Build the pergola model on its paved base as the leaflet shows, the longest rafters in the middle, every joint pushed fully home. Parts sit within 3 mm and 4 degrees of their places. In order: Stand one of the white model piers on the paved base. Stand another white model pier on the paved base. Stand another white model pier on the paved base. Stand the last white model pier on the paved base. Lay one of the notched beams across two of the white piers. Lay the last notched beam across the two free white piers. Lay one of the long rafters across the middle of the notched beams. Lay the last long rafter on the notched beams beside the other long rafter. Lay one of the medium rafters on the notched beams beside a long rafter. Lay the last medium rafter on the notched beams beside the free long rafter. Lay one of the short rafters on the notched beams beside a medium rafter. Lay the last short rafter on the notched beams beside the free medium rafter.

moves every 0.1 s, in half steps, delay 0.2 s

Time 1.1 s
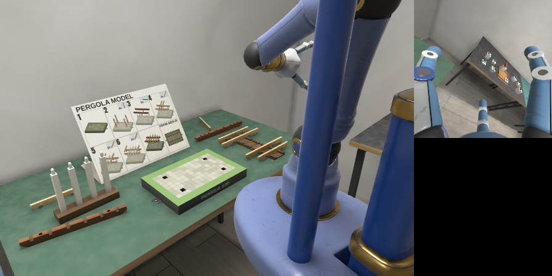C525 R575556499568530567573479435142t500418647i571541647m429541647e569500394

hold
R500494500
R500480500e500482500
R500464500e500464500
R500452500e500456500
R500450500e501458498
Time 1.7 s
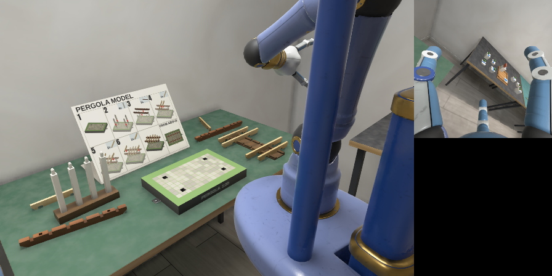C525 R575553499568530567573479435142t500418647i571541647m429541647e569499394

R500454500e500458500
R500468500e497456505
R500486500e498472507
hold
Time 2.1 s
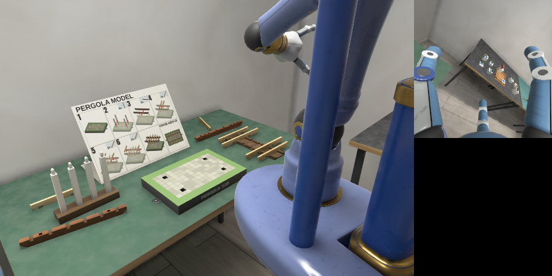C525 R575543499568530567573479435142t500418647i571541647m429541647e570490393

hold
hold
hold
hold
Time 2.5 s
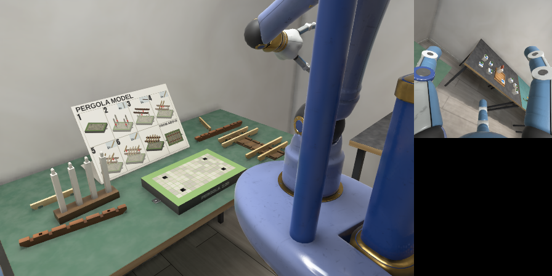C525 R575542499568530567573479435142t500418647i571541647m429541647e569487394

B494503506
B484507516
B473511527
B465513535
B459515540
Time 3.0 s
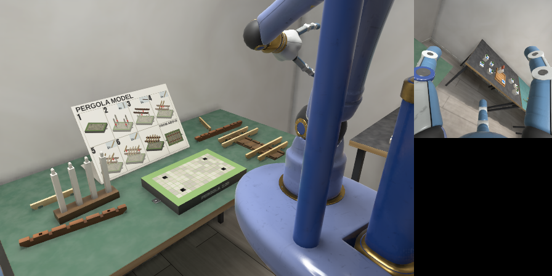C525 R573542494566530569575479437142t500418647i571541647m429541647e570487391

B458516542
B461515539
B468512532
B477509523
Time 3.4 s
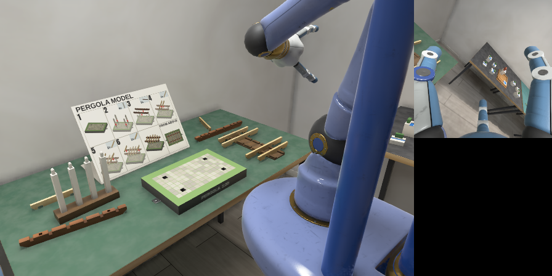C525 R566542476558530576582479446142t500418647i571541647m429541647e575487374

B488505512
hold
hold
hold
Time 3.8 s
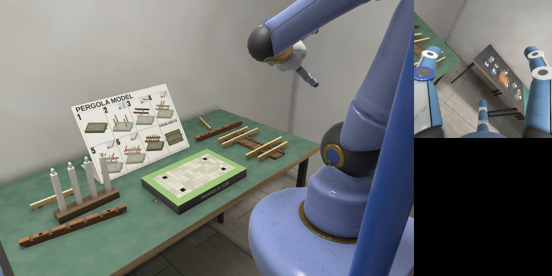C525 R563542467553530579585479451142t500418647i571541647m429541647e579487363

hold
hold
hold
Rt500501499i497498500m503498500
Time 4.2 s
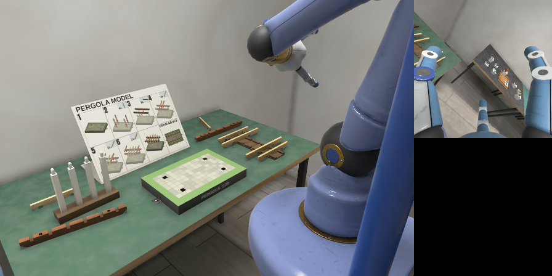C525 R563542467553530579585479451142t500418647i571541647m429541647e579487363

Rt500514504i485491504m515491504
Rt500518505i478488506m522488506
Rt500519505i478488505m522488505
Rt500513502i478488502m522488502
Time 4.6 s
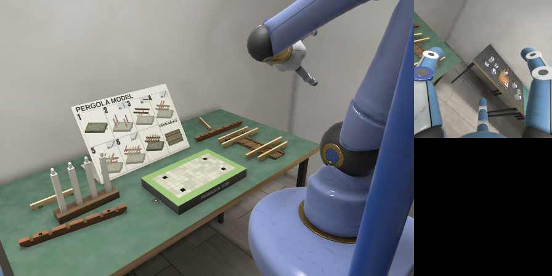C525 R563542467553530579585479451131t500425648i563536649m437536649e579487363

Rt500508500i478487500m522487500
Rt500507499i479487498m521487498
Rt500507499i480488497m520488497
Rt500511498i482489496m518489496
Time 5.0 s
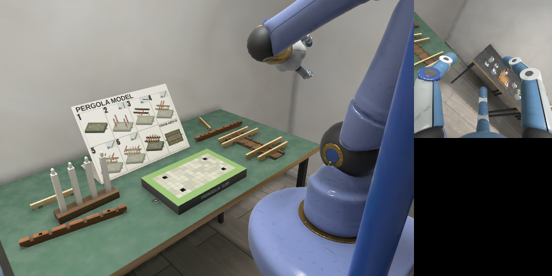C525 R563542467553530579585479451084t500441652i540523652m460523652e579487363

Rt500513497i484491496m516491496
Rt500512496i488493497m512493497
hold
hold
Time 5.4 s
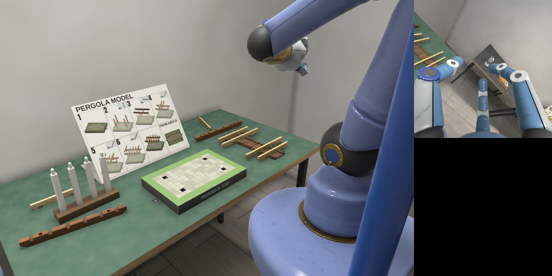C525 R563542467553530579585479451037t500455649i516509648m484509648e579487363

R493498506499496498500
R475496521498486494500
R445496543497474488500e492492533
R413496560497460480500e489488553
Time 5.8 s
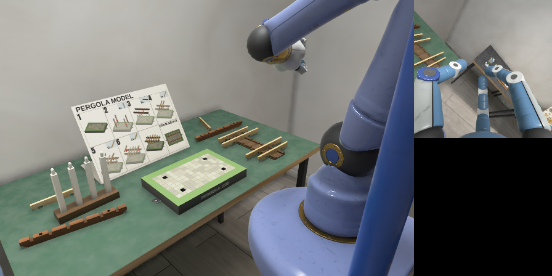C525 R562542468552529580586478453026t500461647i510506647m490506647e578487363

R381496573497446472500e480488563
R346502576497434464500e467490571
R311512569498422455500e452494575
R280528552500412444500e435498575
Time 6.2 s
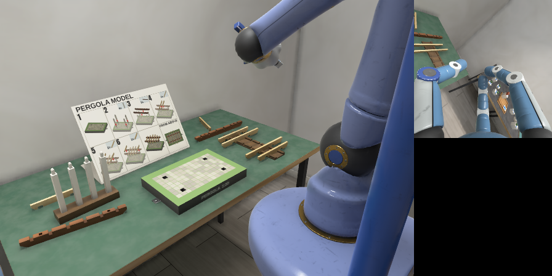C525 R541541482529525592591462482026t500461647i510506647m490506647e575484374

R260546524502404431500
R249570490508396421500e401514555
R251596452514392412500e388526538
R269618418522392403500e378536516
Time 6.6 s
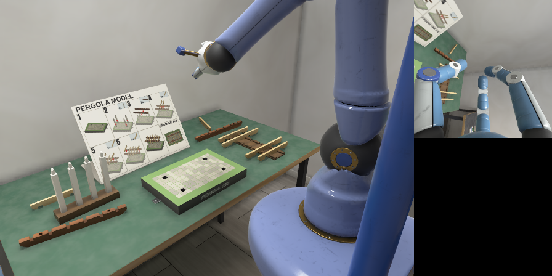C525 R492549491480524595560427532026t500461647i510506647m490506647e561484390

R304636393531394399500e376544494
R342646381537396397500e381550474
R384644382543404396500e391556456
R422632394548412400500e406558442
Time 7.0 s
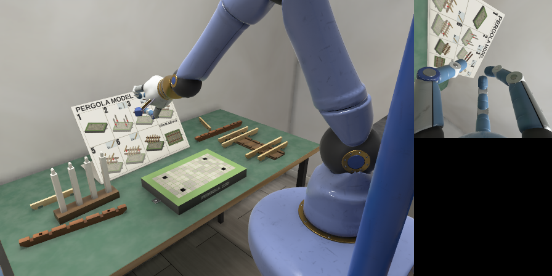C525 R446575472439541568470409529026t500461647i510506647m490506647e535492394

R452612411552422408500e423558436
R472586435551434420500e441554435
R483560453549444433500e454550438
R489538468541456446500
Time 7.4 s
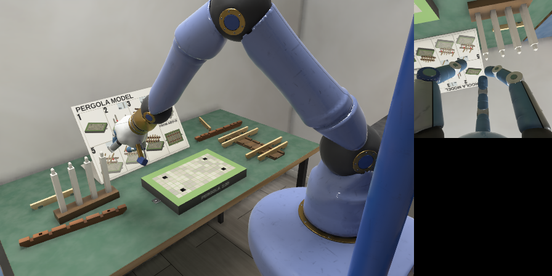C525 R431602451442565549419453465026t500461647i510506647m490506647e514504382

R492522479533470460500
R497512488521482476500
R498504494510492491500
hold
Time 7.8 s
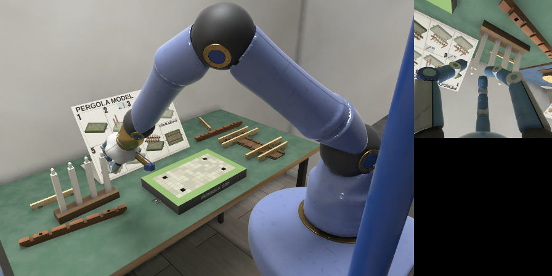C525 R429609445451570552423494436026t500461647i510506647m490506647e506513371

hold
R485524514500500500500
R470548529
R460562537
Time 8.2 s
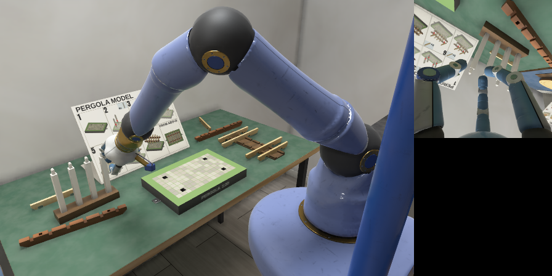C525 R429610445452569554426500433026t500461647i510506647m490506647e506514369

R460564537502498499500
R460564537
R460560537501498502500
R462544537
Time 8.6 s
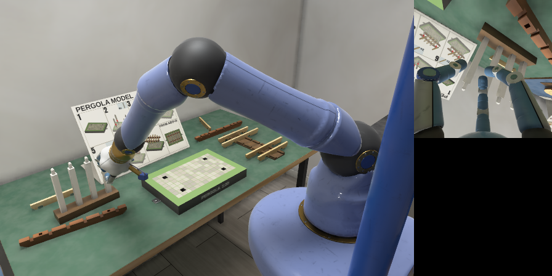C525 R421624452452569554426502433026t500461647i510506647m490506647e497525375

R467528533
R477514531
R488508526
R496502518
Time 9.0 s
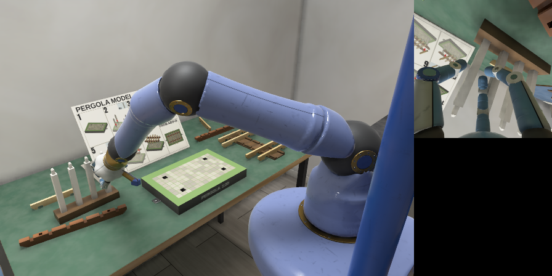C525 R413632460452569554426501432026t500461647i510506647m490506647e491536383

hold
hold
hold
hold
hold
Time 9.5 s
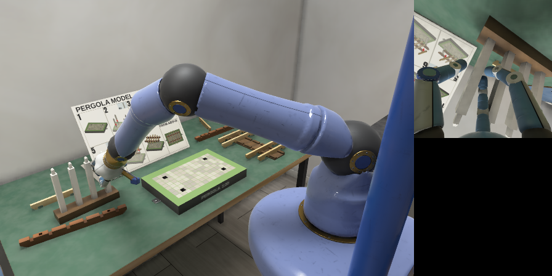C525 R412633463451569554426501432026t500461647i510506647m490506647e490538387

R501500498
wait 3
Rt500505500i495497500m505497500
hold
Rt500505500i495497500m505497500
Rt500505500i496498499m504498499
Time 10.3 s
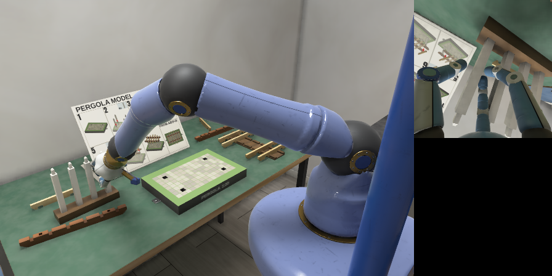C525 R412633462451569554426501432025t500461647i510505647m490505647e490538387

Rt500505500
Rt500505500
Rt500505500i497499499m503499499
Rt500505500
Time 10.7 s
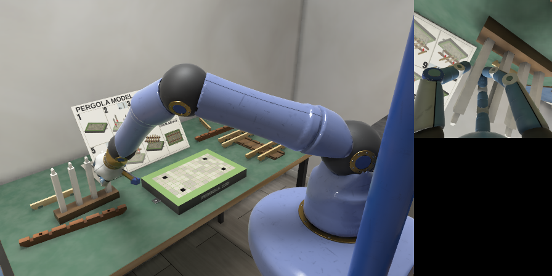C525 R412633462451569554426501432015t500468647i507503648m493503647e490538387

Rt500505500
Rt500503499i494498497m506498497
Rt500508497i487493492m513493492
Rt500514494i480489486m520489486
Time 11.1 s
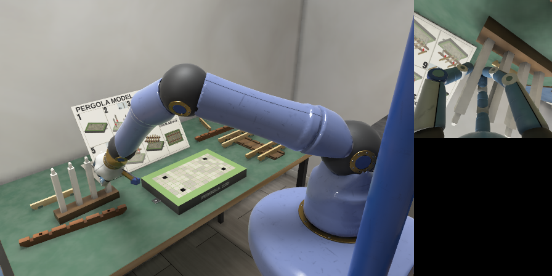C525 R412633462451569554426501432012t500473647i507503648m493503648e490538387

Rt500516493i478488483m522488483
Rt500516493i478488484m522488484
hold
hold
hold
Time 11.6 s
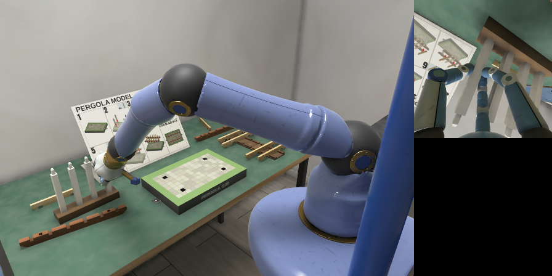C525 R412633462451569554426501432008t500475646i505502647m495502647e490538387

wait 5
R500472500
R502444501
R512430507
R527434518
R554454533
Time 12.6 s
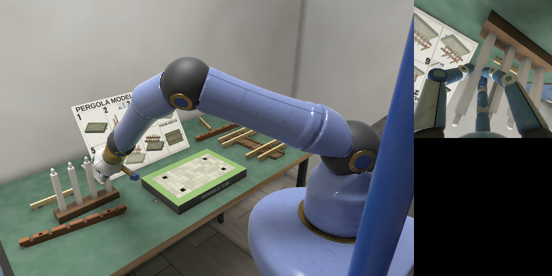C525 R412628462451569554427501432008t500475646i505502647m495502647e492534387

R578476545
R591490553
R593496556
R593496556
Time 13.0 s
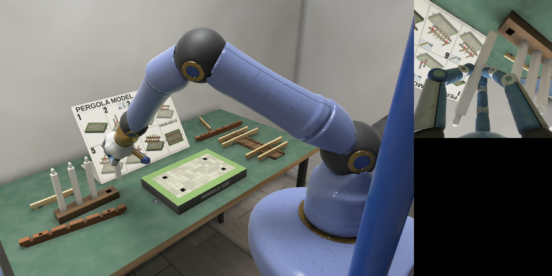C525 R423618469451569554427501432008t500475646i505502647m495502647e498522391

R593496556i478489484
R593496556e530476542
R593496556500498500500e530478544
R593496556
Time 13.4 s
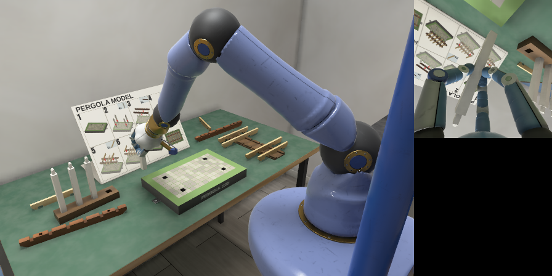C525 R443617480451569554426501432008t500475646i505502647m495502647e505515399

R593496554
R593496554
R595496555
R595496555
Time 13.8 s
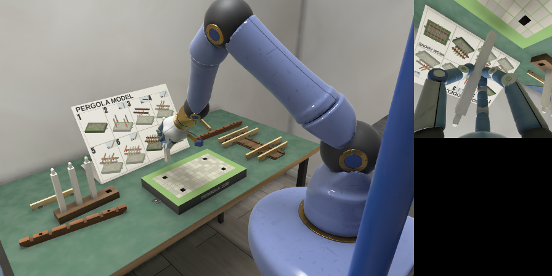C525 R462616492450569553427500431008t500475646i505502647m495502647e512511409

R593498556498500501500
R588506551
R578516545
R549530528
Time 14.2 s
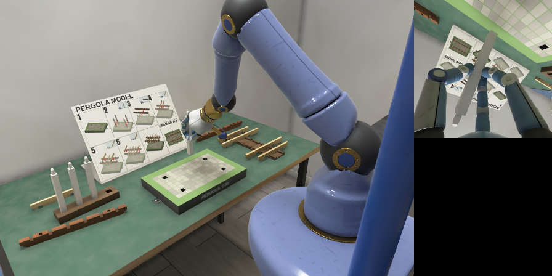C525 R482615504450569553427500431008t500475646i505502647m495502647e520509420

R522538513
R507528504
hold
hold
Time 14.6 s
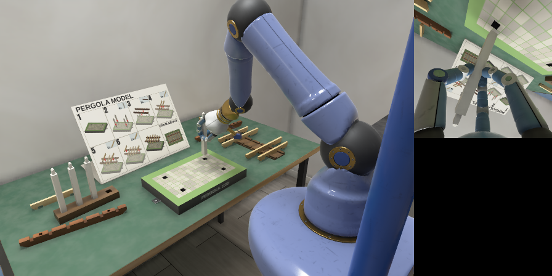C525 R493621510450569552427499431008t500475646i505502647m495502647e523513428

hold
hold
hold
R499504498
R498510499
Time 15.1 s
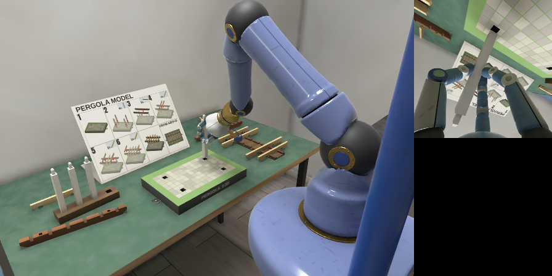C525 R494622511450569552427500432008t500475646i505502647m495502647e522514428

R498514499
R499514498
R499514498
R500514500
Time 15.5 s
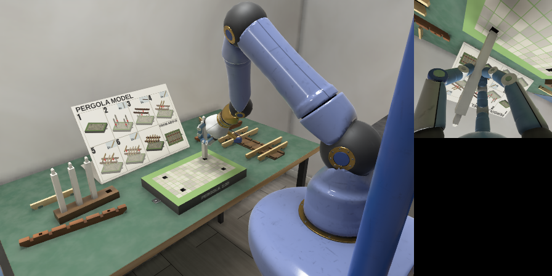C525 R493624510450569552427500432008t500475646i505502647m495502647e521515429

R500518500
R502520499500502500500
R500522500
R500522500e485522504
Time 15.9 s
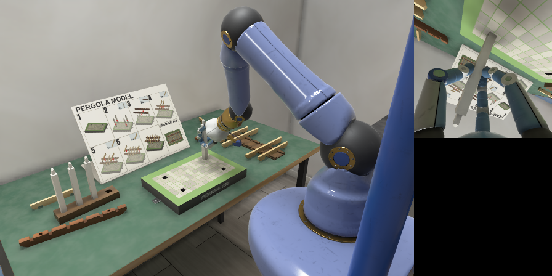C525 R493628510450569552427500431008t500475646i505502647m495502647e519518430

R500522500
R500520500
R502514499
hold
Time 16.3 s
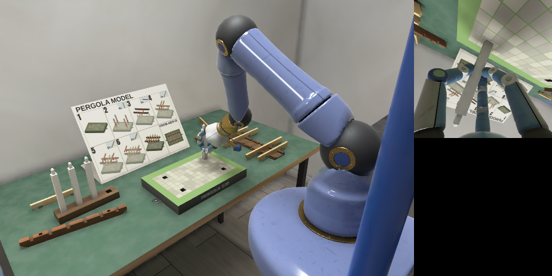C525 R493632510451569553427500432008t500475646i505502647m495502647e517522431

hold
Rt500496499i495498496m505499496
Rt500492499i504503500m496504500
hold
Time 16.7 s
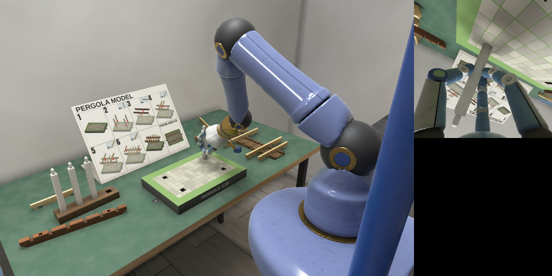C525 R494633510451569553427500432008t500475646i505502647m495501647e516523432

Rt500491499i504504500m497504500
Rt500490501
Rt500494501
hold
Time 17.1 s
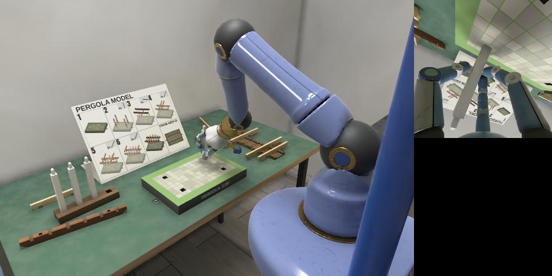C525 R494634510451569553427500432021t500465645i509505646m491505646e516523432

Rt500500501
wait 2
R510486483
R517474464
R510470444
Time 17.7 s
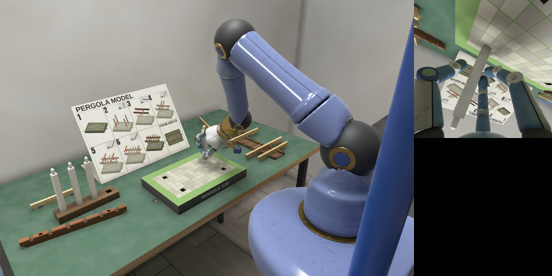C525 R494634510451569553427500432025t500460646i510506646m490506646e516523432

R490474432
R455484431
R423496438
R408504442
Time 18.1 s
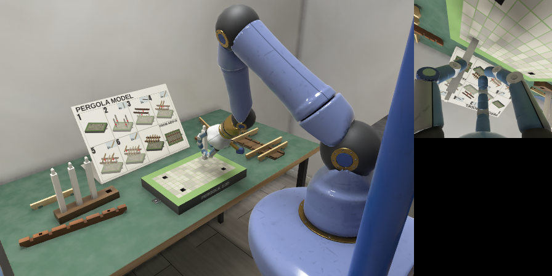C525 R494628498451569553426500432025t500460646i510506646m490506646e517516424

R406502440
R407500440
R406502440
R406504440
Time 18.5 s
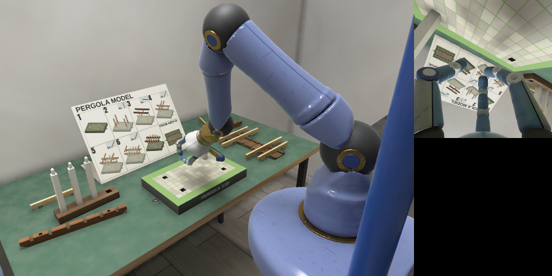C525 R475628485451569553427500432025t500460646i510506646m490506646e510515412

R406502440
R407500440
R407502440502500499500
R406502440
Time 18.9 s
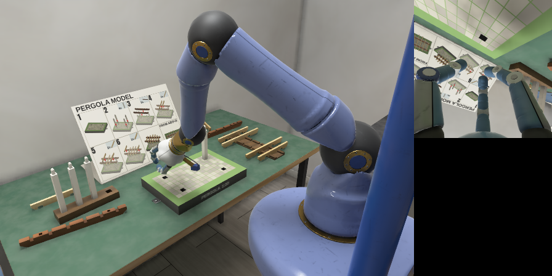C525 R455629472451569553427500432025t500460646i510506646m490506646e503517398

R406502440
R408502442500500500500
R408502442
R410502441
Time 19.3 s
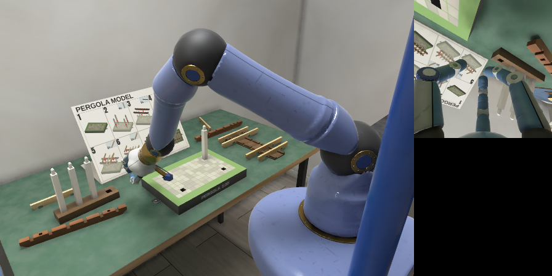C525 R435629460451569554427501432025t500460646i510506646m490506646e497523385

R413502445
R425500452
R443500463
R468500480
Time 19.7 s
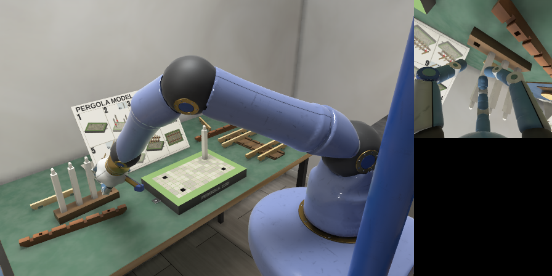C525 R416630448452569554426501432025t500460646i510506646m490506646e493532374

hold
hold
R502500501500500500500
R500500500
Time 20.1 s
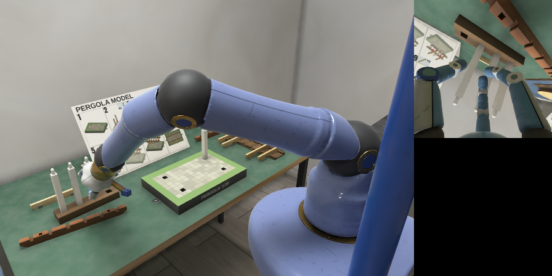C525 R410630444451569554426501432025t500460646i510506646m490506646e492537370

hold
R499500502
R486504516
R473510532
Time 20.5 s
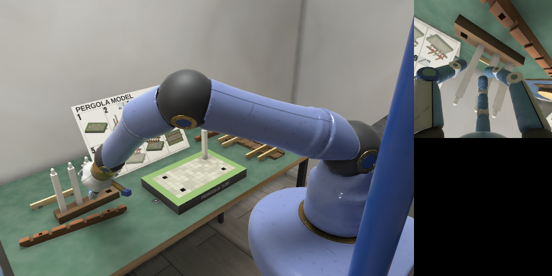C525 R410630444451569554427501432025t500460646i510506646m490506646e492537370

R469512537498500501500
R471510532
R482508527
R492506523
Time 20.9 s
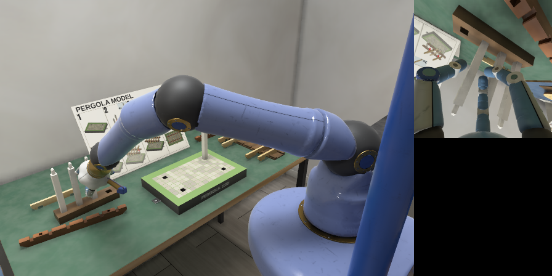C525 R405632450452570553426501433025t500460646i510506646m490506646e489541376

R497502513
R499500504
hold
hold
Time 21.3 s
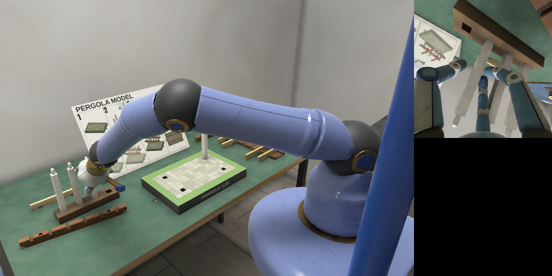C525 R403633454452569553426500432025t500460646i510506646m490506646e488544381

Rt500505500i496498500m504498500
R500498500
Rm504498500
Rt500505500i496498500m504497500
Rt500505500i496498500
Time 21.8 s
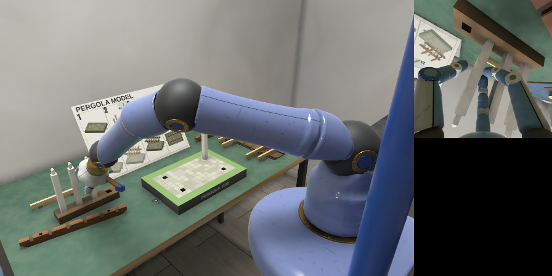C525 R403633454451569553426500432020t500464646i508505646m492505647e488544381

hold
Rt500505500m503499499
Rt500505500
Rt500505500
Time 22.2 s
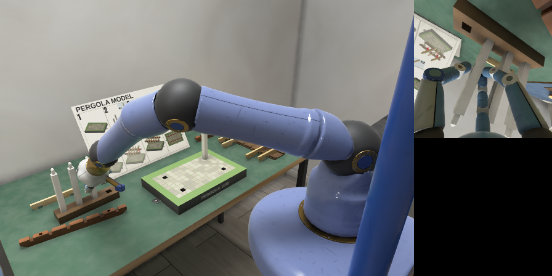C525 R403633454451569553426500432014t500469646i506503648m493503648e488544382

Rt500501500i496499498m504499498
Rt500506498i489494494m512494494
Rt500512495i482490487m519490487
Rt500516493i477488483m523488483
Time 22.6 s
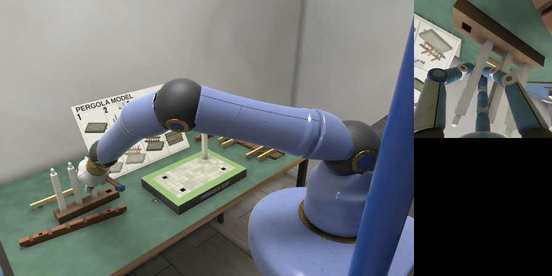C525 R403633454451569553426500432011t500473647i506503648m493503648e488544381

hold
Rt500515494i477489484m523489484
hold
R500494500
R500472500
R502448501
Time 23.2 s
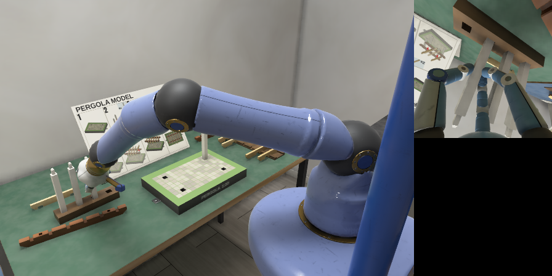C525 R403633454451569553426500432008t500475646i505501647m495501647e488544381

R514434505
R530434513t500515494
R559452526
R584476538
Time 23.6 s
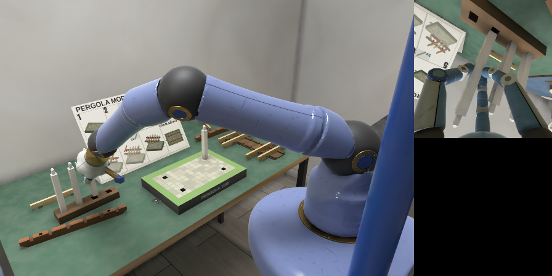C525 R404624454451569553426500432008t500475646i505501647m495501647e491536382

R596490543
R599494544
R601496544500500500500
R601496544
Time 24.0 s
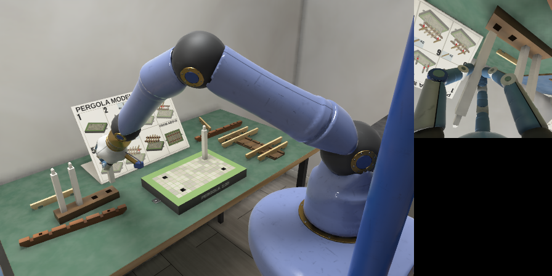C525 R420617461451569553427500432008t500475646i505501647m495501647e498523386

R599496544
R599498544
R594506541
R582516536
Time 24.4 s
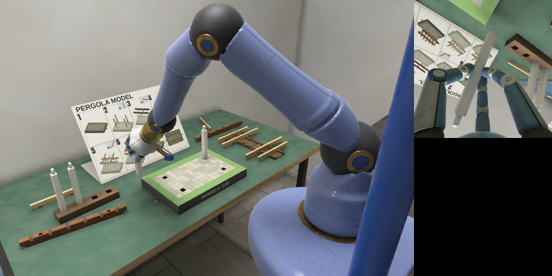C525 R441616470451569553427500432008t500475646i505501647m495501647e506513394

R554530525
R526538512
R507528502
hold
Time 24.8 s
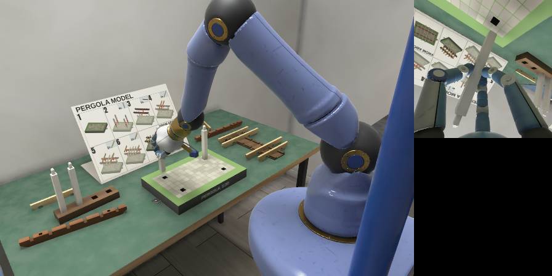C525 R457620478451569553427500432008t500475646i505501647m495501647e511510403

R500500500
hold
hold
hold
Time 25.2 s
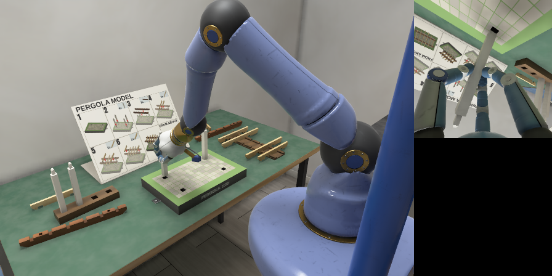C525 R458623478451569553427500432008t500475646i505501647m495501647e509512404

R500504500499498502500
R500508500
R500510500
R499510498
R500512500
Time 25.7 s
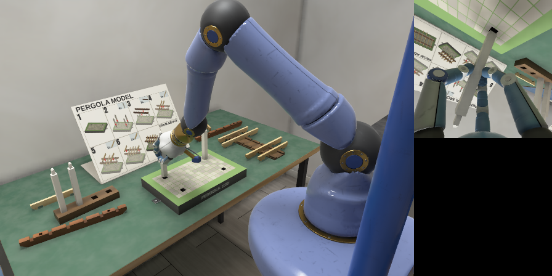C525 R458624478450569552427499432008t500475646i505501647m495501647e509513405

R500516500
R500518500
R500520500
R502522499
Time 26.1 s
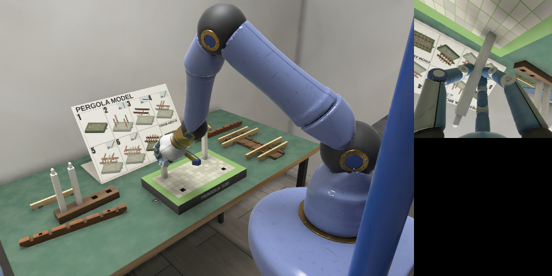C525 R458627478450569552427499431008t500475646i505501647m495501647e507515405

R500520500
R500518500
R500518500
R500512500
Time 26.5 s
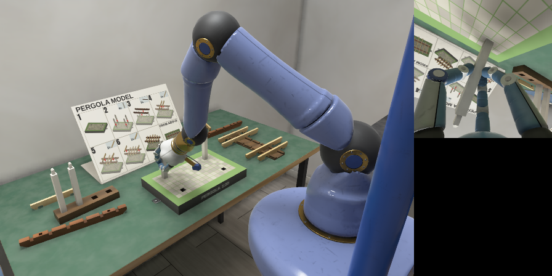C525 R458632478450569552427499431008t500475646i505501647m495501647e505518406

hold
R500506500
Rm523489483
Rt500496499i495498496m506499496
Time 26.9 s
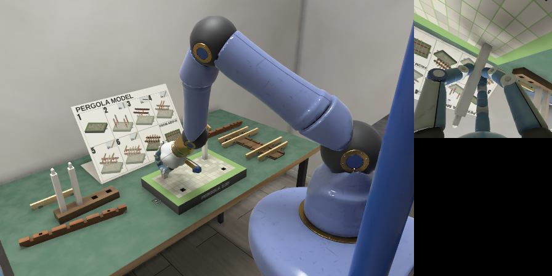C525 R458633478450569552427499431008t500475646i505501647m495501647e503520406

Rt500492499i504504500m497504500
Rm497504500
Rt500491499i504504500m496504500
Rt500490501
Rt500494502
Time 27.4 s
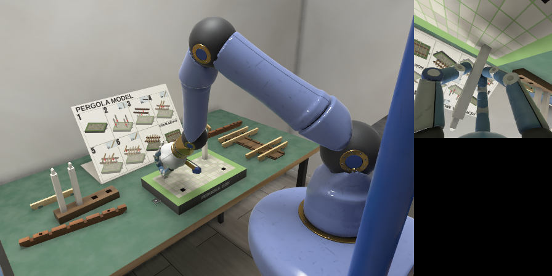C525 R458634478450569552427499431016t500468645i508504647m492504647e503520406

hold
hold
hold
hold
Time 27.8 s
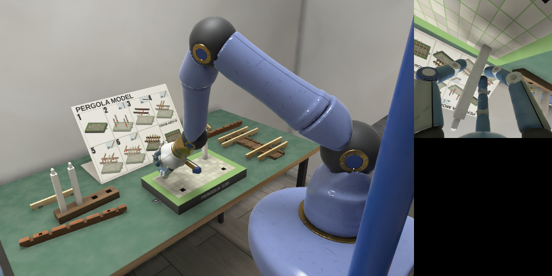C525 R458634478450569552427499431026t500460647i510506647m490506647e503520407

R510488483
R517474464
R508470446
R487474437
R450486437
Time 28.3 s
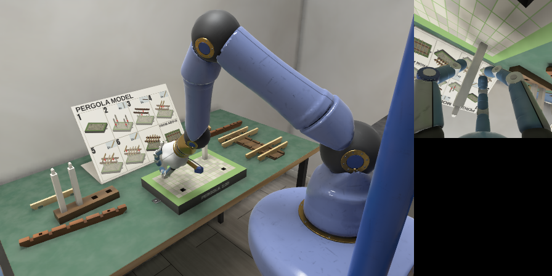C525 R460631473450569552427499431026t500460647i510506647m490506647e505517404

R419498443
R402504450
R399504448
R401502448502500499500
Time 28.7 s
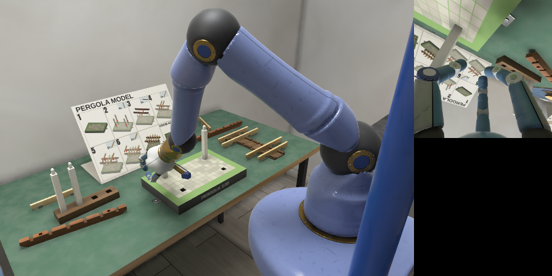C525 R448629460450569552427499431026t500460647i510506647m490506647e503516391

R401502448
R402502450
R402502450500500500500
R402502450
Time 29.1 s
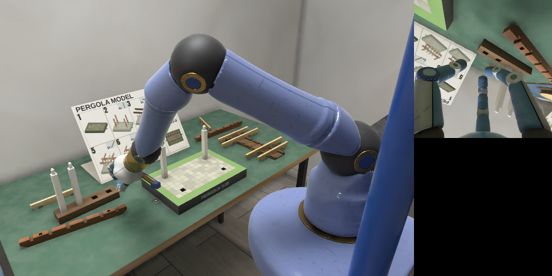C525 R427629450450569553427500432026t500460647i510506647m490506647e497525378

R407504452502500499500
R421504459
R439502466
R466500482
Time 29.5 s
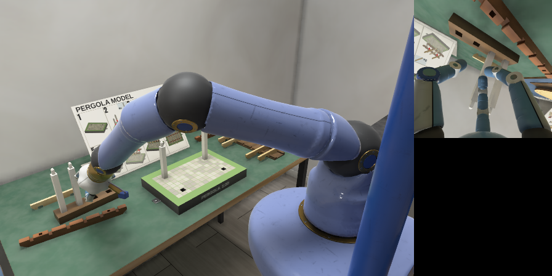C525 R407630439451569553427501432026t500460647i510506647m490506647e492538368

hold
hold
hold
hold
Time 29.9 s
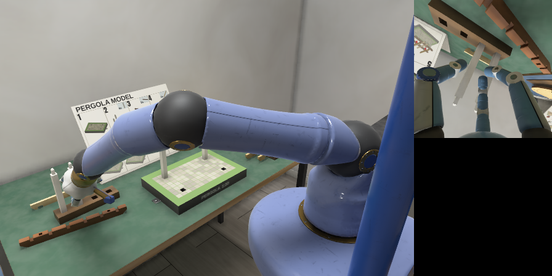C525 R401630436451569553427501432026t500460647i510506647m490506647e490544365

hold
hold
R501500502
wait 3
R488504516500502500500
R475508531
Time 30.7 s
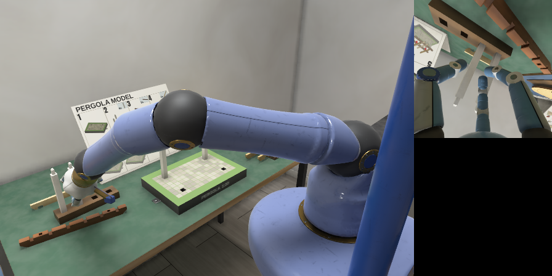C525 R401630436451569553427501432026t500460647i510506647m490506647e490544366

R470512535
R473510530
R482506525
R492504523
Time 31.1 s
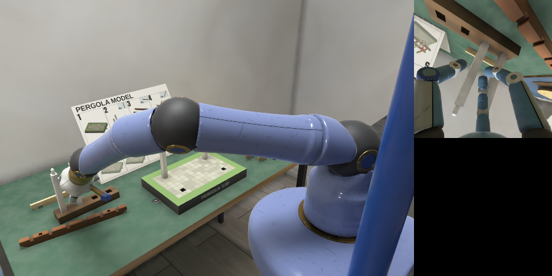C525 R396632442452569554426501433026t500460647i510506647m490506647e488549371

R497500513
hold
hold
R500500500
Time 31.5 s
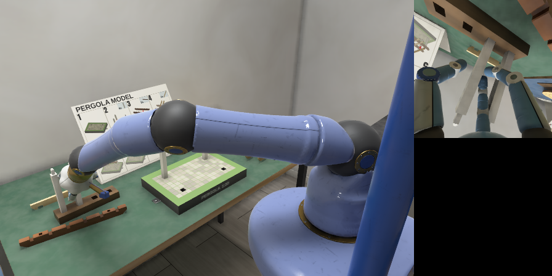C525 R394633446451569554426501432026t500460647i510506647m490506647e486552376

Rt500503500i497499500m504498500
Rt500505500i495497500m505497500
Rt500505500m506497500
Rt500505500i495497500
Rt500505500m504498499
Rt500505500
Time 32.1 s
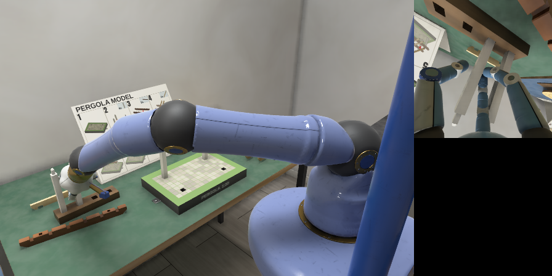C525 R394633446451569554426501432018t500465647i507504647m493504648e486552376

Rt500505500
Rt500505500
Rt500505500
Rt500501500i496499498m504499498
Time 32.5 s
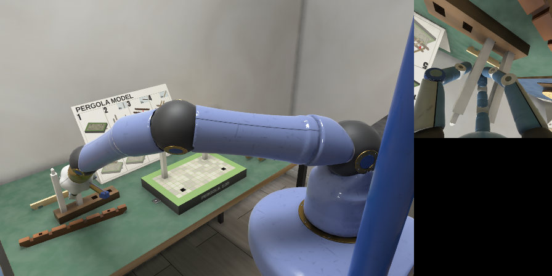C525 R394633446451569554426501432013t500470647i506503648m493502648e486552376

Rt500506497i489494493m512495493
Rt500512495i481490487m519490487
Rt500517493i476487483m524488483
Ri477488483
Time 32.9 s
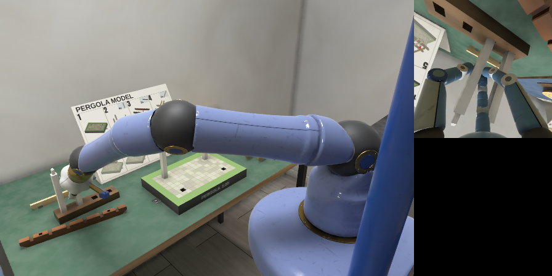C525 R394633446451569554426501432011t500473647i506502648m494502648e486552376

Rt500515494
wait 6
R500470500
R504442499
R519428503e516440492
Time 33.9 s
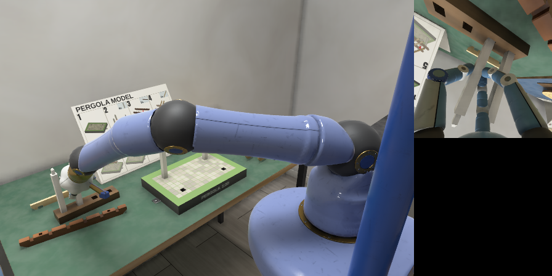C525 R394633446451569554426501432008t500475646i505501647m495501647e486552376

R541432508e524428489
R571454516e532418496
R599478521e538414502
R612492524e540418512
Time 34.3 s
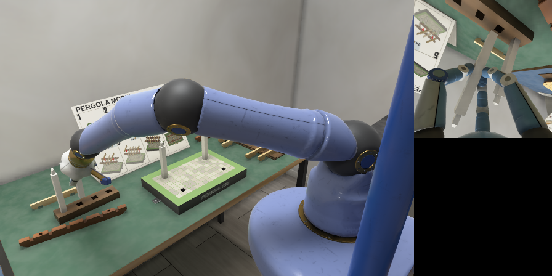C525 R398620446451569554427500432008t500475646i505501647m495501647e490540374

R614496524e542424520
R614498524498500499500
R615496527
R613498528
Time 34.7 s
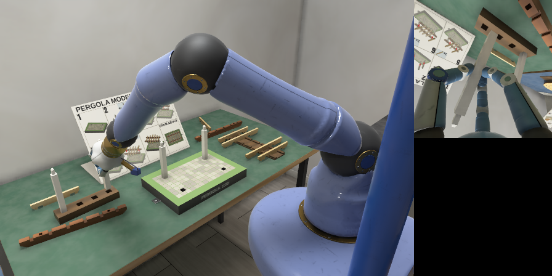C525 R420617451450569553427500432008t500475646i505501647m495501647e498522376

R612498530
R611498535500500500500
R610498539
R609498544
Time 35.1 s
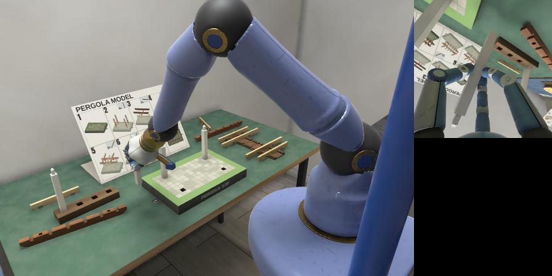C525 R444616457451569553427500432008t500475646i505501647m495501647e508509385

R606498548
R603498551
R602500556
R600500556
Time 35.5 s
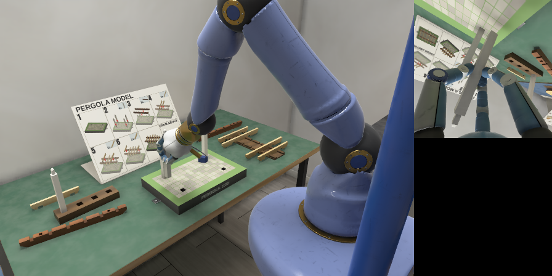C525 R466616466450569553427499432008t500475646i505501647m495501647e518502397

R600500558
R600498558
R600502558
R595508555
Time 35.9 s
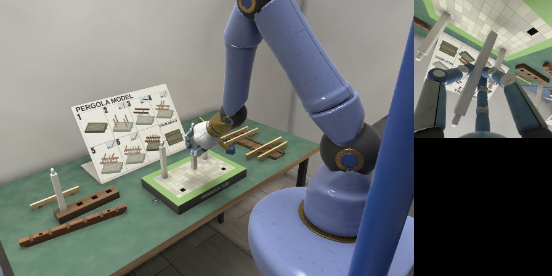C525 R488615478450569553427499432008t500475646i505501647m495501647e527499409

R586516550
R556530533
R527540516
R507530504500500500500
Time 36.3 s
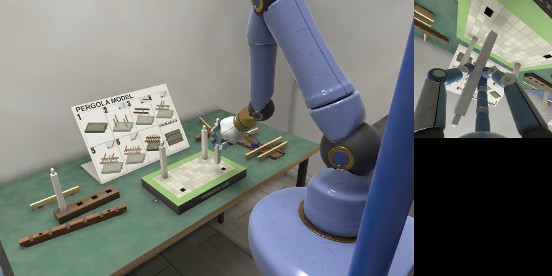C525 R508617489450569552427499432008t500475646i505501647m495501647e535500421

R502512501
R500500500500500500500
hold
R500500500
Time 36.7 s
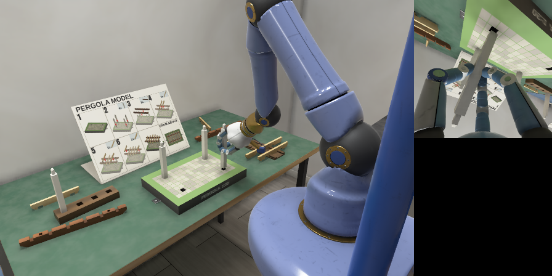C525 R511623491450569552427499432008t500475646i505501647m495501647e533505427

R501504502
R501508502501500498500
R500510500
R500510500
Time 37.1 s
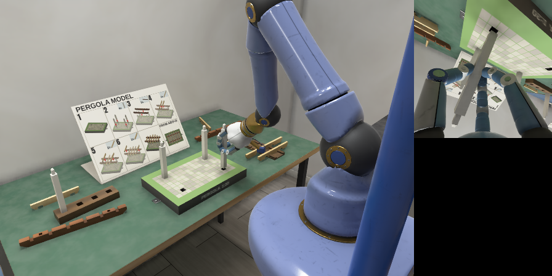C525 R511624491450569552427499432008t500475646i505501647m495501647e533505427

R500514500
R500516500
R500518500
R500518500
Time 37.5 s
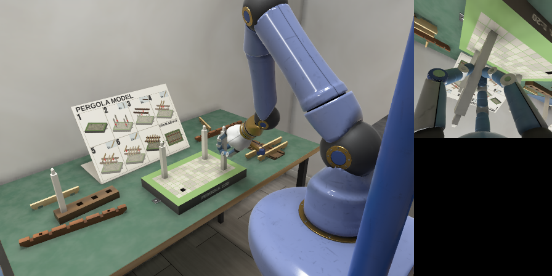C525 R511626491451569552427500431008t500475646i505501647m495501647e531507428

R500520500
R500522500
R500520500
R502518499
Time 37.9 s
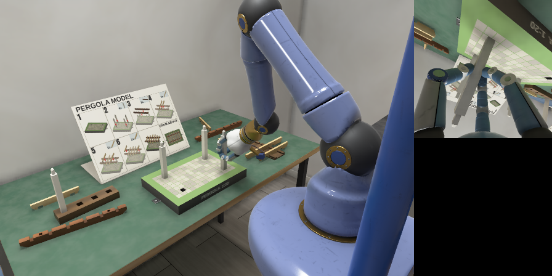C525 R511630491451569552427500431008t500475646i505501647m495501647e529511431

R502512499
hold
hold
hold
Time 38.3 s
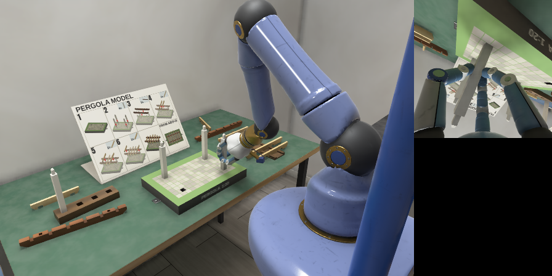C525 R511633491451569553427500431008t500475646i504502647m494501647e527514433

Rt500491500i504503500m497504500
Rt500492499
R500504500m497504500
Rt500490500i504503500m497503500
Rt500492501
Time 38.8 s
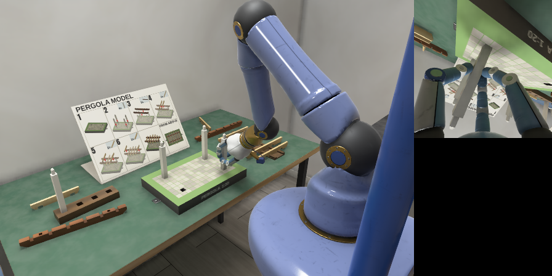C525 R511634491451569553427500431014t500470645i507503647m492503647e527514433

Rt500495502
hold
hold
hold
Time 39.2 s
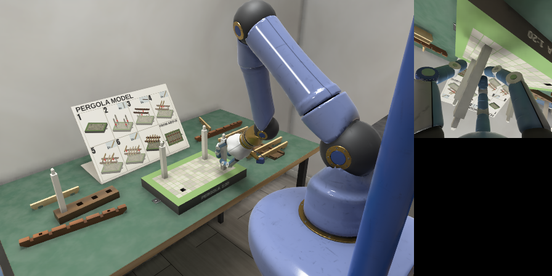C525 R511634491451569552427500431026t500460646i510506647m490506647e527514433

hold
R508488483
R515476465
R509470448
R492472440
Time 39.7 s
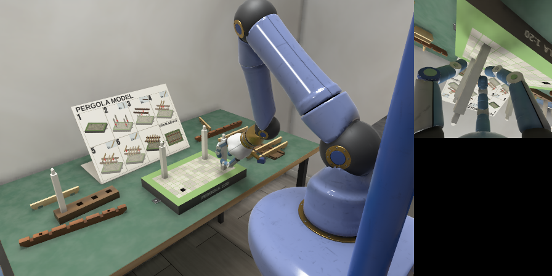C525 R512632489451569552427500432026t500461647i511506647m490506647e527513433

R454484444
R419496451
R401502456
R401500456
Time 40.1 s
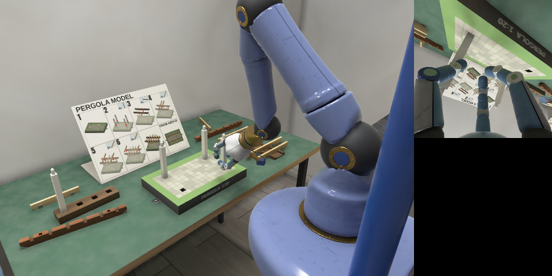C525 R507628478451569553427500432026t500461647i511506647m490506647e527507424

R401500456
R401500456
R399502456
R402500458
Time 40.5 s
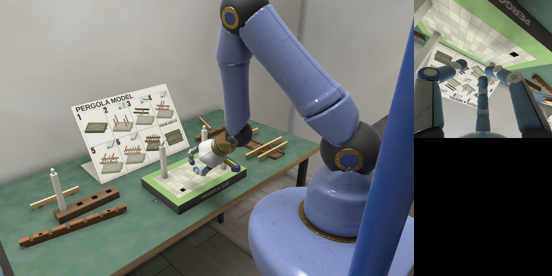C525 R486628468451569553427500431026t500461647i511506647m490506647e518506412

R402500458
R401500456
R401500456
R403502455
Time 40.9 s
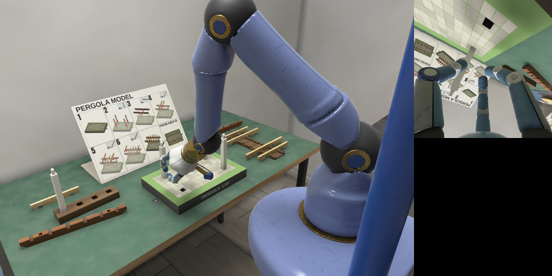C525 R465628459451569553427500432026t500461647i511506647m489506647e511509400

R404502457
R402500458
R402500458
R402500458
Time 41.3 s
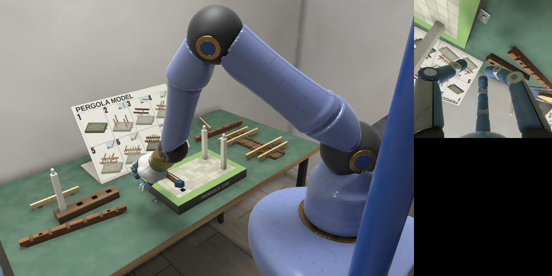C525 R444629450451570553427501432026t500461647i511506647m489506647e504514387

R402500458
R404500457
R404502457501502502500
R404502457
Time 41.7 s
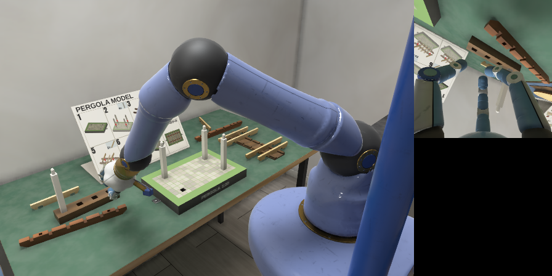C525 R423629441451570553427501432026t500461647i511506647m489506647e497525372

R404500457
R409500460
R422500465
R439502473
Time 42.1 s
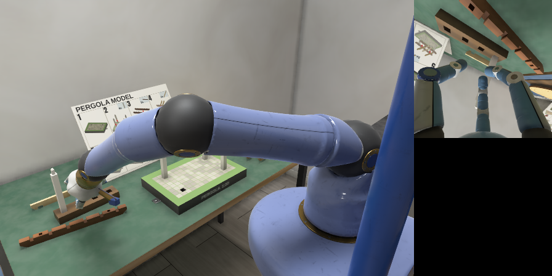C525 R403629432452570553426501432026t500461647i511506647m489506647e492544359

R465500486
hold
hold
hold
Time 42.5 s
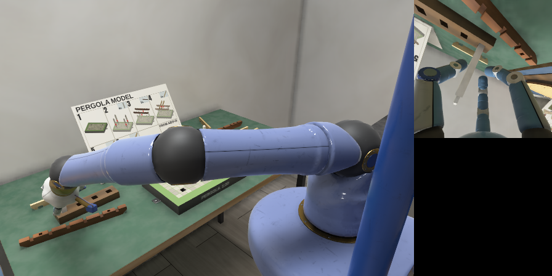C525 R392630427452569554426501432026t500461647i511506647m489506647e489556358

hold
hold
R486506518
R469512533
R465514538e486540547
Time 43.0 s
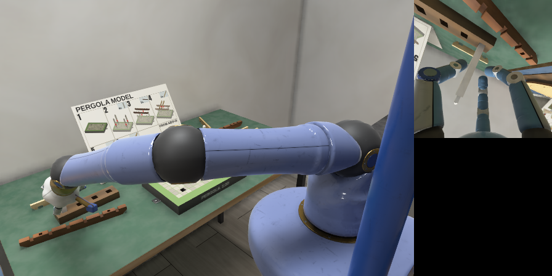C525 R392630427451569553426500432026t500461647i511506647m489506647e489556358

R472510534e487534545
R482508527e493522535
R490506525e495516526
hold
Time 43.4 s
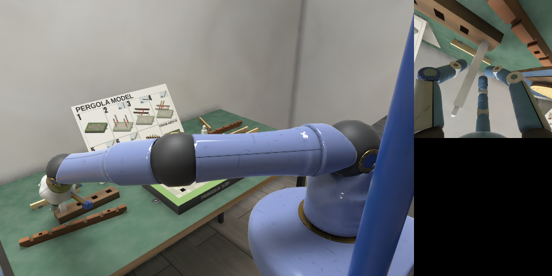C525 R386632434452569554426501433026t500461647i511506647m489506647e486563367

R499500504
hold
hold
Rt500503500i497498500m504498500
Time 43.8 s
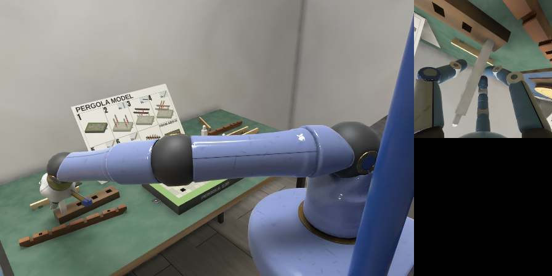C525 R385633437451569553426500432026t500461647i511506647m489506647e485566371

Rt500506500i495497500m506497500
hold
Rt500506500i495497500m505497499
Rt500506500i496498499
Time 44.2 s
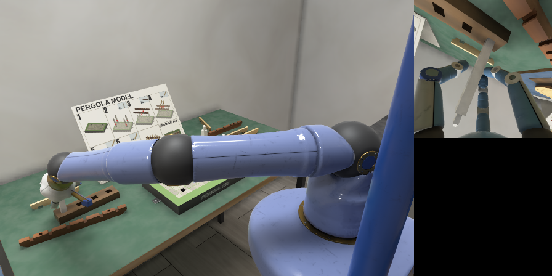C525 R385633437451569553426500432019t500465647i508504647m493504648e485565371

Rt500506500
Rt500506500
Rt500506500
Rt500503499i494498497m506497497
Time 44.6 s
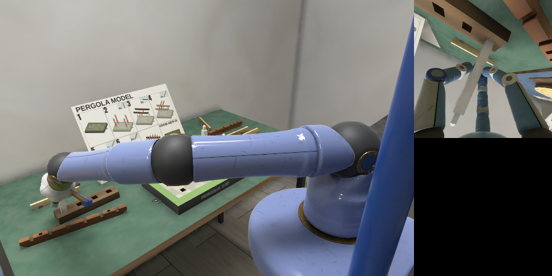C525 R385633437451569553426500432012t500472647i507503648m494503648e485565371

Rt500509496i486493491m514493491
Rt500514493i480489485m521489485
Rt500516493i477488484m523488483
Ri478488484
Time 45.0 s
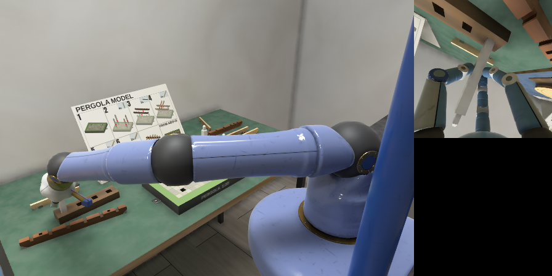C525 R385633437451569553426500432009t500474646i506502647m494502647e485565371

hold
R500494500
R500472500
R502448501
R514434505
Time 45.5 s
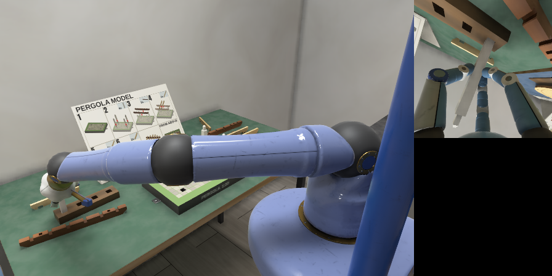C525 R385633437451569553426500432008t500475646i505502647m495502647e485565371

R531434506
R559454513
R589476522
R604492524
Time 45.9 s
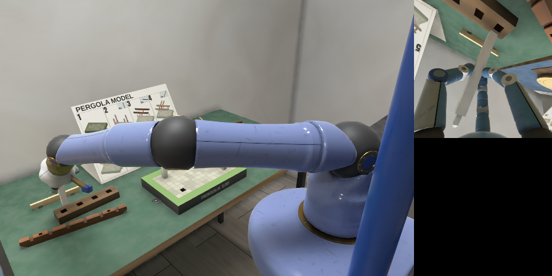C525 R387621438451569553427500432008t500475646i505502647m495502647e487554368

R606496526
R606498526499500498500
R607498528
R607498528
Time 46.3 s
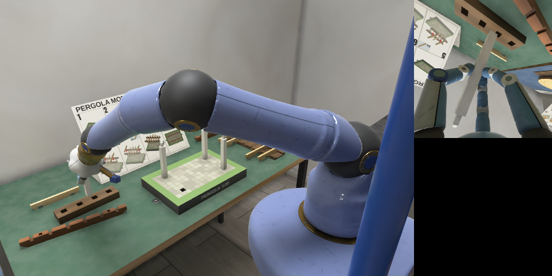C525 R407617443450569553427500432008t500475646i505502647m495502647e494533366

R606498526e546422562
R606498526e549430568
R605498528e551440567
R605498528e551450561
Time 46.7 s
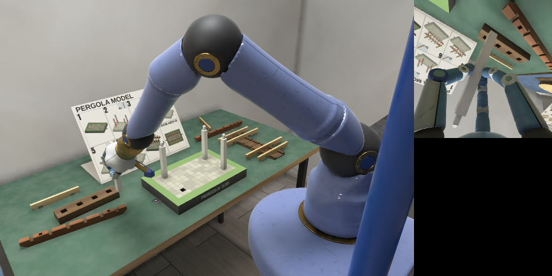C525 R430617448450569553427500432008t500475646i505502647m495502647e504515377

R604496526e552456556
R604498526e551462553
R602500527e548470547
R598508526e539480546
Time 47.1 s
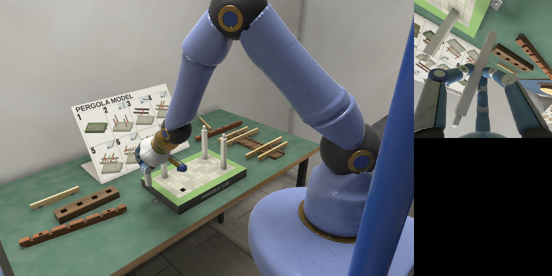C525 R449616453450569553427500432008t500475646i505502647m495502647e515504391

R587518523500500500500e526492543
R556532514e499510535
R525538508e478522527
R507528502e479518514
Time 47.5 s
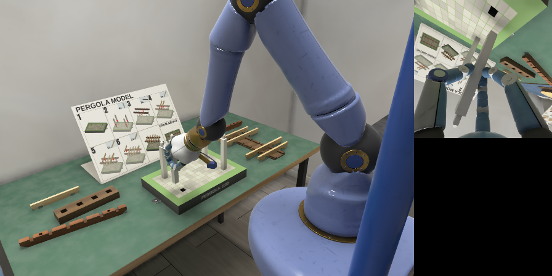C525 R472618458450569553427500432008t500475646i505502647m495502647e523499400

Re493508504
hold
hold
R500504500498500501500
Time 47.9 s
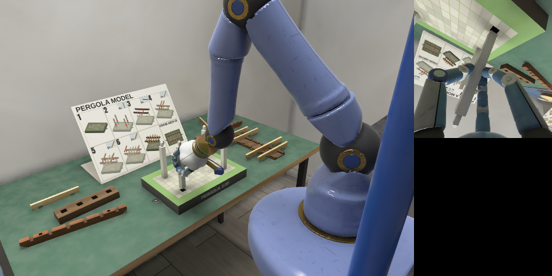C525 R476623459450569553427500432008t500475646i505502647m495502647e520502404

R502508499
R502510501
R500512500
R500514500
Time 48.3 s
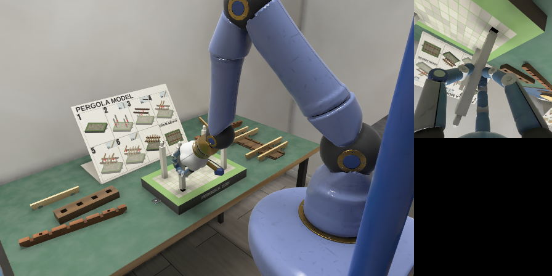C525 R476624459450569552427499432008t500475646i505502647m495502647e520503404

R500516500
R500518500
R500520500
R502520499
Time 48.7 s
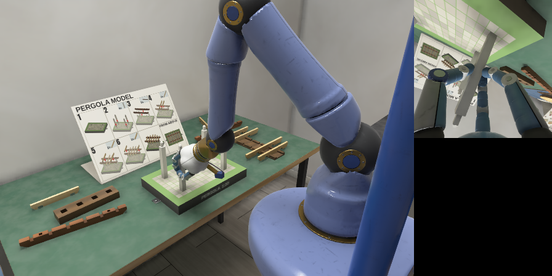C525 R476627459450569552427499432008t500475646i505502647m495502647e517505406

R502520499
R500518500
R500518500
R500512500
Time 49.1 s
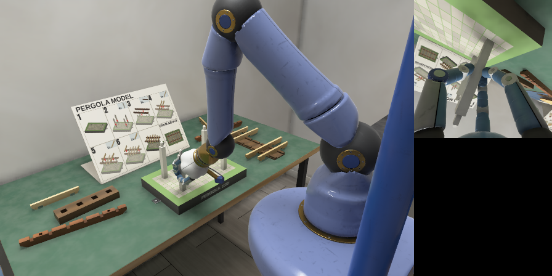C525 R476631459450569552427499432008t500475646i505502647m495502647e514509407

R502506499
hold
hold
Rt500491500i504503500m496503500
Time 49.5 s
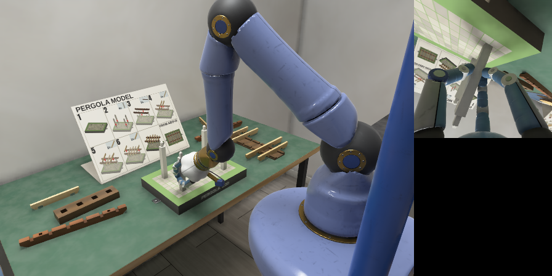C525 R476633459450569552427499432008t500475646i505502647m495502647e512511408

Rt500492499
Rm496504500
Rt500490500i503503500
Rt500492501
Rt500494501
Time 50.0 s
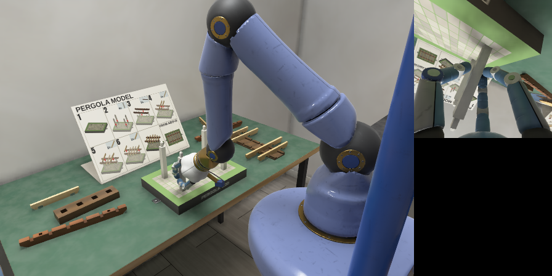C525 R476634459450569552427499432018t500468645i508504646m491504647e512511408

Rt500498501
hold
hold
R498476494
R499450490
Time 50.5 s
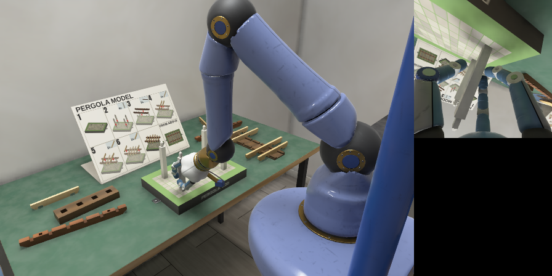C525 R476634459450569552427499432026t500460646i510506646m490506647e512511408

R501424489
R504410493
R505402495
R503404495498502501500
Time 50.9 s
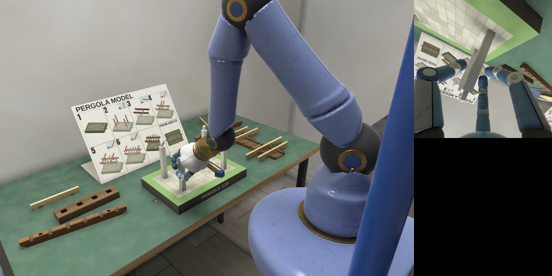C525 R476622457450569552427499432026t500460646i510506646m490506647e519503404

R490428492490508501500
R473456491482516503500
R460488488476522502500
R453510486472524503500
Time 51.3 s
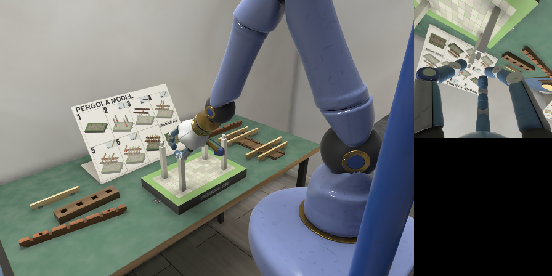C525 R475605456452571551425496435026t500460646i510506646m490506647e536491395

R453520486470524504500
R456522489470524506500
R456522489470522506500
R455522487470522504500
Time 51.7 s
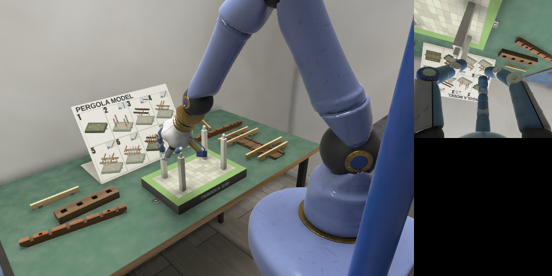C525 R466607453458580543415482451026t500460646i510506646m490506647e532493392

R453522488470522504500
R453522488470524506500
R456522489470524506500
R455522487470524504500
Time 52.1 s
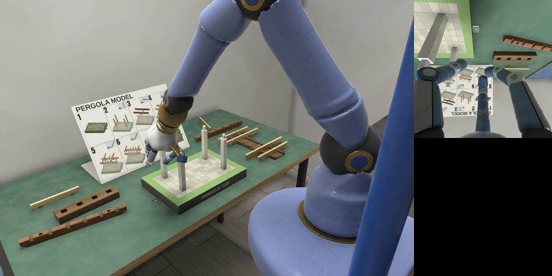C525 R456612450462587532409471472026t500460646i510506646m490506647e523498393

R455520487470522504500
R455520487470522506500
R456522489470524506500
R456522489470524506500
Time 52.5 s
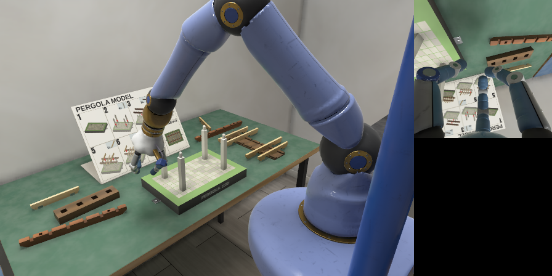C525 R447617447465592519407465496026t500460646i510506646m490506647e515504395

R456522489470524506500
R456522489470522506500
R456524489470522506500
R455522487470524506500
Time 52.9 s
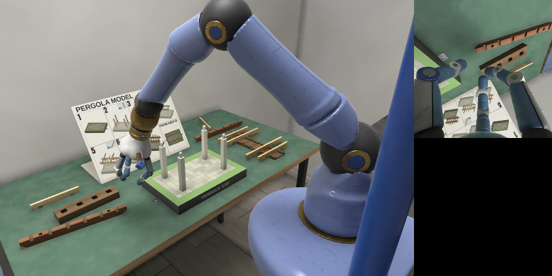C525 R437622444464593506409463521026t500460646i510506646m490506647e509511399

R457522487470524506500
R458522488470524506500
R456524491469524506500
R456524489469522506500
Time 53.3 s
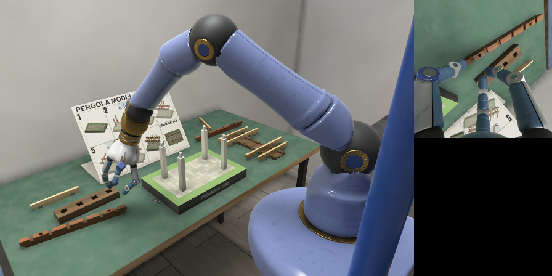C525 R428627441461592492416468544026t500460646i510506646m490506647e504519404

R458524488470522506500
R457524487470524506500
R456524489470524506500
R456524489470524506500
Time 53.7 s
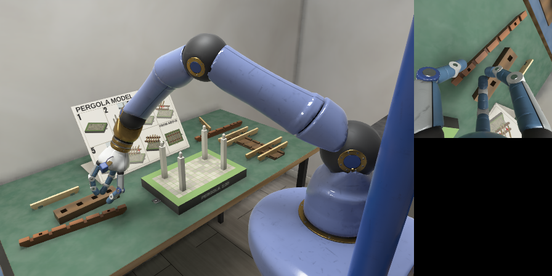C525 R418632438456587479426478564026t500460646i510506646m490506647e499528410

R458524488470524506500
R457522487473524507500e488546516
R463520491475522507500e489544513
R469518492479518506500
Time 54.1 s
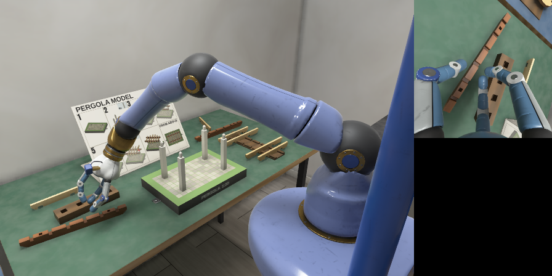C525 R409637434449580470440491579026t500460646i510506646m490506647e496539415

R482510496486510504500
hold
hold
R500500500
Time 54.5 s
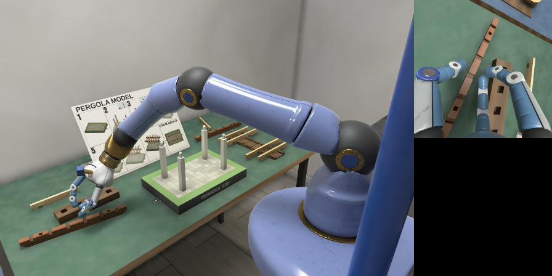C525 R403640433444575465448501586026t500460646i510506646m490506647e495547417

R498504501
R493520498
R489536497502502499500
R486542495
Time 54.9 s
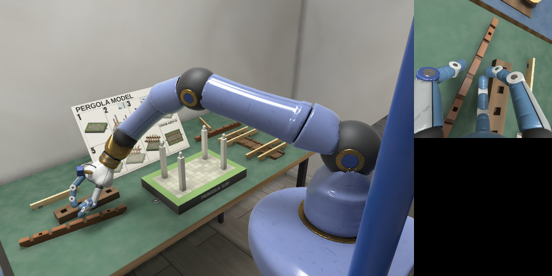C525 R403641433443575465448500586026t500460646i510506646m490506647e495547418

R488536493
R494528491
R497520490
R500510492
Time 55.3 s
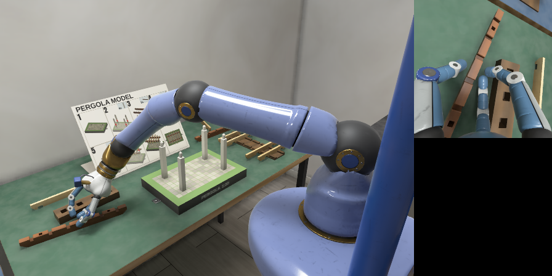C525 R400649432443575466449500586026t500460646i510506646m490506647e493554418

hold
hold
hold
R500500500t500505500i496497500m505497499
hold
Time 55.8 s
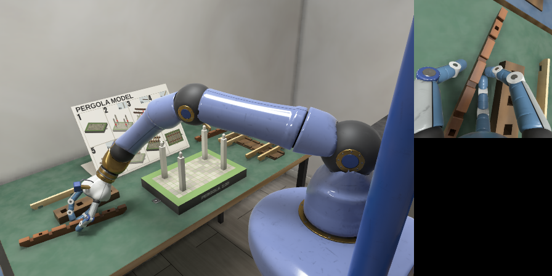C525 R400651430443575466449500586026t500460646i510506646m490506647e492556417

Rt500505500m505497500
Rt500505500i496497500m504498500
Rt500505500
Rt500505500
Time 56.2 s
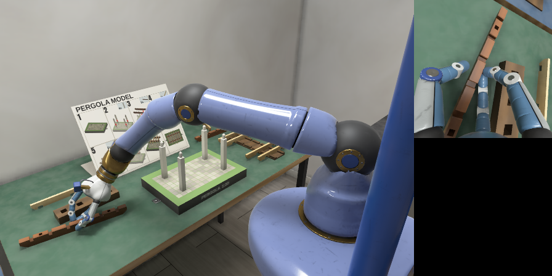C525 R400651430443575467449500586017t500466646i507504647m493504647e492556417

Rt500505500
Rt500505500
Rt500505500
Rt500501500i495499498m504498498
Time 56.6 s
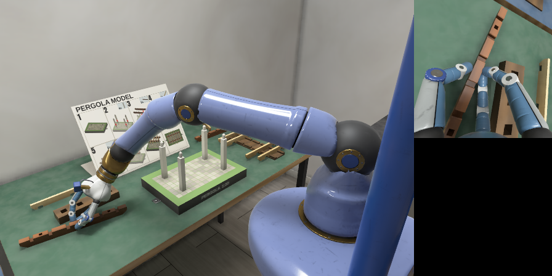C525 R400651430443575467449500586012t500472647i507503648m494503648e492556417

Rt500506498i488494493m512494493
Rt500512495i481490487m519490487
Rt500516493i477487483m523487483
Rm523488483
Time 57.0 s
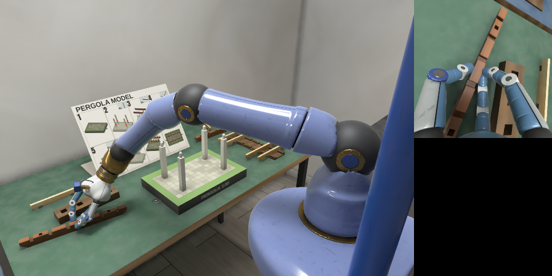C525 R400651430443575467449500586010t500474647i506502648m494502648e492556417

R500494500
R500470500t500515494
R502444499
R508426498500498500500
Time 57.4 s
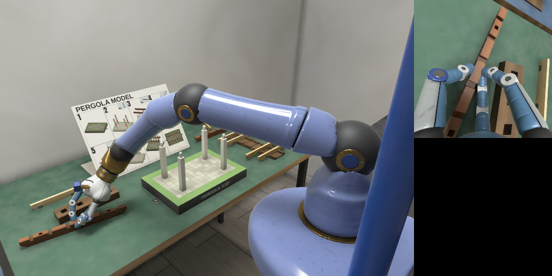C525 R400650430443575467449500586008t500475646i505501647m495501647e492556417

R515418496
R533414491500496500500
R550410487500492500500e530408482
R562408484499490498500
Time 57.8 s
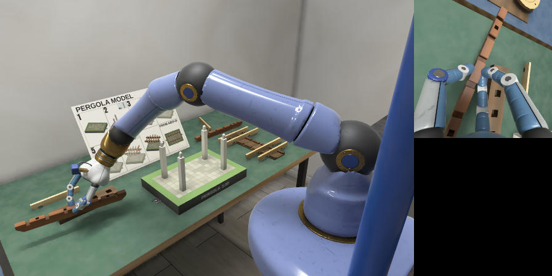C525 R402635430443575466448499586008t500475646i505501647m495501647e495544416

R563410481498490499500
R566410483499490498500
R566410483499490498500
R566410483499490498500
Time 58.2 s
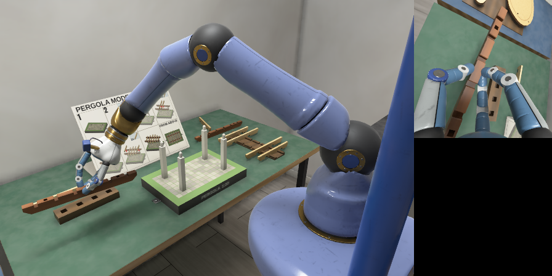C525 R415616426445575463443499582008t500475646i505501647m495501647e503524412

R562416484498490499500
R552428486499492498500
R541444489499494498500
R523468494
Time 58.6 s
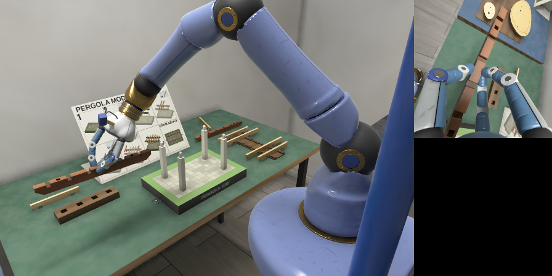C525 R428597423447575460439499579008t500475646i505501647m495501647e515508408

hold
hold
hold
R500498500500498500500
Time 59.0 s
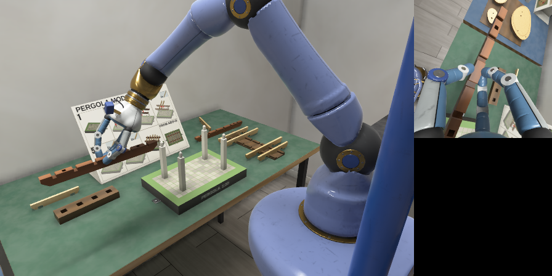C525 R432592422448575459437500578008t500475646i505501647m495501647e521502406

B502495500
R500500500 B506486500
B511476501
B516468501
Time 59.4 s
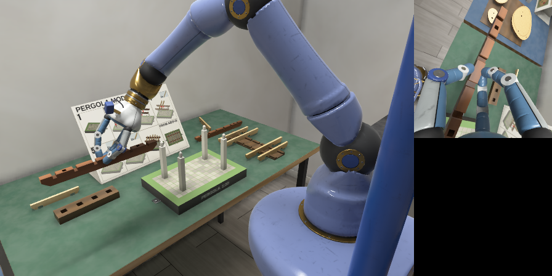C525 R432592423449575458436499577008t500475646i505501647m495501647e521503406

B520460501
B523452500
B526445500
B528441501
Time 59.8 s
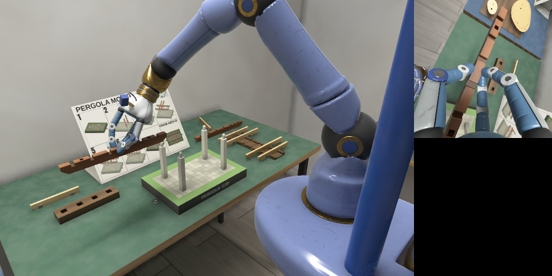C525 R438592438449575458436500577008t500475646i505501647m495501647e526503420

B529439501
B530438501
B530438501
B528441501
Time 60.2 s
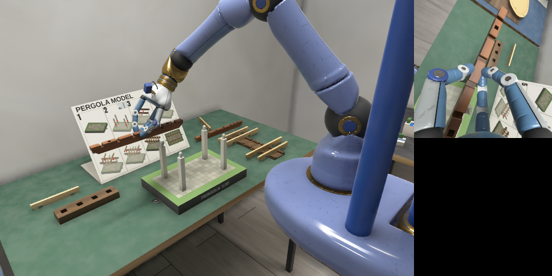C525 R449592463449575458436500577008t500475646i505501647m495501647e536503444

B526445501
B524450500
B521457500
B516466500
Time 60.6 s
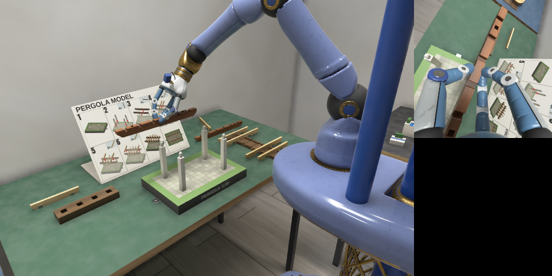C525 R459592488449575458436500577008t500475646i505501647m495501647e546503470

B512475501
B507485501
hold
hold
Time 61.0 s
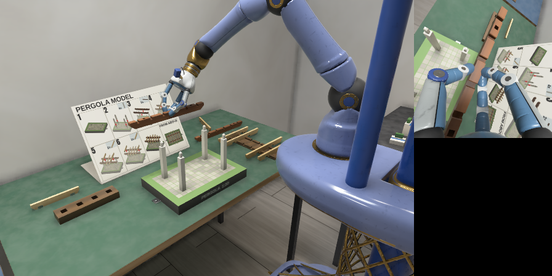C525 R465592501449575458436500577008t500475646i505501647m495501647e553503486

hold
hold
hold
hold
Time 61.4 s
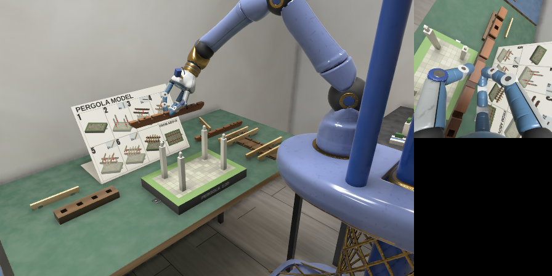C525 R465592502449575458436500577008t500475646i505501647m495501647e553503487

hold
hold
R524508498500498500500
R547518496500494500500
R557530495500494500500
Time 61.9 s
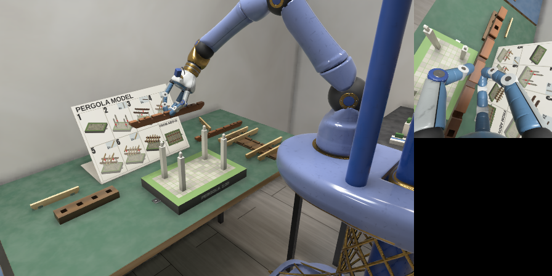C525 R465592502449575458436500577008t500475646i505501647m495501647e553503487

R549540497499494498500
R531544498
R512538499
R504522499
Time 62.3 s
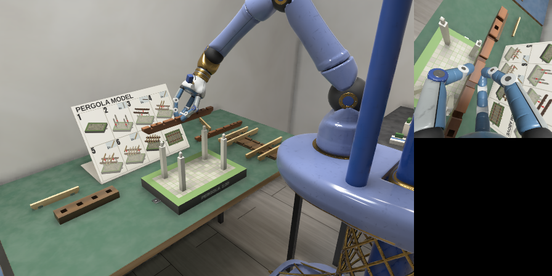C525 R475598501451575456433500574008t500475646i505501647m495501647e556501488

R502508499
hold
hold
hold
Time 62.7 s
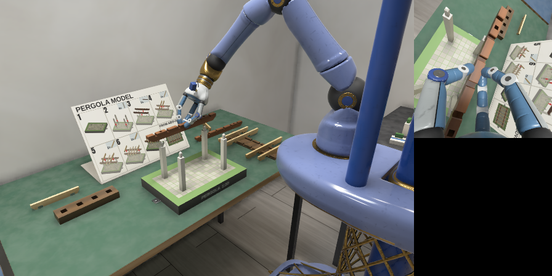C525 R477603501451575455433500574008t500475646i505501647m495501647e555502490

hold
R501498502
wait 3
R499504498
R499510496
R499512496
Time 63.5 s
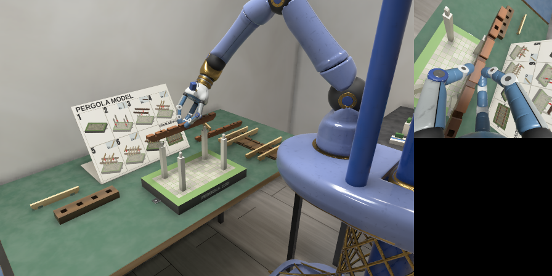C525 R477603501452575456433500574008t500475646i505501647m495501647e555503490

R499510498
R500510500
R500512500
R499516498
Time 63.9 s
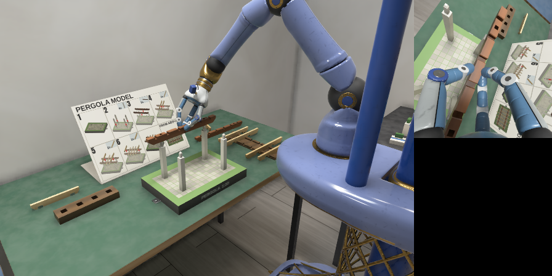C525 R476606501452575456433500574008t500475646i505501647m495501647e554503490

R499518498
R502520499
R502518501
R501512502
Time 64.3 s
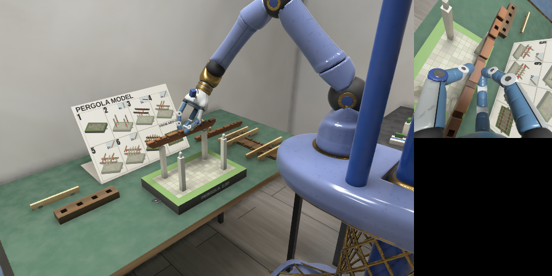C525 R476609500452575455432500574008t500475646i505501647m495501647e553505491

hold
Ri477489484
hold
Rt500496499i494498496m506498496
Rt500492499i504504500m496504500
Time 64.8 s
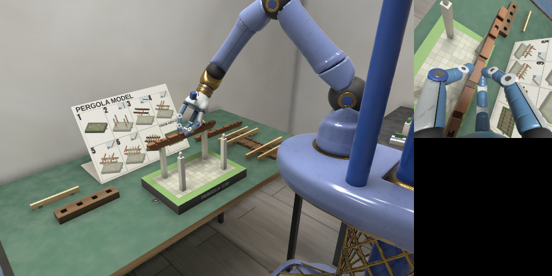C525 R476611500451575455432500574008t500475646i505501647m495501647e552506492

hold
Rt500491499
Rt500491501i502502500m497502500
Rt500494502
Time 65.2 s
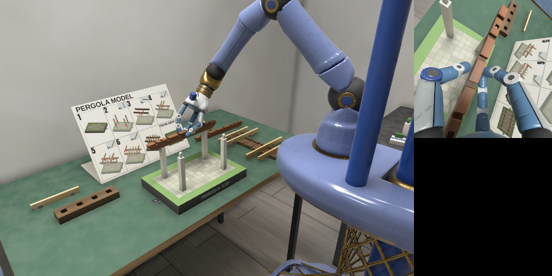C525 R476612500452575455433500574018t500467645i508504647m492504647e551506492

Rm499501500
hold
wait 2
R497480503
R496460509
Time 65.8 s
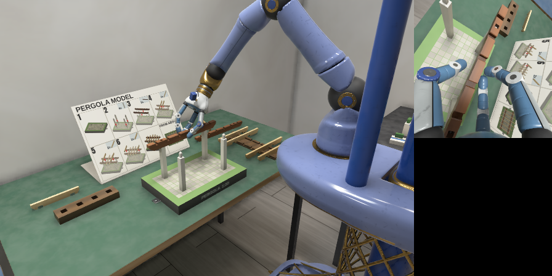C525 R476612500452575455433500574025t500460647i510505647m490506647e552506492

R504442524
R515438540502500501500
R526458568504502501500
R536486588506502500500e508504521
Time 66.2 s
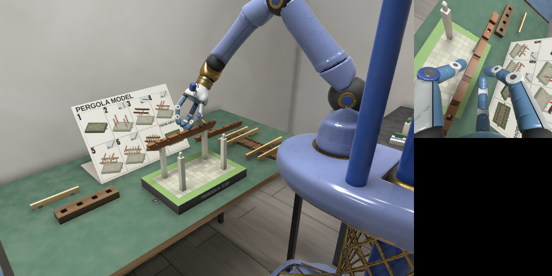C525 R477603504451575456433500574025t500460647i510505647m490506647e554504491

R538502597506502500500
R540508597508500500500
R540516597508500500500
R538524597508502500500
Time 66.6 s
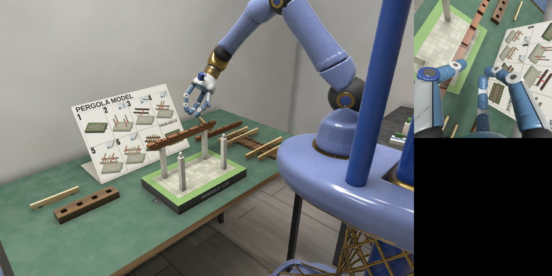C525 R484600522450577460434496575025t500460647i510505647m490506647e557503495

R538534596508502500500
R539540591508502500500
R535546586508502500500
R535552584508502500500
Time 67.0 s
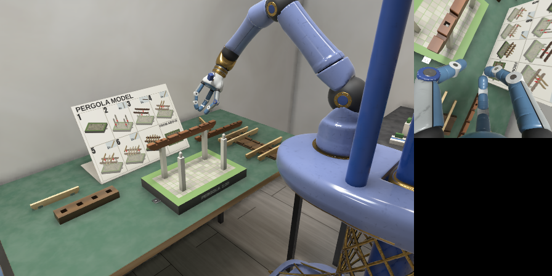C525 R492605543450579464434492575025t500460647i510505647m490506647e557509505

R535554584508502500500e495550551
R535554584509504502500e499552550
R533556584509504502500e503558551
R535556584508502500500
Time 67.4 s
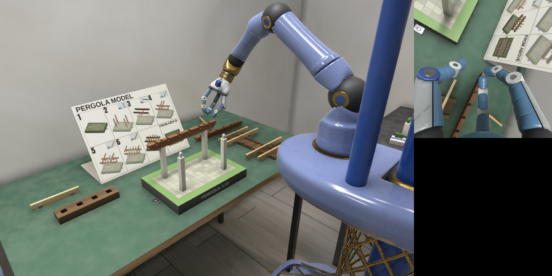C525 R500616561450581469434488575025t500460647i510505647m490506647e557519516

R535554584508502500500
R535554584509502502500
R532554582509504502500
R531552579508504500500
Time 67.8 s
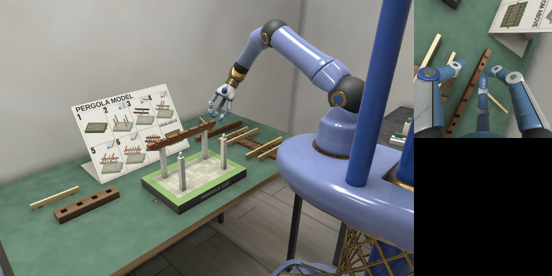C525 R507628579450582474435484575025t500460647i510505647m490506647e558532528

R526544568506502500500
R520534553506502500500
R510520530
R502504508502502501500
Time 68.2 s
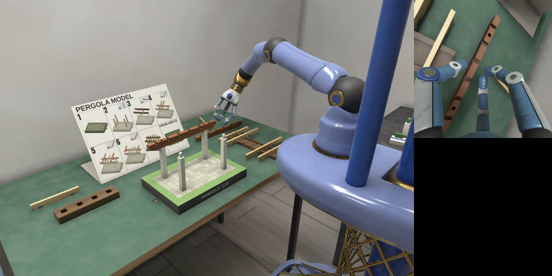C525 R513639595449583478436481575025t500460647i510505647m490506647e563548537

hold
R500498500
R498502501
R495518497
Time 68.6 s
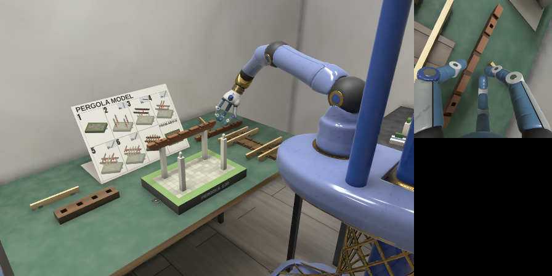C525 R514640597449583479437480575025t500460647i510505647m490506647e565552539

R490532494
R488538493
R490534494
R496528493
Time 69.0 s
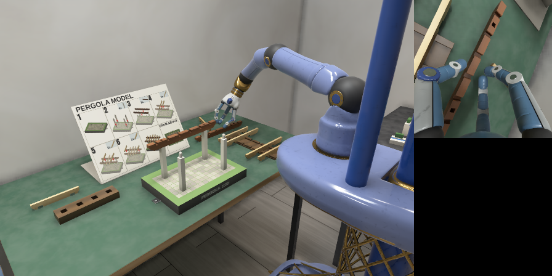C525 R512645596449583479437480575025t500460647i510505647m490506647e564554539

R500520492
hold
hold
R500500500
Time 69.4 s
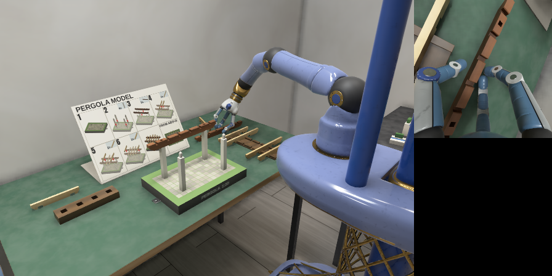C525 R512650595449583479437480575025t500460647i510505647m490506647e564557540

hold
Rt500503500i497499500m503498500
Rt500506500i495497500m505497500
hold
Rt500506500i495497500m505497500
Rt500506500i499500499
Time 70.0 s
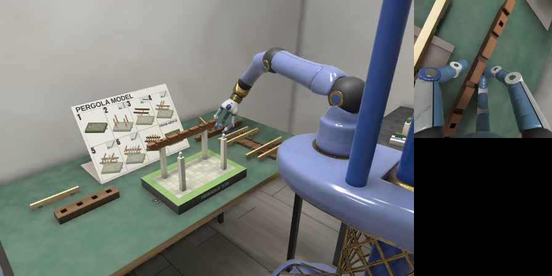C525 R512650595449583479437480575021t500463647i508505647m492505647e564557540

Rt500506500
Rt500506500
Rt500506500i499500499
Rt500506499
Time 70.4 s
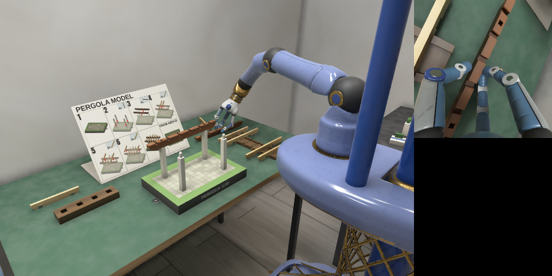C525 R512650595449583480437480575014t500470647i508504648m494503648e564557540

Rt500504498i493497496m508496495
Rt500510496i485492491m516491490
Rt500515493i479488485m522487483
Rt500516493i478488485m523487483
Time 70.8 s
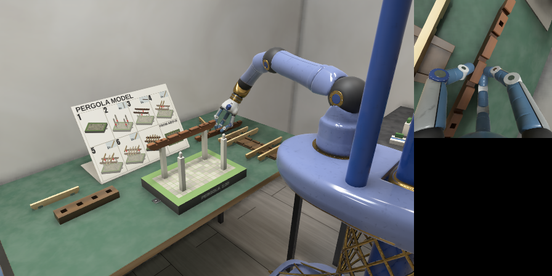C525 R512650595449583479437480575011t500474647i508504647m495503648e564557540

Rt500516493
hold
R500494500
R500470500
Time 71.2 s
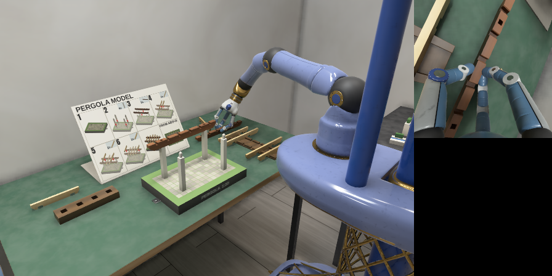C525 R512650595449583480437480575008t500475646i506502646m496502647e564557540

R499442498e492456486
R496424486
R492420469
R483428444498500499500
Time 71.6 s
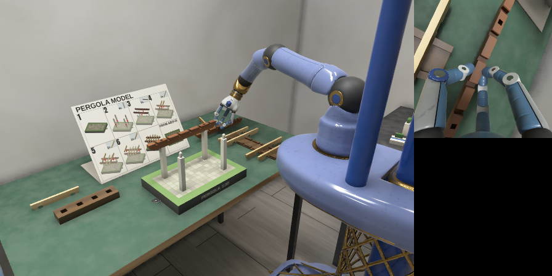C525 R512644595448583480437479575008t500475646i506502646m496502647e563553538

R477436419
R470442404497498497500
R471444400
R469446401497496497500
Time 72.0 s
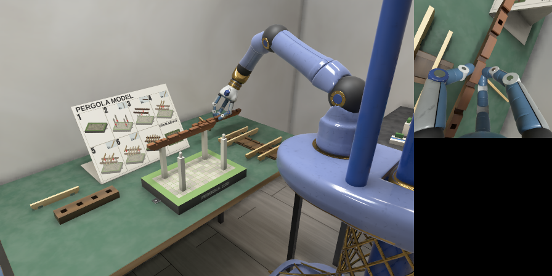C525 R508629584449583480437480575008t500475646i506502646m496501647e560534530

R469446401e490432430
R472446402495498497500e494438429
R472446402495498497500
R469446401
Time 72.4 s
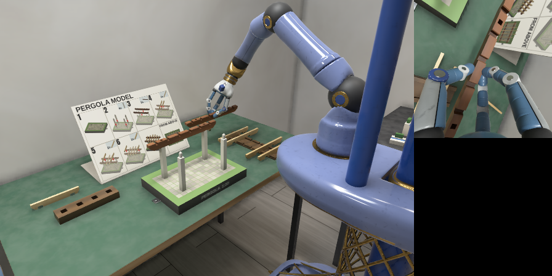C525 R503619566450584479436481575008t500475646i506502646m496501647e558517515

R469446401497498497500
R473450398
R477454397497496497500
R482460395
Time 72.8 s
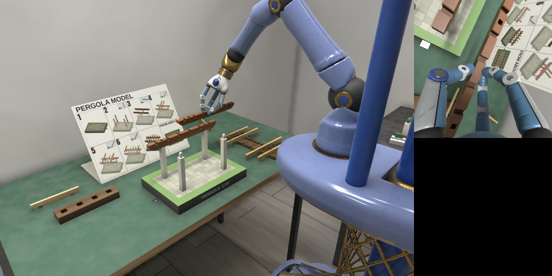C525 R496607542451584477436483575008t500475646i506502646m496501647e559504500

R486466392496498499500
R493474388496498499500
R497482387497498497500
R503492385497498497500
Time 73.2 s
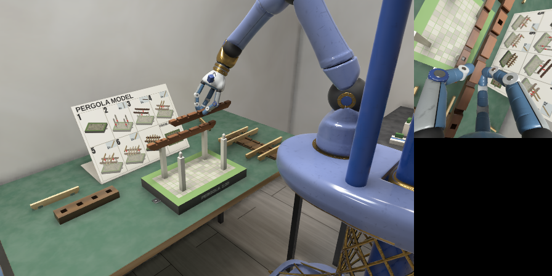C525 R492598520453584475434485574008t500475646i506502646m496501647e565495487

R507498386
R509504392498498499500
R509514402498498499500
R505532434
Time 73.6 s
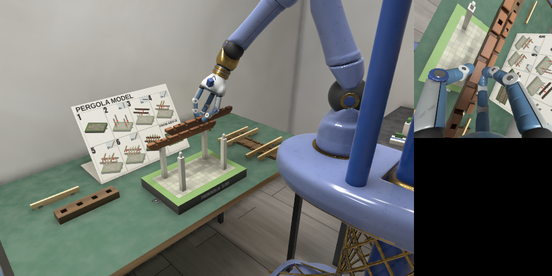C525 R492596496454585474434487574008t500475646i506502646m496501647e573490477

R502542470498500499500
R500530494
R502510499e489504497
hold
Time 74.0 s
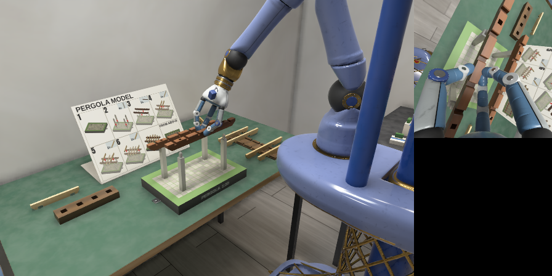C525 R494602481455585473433488574008t500475646i507502646m496501647e573489474

hold
R500506500498502499500
R499510498497504497500
R499508498497504497500
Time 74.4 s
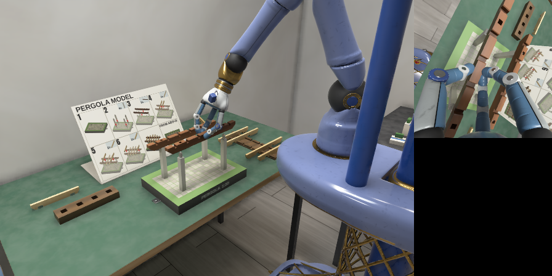C525 R494603481455585472433489574008t500475646i507502646m496501647e572490474

hold
hold
hold
R501504502
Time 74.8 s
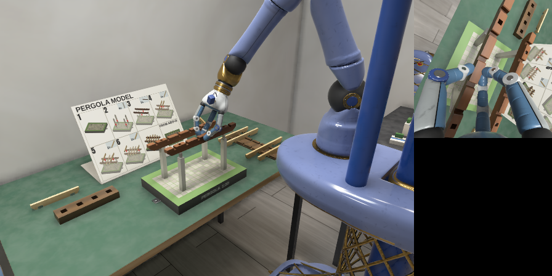C525 R494605481456585472435491575008t500475646i507502646m496501647e570490474

R501508502
R501510502
R500512500
R502516499
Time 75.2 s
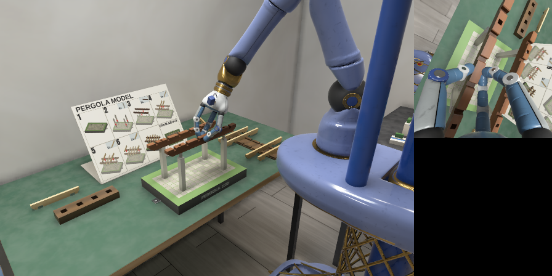C525 R494606481456585472435491575008t500475646i507502646m496501647e570491474

R500518500
R500518500
R500516500
hold
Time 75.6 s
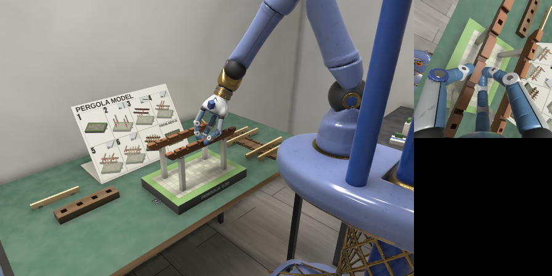C525 R494610481456585472435491575008t500475646i507502646m496501647e567492475

hold
R500504500
hold
Rt500496500i496499497m505498496
Rt500491499i503504500m496503500
Rt500492499
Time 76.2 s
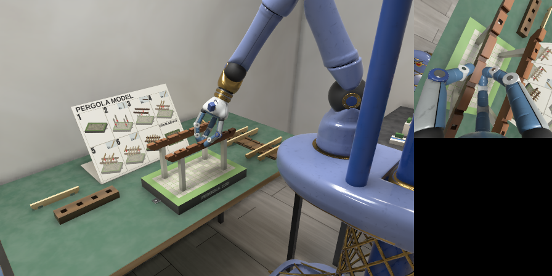C525 R494611481456585471435491575008t500475646i507502646m497502647e566493476

Rt500492499i502503500m496503500
Rt500498501m496503500
Rt500501501
Rt500503501
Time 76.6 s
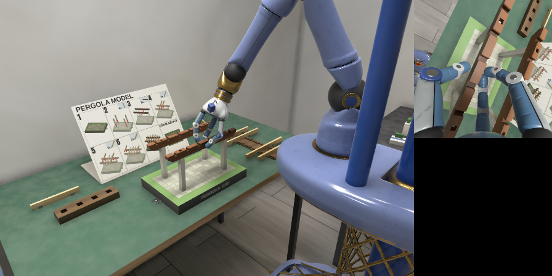C525 R494611481456585472435491575019t500466645i509506646m493504647e566493476

hold
hold
hold
R499476502
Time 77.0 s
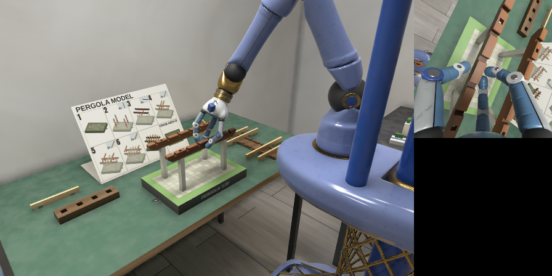C525 R494611481456585472435491575021t500468646i510506646m490506647e566493476

R500454506501500498500
R516440521506500492500
R534442536511500487500
R554462556515500479500
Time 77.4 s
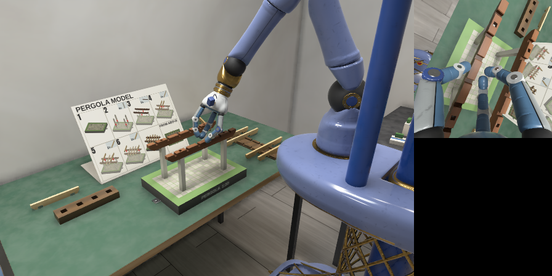C525 R494605482457586472435491575021t500468646i510506646m490506647e569491475

R566486569520500474500
R572500576521500472500
R574504576523502469500
R574510576523502469500
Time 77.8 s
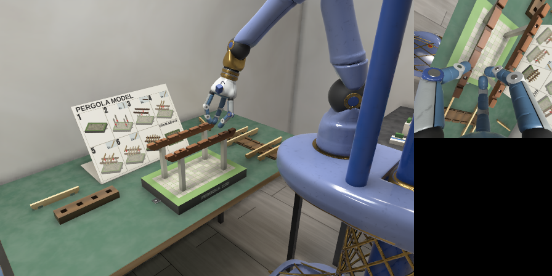C525 R506599495470594483433492574021t500468646i510506646m490506647e578487472

R571518574525502469500
R569530573525500469500
R568540571525500469500e456514497
R565552567524502467500e439522497
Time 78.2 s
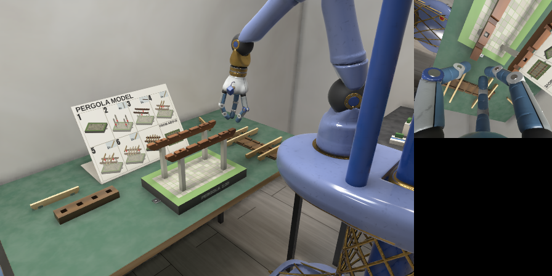C525 R522601511490599499433494574021t500468646i510506646m490506647e579487472

R560560563525502469500e427528499
R559568559525502469500e417538499
R556572555523500469500e408550497
R556576555523500471500
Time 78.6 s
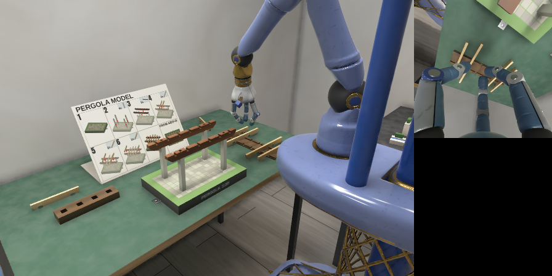C525 R536612525512598516432496573021t500468646i510506646m490506647e568491473

R557576557523500471500
R554574554523500471500
R551572553522500473500
R545560544519500478500
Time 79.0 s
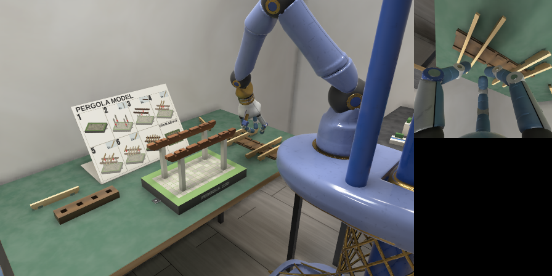C525 R548628538532590531432499573021t500468646i510506646m490506647e549504473

R536546534516500483500
R522526519510500489500
R508510506
hold
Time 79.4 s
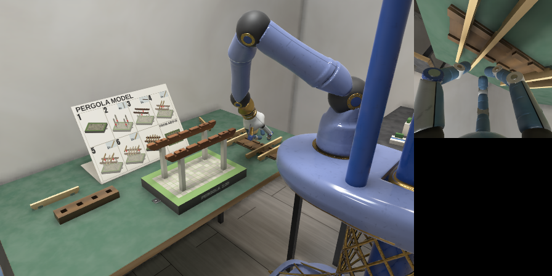C525 R557639547545580541432500574021t500468646i510506646m490506647e532522473

hold
R505516503
R508534506501498502500
R508538508
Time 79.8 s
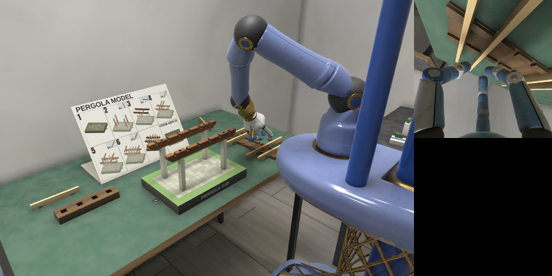C525 R557640547545579541432500574021t500468646i510506646m490506647e530524473

R508534506
R511528501
R510520499
R508510498
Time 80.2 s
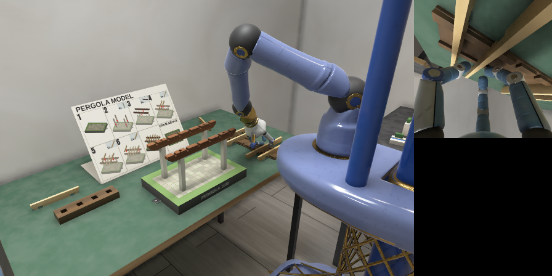C525 R559647548544579542432500573021t500468646i510506646m490506647e527530475

hold
R500500500
hold
Rt500502500i498499500m503498499
Rt500504500i496498500m505497499
Rm504497500
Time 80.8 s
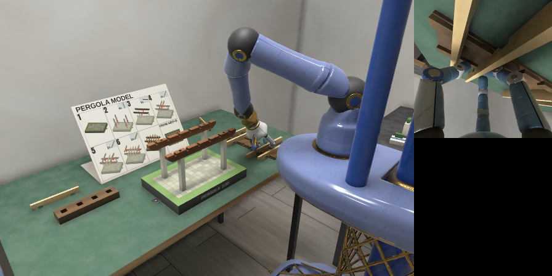C525 R560649548544579542432500573021t500468646i510506646m490506647e526533476

Rt500504500i496498500m504498500
Rt500504500i496498500m504498500
Rt500504501
Rt500504500
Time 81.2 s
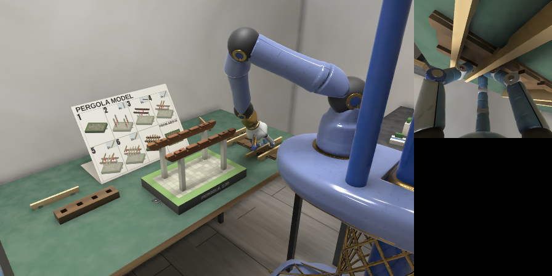C525 R560649548544579542432500573013t500473646i507504647m493504647e526533476

Rt500505500m503499499
Rt500506500
hold
Rt500505500
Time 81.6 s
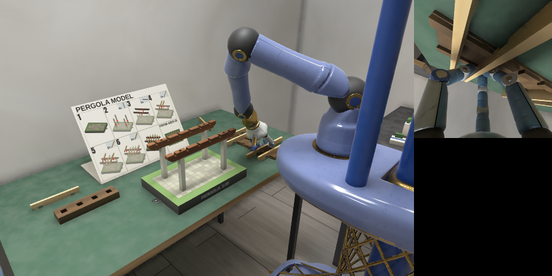C525 R560649548544579542432500573008t500478646i507503648m494503648e526533476

Rt500503499i494497497m506497497
Rt500508496i486493491m514493491
Rt500514493i479488485m521489485
Rt500515492i477488483m523488483
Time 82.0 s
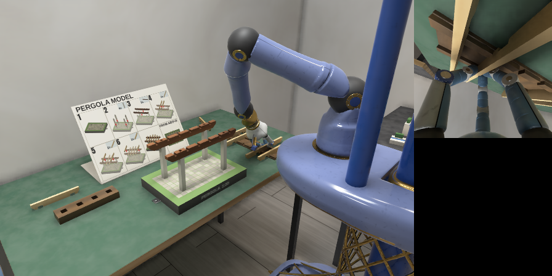C525 R560649548544579542432500573005t500482647i507503648m494503648e526533476

R500496500
R500472500
R500446500
R496428493500496500500
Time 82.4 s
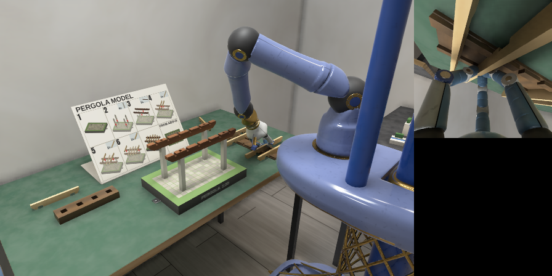C525 R560649548544579542432500573003t500483646i506502647m495502647e526532476

R488422485500492500500
R473422468500480500500
R460426451501470498500
R453430440501464498500
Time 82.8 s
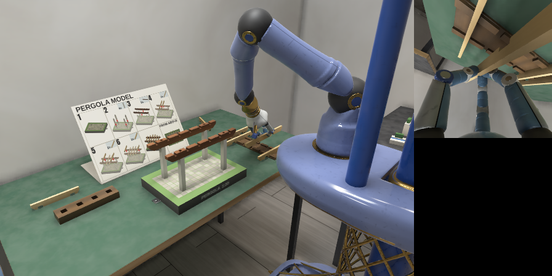C525 R559635547542580543429499571003t500483646i506502647m495502647e533520471

R451434439501462498500
R451434439499462498500
R449434439499462498500
R451434439502462499500
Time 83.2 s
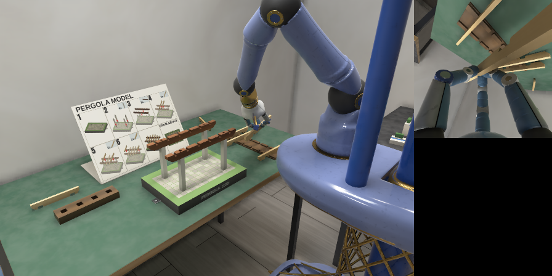C525 R548618534529579554412500548003t500483646i506502647m495502647e545507454

R449434439502462499500
R447438440502462499500
R445442442501462498500
R441450443501462498500
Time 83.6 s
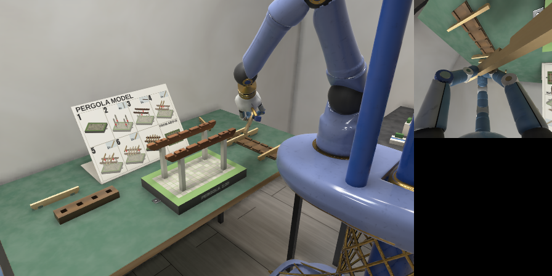C525 R537604521513579560403499522003t500483646i506502647m495502647e564496444

R438458444500462500500e549480506
R430468446500462500500e532488502
R426476447500462500500
R423486450500462500500
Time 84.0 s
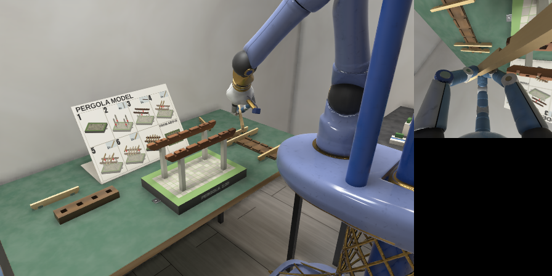C525 R524594509497579561400500495003t500483646i506502647m495502647e579490444

R419494453500462500500
R415502454501460502500
R412506455501460502500
R410508456500460500500
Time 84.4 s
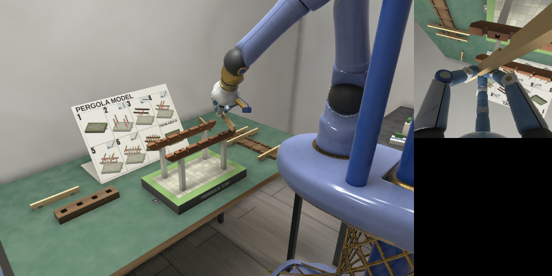C525 R507592499481579558405501468003t500483646i506502647m495502647e579490444

R412510455498462501500
R416518458499464502500
R426526464499466502500
R450538476498478501500
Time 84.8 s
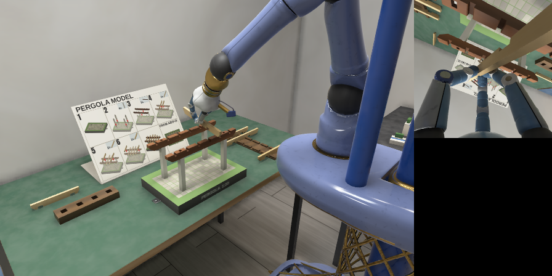C525 R488594489466579551418501443002t500483646i506502647m495502647e572493441

R477542490498490501500
R495530497
R500510500501498502500
hold
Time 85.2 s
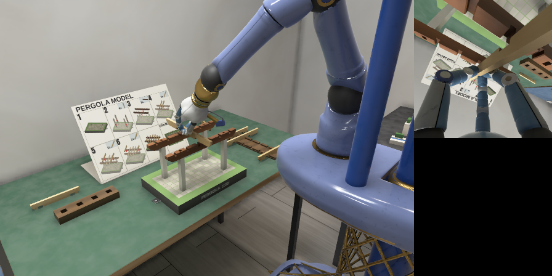C525 R479602484460579545426501433002t500483646i506502647m495502647e563498439

hold
R501502502498498501500
R501502502496498501500
R501502502496498501500
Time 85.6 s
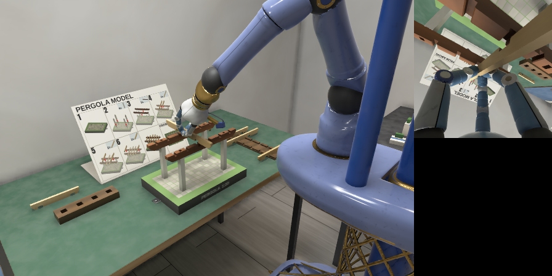C525 R479603484459579545427501432002t500483646i506502647m495502647e563499438

R501502502496498501500
R501504502496496501500
R501504502496496501500
R501506502
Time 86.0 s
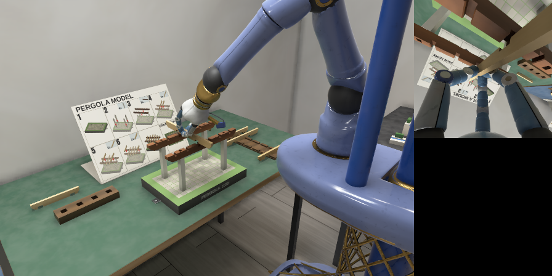C525 R479603484457580542428498431002t500483646i506502647m495502647e563498440

R501510502498500501500
R500514500
R502518499
R502522499
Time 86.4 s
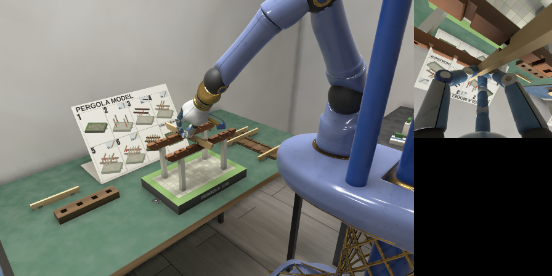C525 R479605485456580540429497430002t500483646i506502647m495502647e562498441

R500520500
R501512502
Ri478488484
R500504500
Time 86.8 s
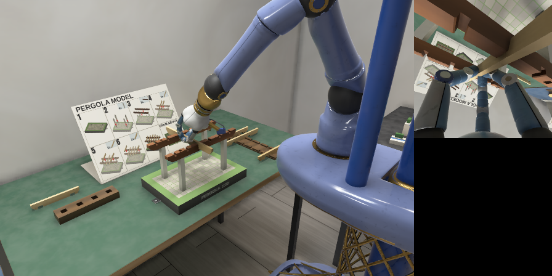C525 R479609485456580540429497430002t500483645i505502647m495502647e559500438

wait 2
Rt500497499i495498496m505498496
Rt500495498i504503500m496503500
Rt500494498
Rt500494498i504504500m496504500
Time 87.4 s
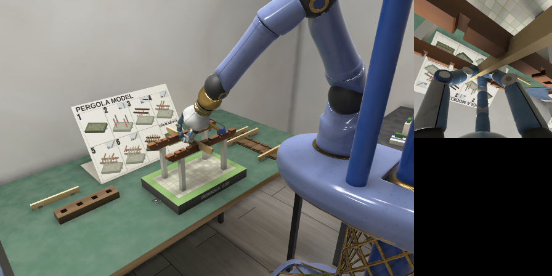C525 R479609485456580540429497430004t500481645i506502647m494502647e559501438

Rt500490501
Rt500493502
Rt500496503i501500500
hold
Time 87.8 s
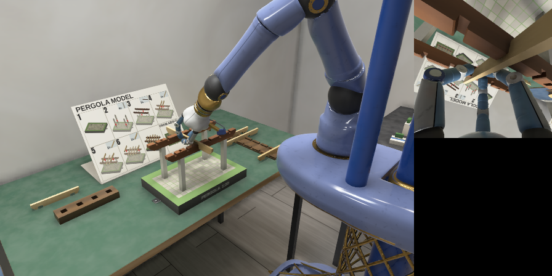C525 R479610485456581540429497430017t500472644i510506646m490505646e559501438

hold
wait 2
R498476499
R498452501
R513440519502492501500
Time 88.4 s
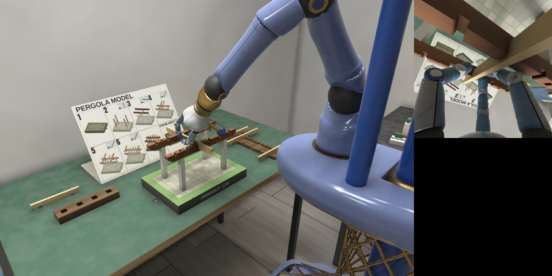C525 R479609485457581540429497430019t500470646i510506647m490506647e559501438

R532440541505482505500
R546456562508472506500
R556478578510466506500
R559490584510464506500
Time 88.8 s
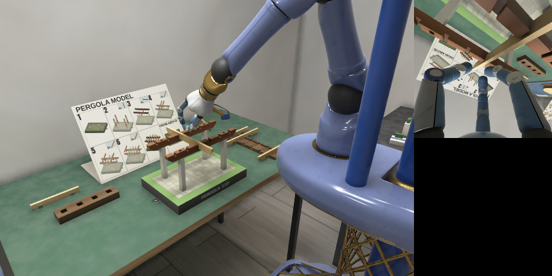C525 R482597490451578538436497424019t500470646i510506647m490506647e568494445

R561492581510464508500
R561494583510464508500
R559498584510464506500
R557506582509464504500
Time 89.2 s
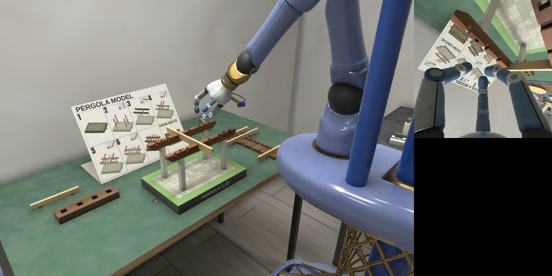C525 R495594507438573528458500409019t500470646i510506647m490506647e575490451

R556514580507464502500
R556524578504464501500
R554534577504462499500
R551544573501462498500
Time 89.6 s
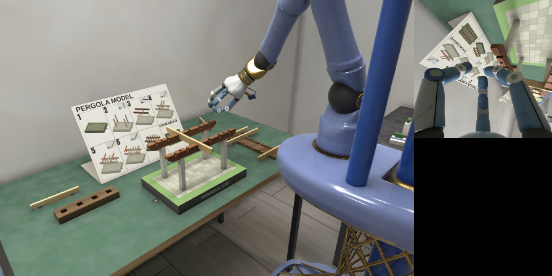C525 R507596524431571515484505401019t500470646i510506647m490506647e569491461

R550552572501462496500e421572608
R550560570500462494500e435580613
R547566566498464494500e454584614
R544568565498464492500
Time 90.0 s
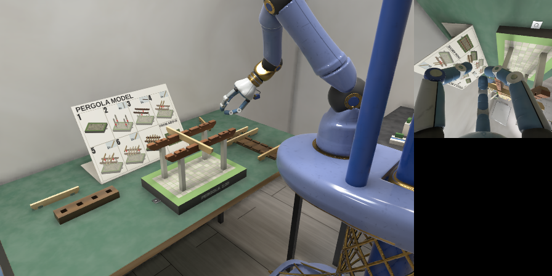C525 R517606539431572496513506401019t500470646i510506647m490506647e551503480

R544568565500464492500
R544568565500464492500
R544568565500464492500
R542568565502464493500
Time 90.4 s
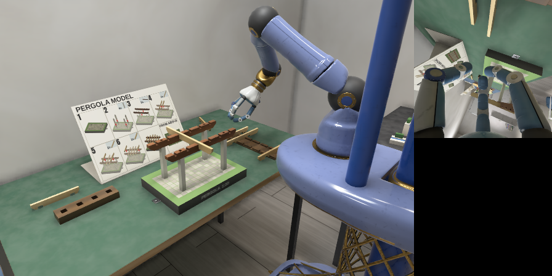C525 R527621552439576476539503408019t500470646i510506647m490506647e544521504

R539566562502466493500e515588571
R534556551500472494500e515580556
R525542539501478496500
R514522521503488497500
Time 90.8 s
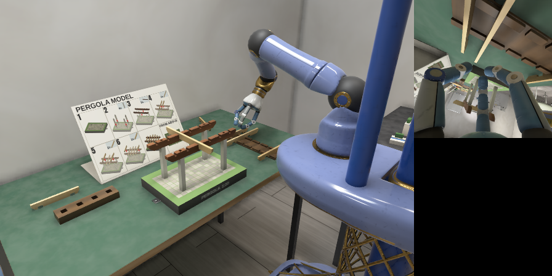C525 R536635564452578461562499422019t500470646i510506647m490506647e547539522

hold
R500500500
hold
R498502501
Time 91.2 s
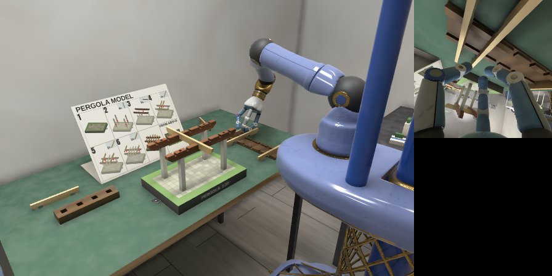C525 R539640568456579458568499427019t500470646i510506647m490506647e549548528

R495514497
R490530494
R488536493
R490534492
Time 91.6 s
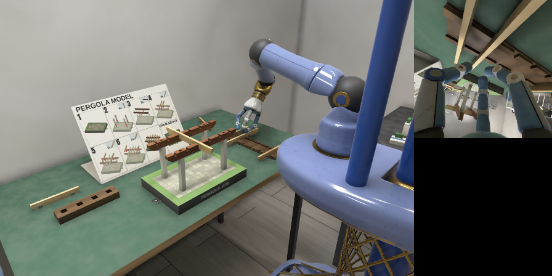C525 R538642568456580458568499427019t500470646i510506647m490506647e549548527

R491528496
R492522500
R494512500
hold
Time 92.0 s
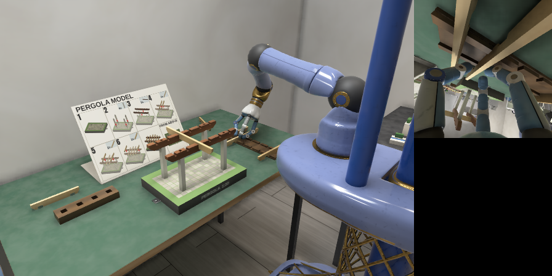C525 R536649567456580458568499427019t500470646i510506647m490506647e548552528

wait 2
Rt500502500i498499500m502499500
Rt500504500i496498500m504498500
Rt500504500i496498500
Rt500504500i495498500m504497500
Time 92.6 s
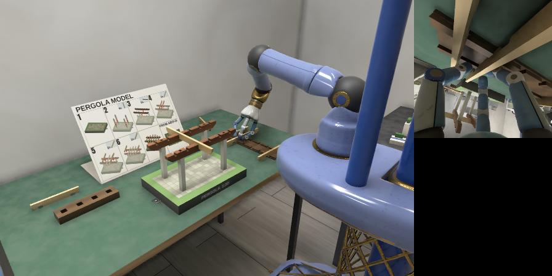C525 R535650567456580458568499427018t500471646i510505647m490506647e548553528

Rt500504501i496498500m504497500
Rt500504501
Rt500505500
Rt500506500i497499499
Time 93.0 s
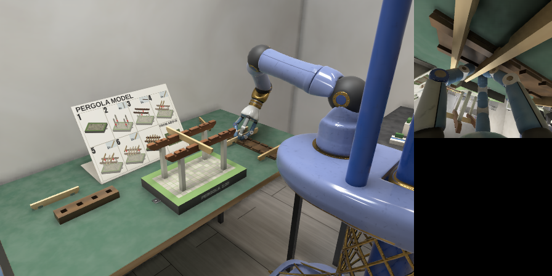C525 R535650567456580458568499427010t500476647i507503648m493503648e548553528

Rt500506500
Rt500501499i496499498m504499498
Rt500506496i489494493m512494493
Rt500512493i481490487m519490487
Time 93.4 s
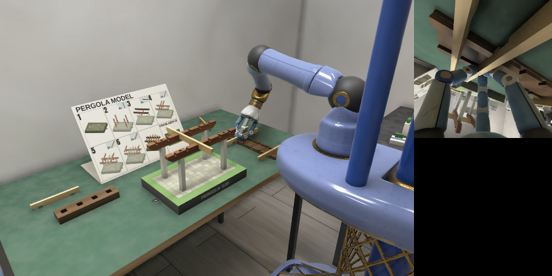C525 R535650567456580458568499427006t500482647i507503648m493503648e548553528

Rt500516492i477488483m523487483
hold
R500496500
R500472500
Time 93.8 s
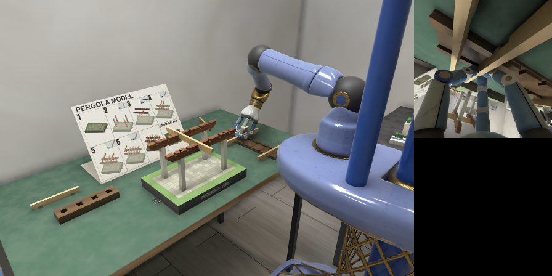C525 R535650567456580458568499427003t500483645i506502647m495502647e548553528

R500446500500502500500
R496428493501506502500m522489484
R492422484501510502500
R483424467499520504500e486432454
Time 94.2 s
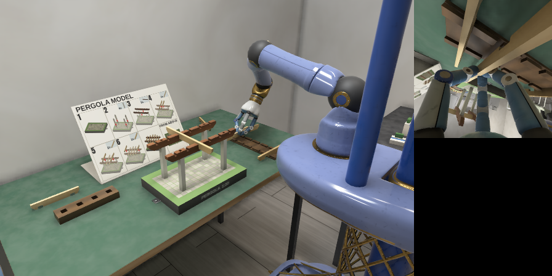C525 R535642567455580459567499426003t500483646i505502647m495502647e547549527

R473432453500530506500
R467438447500534508500
R467440445500536508500
R466442443500536508500
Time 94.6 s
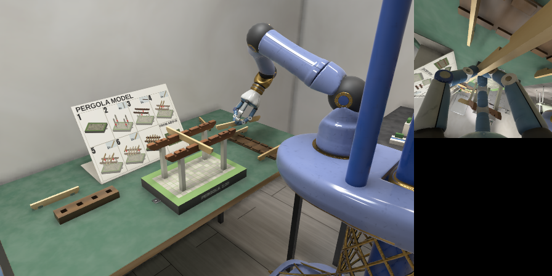C525 R531627559446578469553503415003t500483645i505502647m495502647e545534517

R466442443500536508500
R466442443500536508500e511428410
R466444443500536508500e519432406
R466448441500536506500e532432403
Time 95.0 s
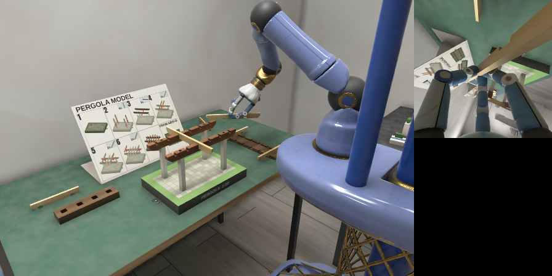C525 R523614548435575486528506404003t500483645i505502647m495502647e545517500

R463450439500536506500e546434401
R461456438497536505500e558438400
R460462436497538503500e570444405
R458468435496538501500e579450415
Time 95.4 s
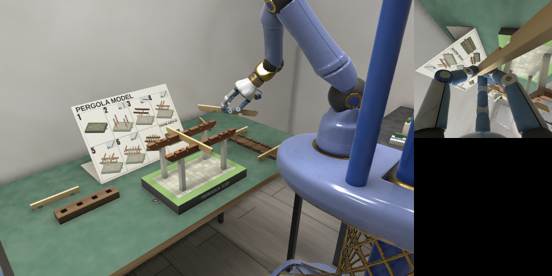C525 R515603536430571505500507400003t500483645i505502647m495502647e551502479

R457472433496538501500e580458429
R455478431496536499500e573470439
R454486429495536495500e555482448
R452492428493536496500
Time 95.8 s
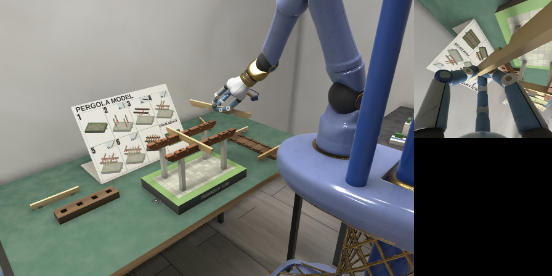C525 R507597523433571522473505404003t500483645i506502647m495502647e567491461

R451496426490536494500
R451498426490536494500
R452498430492536494500
R453506432492534494500
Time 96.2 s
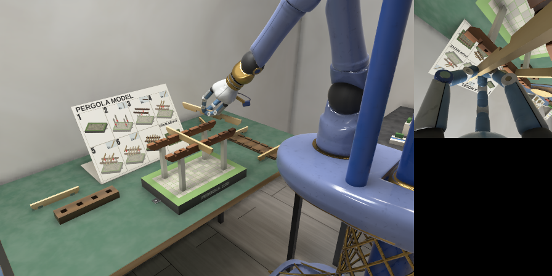C525 R497595508444575535448501414003t500483645i506502647m495502647e575489451

R456516437492532494500
R472532458495520497500
R489542480498508499500
R497530497
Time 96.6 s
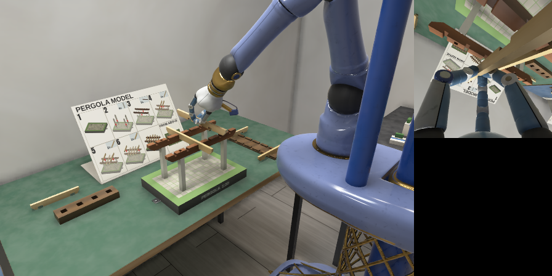C525 R488598494456579543429499430003t500483645i505502647m495502647e571492443

R498510501498500501500
hold
hold
R501500502498500501500
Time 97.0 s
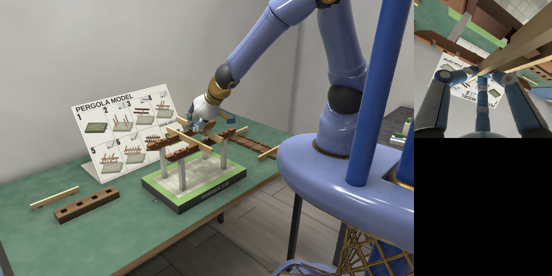C525 R487603493457579543427498431003t500483645i506502647m495502647e566496439

R501502502496500501500
R501502502496498499500
R500504500496498499500
R500506500
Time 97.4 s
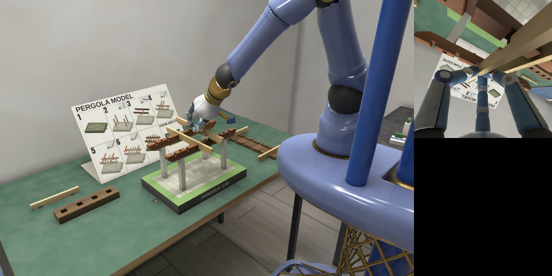C525 R487603493457580542428497431003t500483645i506502647m495502647e566496441

R500510500498500501500
R500516500
R501520502
R502520499
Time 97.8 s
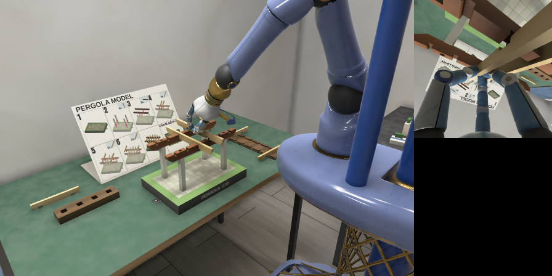C525 R487605493457581540428496431003t500483645i506502647m495502647e565495442

R502520499
hold
R501504502
hold
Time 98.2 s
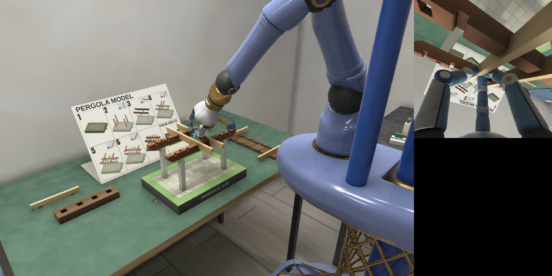C525 R487609493457581540428496431002t500483645i505502647m495502647e562498440

hold
Rt500497499i495498496m505498496
Rt500495498i504503500m496503500
Rt500495498
Rt500494498i504504500m496504500
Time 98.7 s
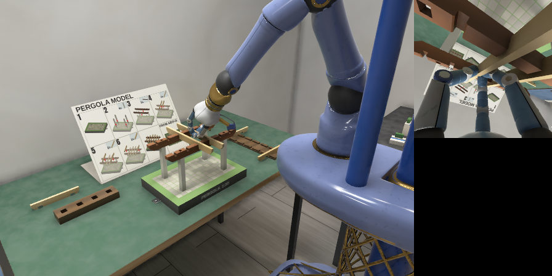C525 R487609493457581540428496431004t500481645i506502647m494502647e562498440

R500500500t500490501i502502500
Rt500492503
hold
Rt500499502
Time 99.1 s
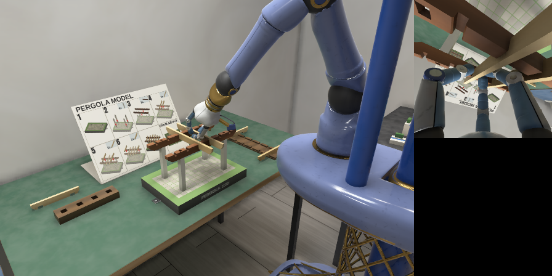C525 R487610493457581540428496431017t500473644i510505647m490506647e561498440

hold
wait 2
R498476499
R500452500500502500500
R516440512500510500500
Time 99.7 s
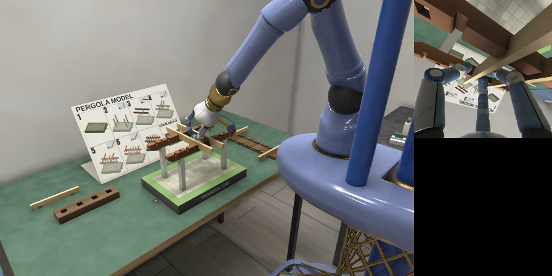C525 R487609493457581540428496431019t500470646i510506647m490506647e561498440

R533444531500520500500
R550464547502530499500
R560486556501536498500
R565498559501540498500
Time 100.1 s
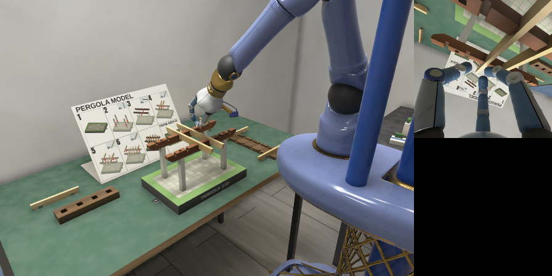C525 R492597497461581544422495438019t500470646i510506647m490506647e570492445

R566502561501540498500
R565504557501540498500
R564508555501540498500
R565514551501540498500
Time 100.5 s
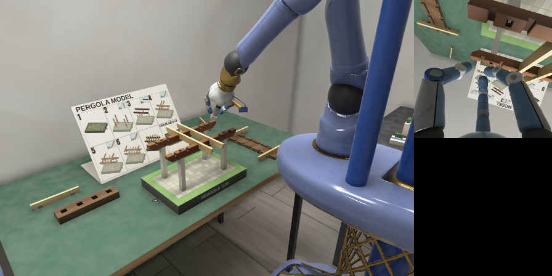C525 R506597510475581553408497462019t500470646i510506647m490506647e573491445

R564520547502538499500
R563528543502538499500
R564534539501540498500
R563540533501540498500
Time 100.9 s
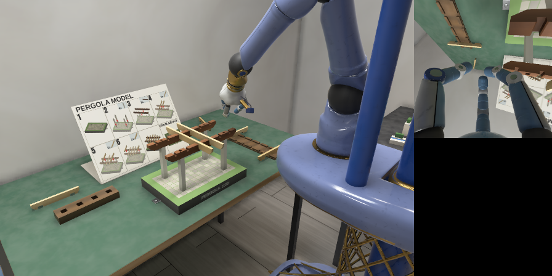C525 R518600520490581558401497486019t500470646i510506647m490506647e569493443

R563546529501538498500
R562552525501538498500
R562558523499538498500
R560560523499538498500
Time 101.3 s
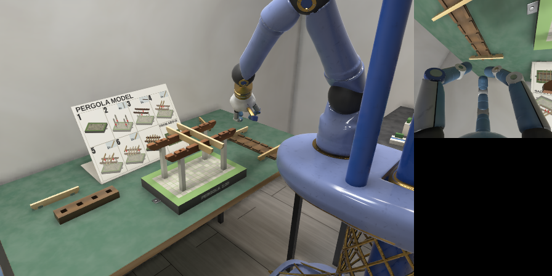C525 R534609528510580559402498518019t500470646i510506647m490506647e558499443

R562560523499538498500
R561560521499538498500
R561560521500538500500
R561560521500538500500
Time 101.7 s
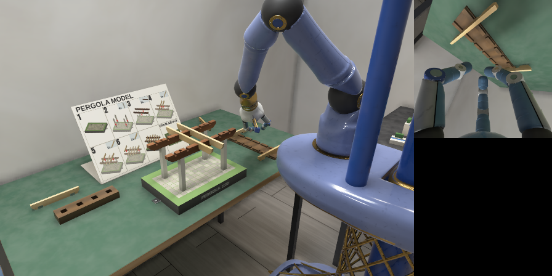C525 R548623533527579554411500545019t500470646i510506647m490506647e545509447

R559558521499536498500
R552550517498532499500
R541538514498524501500
R522520506501514502500
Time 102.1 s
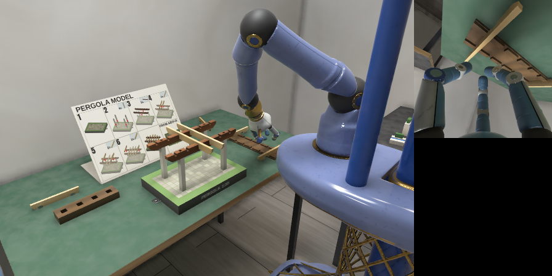C525 R561635537542579545426500568019t500470646i510506647m490506647e533520458

R507506502
hold
hold
R503514503
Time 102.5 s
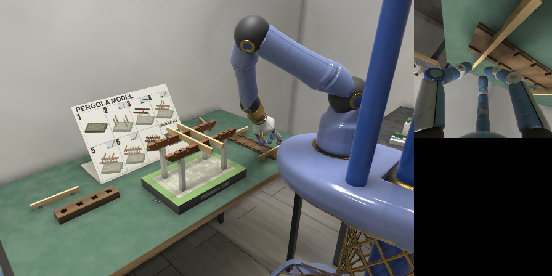C525 R565639538545579542433500574019t500470646i510506647m490506647e530524464

R508530506
R510536508501500502500
R508534506
R509526504
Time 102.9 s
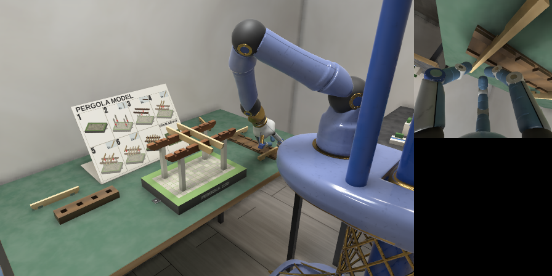C525 R566642539545579542433500574019t500470646i510506647m490506647e528527466

R510520499
hold
hold
R500500500
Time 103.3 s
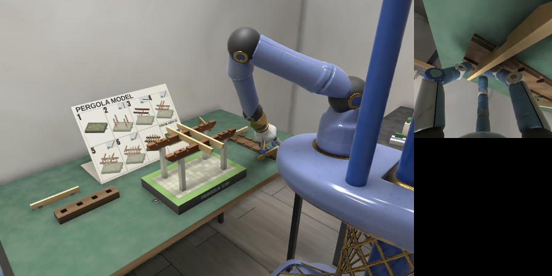C525 R568649539544579542432499574019t500470646i510506647m490506647e526532469

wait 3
Rt500505500i496498500m504497500
hold
Ri496497500m505497500
Rt500505501i496498500m505497500
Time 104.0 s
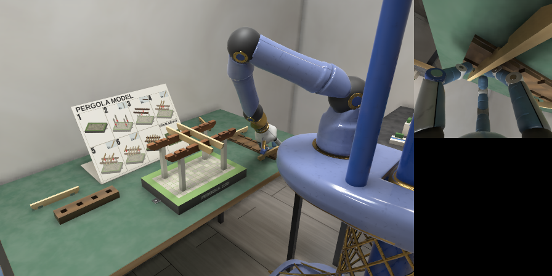C525 R568649539544579542432499574016t500472646i509505647m491505647e526532469

Rt500504500
Rt500505500
Rt500506500
hold
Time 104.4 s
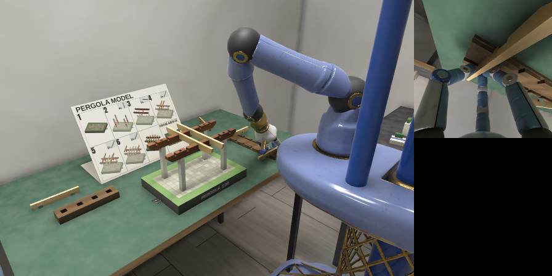C525 R568649539544579542432499574008t500478647i507503648m494503648e526532469

Rt500501500i496499498m504499498
Rt500506497i489494494m512494493
Rt500512494i481490488m519489487
Rt500516491i476487482m524487482
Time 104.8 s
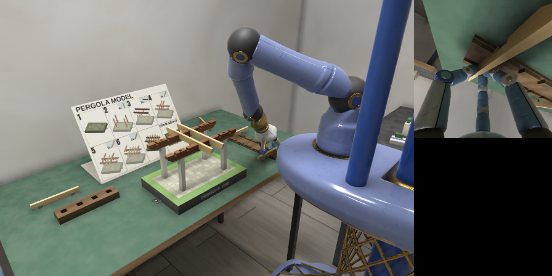C525 R568649539544579542432499574006t500481647i507503648m494503648e526532469

Rt500515492i477488483
Rt500515492i477488483
R500496500
R500472500
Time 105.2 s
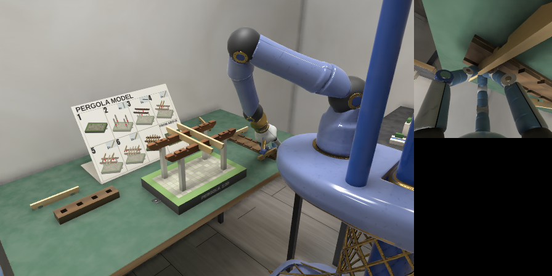C525 R568649539544579542432499574003t500483646i506502647m495502647e526532469

R500444500
R494426493500496500500
R482422488500490500500
R460424473500478500500
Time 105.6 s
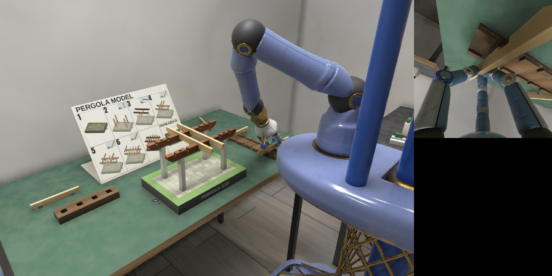C525 R568641539544580542432499573002t500483646i506502647m495502647e528527468

R442426462499468498500
R431430452501464498500
R427432451501462498500
R425434452500462500500
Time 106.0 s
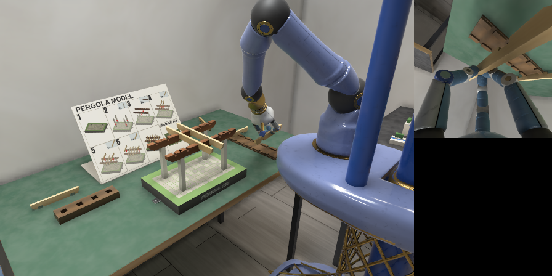C525 R558625533536580548420499560002t500483646i506502647m495502647e539512455

R426434454500462500500
R426432454500460500500
R425434452502460499500e576466467
R425436452502460499500e570472477
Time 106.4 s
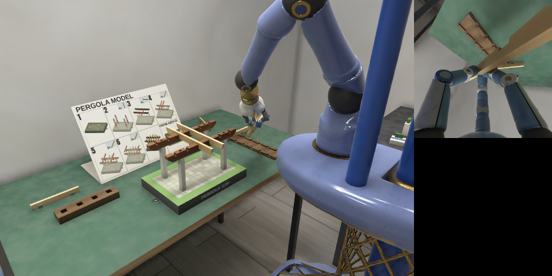C525 R543611523521580556407499536002t500483646i506502647m495502647e555502441

R425440450502460499500e563474489
R420448449500460500500e551478499
R418458449500462500500
R418470447501462502500
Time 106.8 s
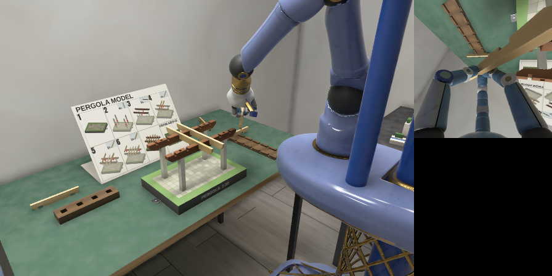C525 R526598513504580560400499508002t500483646i506502647m495502647e571495437

R415478446501460502500
R413488445501460502500
R410498443501462502500
R410506441499460502500
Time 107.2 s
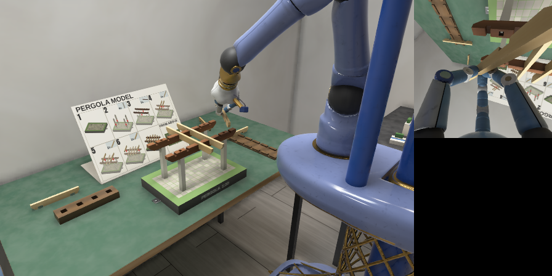C525 R508592501486580559402498479002t500483646i506502647m495502647e576493438

R410508441498460501500
R408508444499460502500
R408510444499460502500
R415516446499462502500
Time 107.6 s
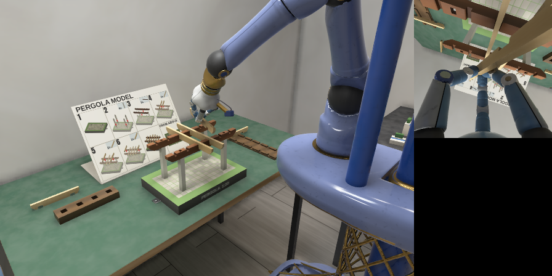C525 R489593489471580552412499453002t500483646i506502647m495502647e571495437

R424526454499466502500
R449538470499478502500
R477542485499490502500
R495528495
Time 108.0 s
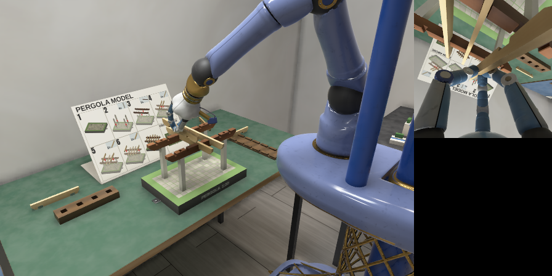C525 R471598478458580543426498433002t500483646i506502647m495502647e563499437

R500510500
R502502501500498500500
hold
R500500500
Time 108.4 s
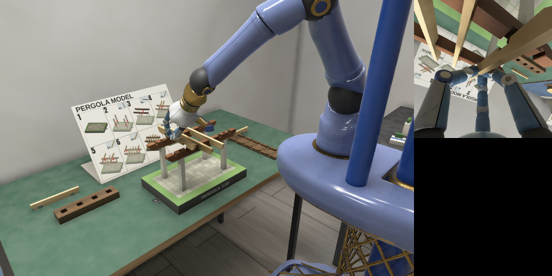C525 R470603477457580542428497431002t500483646i506502647m495502647e559502435

R500502500498500501500
R502504499496498501500
R502504499
R502504499
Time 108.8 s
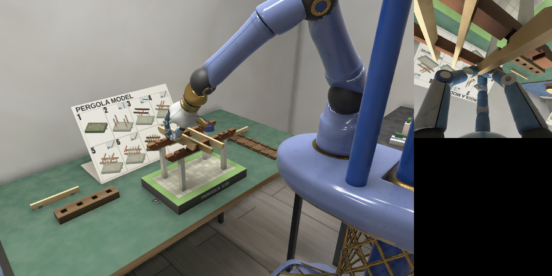C525 R470603477456580541428497431002t500483646i506502647m495502647e559502435

R502508499498500501500
R500510500
R501514502
R500518500
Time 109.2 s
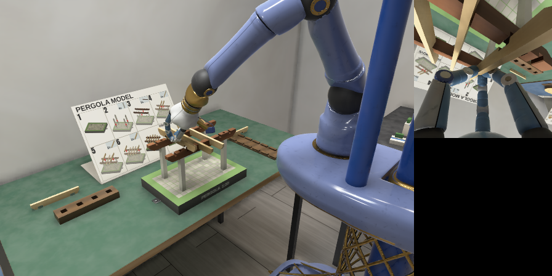C525 R470605476456580540429495430002t500483646i506502647m495502647e559502436

R502520499
R502518499
R501512502
hold
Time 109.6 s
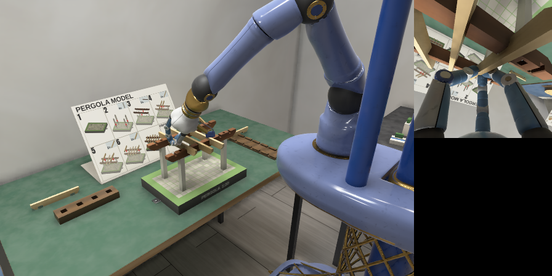C525 R470608476456580539429495430002t500483646i506502647m495502647e557503435

R500504500
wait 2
Rt500498499i494498496m507497495
Rt500495498i504503500m496503500
Rt500494498
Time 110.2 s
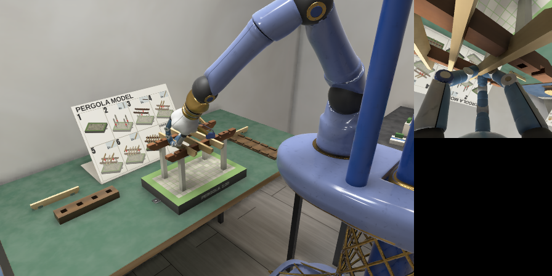C525 R470609476455580539429495430002t500483645i505502647m495502647e556504434

Rt500494498i504504500m496504500
Rt500490501
Rt500493502
Rt500496503
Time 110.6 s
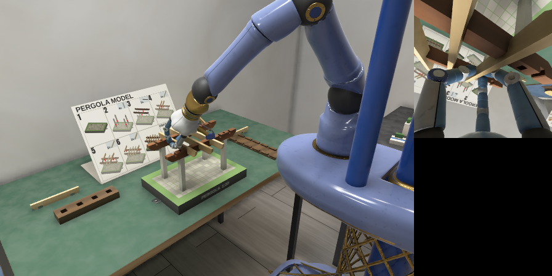C525 R470609476456580539429495430012t500477643i509505647m492504647e556504434

Rt500499502
hold
hold
R498474499m500500499
R498450501500502500500
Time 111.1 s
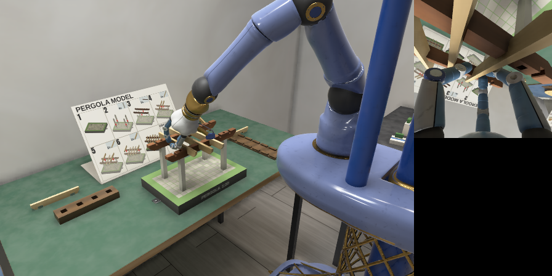C525 R470609476456580539429495430019t500470646i510506647m490506647e556504434

R516440523500510500500
R533446547500520500500
R550466570502530499500e525484508
R560488585501536498500e511494501
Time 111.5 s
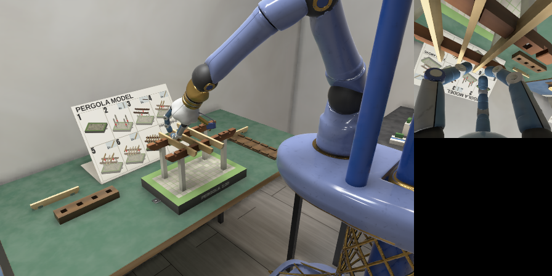C525 R472600479457580541425495434019t500470646i510506647m490506646e560500437

R563498591501538498500
R566500594501540498500
R566500594501540498500
R566500592501538498500
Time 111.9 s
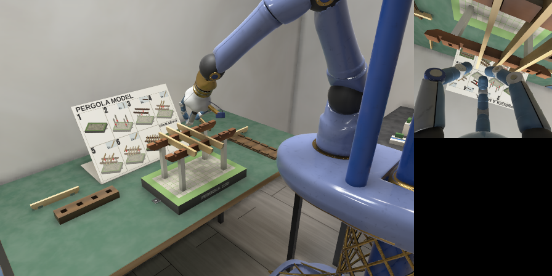C525 R483597495468581550413496451019t500470646i510506647m490506646e564497440

R566500592501538498500
R564500593501540498500
R562504593501540498500
R558512592502540499500
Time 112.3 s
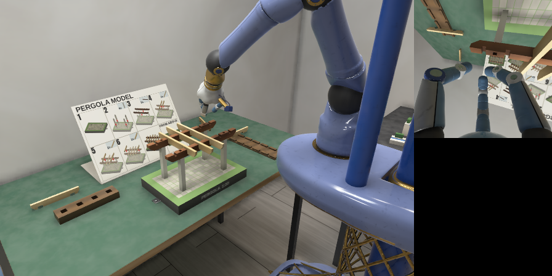C525 R499597517486581557402497481019t500470646i510506647m490506646e562497443

R553524591501540498500
R548534589501540498500
R540546587499540498500
R533556586500540500500
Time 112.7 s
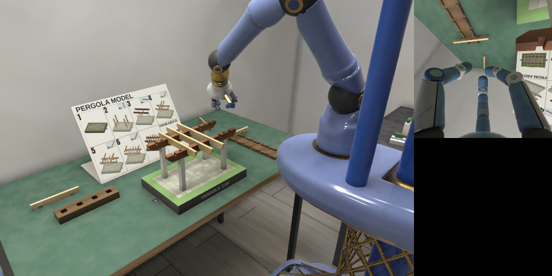C525 R512600537505580559401498511019t500470646i510506647m490506646e554501450

R529566585502538499500e424572557
R524574583501538498500
R519580580499538498500
R519580580500538500500
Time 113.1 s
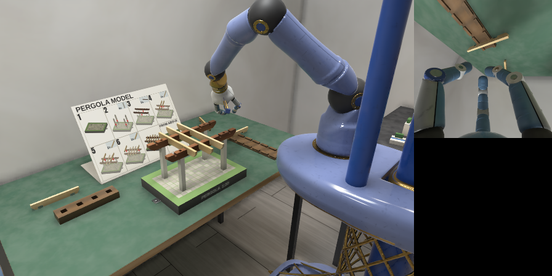C525 R519613555523580556408500539019t500470646i510506647m490506646e539513461

R519578580502536499500
R518576576502534499500
R515564564500528500500
R511550549501522502500
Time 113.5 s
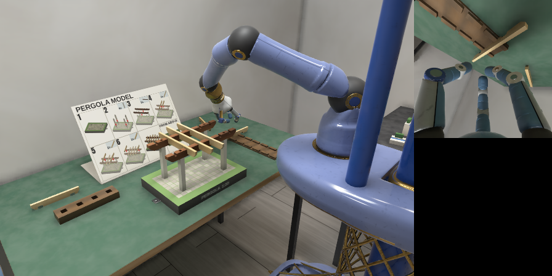C525 R524630572539579547423501563019t500470646i510506647m490506646e527532479

R507526527501512502500
R503508510
hold
hold
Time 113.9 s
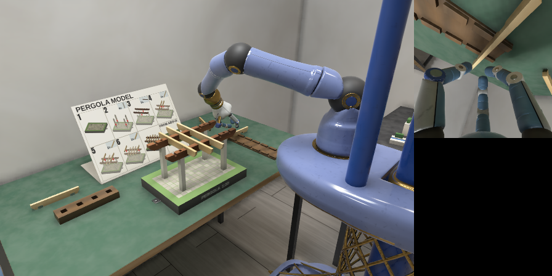C525 R526639580546579541432501574019t500470646i510506647m490506646e525546492

hold
R503516503502500501500
R508532506
R508538508
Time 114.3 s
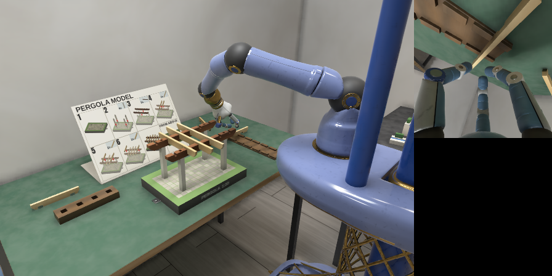C525 R526639581545579541432500573019t500470646i510506647m490506646e525545492

R508534506
R509528504
R510522499
hold
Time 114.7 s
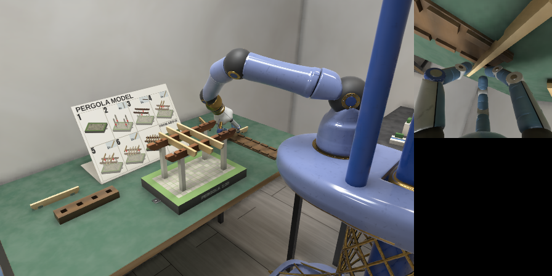C525 R528647582545579542432500573019t500470646i510506647m490506646e525550494

R502502499
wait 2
Rt500505500i495497499m504498500
hold
Rm504498500
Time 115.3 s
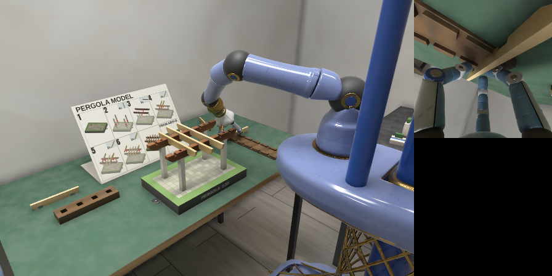C525 R529649582545579542432500573019t500470646i510506647m490506646e524552494

Rt500505500i496497500m504497500
hold
Rt500505501
Rt500505500i497499499
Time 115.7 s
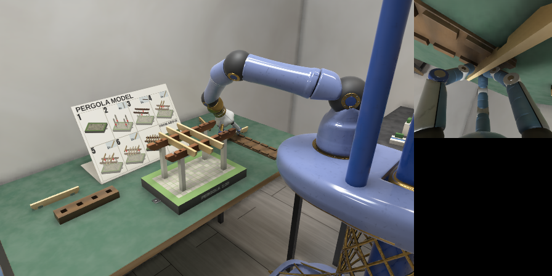C525 R529649582545579542432500573011t500476646i507504647m493504647e524552494

Rt500505500
Rt500502499i496499498m504499498
Rt500507497i488494493m512495493
Rt500513493i481490487m519490487
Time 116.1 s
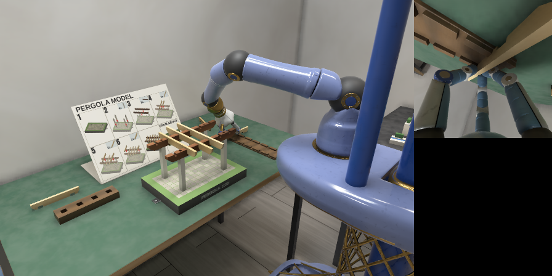C525 R529649582545579542432500573006t500481647i506503648m493503648e524552494

Rt500516492i477488483m523488483
hold
hold
R500472500m522489484
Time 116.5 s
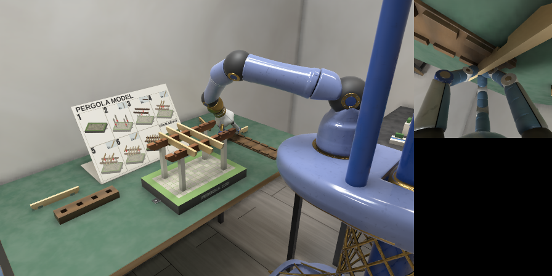C525 R529649582545579542432500573003t500483646i505502647m495502647e524552494

R499444498501498502500
R499426490501494502500
R495422481500490500500
R486424464499478498500e508434444
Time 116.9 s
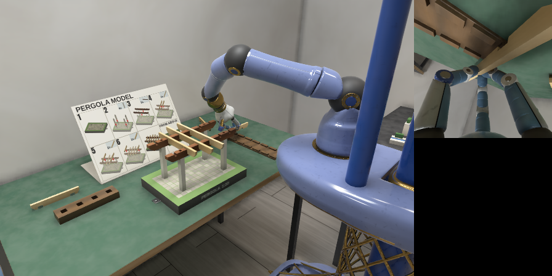C525 R529642582543580543431499573003t500483646i505502647m495502647e525547493

R481430451500468500500
R480436441502464499500
R480442439500464500500
R478444440499464498500
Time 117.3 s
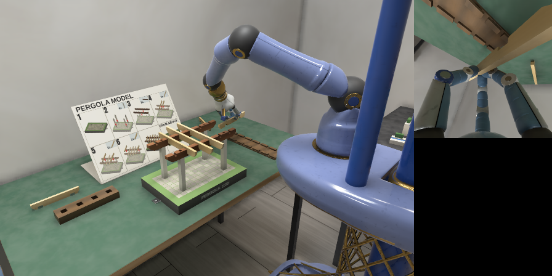C525 R526626574534580550419498559003t500483646i505502647m495502647e528532482

R478444442499464498500
R480444441499462498500
R480444439498462501500
R478446440500464500500
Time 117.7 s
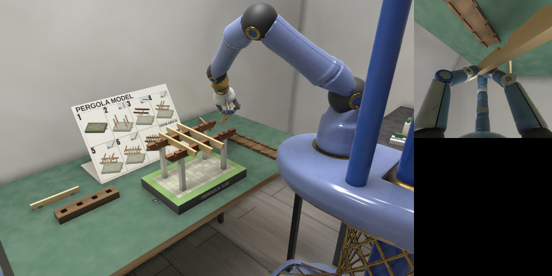C525 R521614561520580557406498534003t500483646i505502647m495502647e535517468

R477452438500464500500
R477458438500462500500
R477462436500462500500
R474468432500462500500
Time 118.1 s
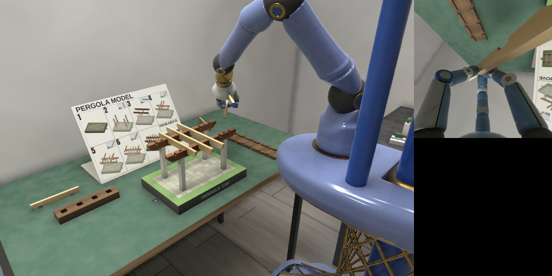C525 R515603548503580560400498507003t500483646i505502647m495502647e548504458

R473474431498462501500
R475480430498464501500
R473486429500464500500
R472492427500462500500
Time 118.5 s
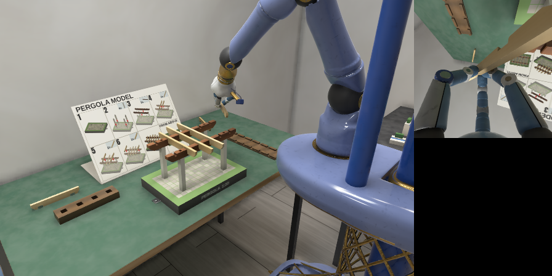C525 R510596533485580558402497479003t500483646i505502647m495502647e561496452

R470496425500462500500
R471498423499462502500
R469500423499462502500
R470508427498462501500
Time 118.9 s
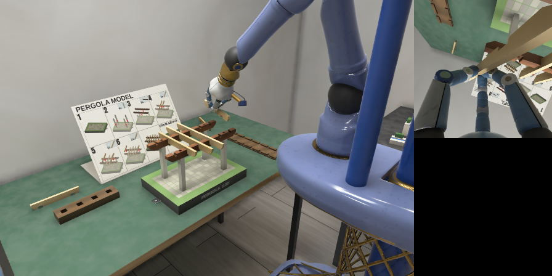C525 R503595517470580552412497453003t500483646i505502647m495502647e570492449

R474518434498466501500
R482532457498478501500
R492540479500490500500
R498530494500496500500
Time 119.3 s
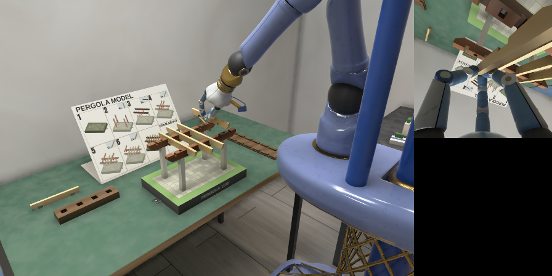C525 R497597502457580542427496432003t500483646i505502647m495502647e575490447

hold
hold
hold
R500500500499500502500
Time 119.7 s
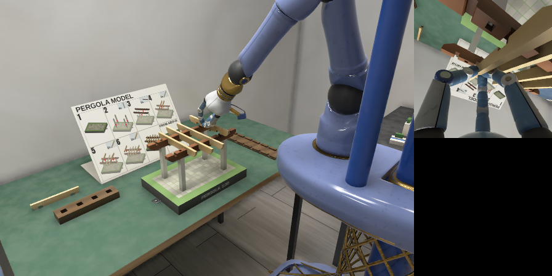C525 R496603501456580541429497430003t500483646i505502647m495502647e570493444

R502502499497502503500
R502504501497502503500
R502504501
R502506499
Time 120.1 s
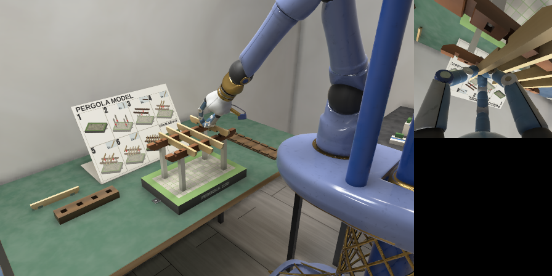C525 R497603501455580540428494431003t500483646i505502647m495502647e570493444

R500510500
R500514500
R500518500
R500520500
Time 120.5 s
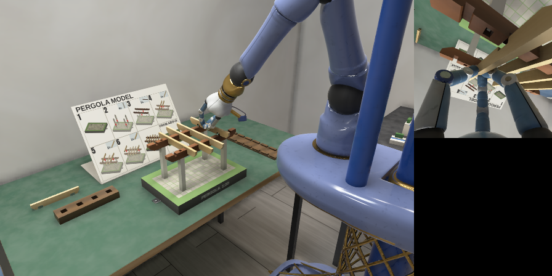C525 R497605501455580540428494431003t500483646i505502647m495502647e569494443

R500520500
R500512500
hold
R500504500498500501500
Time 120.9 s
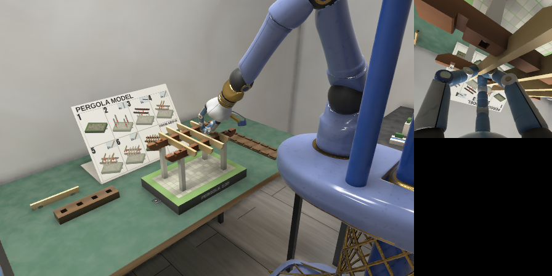C525 R497609501455580540428494431002t500483646i505502647m495502647e565496441

hold
hold
Rt500497499i495498496m505498496
Rt500495498i504503500m496503500
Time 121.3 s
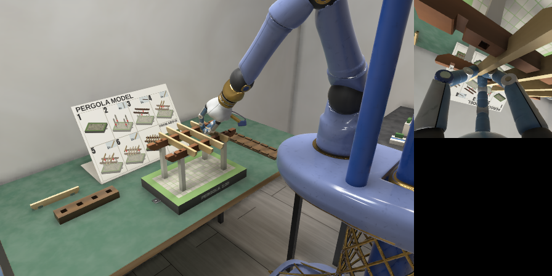C525 R497609501454580540428493431002t500483645i505502647m495502647e565496441

Rt500494498
Rt500494498i504503500m497504500
Rt500490501i503502500m498502500
Rt500493502
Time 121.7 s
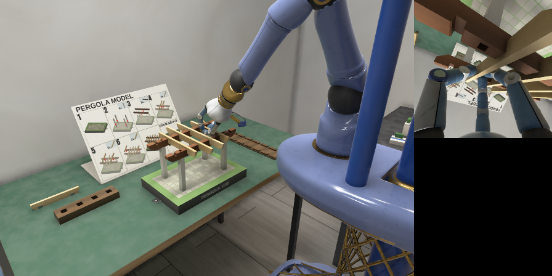C525 R497609501455580540428493431011t500478644i508504647m492504647e564497441

Rt500496503i501501500
Rt500499502
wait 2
R498474499
R496450501
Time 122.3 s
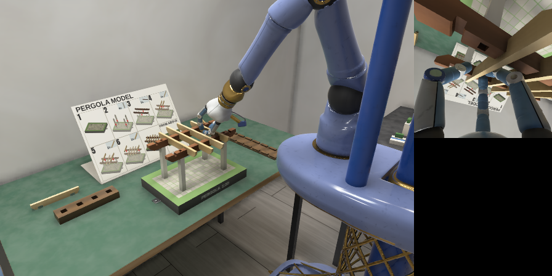C525 R497609501455580539428493431019t500470646i510506646m490506647e564496441

R498440525502502499500
R497446559502506499500
R494470588501508498500
R495496607501510498500
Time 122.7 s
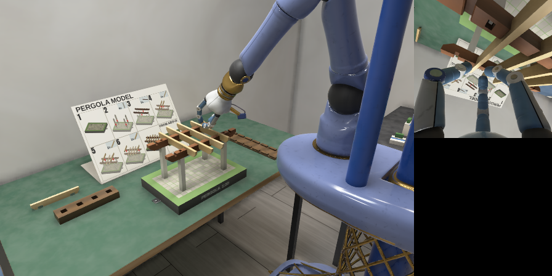C525 R496601502455580540428493431019t500470646i510506646m490506647e571492447

R496516611502512499500
R496528609502510499500
R497538606502510499500
R497544604502510499500
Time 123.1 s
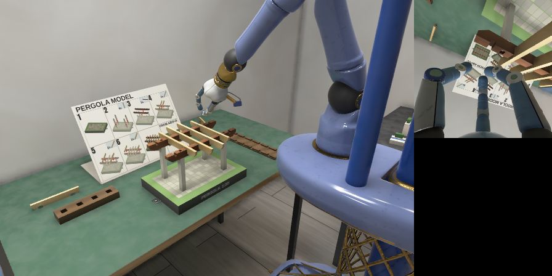C525 R495599523459580544423495436019t500470646i510506646m490506647e568491461

R496548602502510499500
R496550602502510499500
R496552602502510499500
R496550600502510499500
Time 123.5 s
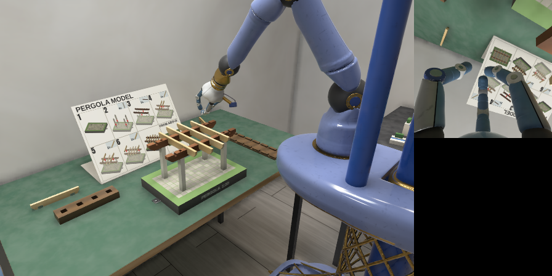C525 R494608545463580547418497442019t500470646i510506646m490506647e556498475

R496550600502510499500
R496550600500510500500
R496552602500508500500
R496552602502508499500
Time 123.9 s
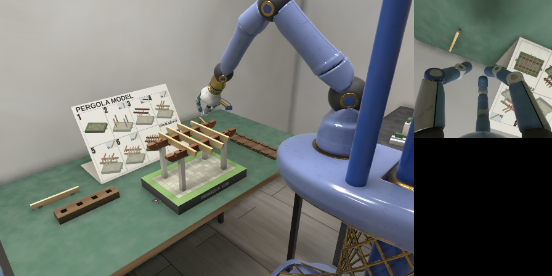C525 R493618567468580551414498449019t500470646i510506646m490506647e548509491

R496552600504510499500
R496552600502510499500
R496550600502510499500
R495548597502508499500
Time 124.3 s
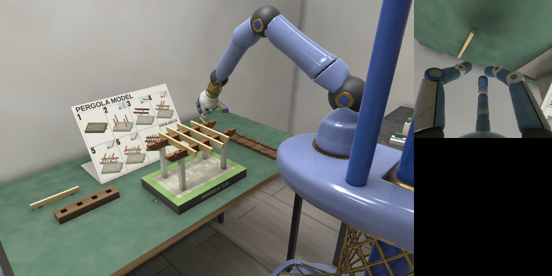C525 R493629589472580553411499455019t500470646i510506646m490506647e546522509

R494542580502506501500
R496534563502506501500
R499520533
R496508509
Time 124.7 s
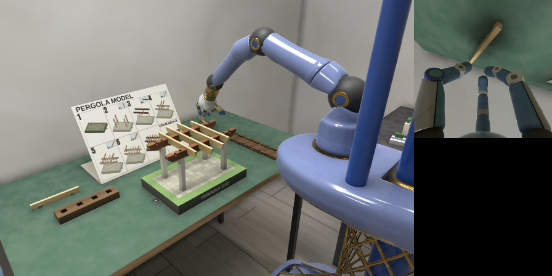C525 R492639609477580555408500461019t500470646i510506646m490506647e548540524

hold
hold
R499502498
hold
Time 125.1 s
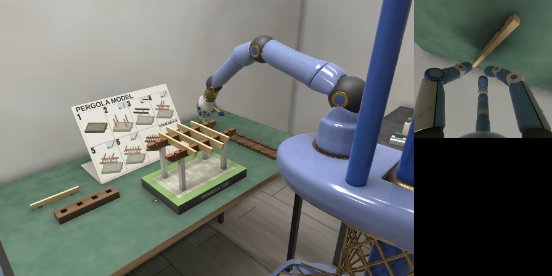C525 R492641613477580556407500462019t500470646i510506646m490506647e549545526

R498510501
R495526505
R494536510
R497536511
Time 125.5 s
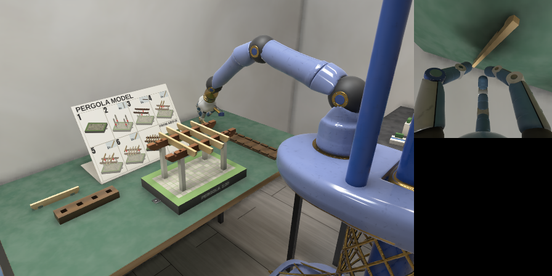C525 R491642613477580556407500462019t500470646i510506646m490506647e548545526

R499530511
R501524510
R502516508
hold
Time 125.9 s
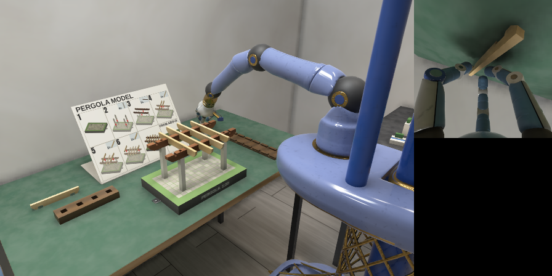C525 R491650615477580556407500462019t500470646i510506646m490506647e548553528

hold
hold
Rt500505500i496498500m504498500
hold
Rt500505500i496498500m504497500
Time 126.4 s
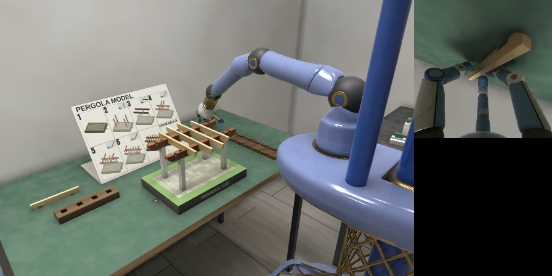C525 R491652616477580556407500462019t500470646i510506646m490506647e548556529

Rt500505500i495498500m504497500
Rt500505500i496498500
Rt500505500
Rt500505500
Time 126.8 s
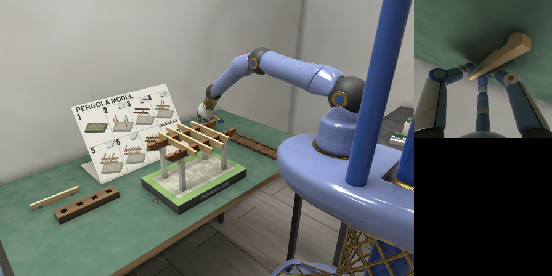C525 R491652616477580556407500462010t500476646i507504647m493503647e548556529

Rt500505500
Rt500502499i494497497m507498497
Rt500507496i486493491m514493491
Rt500513493i479488485m521489485
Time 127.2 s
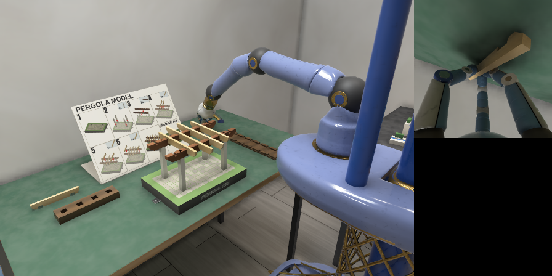C525 R491652616477580556407500462006t500481647i506503648m493503648e548556529

Rt500515493i477488483m523488483
Rt500514493
hold
R500496500
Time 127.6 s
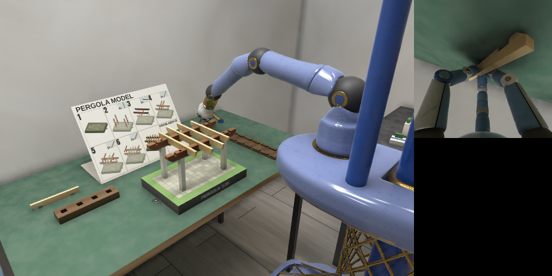C525 R491652616477580556407500462003t500483646i505501647m495501647e548556529

R500472500
R501446498
R503430487
R504426474500498500500
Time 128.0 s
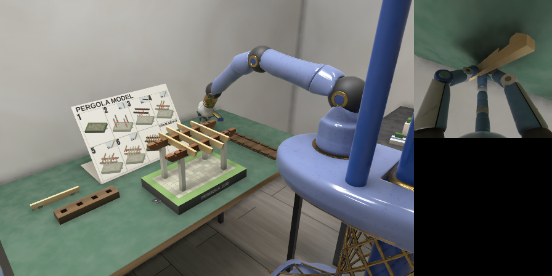C525 R491648616477580556407500462003t500483645i505502647m495501647e548554529

R507432448498494501500
R511442423498490501500
R512448406498490501500
R513452399498490499500
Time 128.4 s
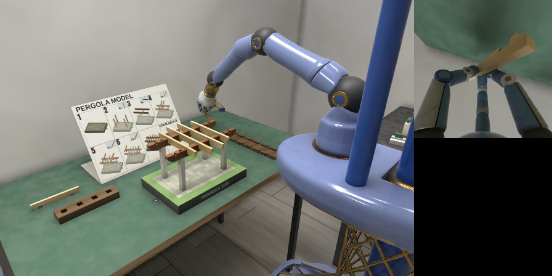C525 R492633609475579555409499460003t500483645i505501647m495501647e550538524

R513454401498490499500
R515454401498490499500
R515454399498490499500
R513454399498490501500
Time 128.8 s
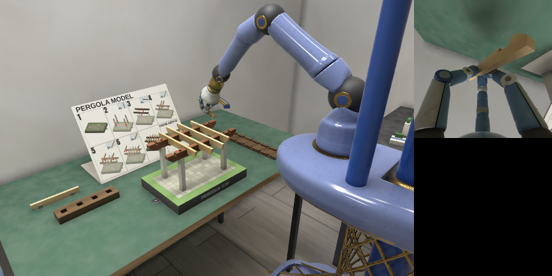C525 R495623588470579553412498453003t500483645i505502647m495501647e550519510

R513454401498490501500
R513454401498490499500
R513454401498490499500
R513456401498490501500
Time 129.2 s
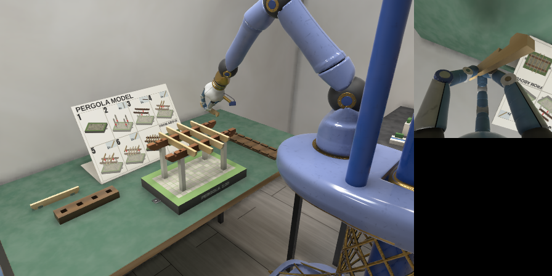C525 R498613567466579550416497446003t500483645i505502647m495501647e553505494

R513456399498490501500
R513458399498490499500
R514460397498490499500
R514464397498490501500
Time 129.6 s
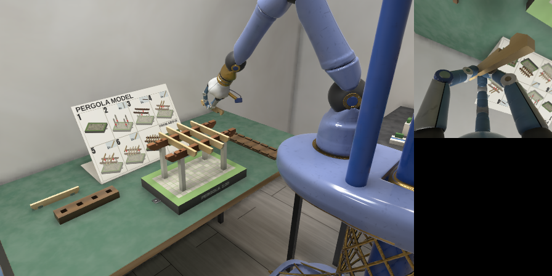C525 R500603546462580547420497440003t500483645i505502647m495501647e562495478

R514474397498490501500
R512484397498490501500
R513498399499490498500
R513514408499492498500
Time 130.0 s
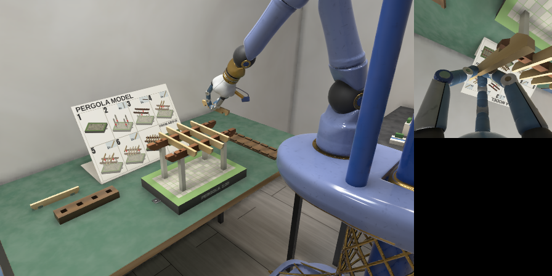C525 R503596525458580543425495434003t500483645i505502647m495501647e574489464

R508530438500494500500
R502540470
R500530492
hold
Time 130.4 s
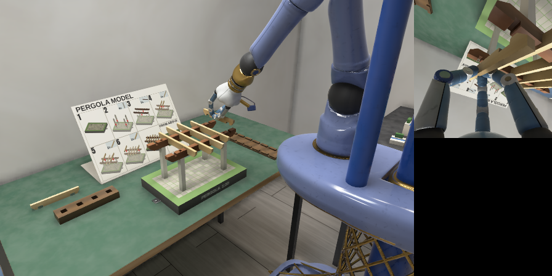C525 R505600509455579541428496430003t500483645i505502647m495502647e577489450

hold
R502500501
hold
hold
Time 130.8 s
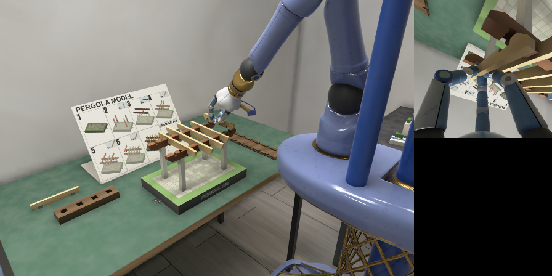C525 R505602509455580541428495430003t500483645i505502647m495502647e573491447

R500504500
R501510502498498499500
R501512502
R501510502500500500500
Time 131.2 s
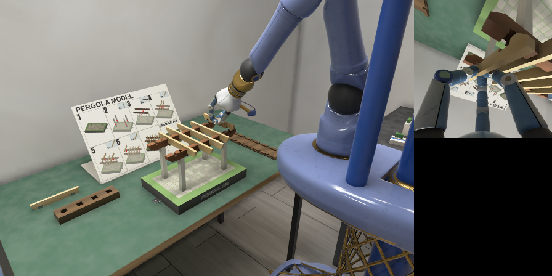C525 R505603509455580541428496430003t500483645i505502647m495502647e572491447

R499514498
R499518498
R500522500
R501522502e477512498
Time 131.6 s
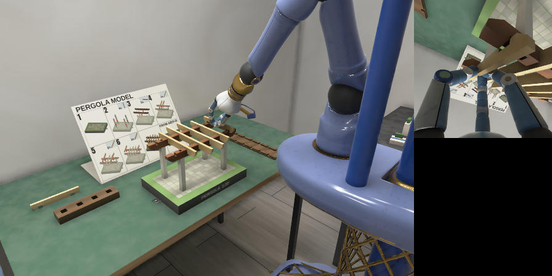C525 R505606509456580540429495430003t500483645i505501647m495502647e569493446

R500514500e486506504
Re494502502
hold
hold
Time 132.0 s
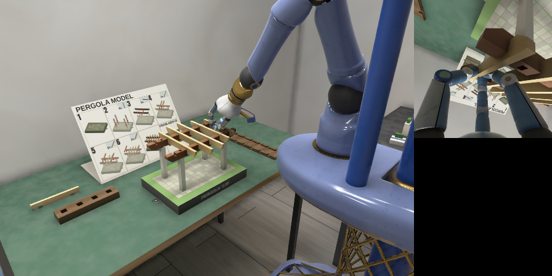C525 R505609509455580540429495430002t500483645i505502647m495502647e565495445

hold
Rt500500499i492496494m509496494
Rt500495498i504503500m496504500
Rt500495498
Rt500494498i504504500
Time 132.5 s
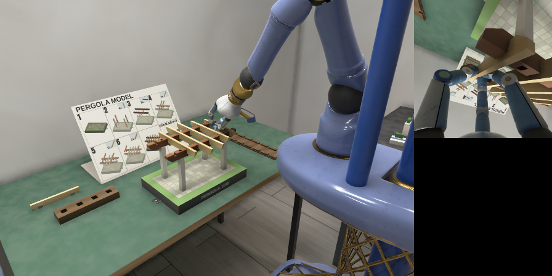C525 R505609509456580540429496430004t500481645i505501647m494501647e565495445

Rt500490501m498502500
Rt500492503
Ri501501500
Rt500499502
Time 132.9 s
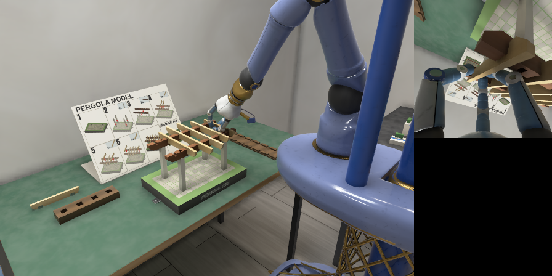C525 R505610509456580540429496430016t500473644i509505646m491505647e564495445

hold
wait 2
R498478499
R495456497500498500500
R493436506500492500500
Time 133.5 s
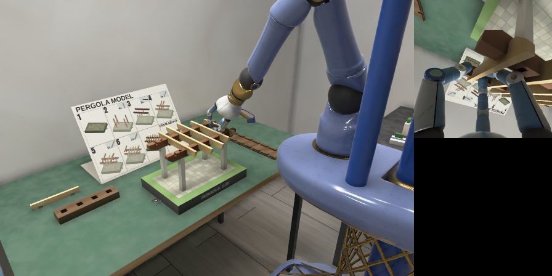C525 R505610509456580540429496430019t500470646i510506646m490506647e564495445

R491428515500486500500
R491444521500484500500
R491466519500484500500
R488480518500484500500
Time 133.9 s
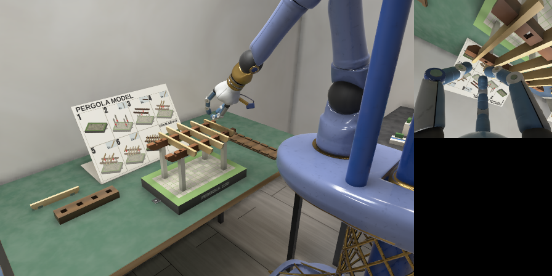C525 R503596510453580537434495425019t500470646i510506646m490506647e579488455

R490480517500484500500
R491480519502484499500
R491482515502484499500
R491484515500484500500
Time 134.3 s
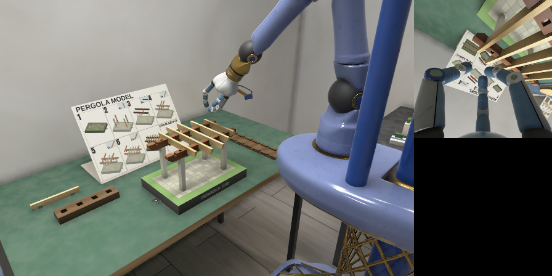C525 R501592514449580531443496418019t500470646i510506646m490506647e586485467

R492486517501486502500
R490488517501484502500
R488490516500484500500
R488492516500486500500
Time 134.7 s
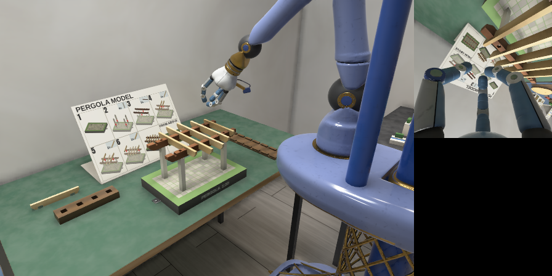C525 R499589517446580526452496412019t500470646i510506646m490506647e588485472

R492494508
R497498503501496502500
hold
hold
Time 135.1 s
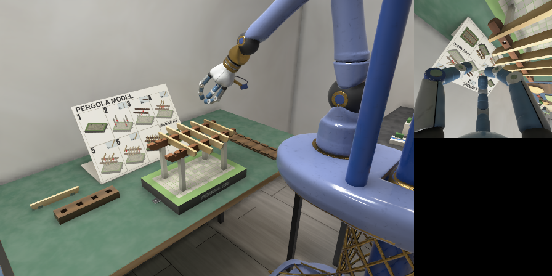C525 R497587520444580522459496409019t500470647i510506646m490506647e589485476

hold
hold
B500503500
B500507500
B500512500
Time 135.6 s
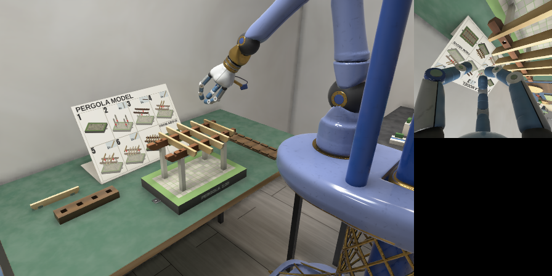C525 R497587520443580521460496409019t500470647i510506646m490506647e589485476

B500516500
B500521500
B500525500
B500530500
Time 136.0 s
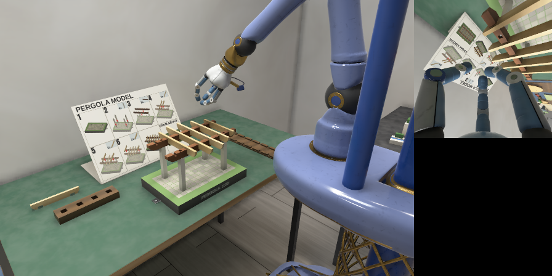C525 R493587516443580521460496409019t500470647i510506646m490506647e585485473

B500533500
B500537500
B500540500
B500544499
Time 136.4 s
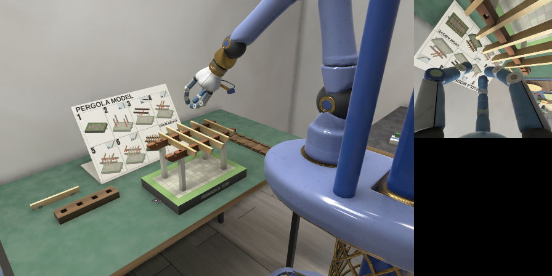C525 R483587507443580521460496409019t500470647i510506646m490506647e576485465

B501546500
B501549500
B500551500
B500553499
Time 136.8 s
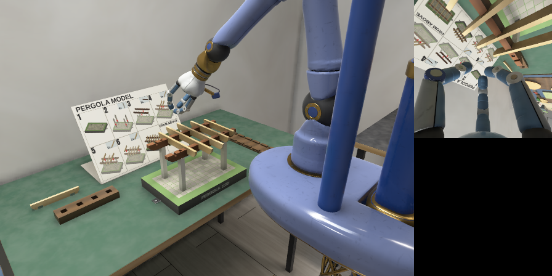C525 R470587494443580521460496409019t500470647i510506646m490506647e563485453

B500554500
B500555500
B500555500
B500555500
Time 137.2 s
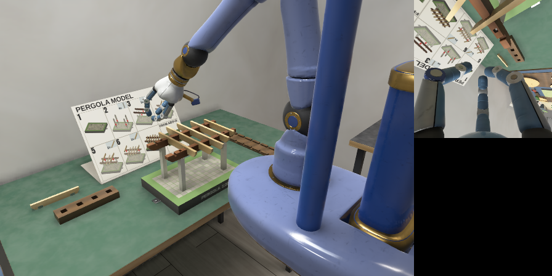C525 R453587479443580521459496409019t500470646i510506646m490506647e547485438

B500555500
B500555499
B500553499
B500552500
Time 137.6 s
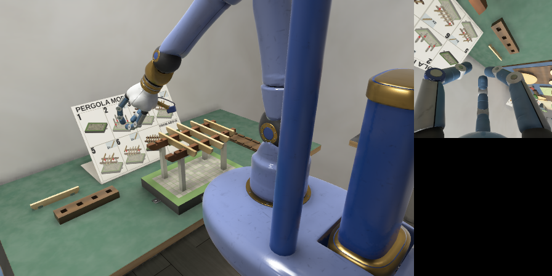C525 R436587463444580522459496409019t500470646i510506646m490506647e529485422

B500550500
B501548500
B501545500
B500542500
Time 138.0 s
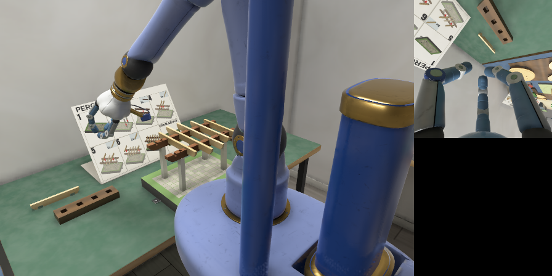C525 R420587449444580522459496409019t500470646i510506646m490506647e513485407

B500539500
R502498499 B500535500
B500531500
B500527500
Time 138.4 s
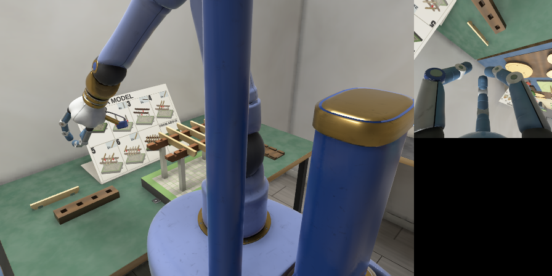C525 R407587437443580522459496409019t500470647i510506646m490506647e500485395

B500524500
B500519500
B500514500
B500510500
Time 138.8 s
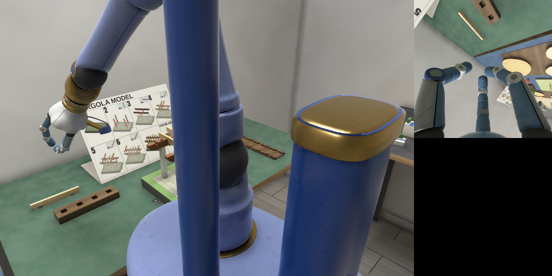C525 R399587430444580522459496409019t500470646i510506646m490506647e491485387

hold
hold
hold
hold
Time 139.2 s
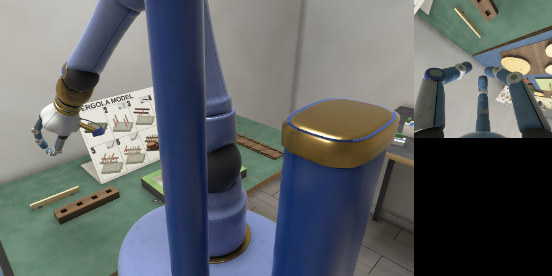C525 R396587427444580522459496409019t500470646i510506646m490506647e488485384

hold
hold
R501500504500498500500
R498504525500488500500
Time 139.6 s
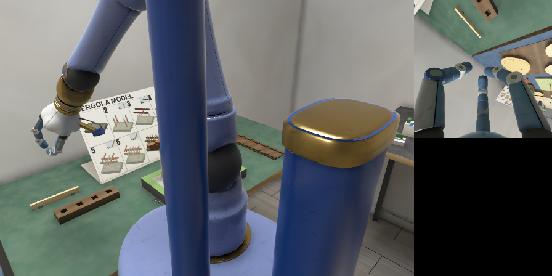C525 R396587428444580522459496409019t500470647i510506646m490506647e488485384

R494508549500478500500
R488514565500468500500
R484522564502464501500
R480532557502464501500e500540608
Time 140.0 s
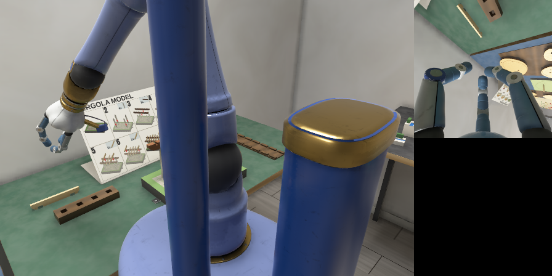C525 R395588434442580515470496405019t500470646i510506646m490506647e487487390

R478542551502464501500e501552612
R474550544501464502500e499562612
R470556537501462502500e495572607
R467562532502462501500e492582602
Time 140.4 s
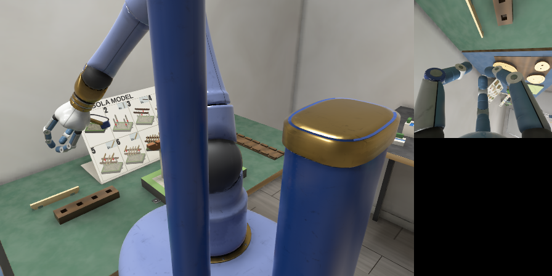C525 R391596445439580500496497400019t500470647i510506646m490506647e486495412

R466568528502464499500e487590592
R465572524500464500500e481596584
R464572522501464502500e478604574
R464572522502464501500e476610564
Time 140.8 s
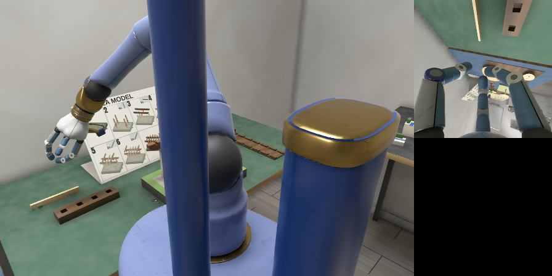C525 R385608451441580486521498402019t500470647i510506646m490506647e484512433

R462572522502464501500e471618553
R462572522502466501500e463622541
R464570522502468501500e457620526
R470560518502472501500e457604511
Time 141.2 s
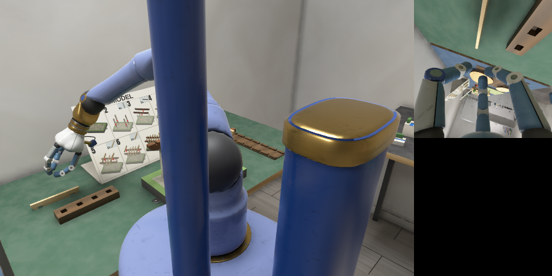C525 R376625456448579469550498413019t500470647i510506646m490506647e478535448

R476546512502478501500e459584503
R487526507502488501500
hold
R500500500
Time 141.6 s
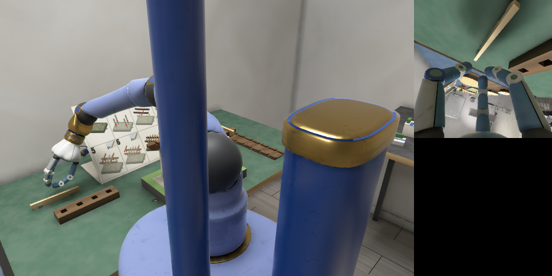C525 R371637459454579460565499424019t500470647i510506646m490506647e469558451

R499498498500500500500
hold
hold
R496524499e494526502
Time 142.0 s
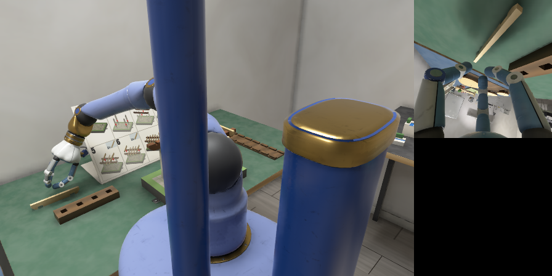C525 R371638459455579460566500425019t500470647i510506646m490506647e469560450

R491546496499500498500e487548499
R488552493
R490546492
R490536494500500500500
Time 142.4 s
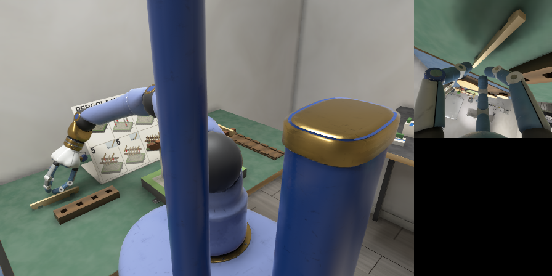C525 R369644458455580459566498425019t500470647i510506646m490506647e467565450

R489526499
R494514502
hold
R500500500
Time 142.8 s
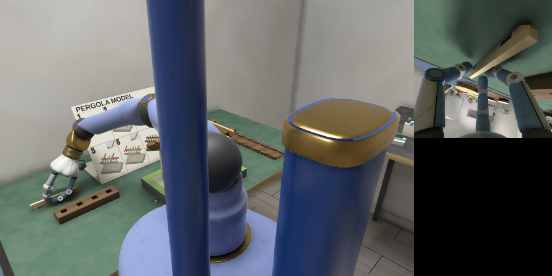C525 R367651458456580459566498425019t500470647i510506646m490506647e464571449

hold
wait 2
Rt500505500i496497500m505497500
hold
Rt500505500i496497500
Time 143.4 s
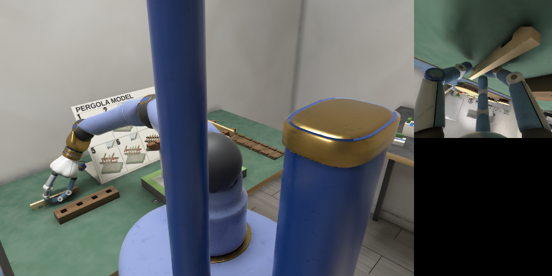C525 R367651458455580459566498425019t500470647i510506646m490506647e463572448

Rt500505500i496498500m504498500
Rt500505500m503499499
Rt500505500
Rt500505500
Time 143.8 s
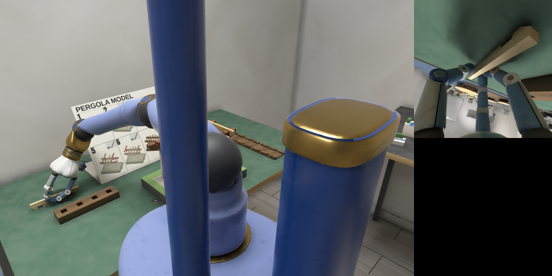C525 R367651458455580459566498425010t500476647i507503647m493503648e463572449

Rt500505500
Rt500502499i494497497m506498497
Rt500508496i486493491m514493492
Rt500513493i479488485m521489486
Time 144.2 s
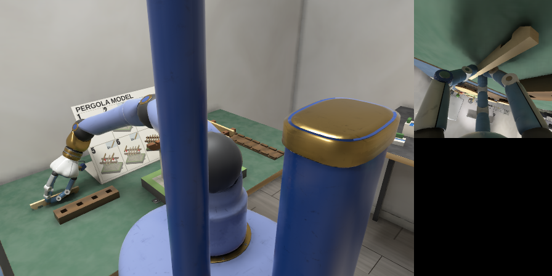C525 R367651458455580459566498425006t500481647i507503648m493503648e463572449

Rt500515492i477488483m523488483
hold
hold
R500470500
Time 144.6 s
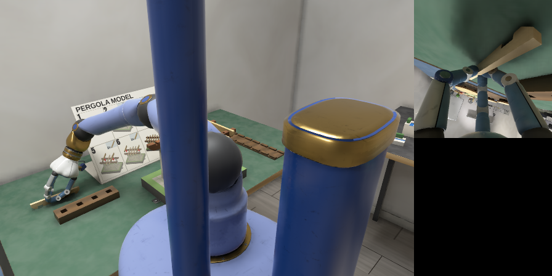C525 R367651458455580459566498425003t500483646i505502647m495502647e463572449

R502440501
R511422501500506500500
R523418502500512500500
R549422506498522501500
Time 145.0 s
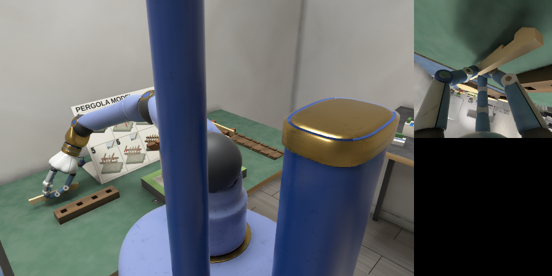C525 R367645458455580459566499425003t500483645i505502647m495502647e465567449

R570428506498532501500
R581434508498538501500
R581438508498540499500
R581442508496540499500
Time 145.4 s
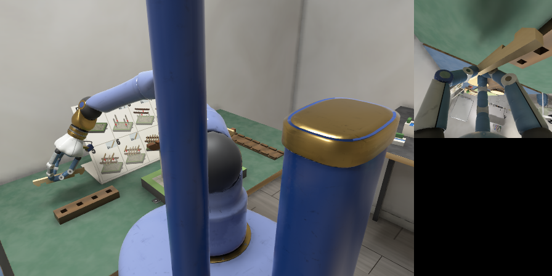C525 R376629459449580467553499415003t500483645i505502647m495502647e480550453

R581442508496540501500
R581440508498538501500
R578440506498538499500
R578440506498538499500
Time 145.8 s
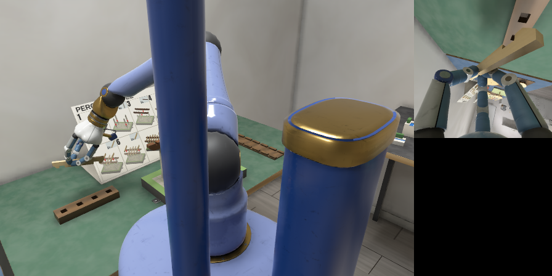C525 R393616461441579483525498403002t500483645i505502647m495502647e499529448

R579440508498538501500
R579444508498540501500
R579450508498540499500
R581456508498538499500
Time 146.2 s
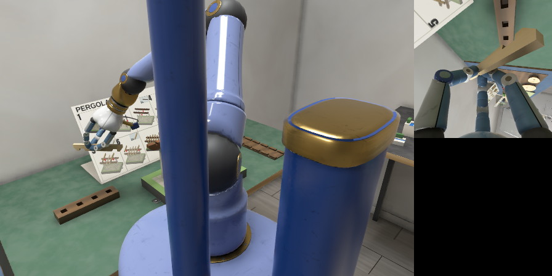C525 R410603463439579500497497400002t500483645i505502647m495502647e512511434

R583464509498538501500
R586476510496538501500
R587486510496538501500
R590496511498538499500
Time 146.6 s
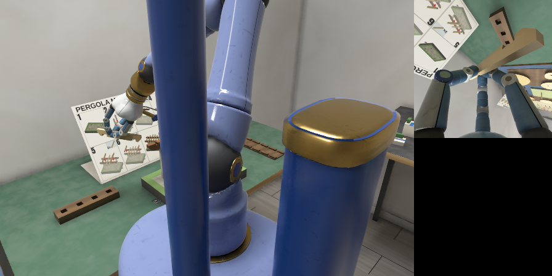C525 R427594465441579517468496405002t500483645i505502647m495502647e520498416

R592506511498538499500
R590518511498538499500
R582530511500534500500
R553540507500524500500
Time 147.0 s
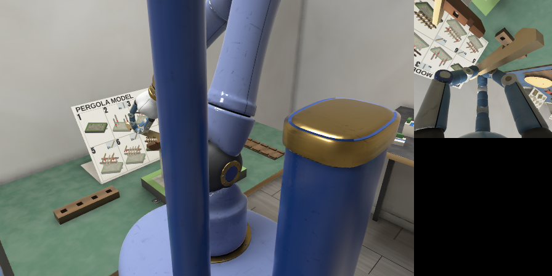C525 R447593468448579531442494418002t500483645i505502647m495502647e525493403

R526544504499512498500
R508530500
R502512499
hold
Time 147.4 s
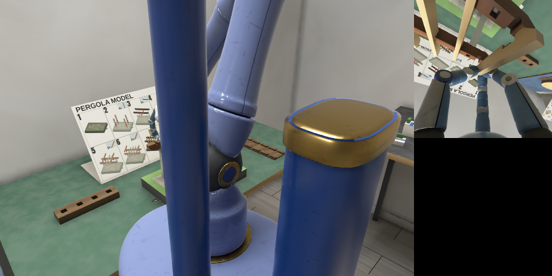C525 R459600470454579540429494430002t500483645i505502647m495502647e525492402

hold
hold
hold
R500504500498500501500
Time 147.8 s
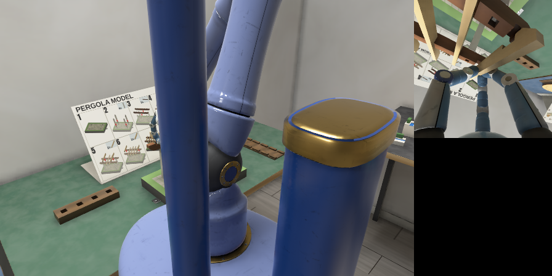C525 R459602470455580540429494430002t500483645i505502647m495502647e525493403

R499510502498498501500
R499512502
R500510500
R502514499
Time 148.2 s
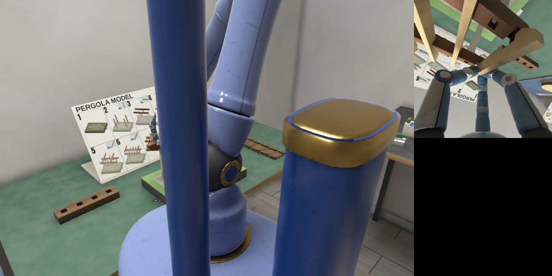C525 R459604470454580539429493430002t500483645i505502647m495502647e525493404

R500518500
R500522500
R500520500
R500512500
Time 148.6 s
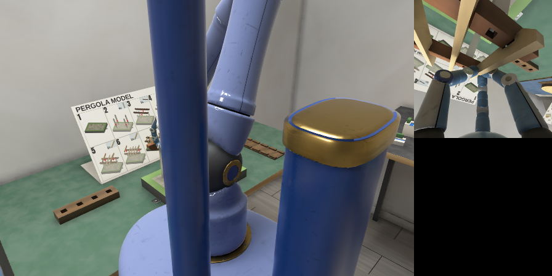C525 R459607470454580539429493430002t500483645i505502647m495502647e525495407

hold
Ri478488484
hold
R500504500498500501500t500497499i495498496m505498496
Rt500495498i504503500m496503500
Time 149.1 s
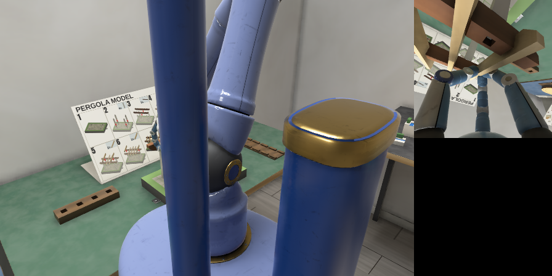C525 R459609470454580539429494430002t500483645i505502647m495502647e525495409

Rt500494498
Rt500494498i504503500m496504500
Rt500490501
Rt500493503
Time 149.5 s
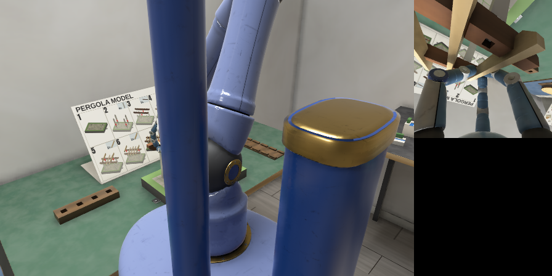C525 R459609470454580538429493430011t500478643i508504647m492504647e525496409

Ri501501500
Rt500499502
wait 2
R498474499
R495448497
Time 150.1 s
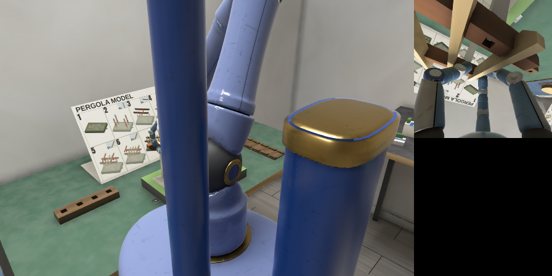C525 R459609470454580538429493430020t500470646i510506646m490506647e525496409

R497430497
R499428498
R500454500
hold
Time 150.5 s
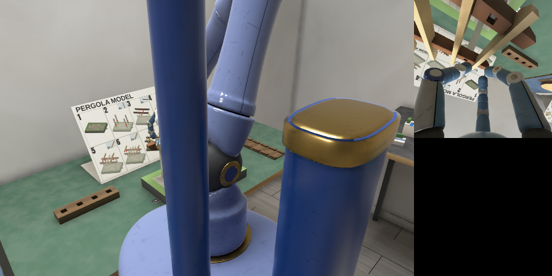C525 R459600469454580539429493430020t500470646i510506647m490506647e525492401

R498498501
hold
hold
R533488514502500501500t500506500i511506500m490506500
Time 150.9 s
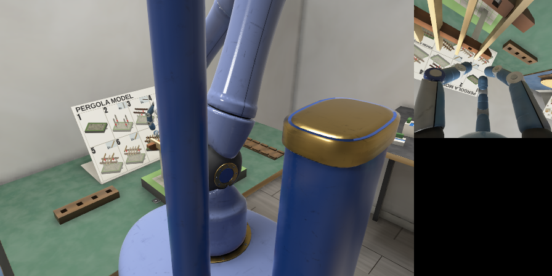C525 R459594470454580538429493430020t500470646i510506647m489506647e526491396

R566474530505500503500t500500501i516509500m485509500e552512476
R589464538507500504500t500494500i519511500m481511500e566518468
R593462539507500504500t500486500i518511500m481511500e570526469
R596462543507500504500t500483500i517510500m482510500e571530471
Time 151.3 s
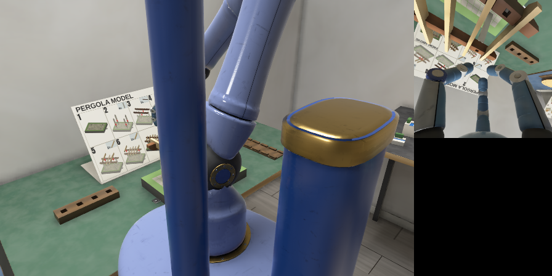C525 R465591472453579540429494430028t500473646i517510646m483510647e531492394

R598462542507500502500t500482500i517510500m483510500e565532472
R598460542509500502500e560534476
R598460542509500502500e555534479
R598462542507502504500e548534485
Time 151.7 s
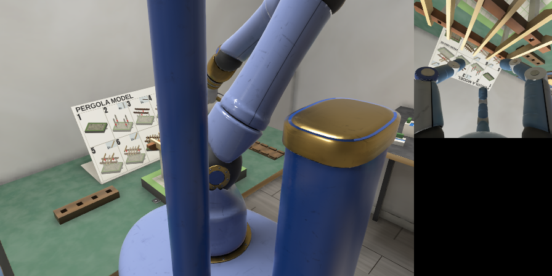C525 R486583481451575544429495429072t500455647i538522647m462522647e546498388

R594464541507502504500
R580470535507500502500
R561476525504500501500
R533486516
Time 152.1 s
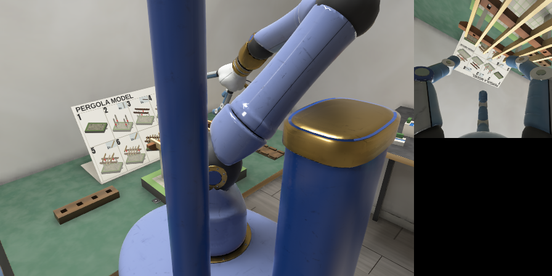C525 R506575490449571548429498429087t500448647i545526647m455526647e557506384

hold
hold
hold
hold
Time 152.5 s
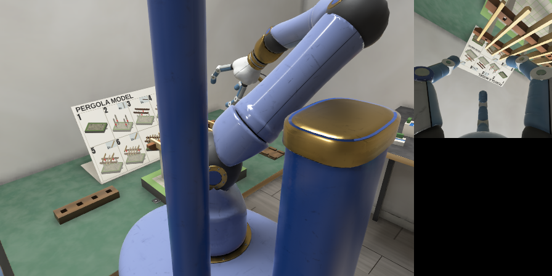C525 R515572494449570550429498429087t500448647i545526647m455526647e560509384

hold
hold
hold
hold
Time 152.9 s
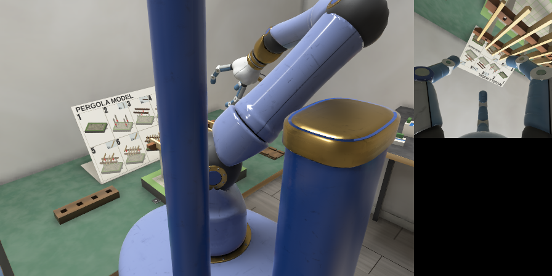C525 R515572494449570550429499429087t500448647i545526647m455526647e560509384

hold
hold
hold
hold
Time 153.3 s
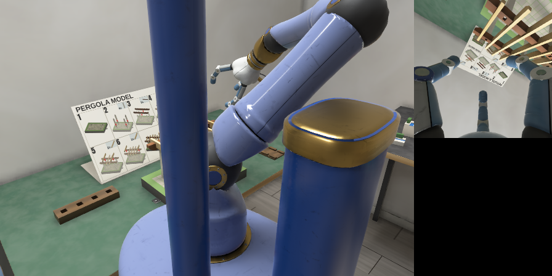C525 R514572494449570550429499429087t500448647i545526647m455526647e560509384

done
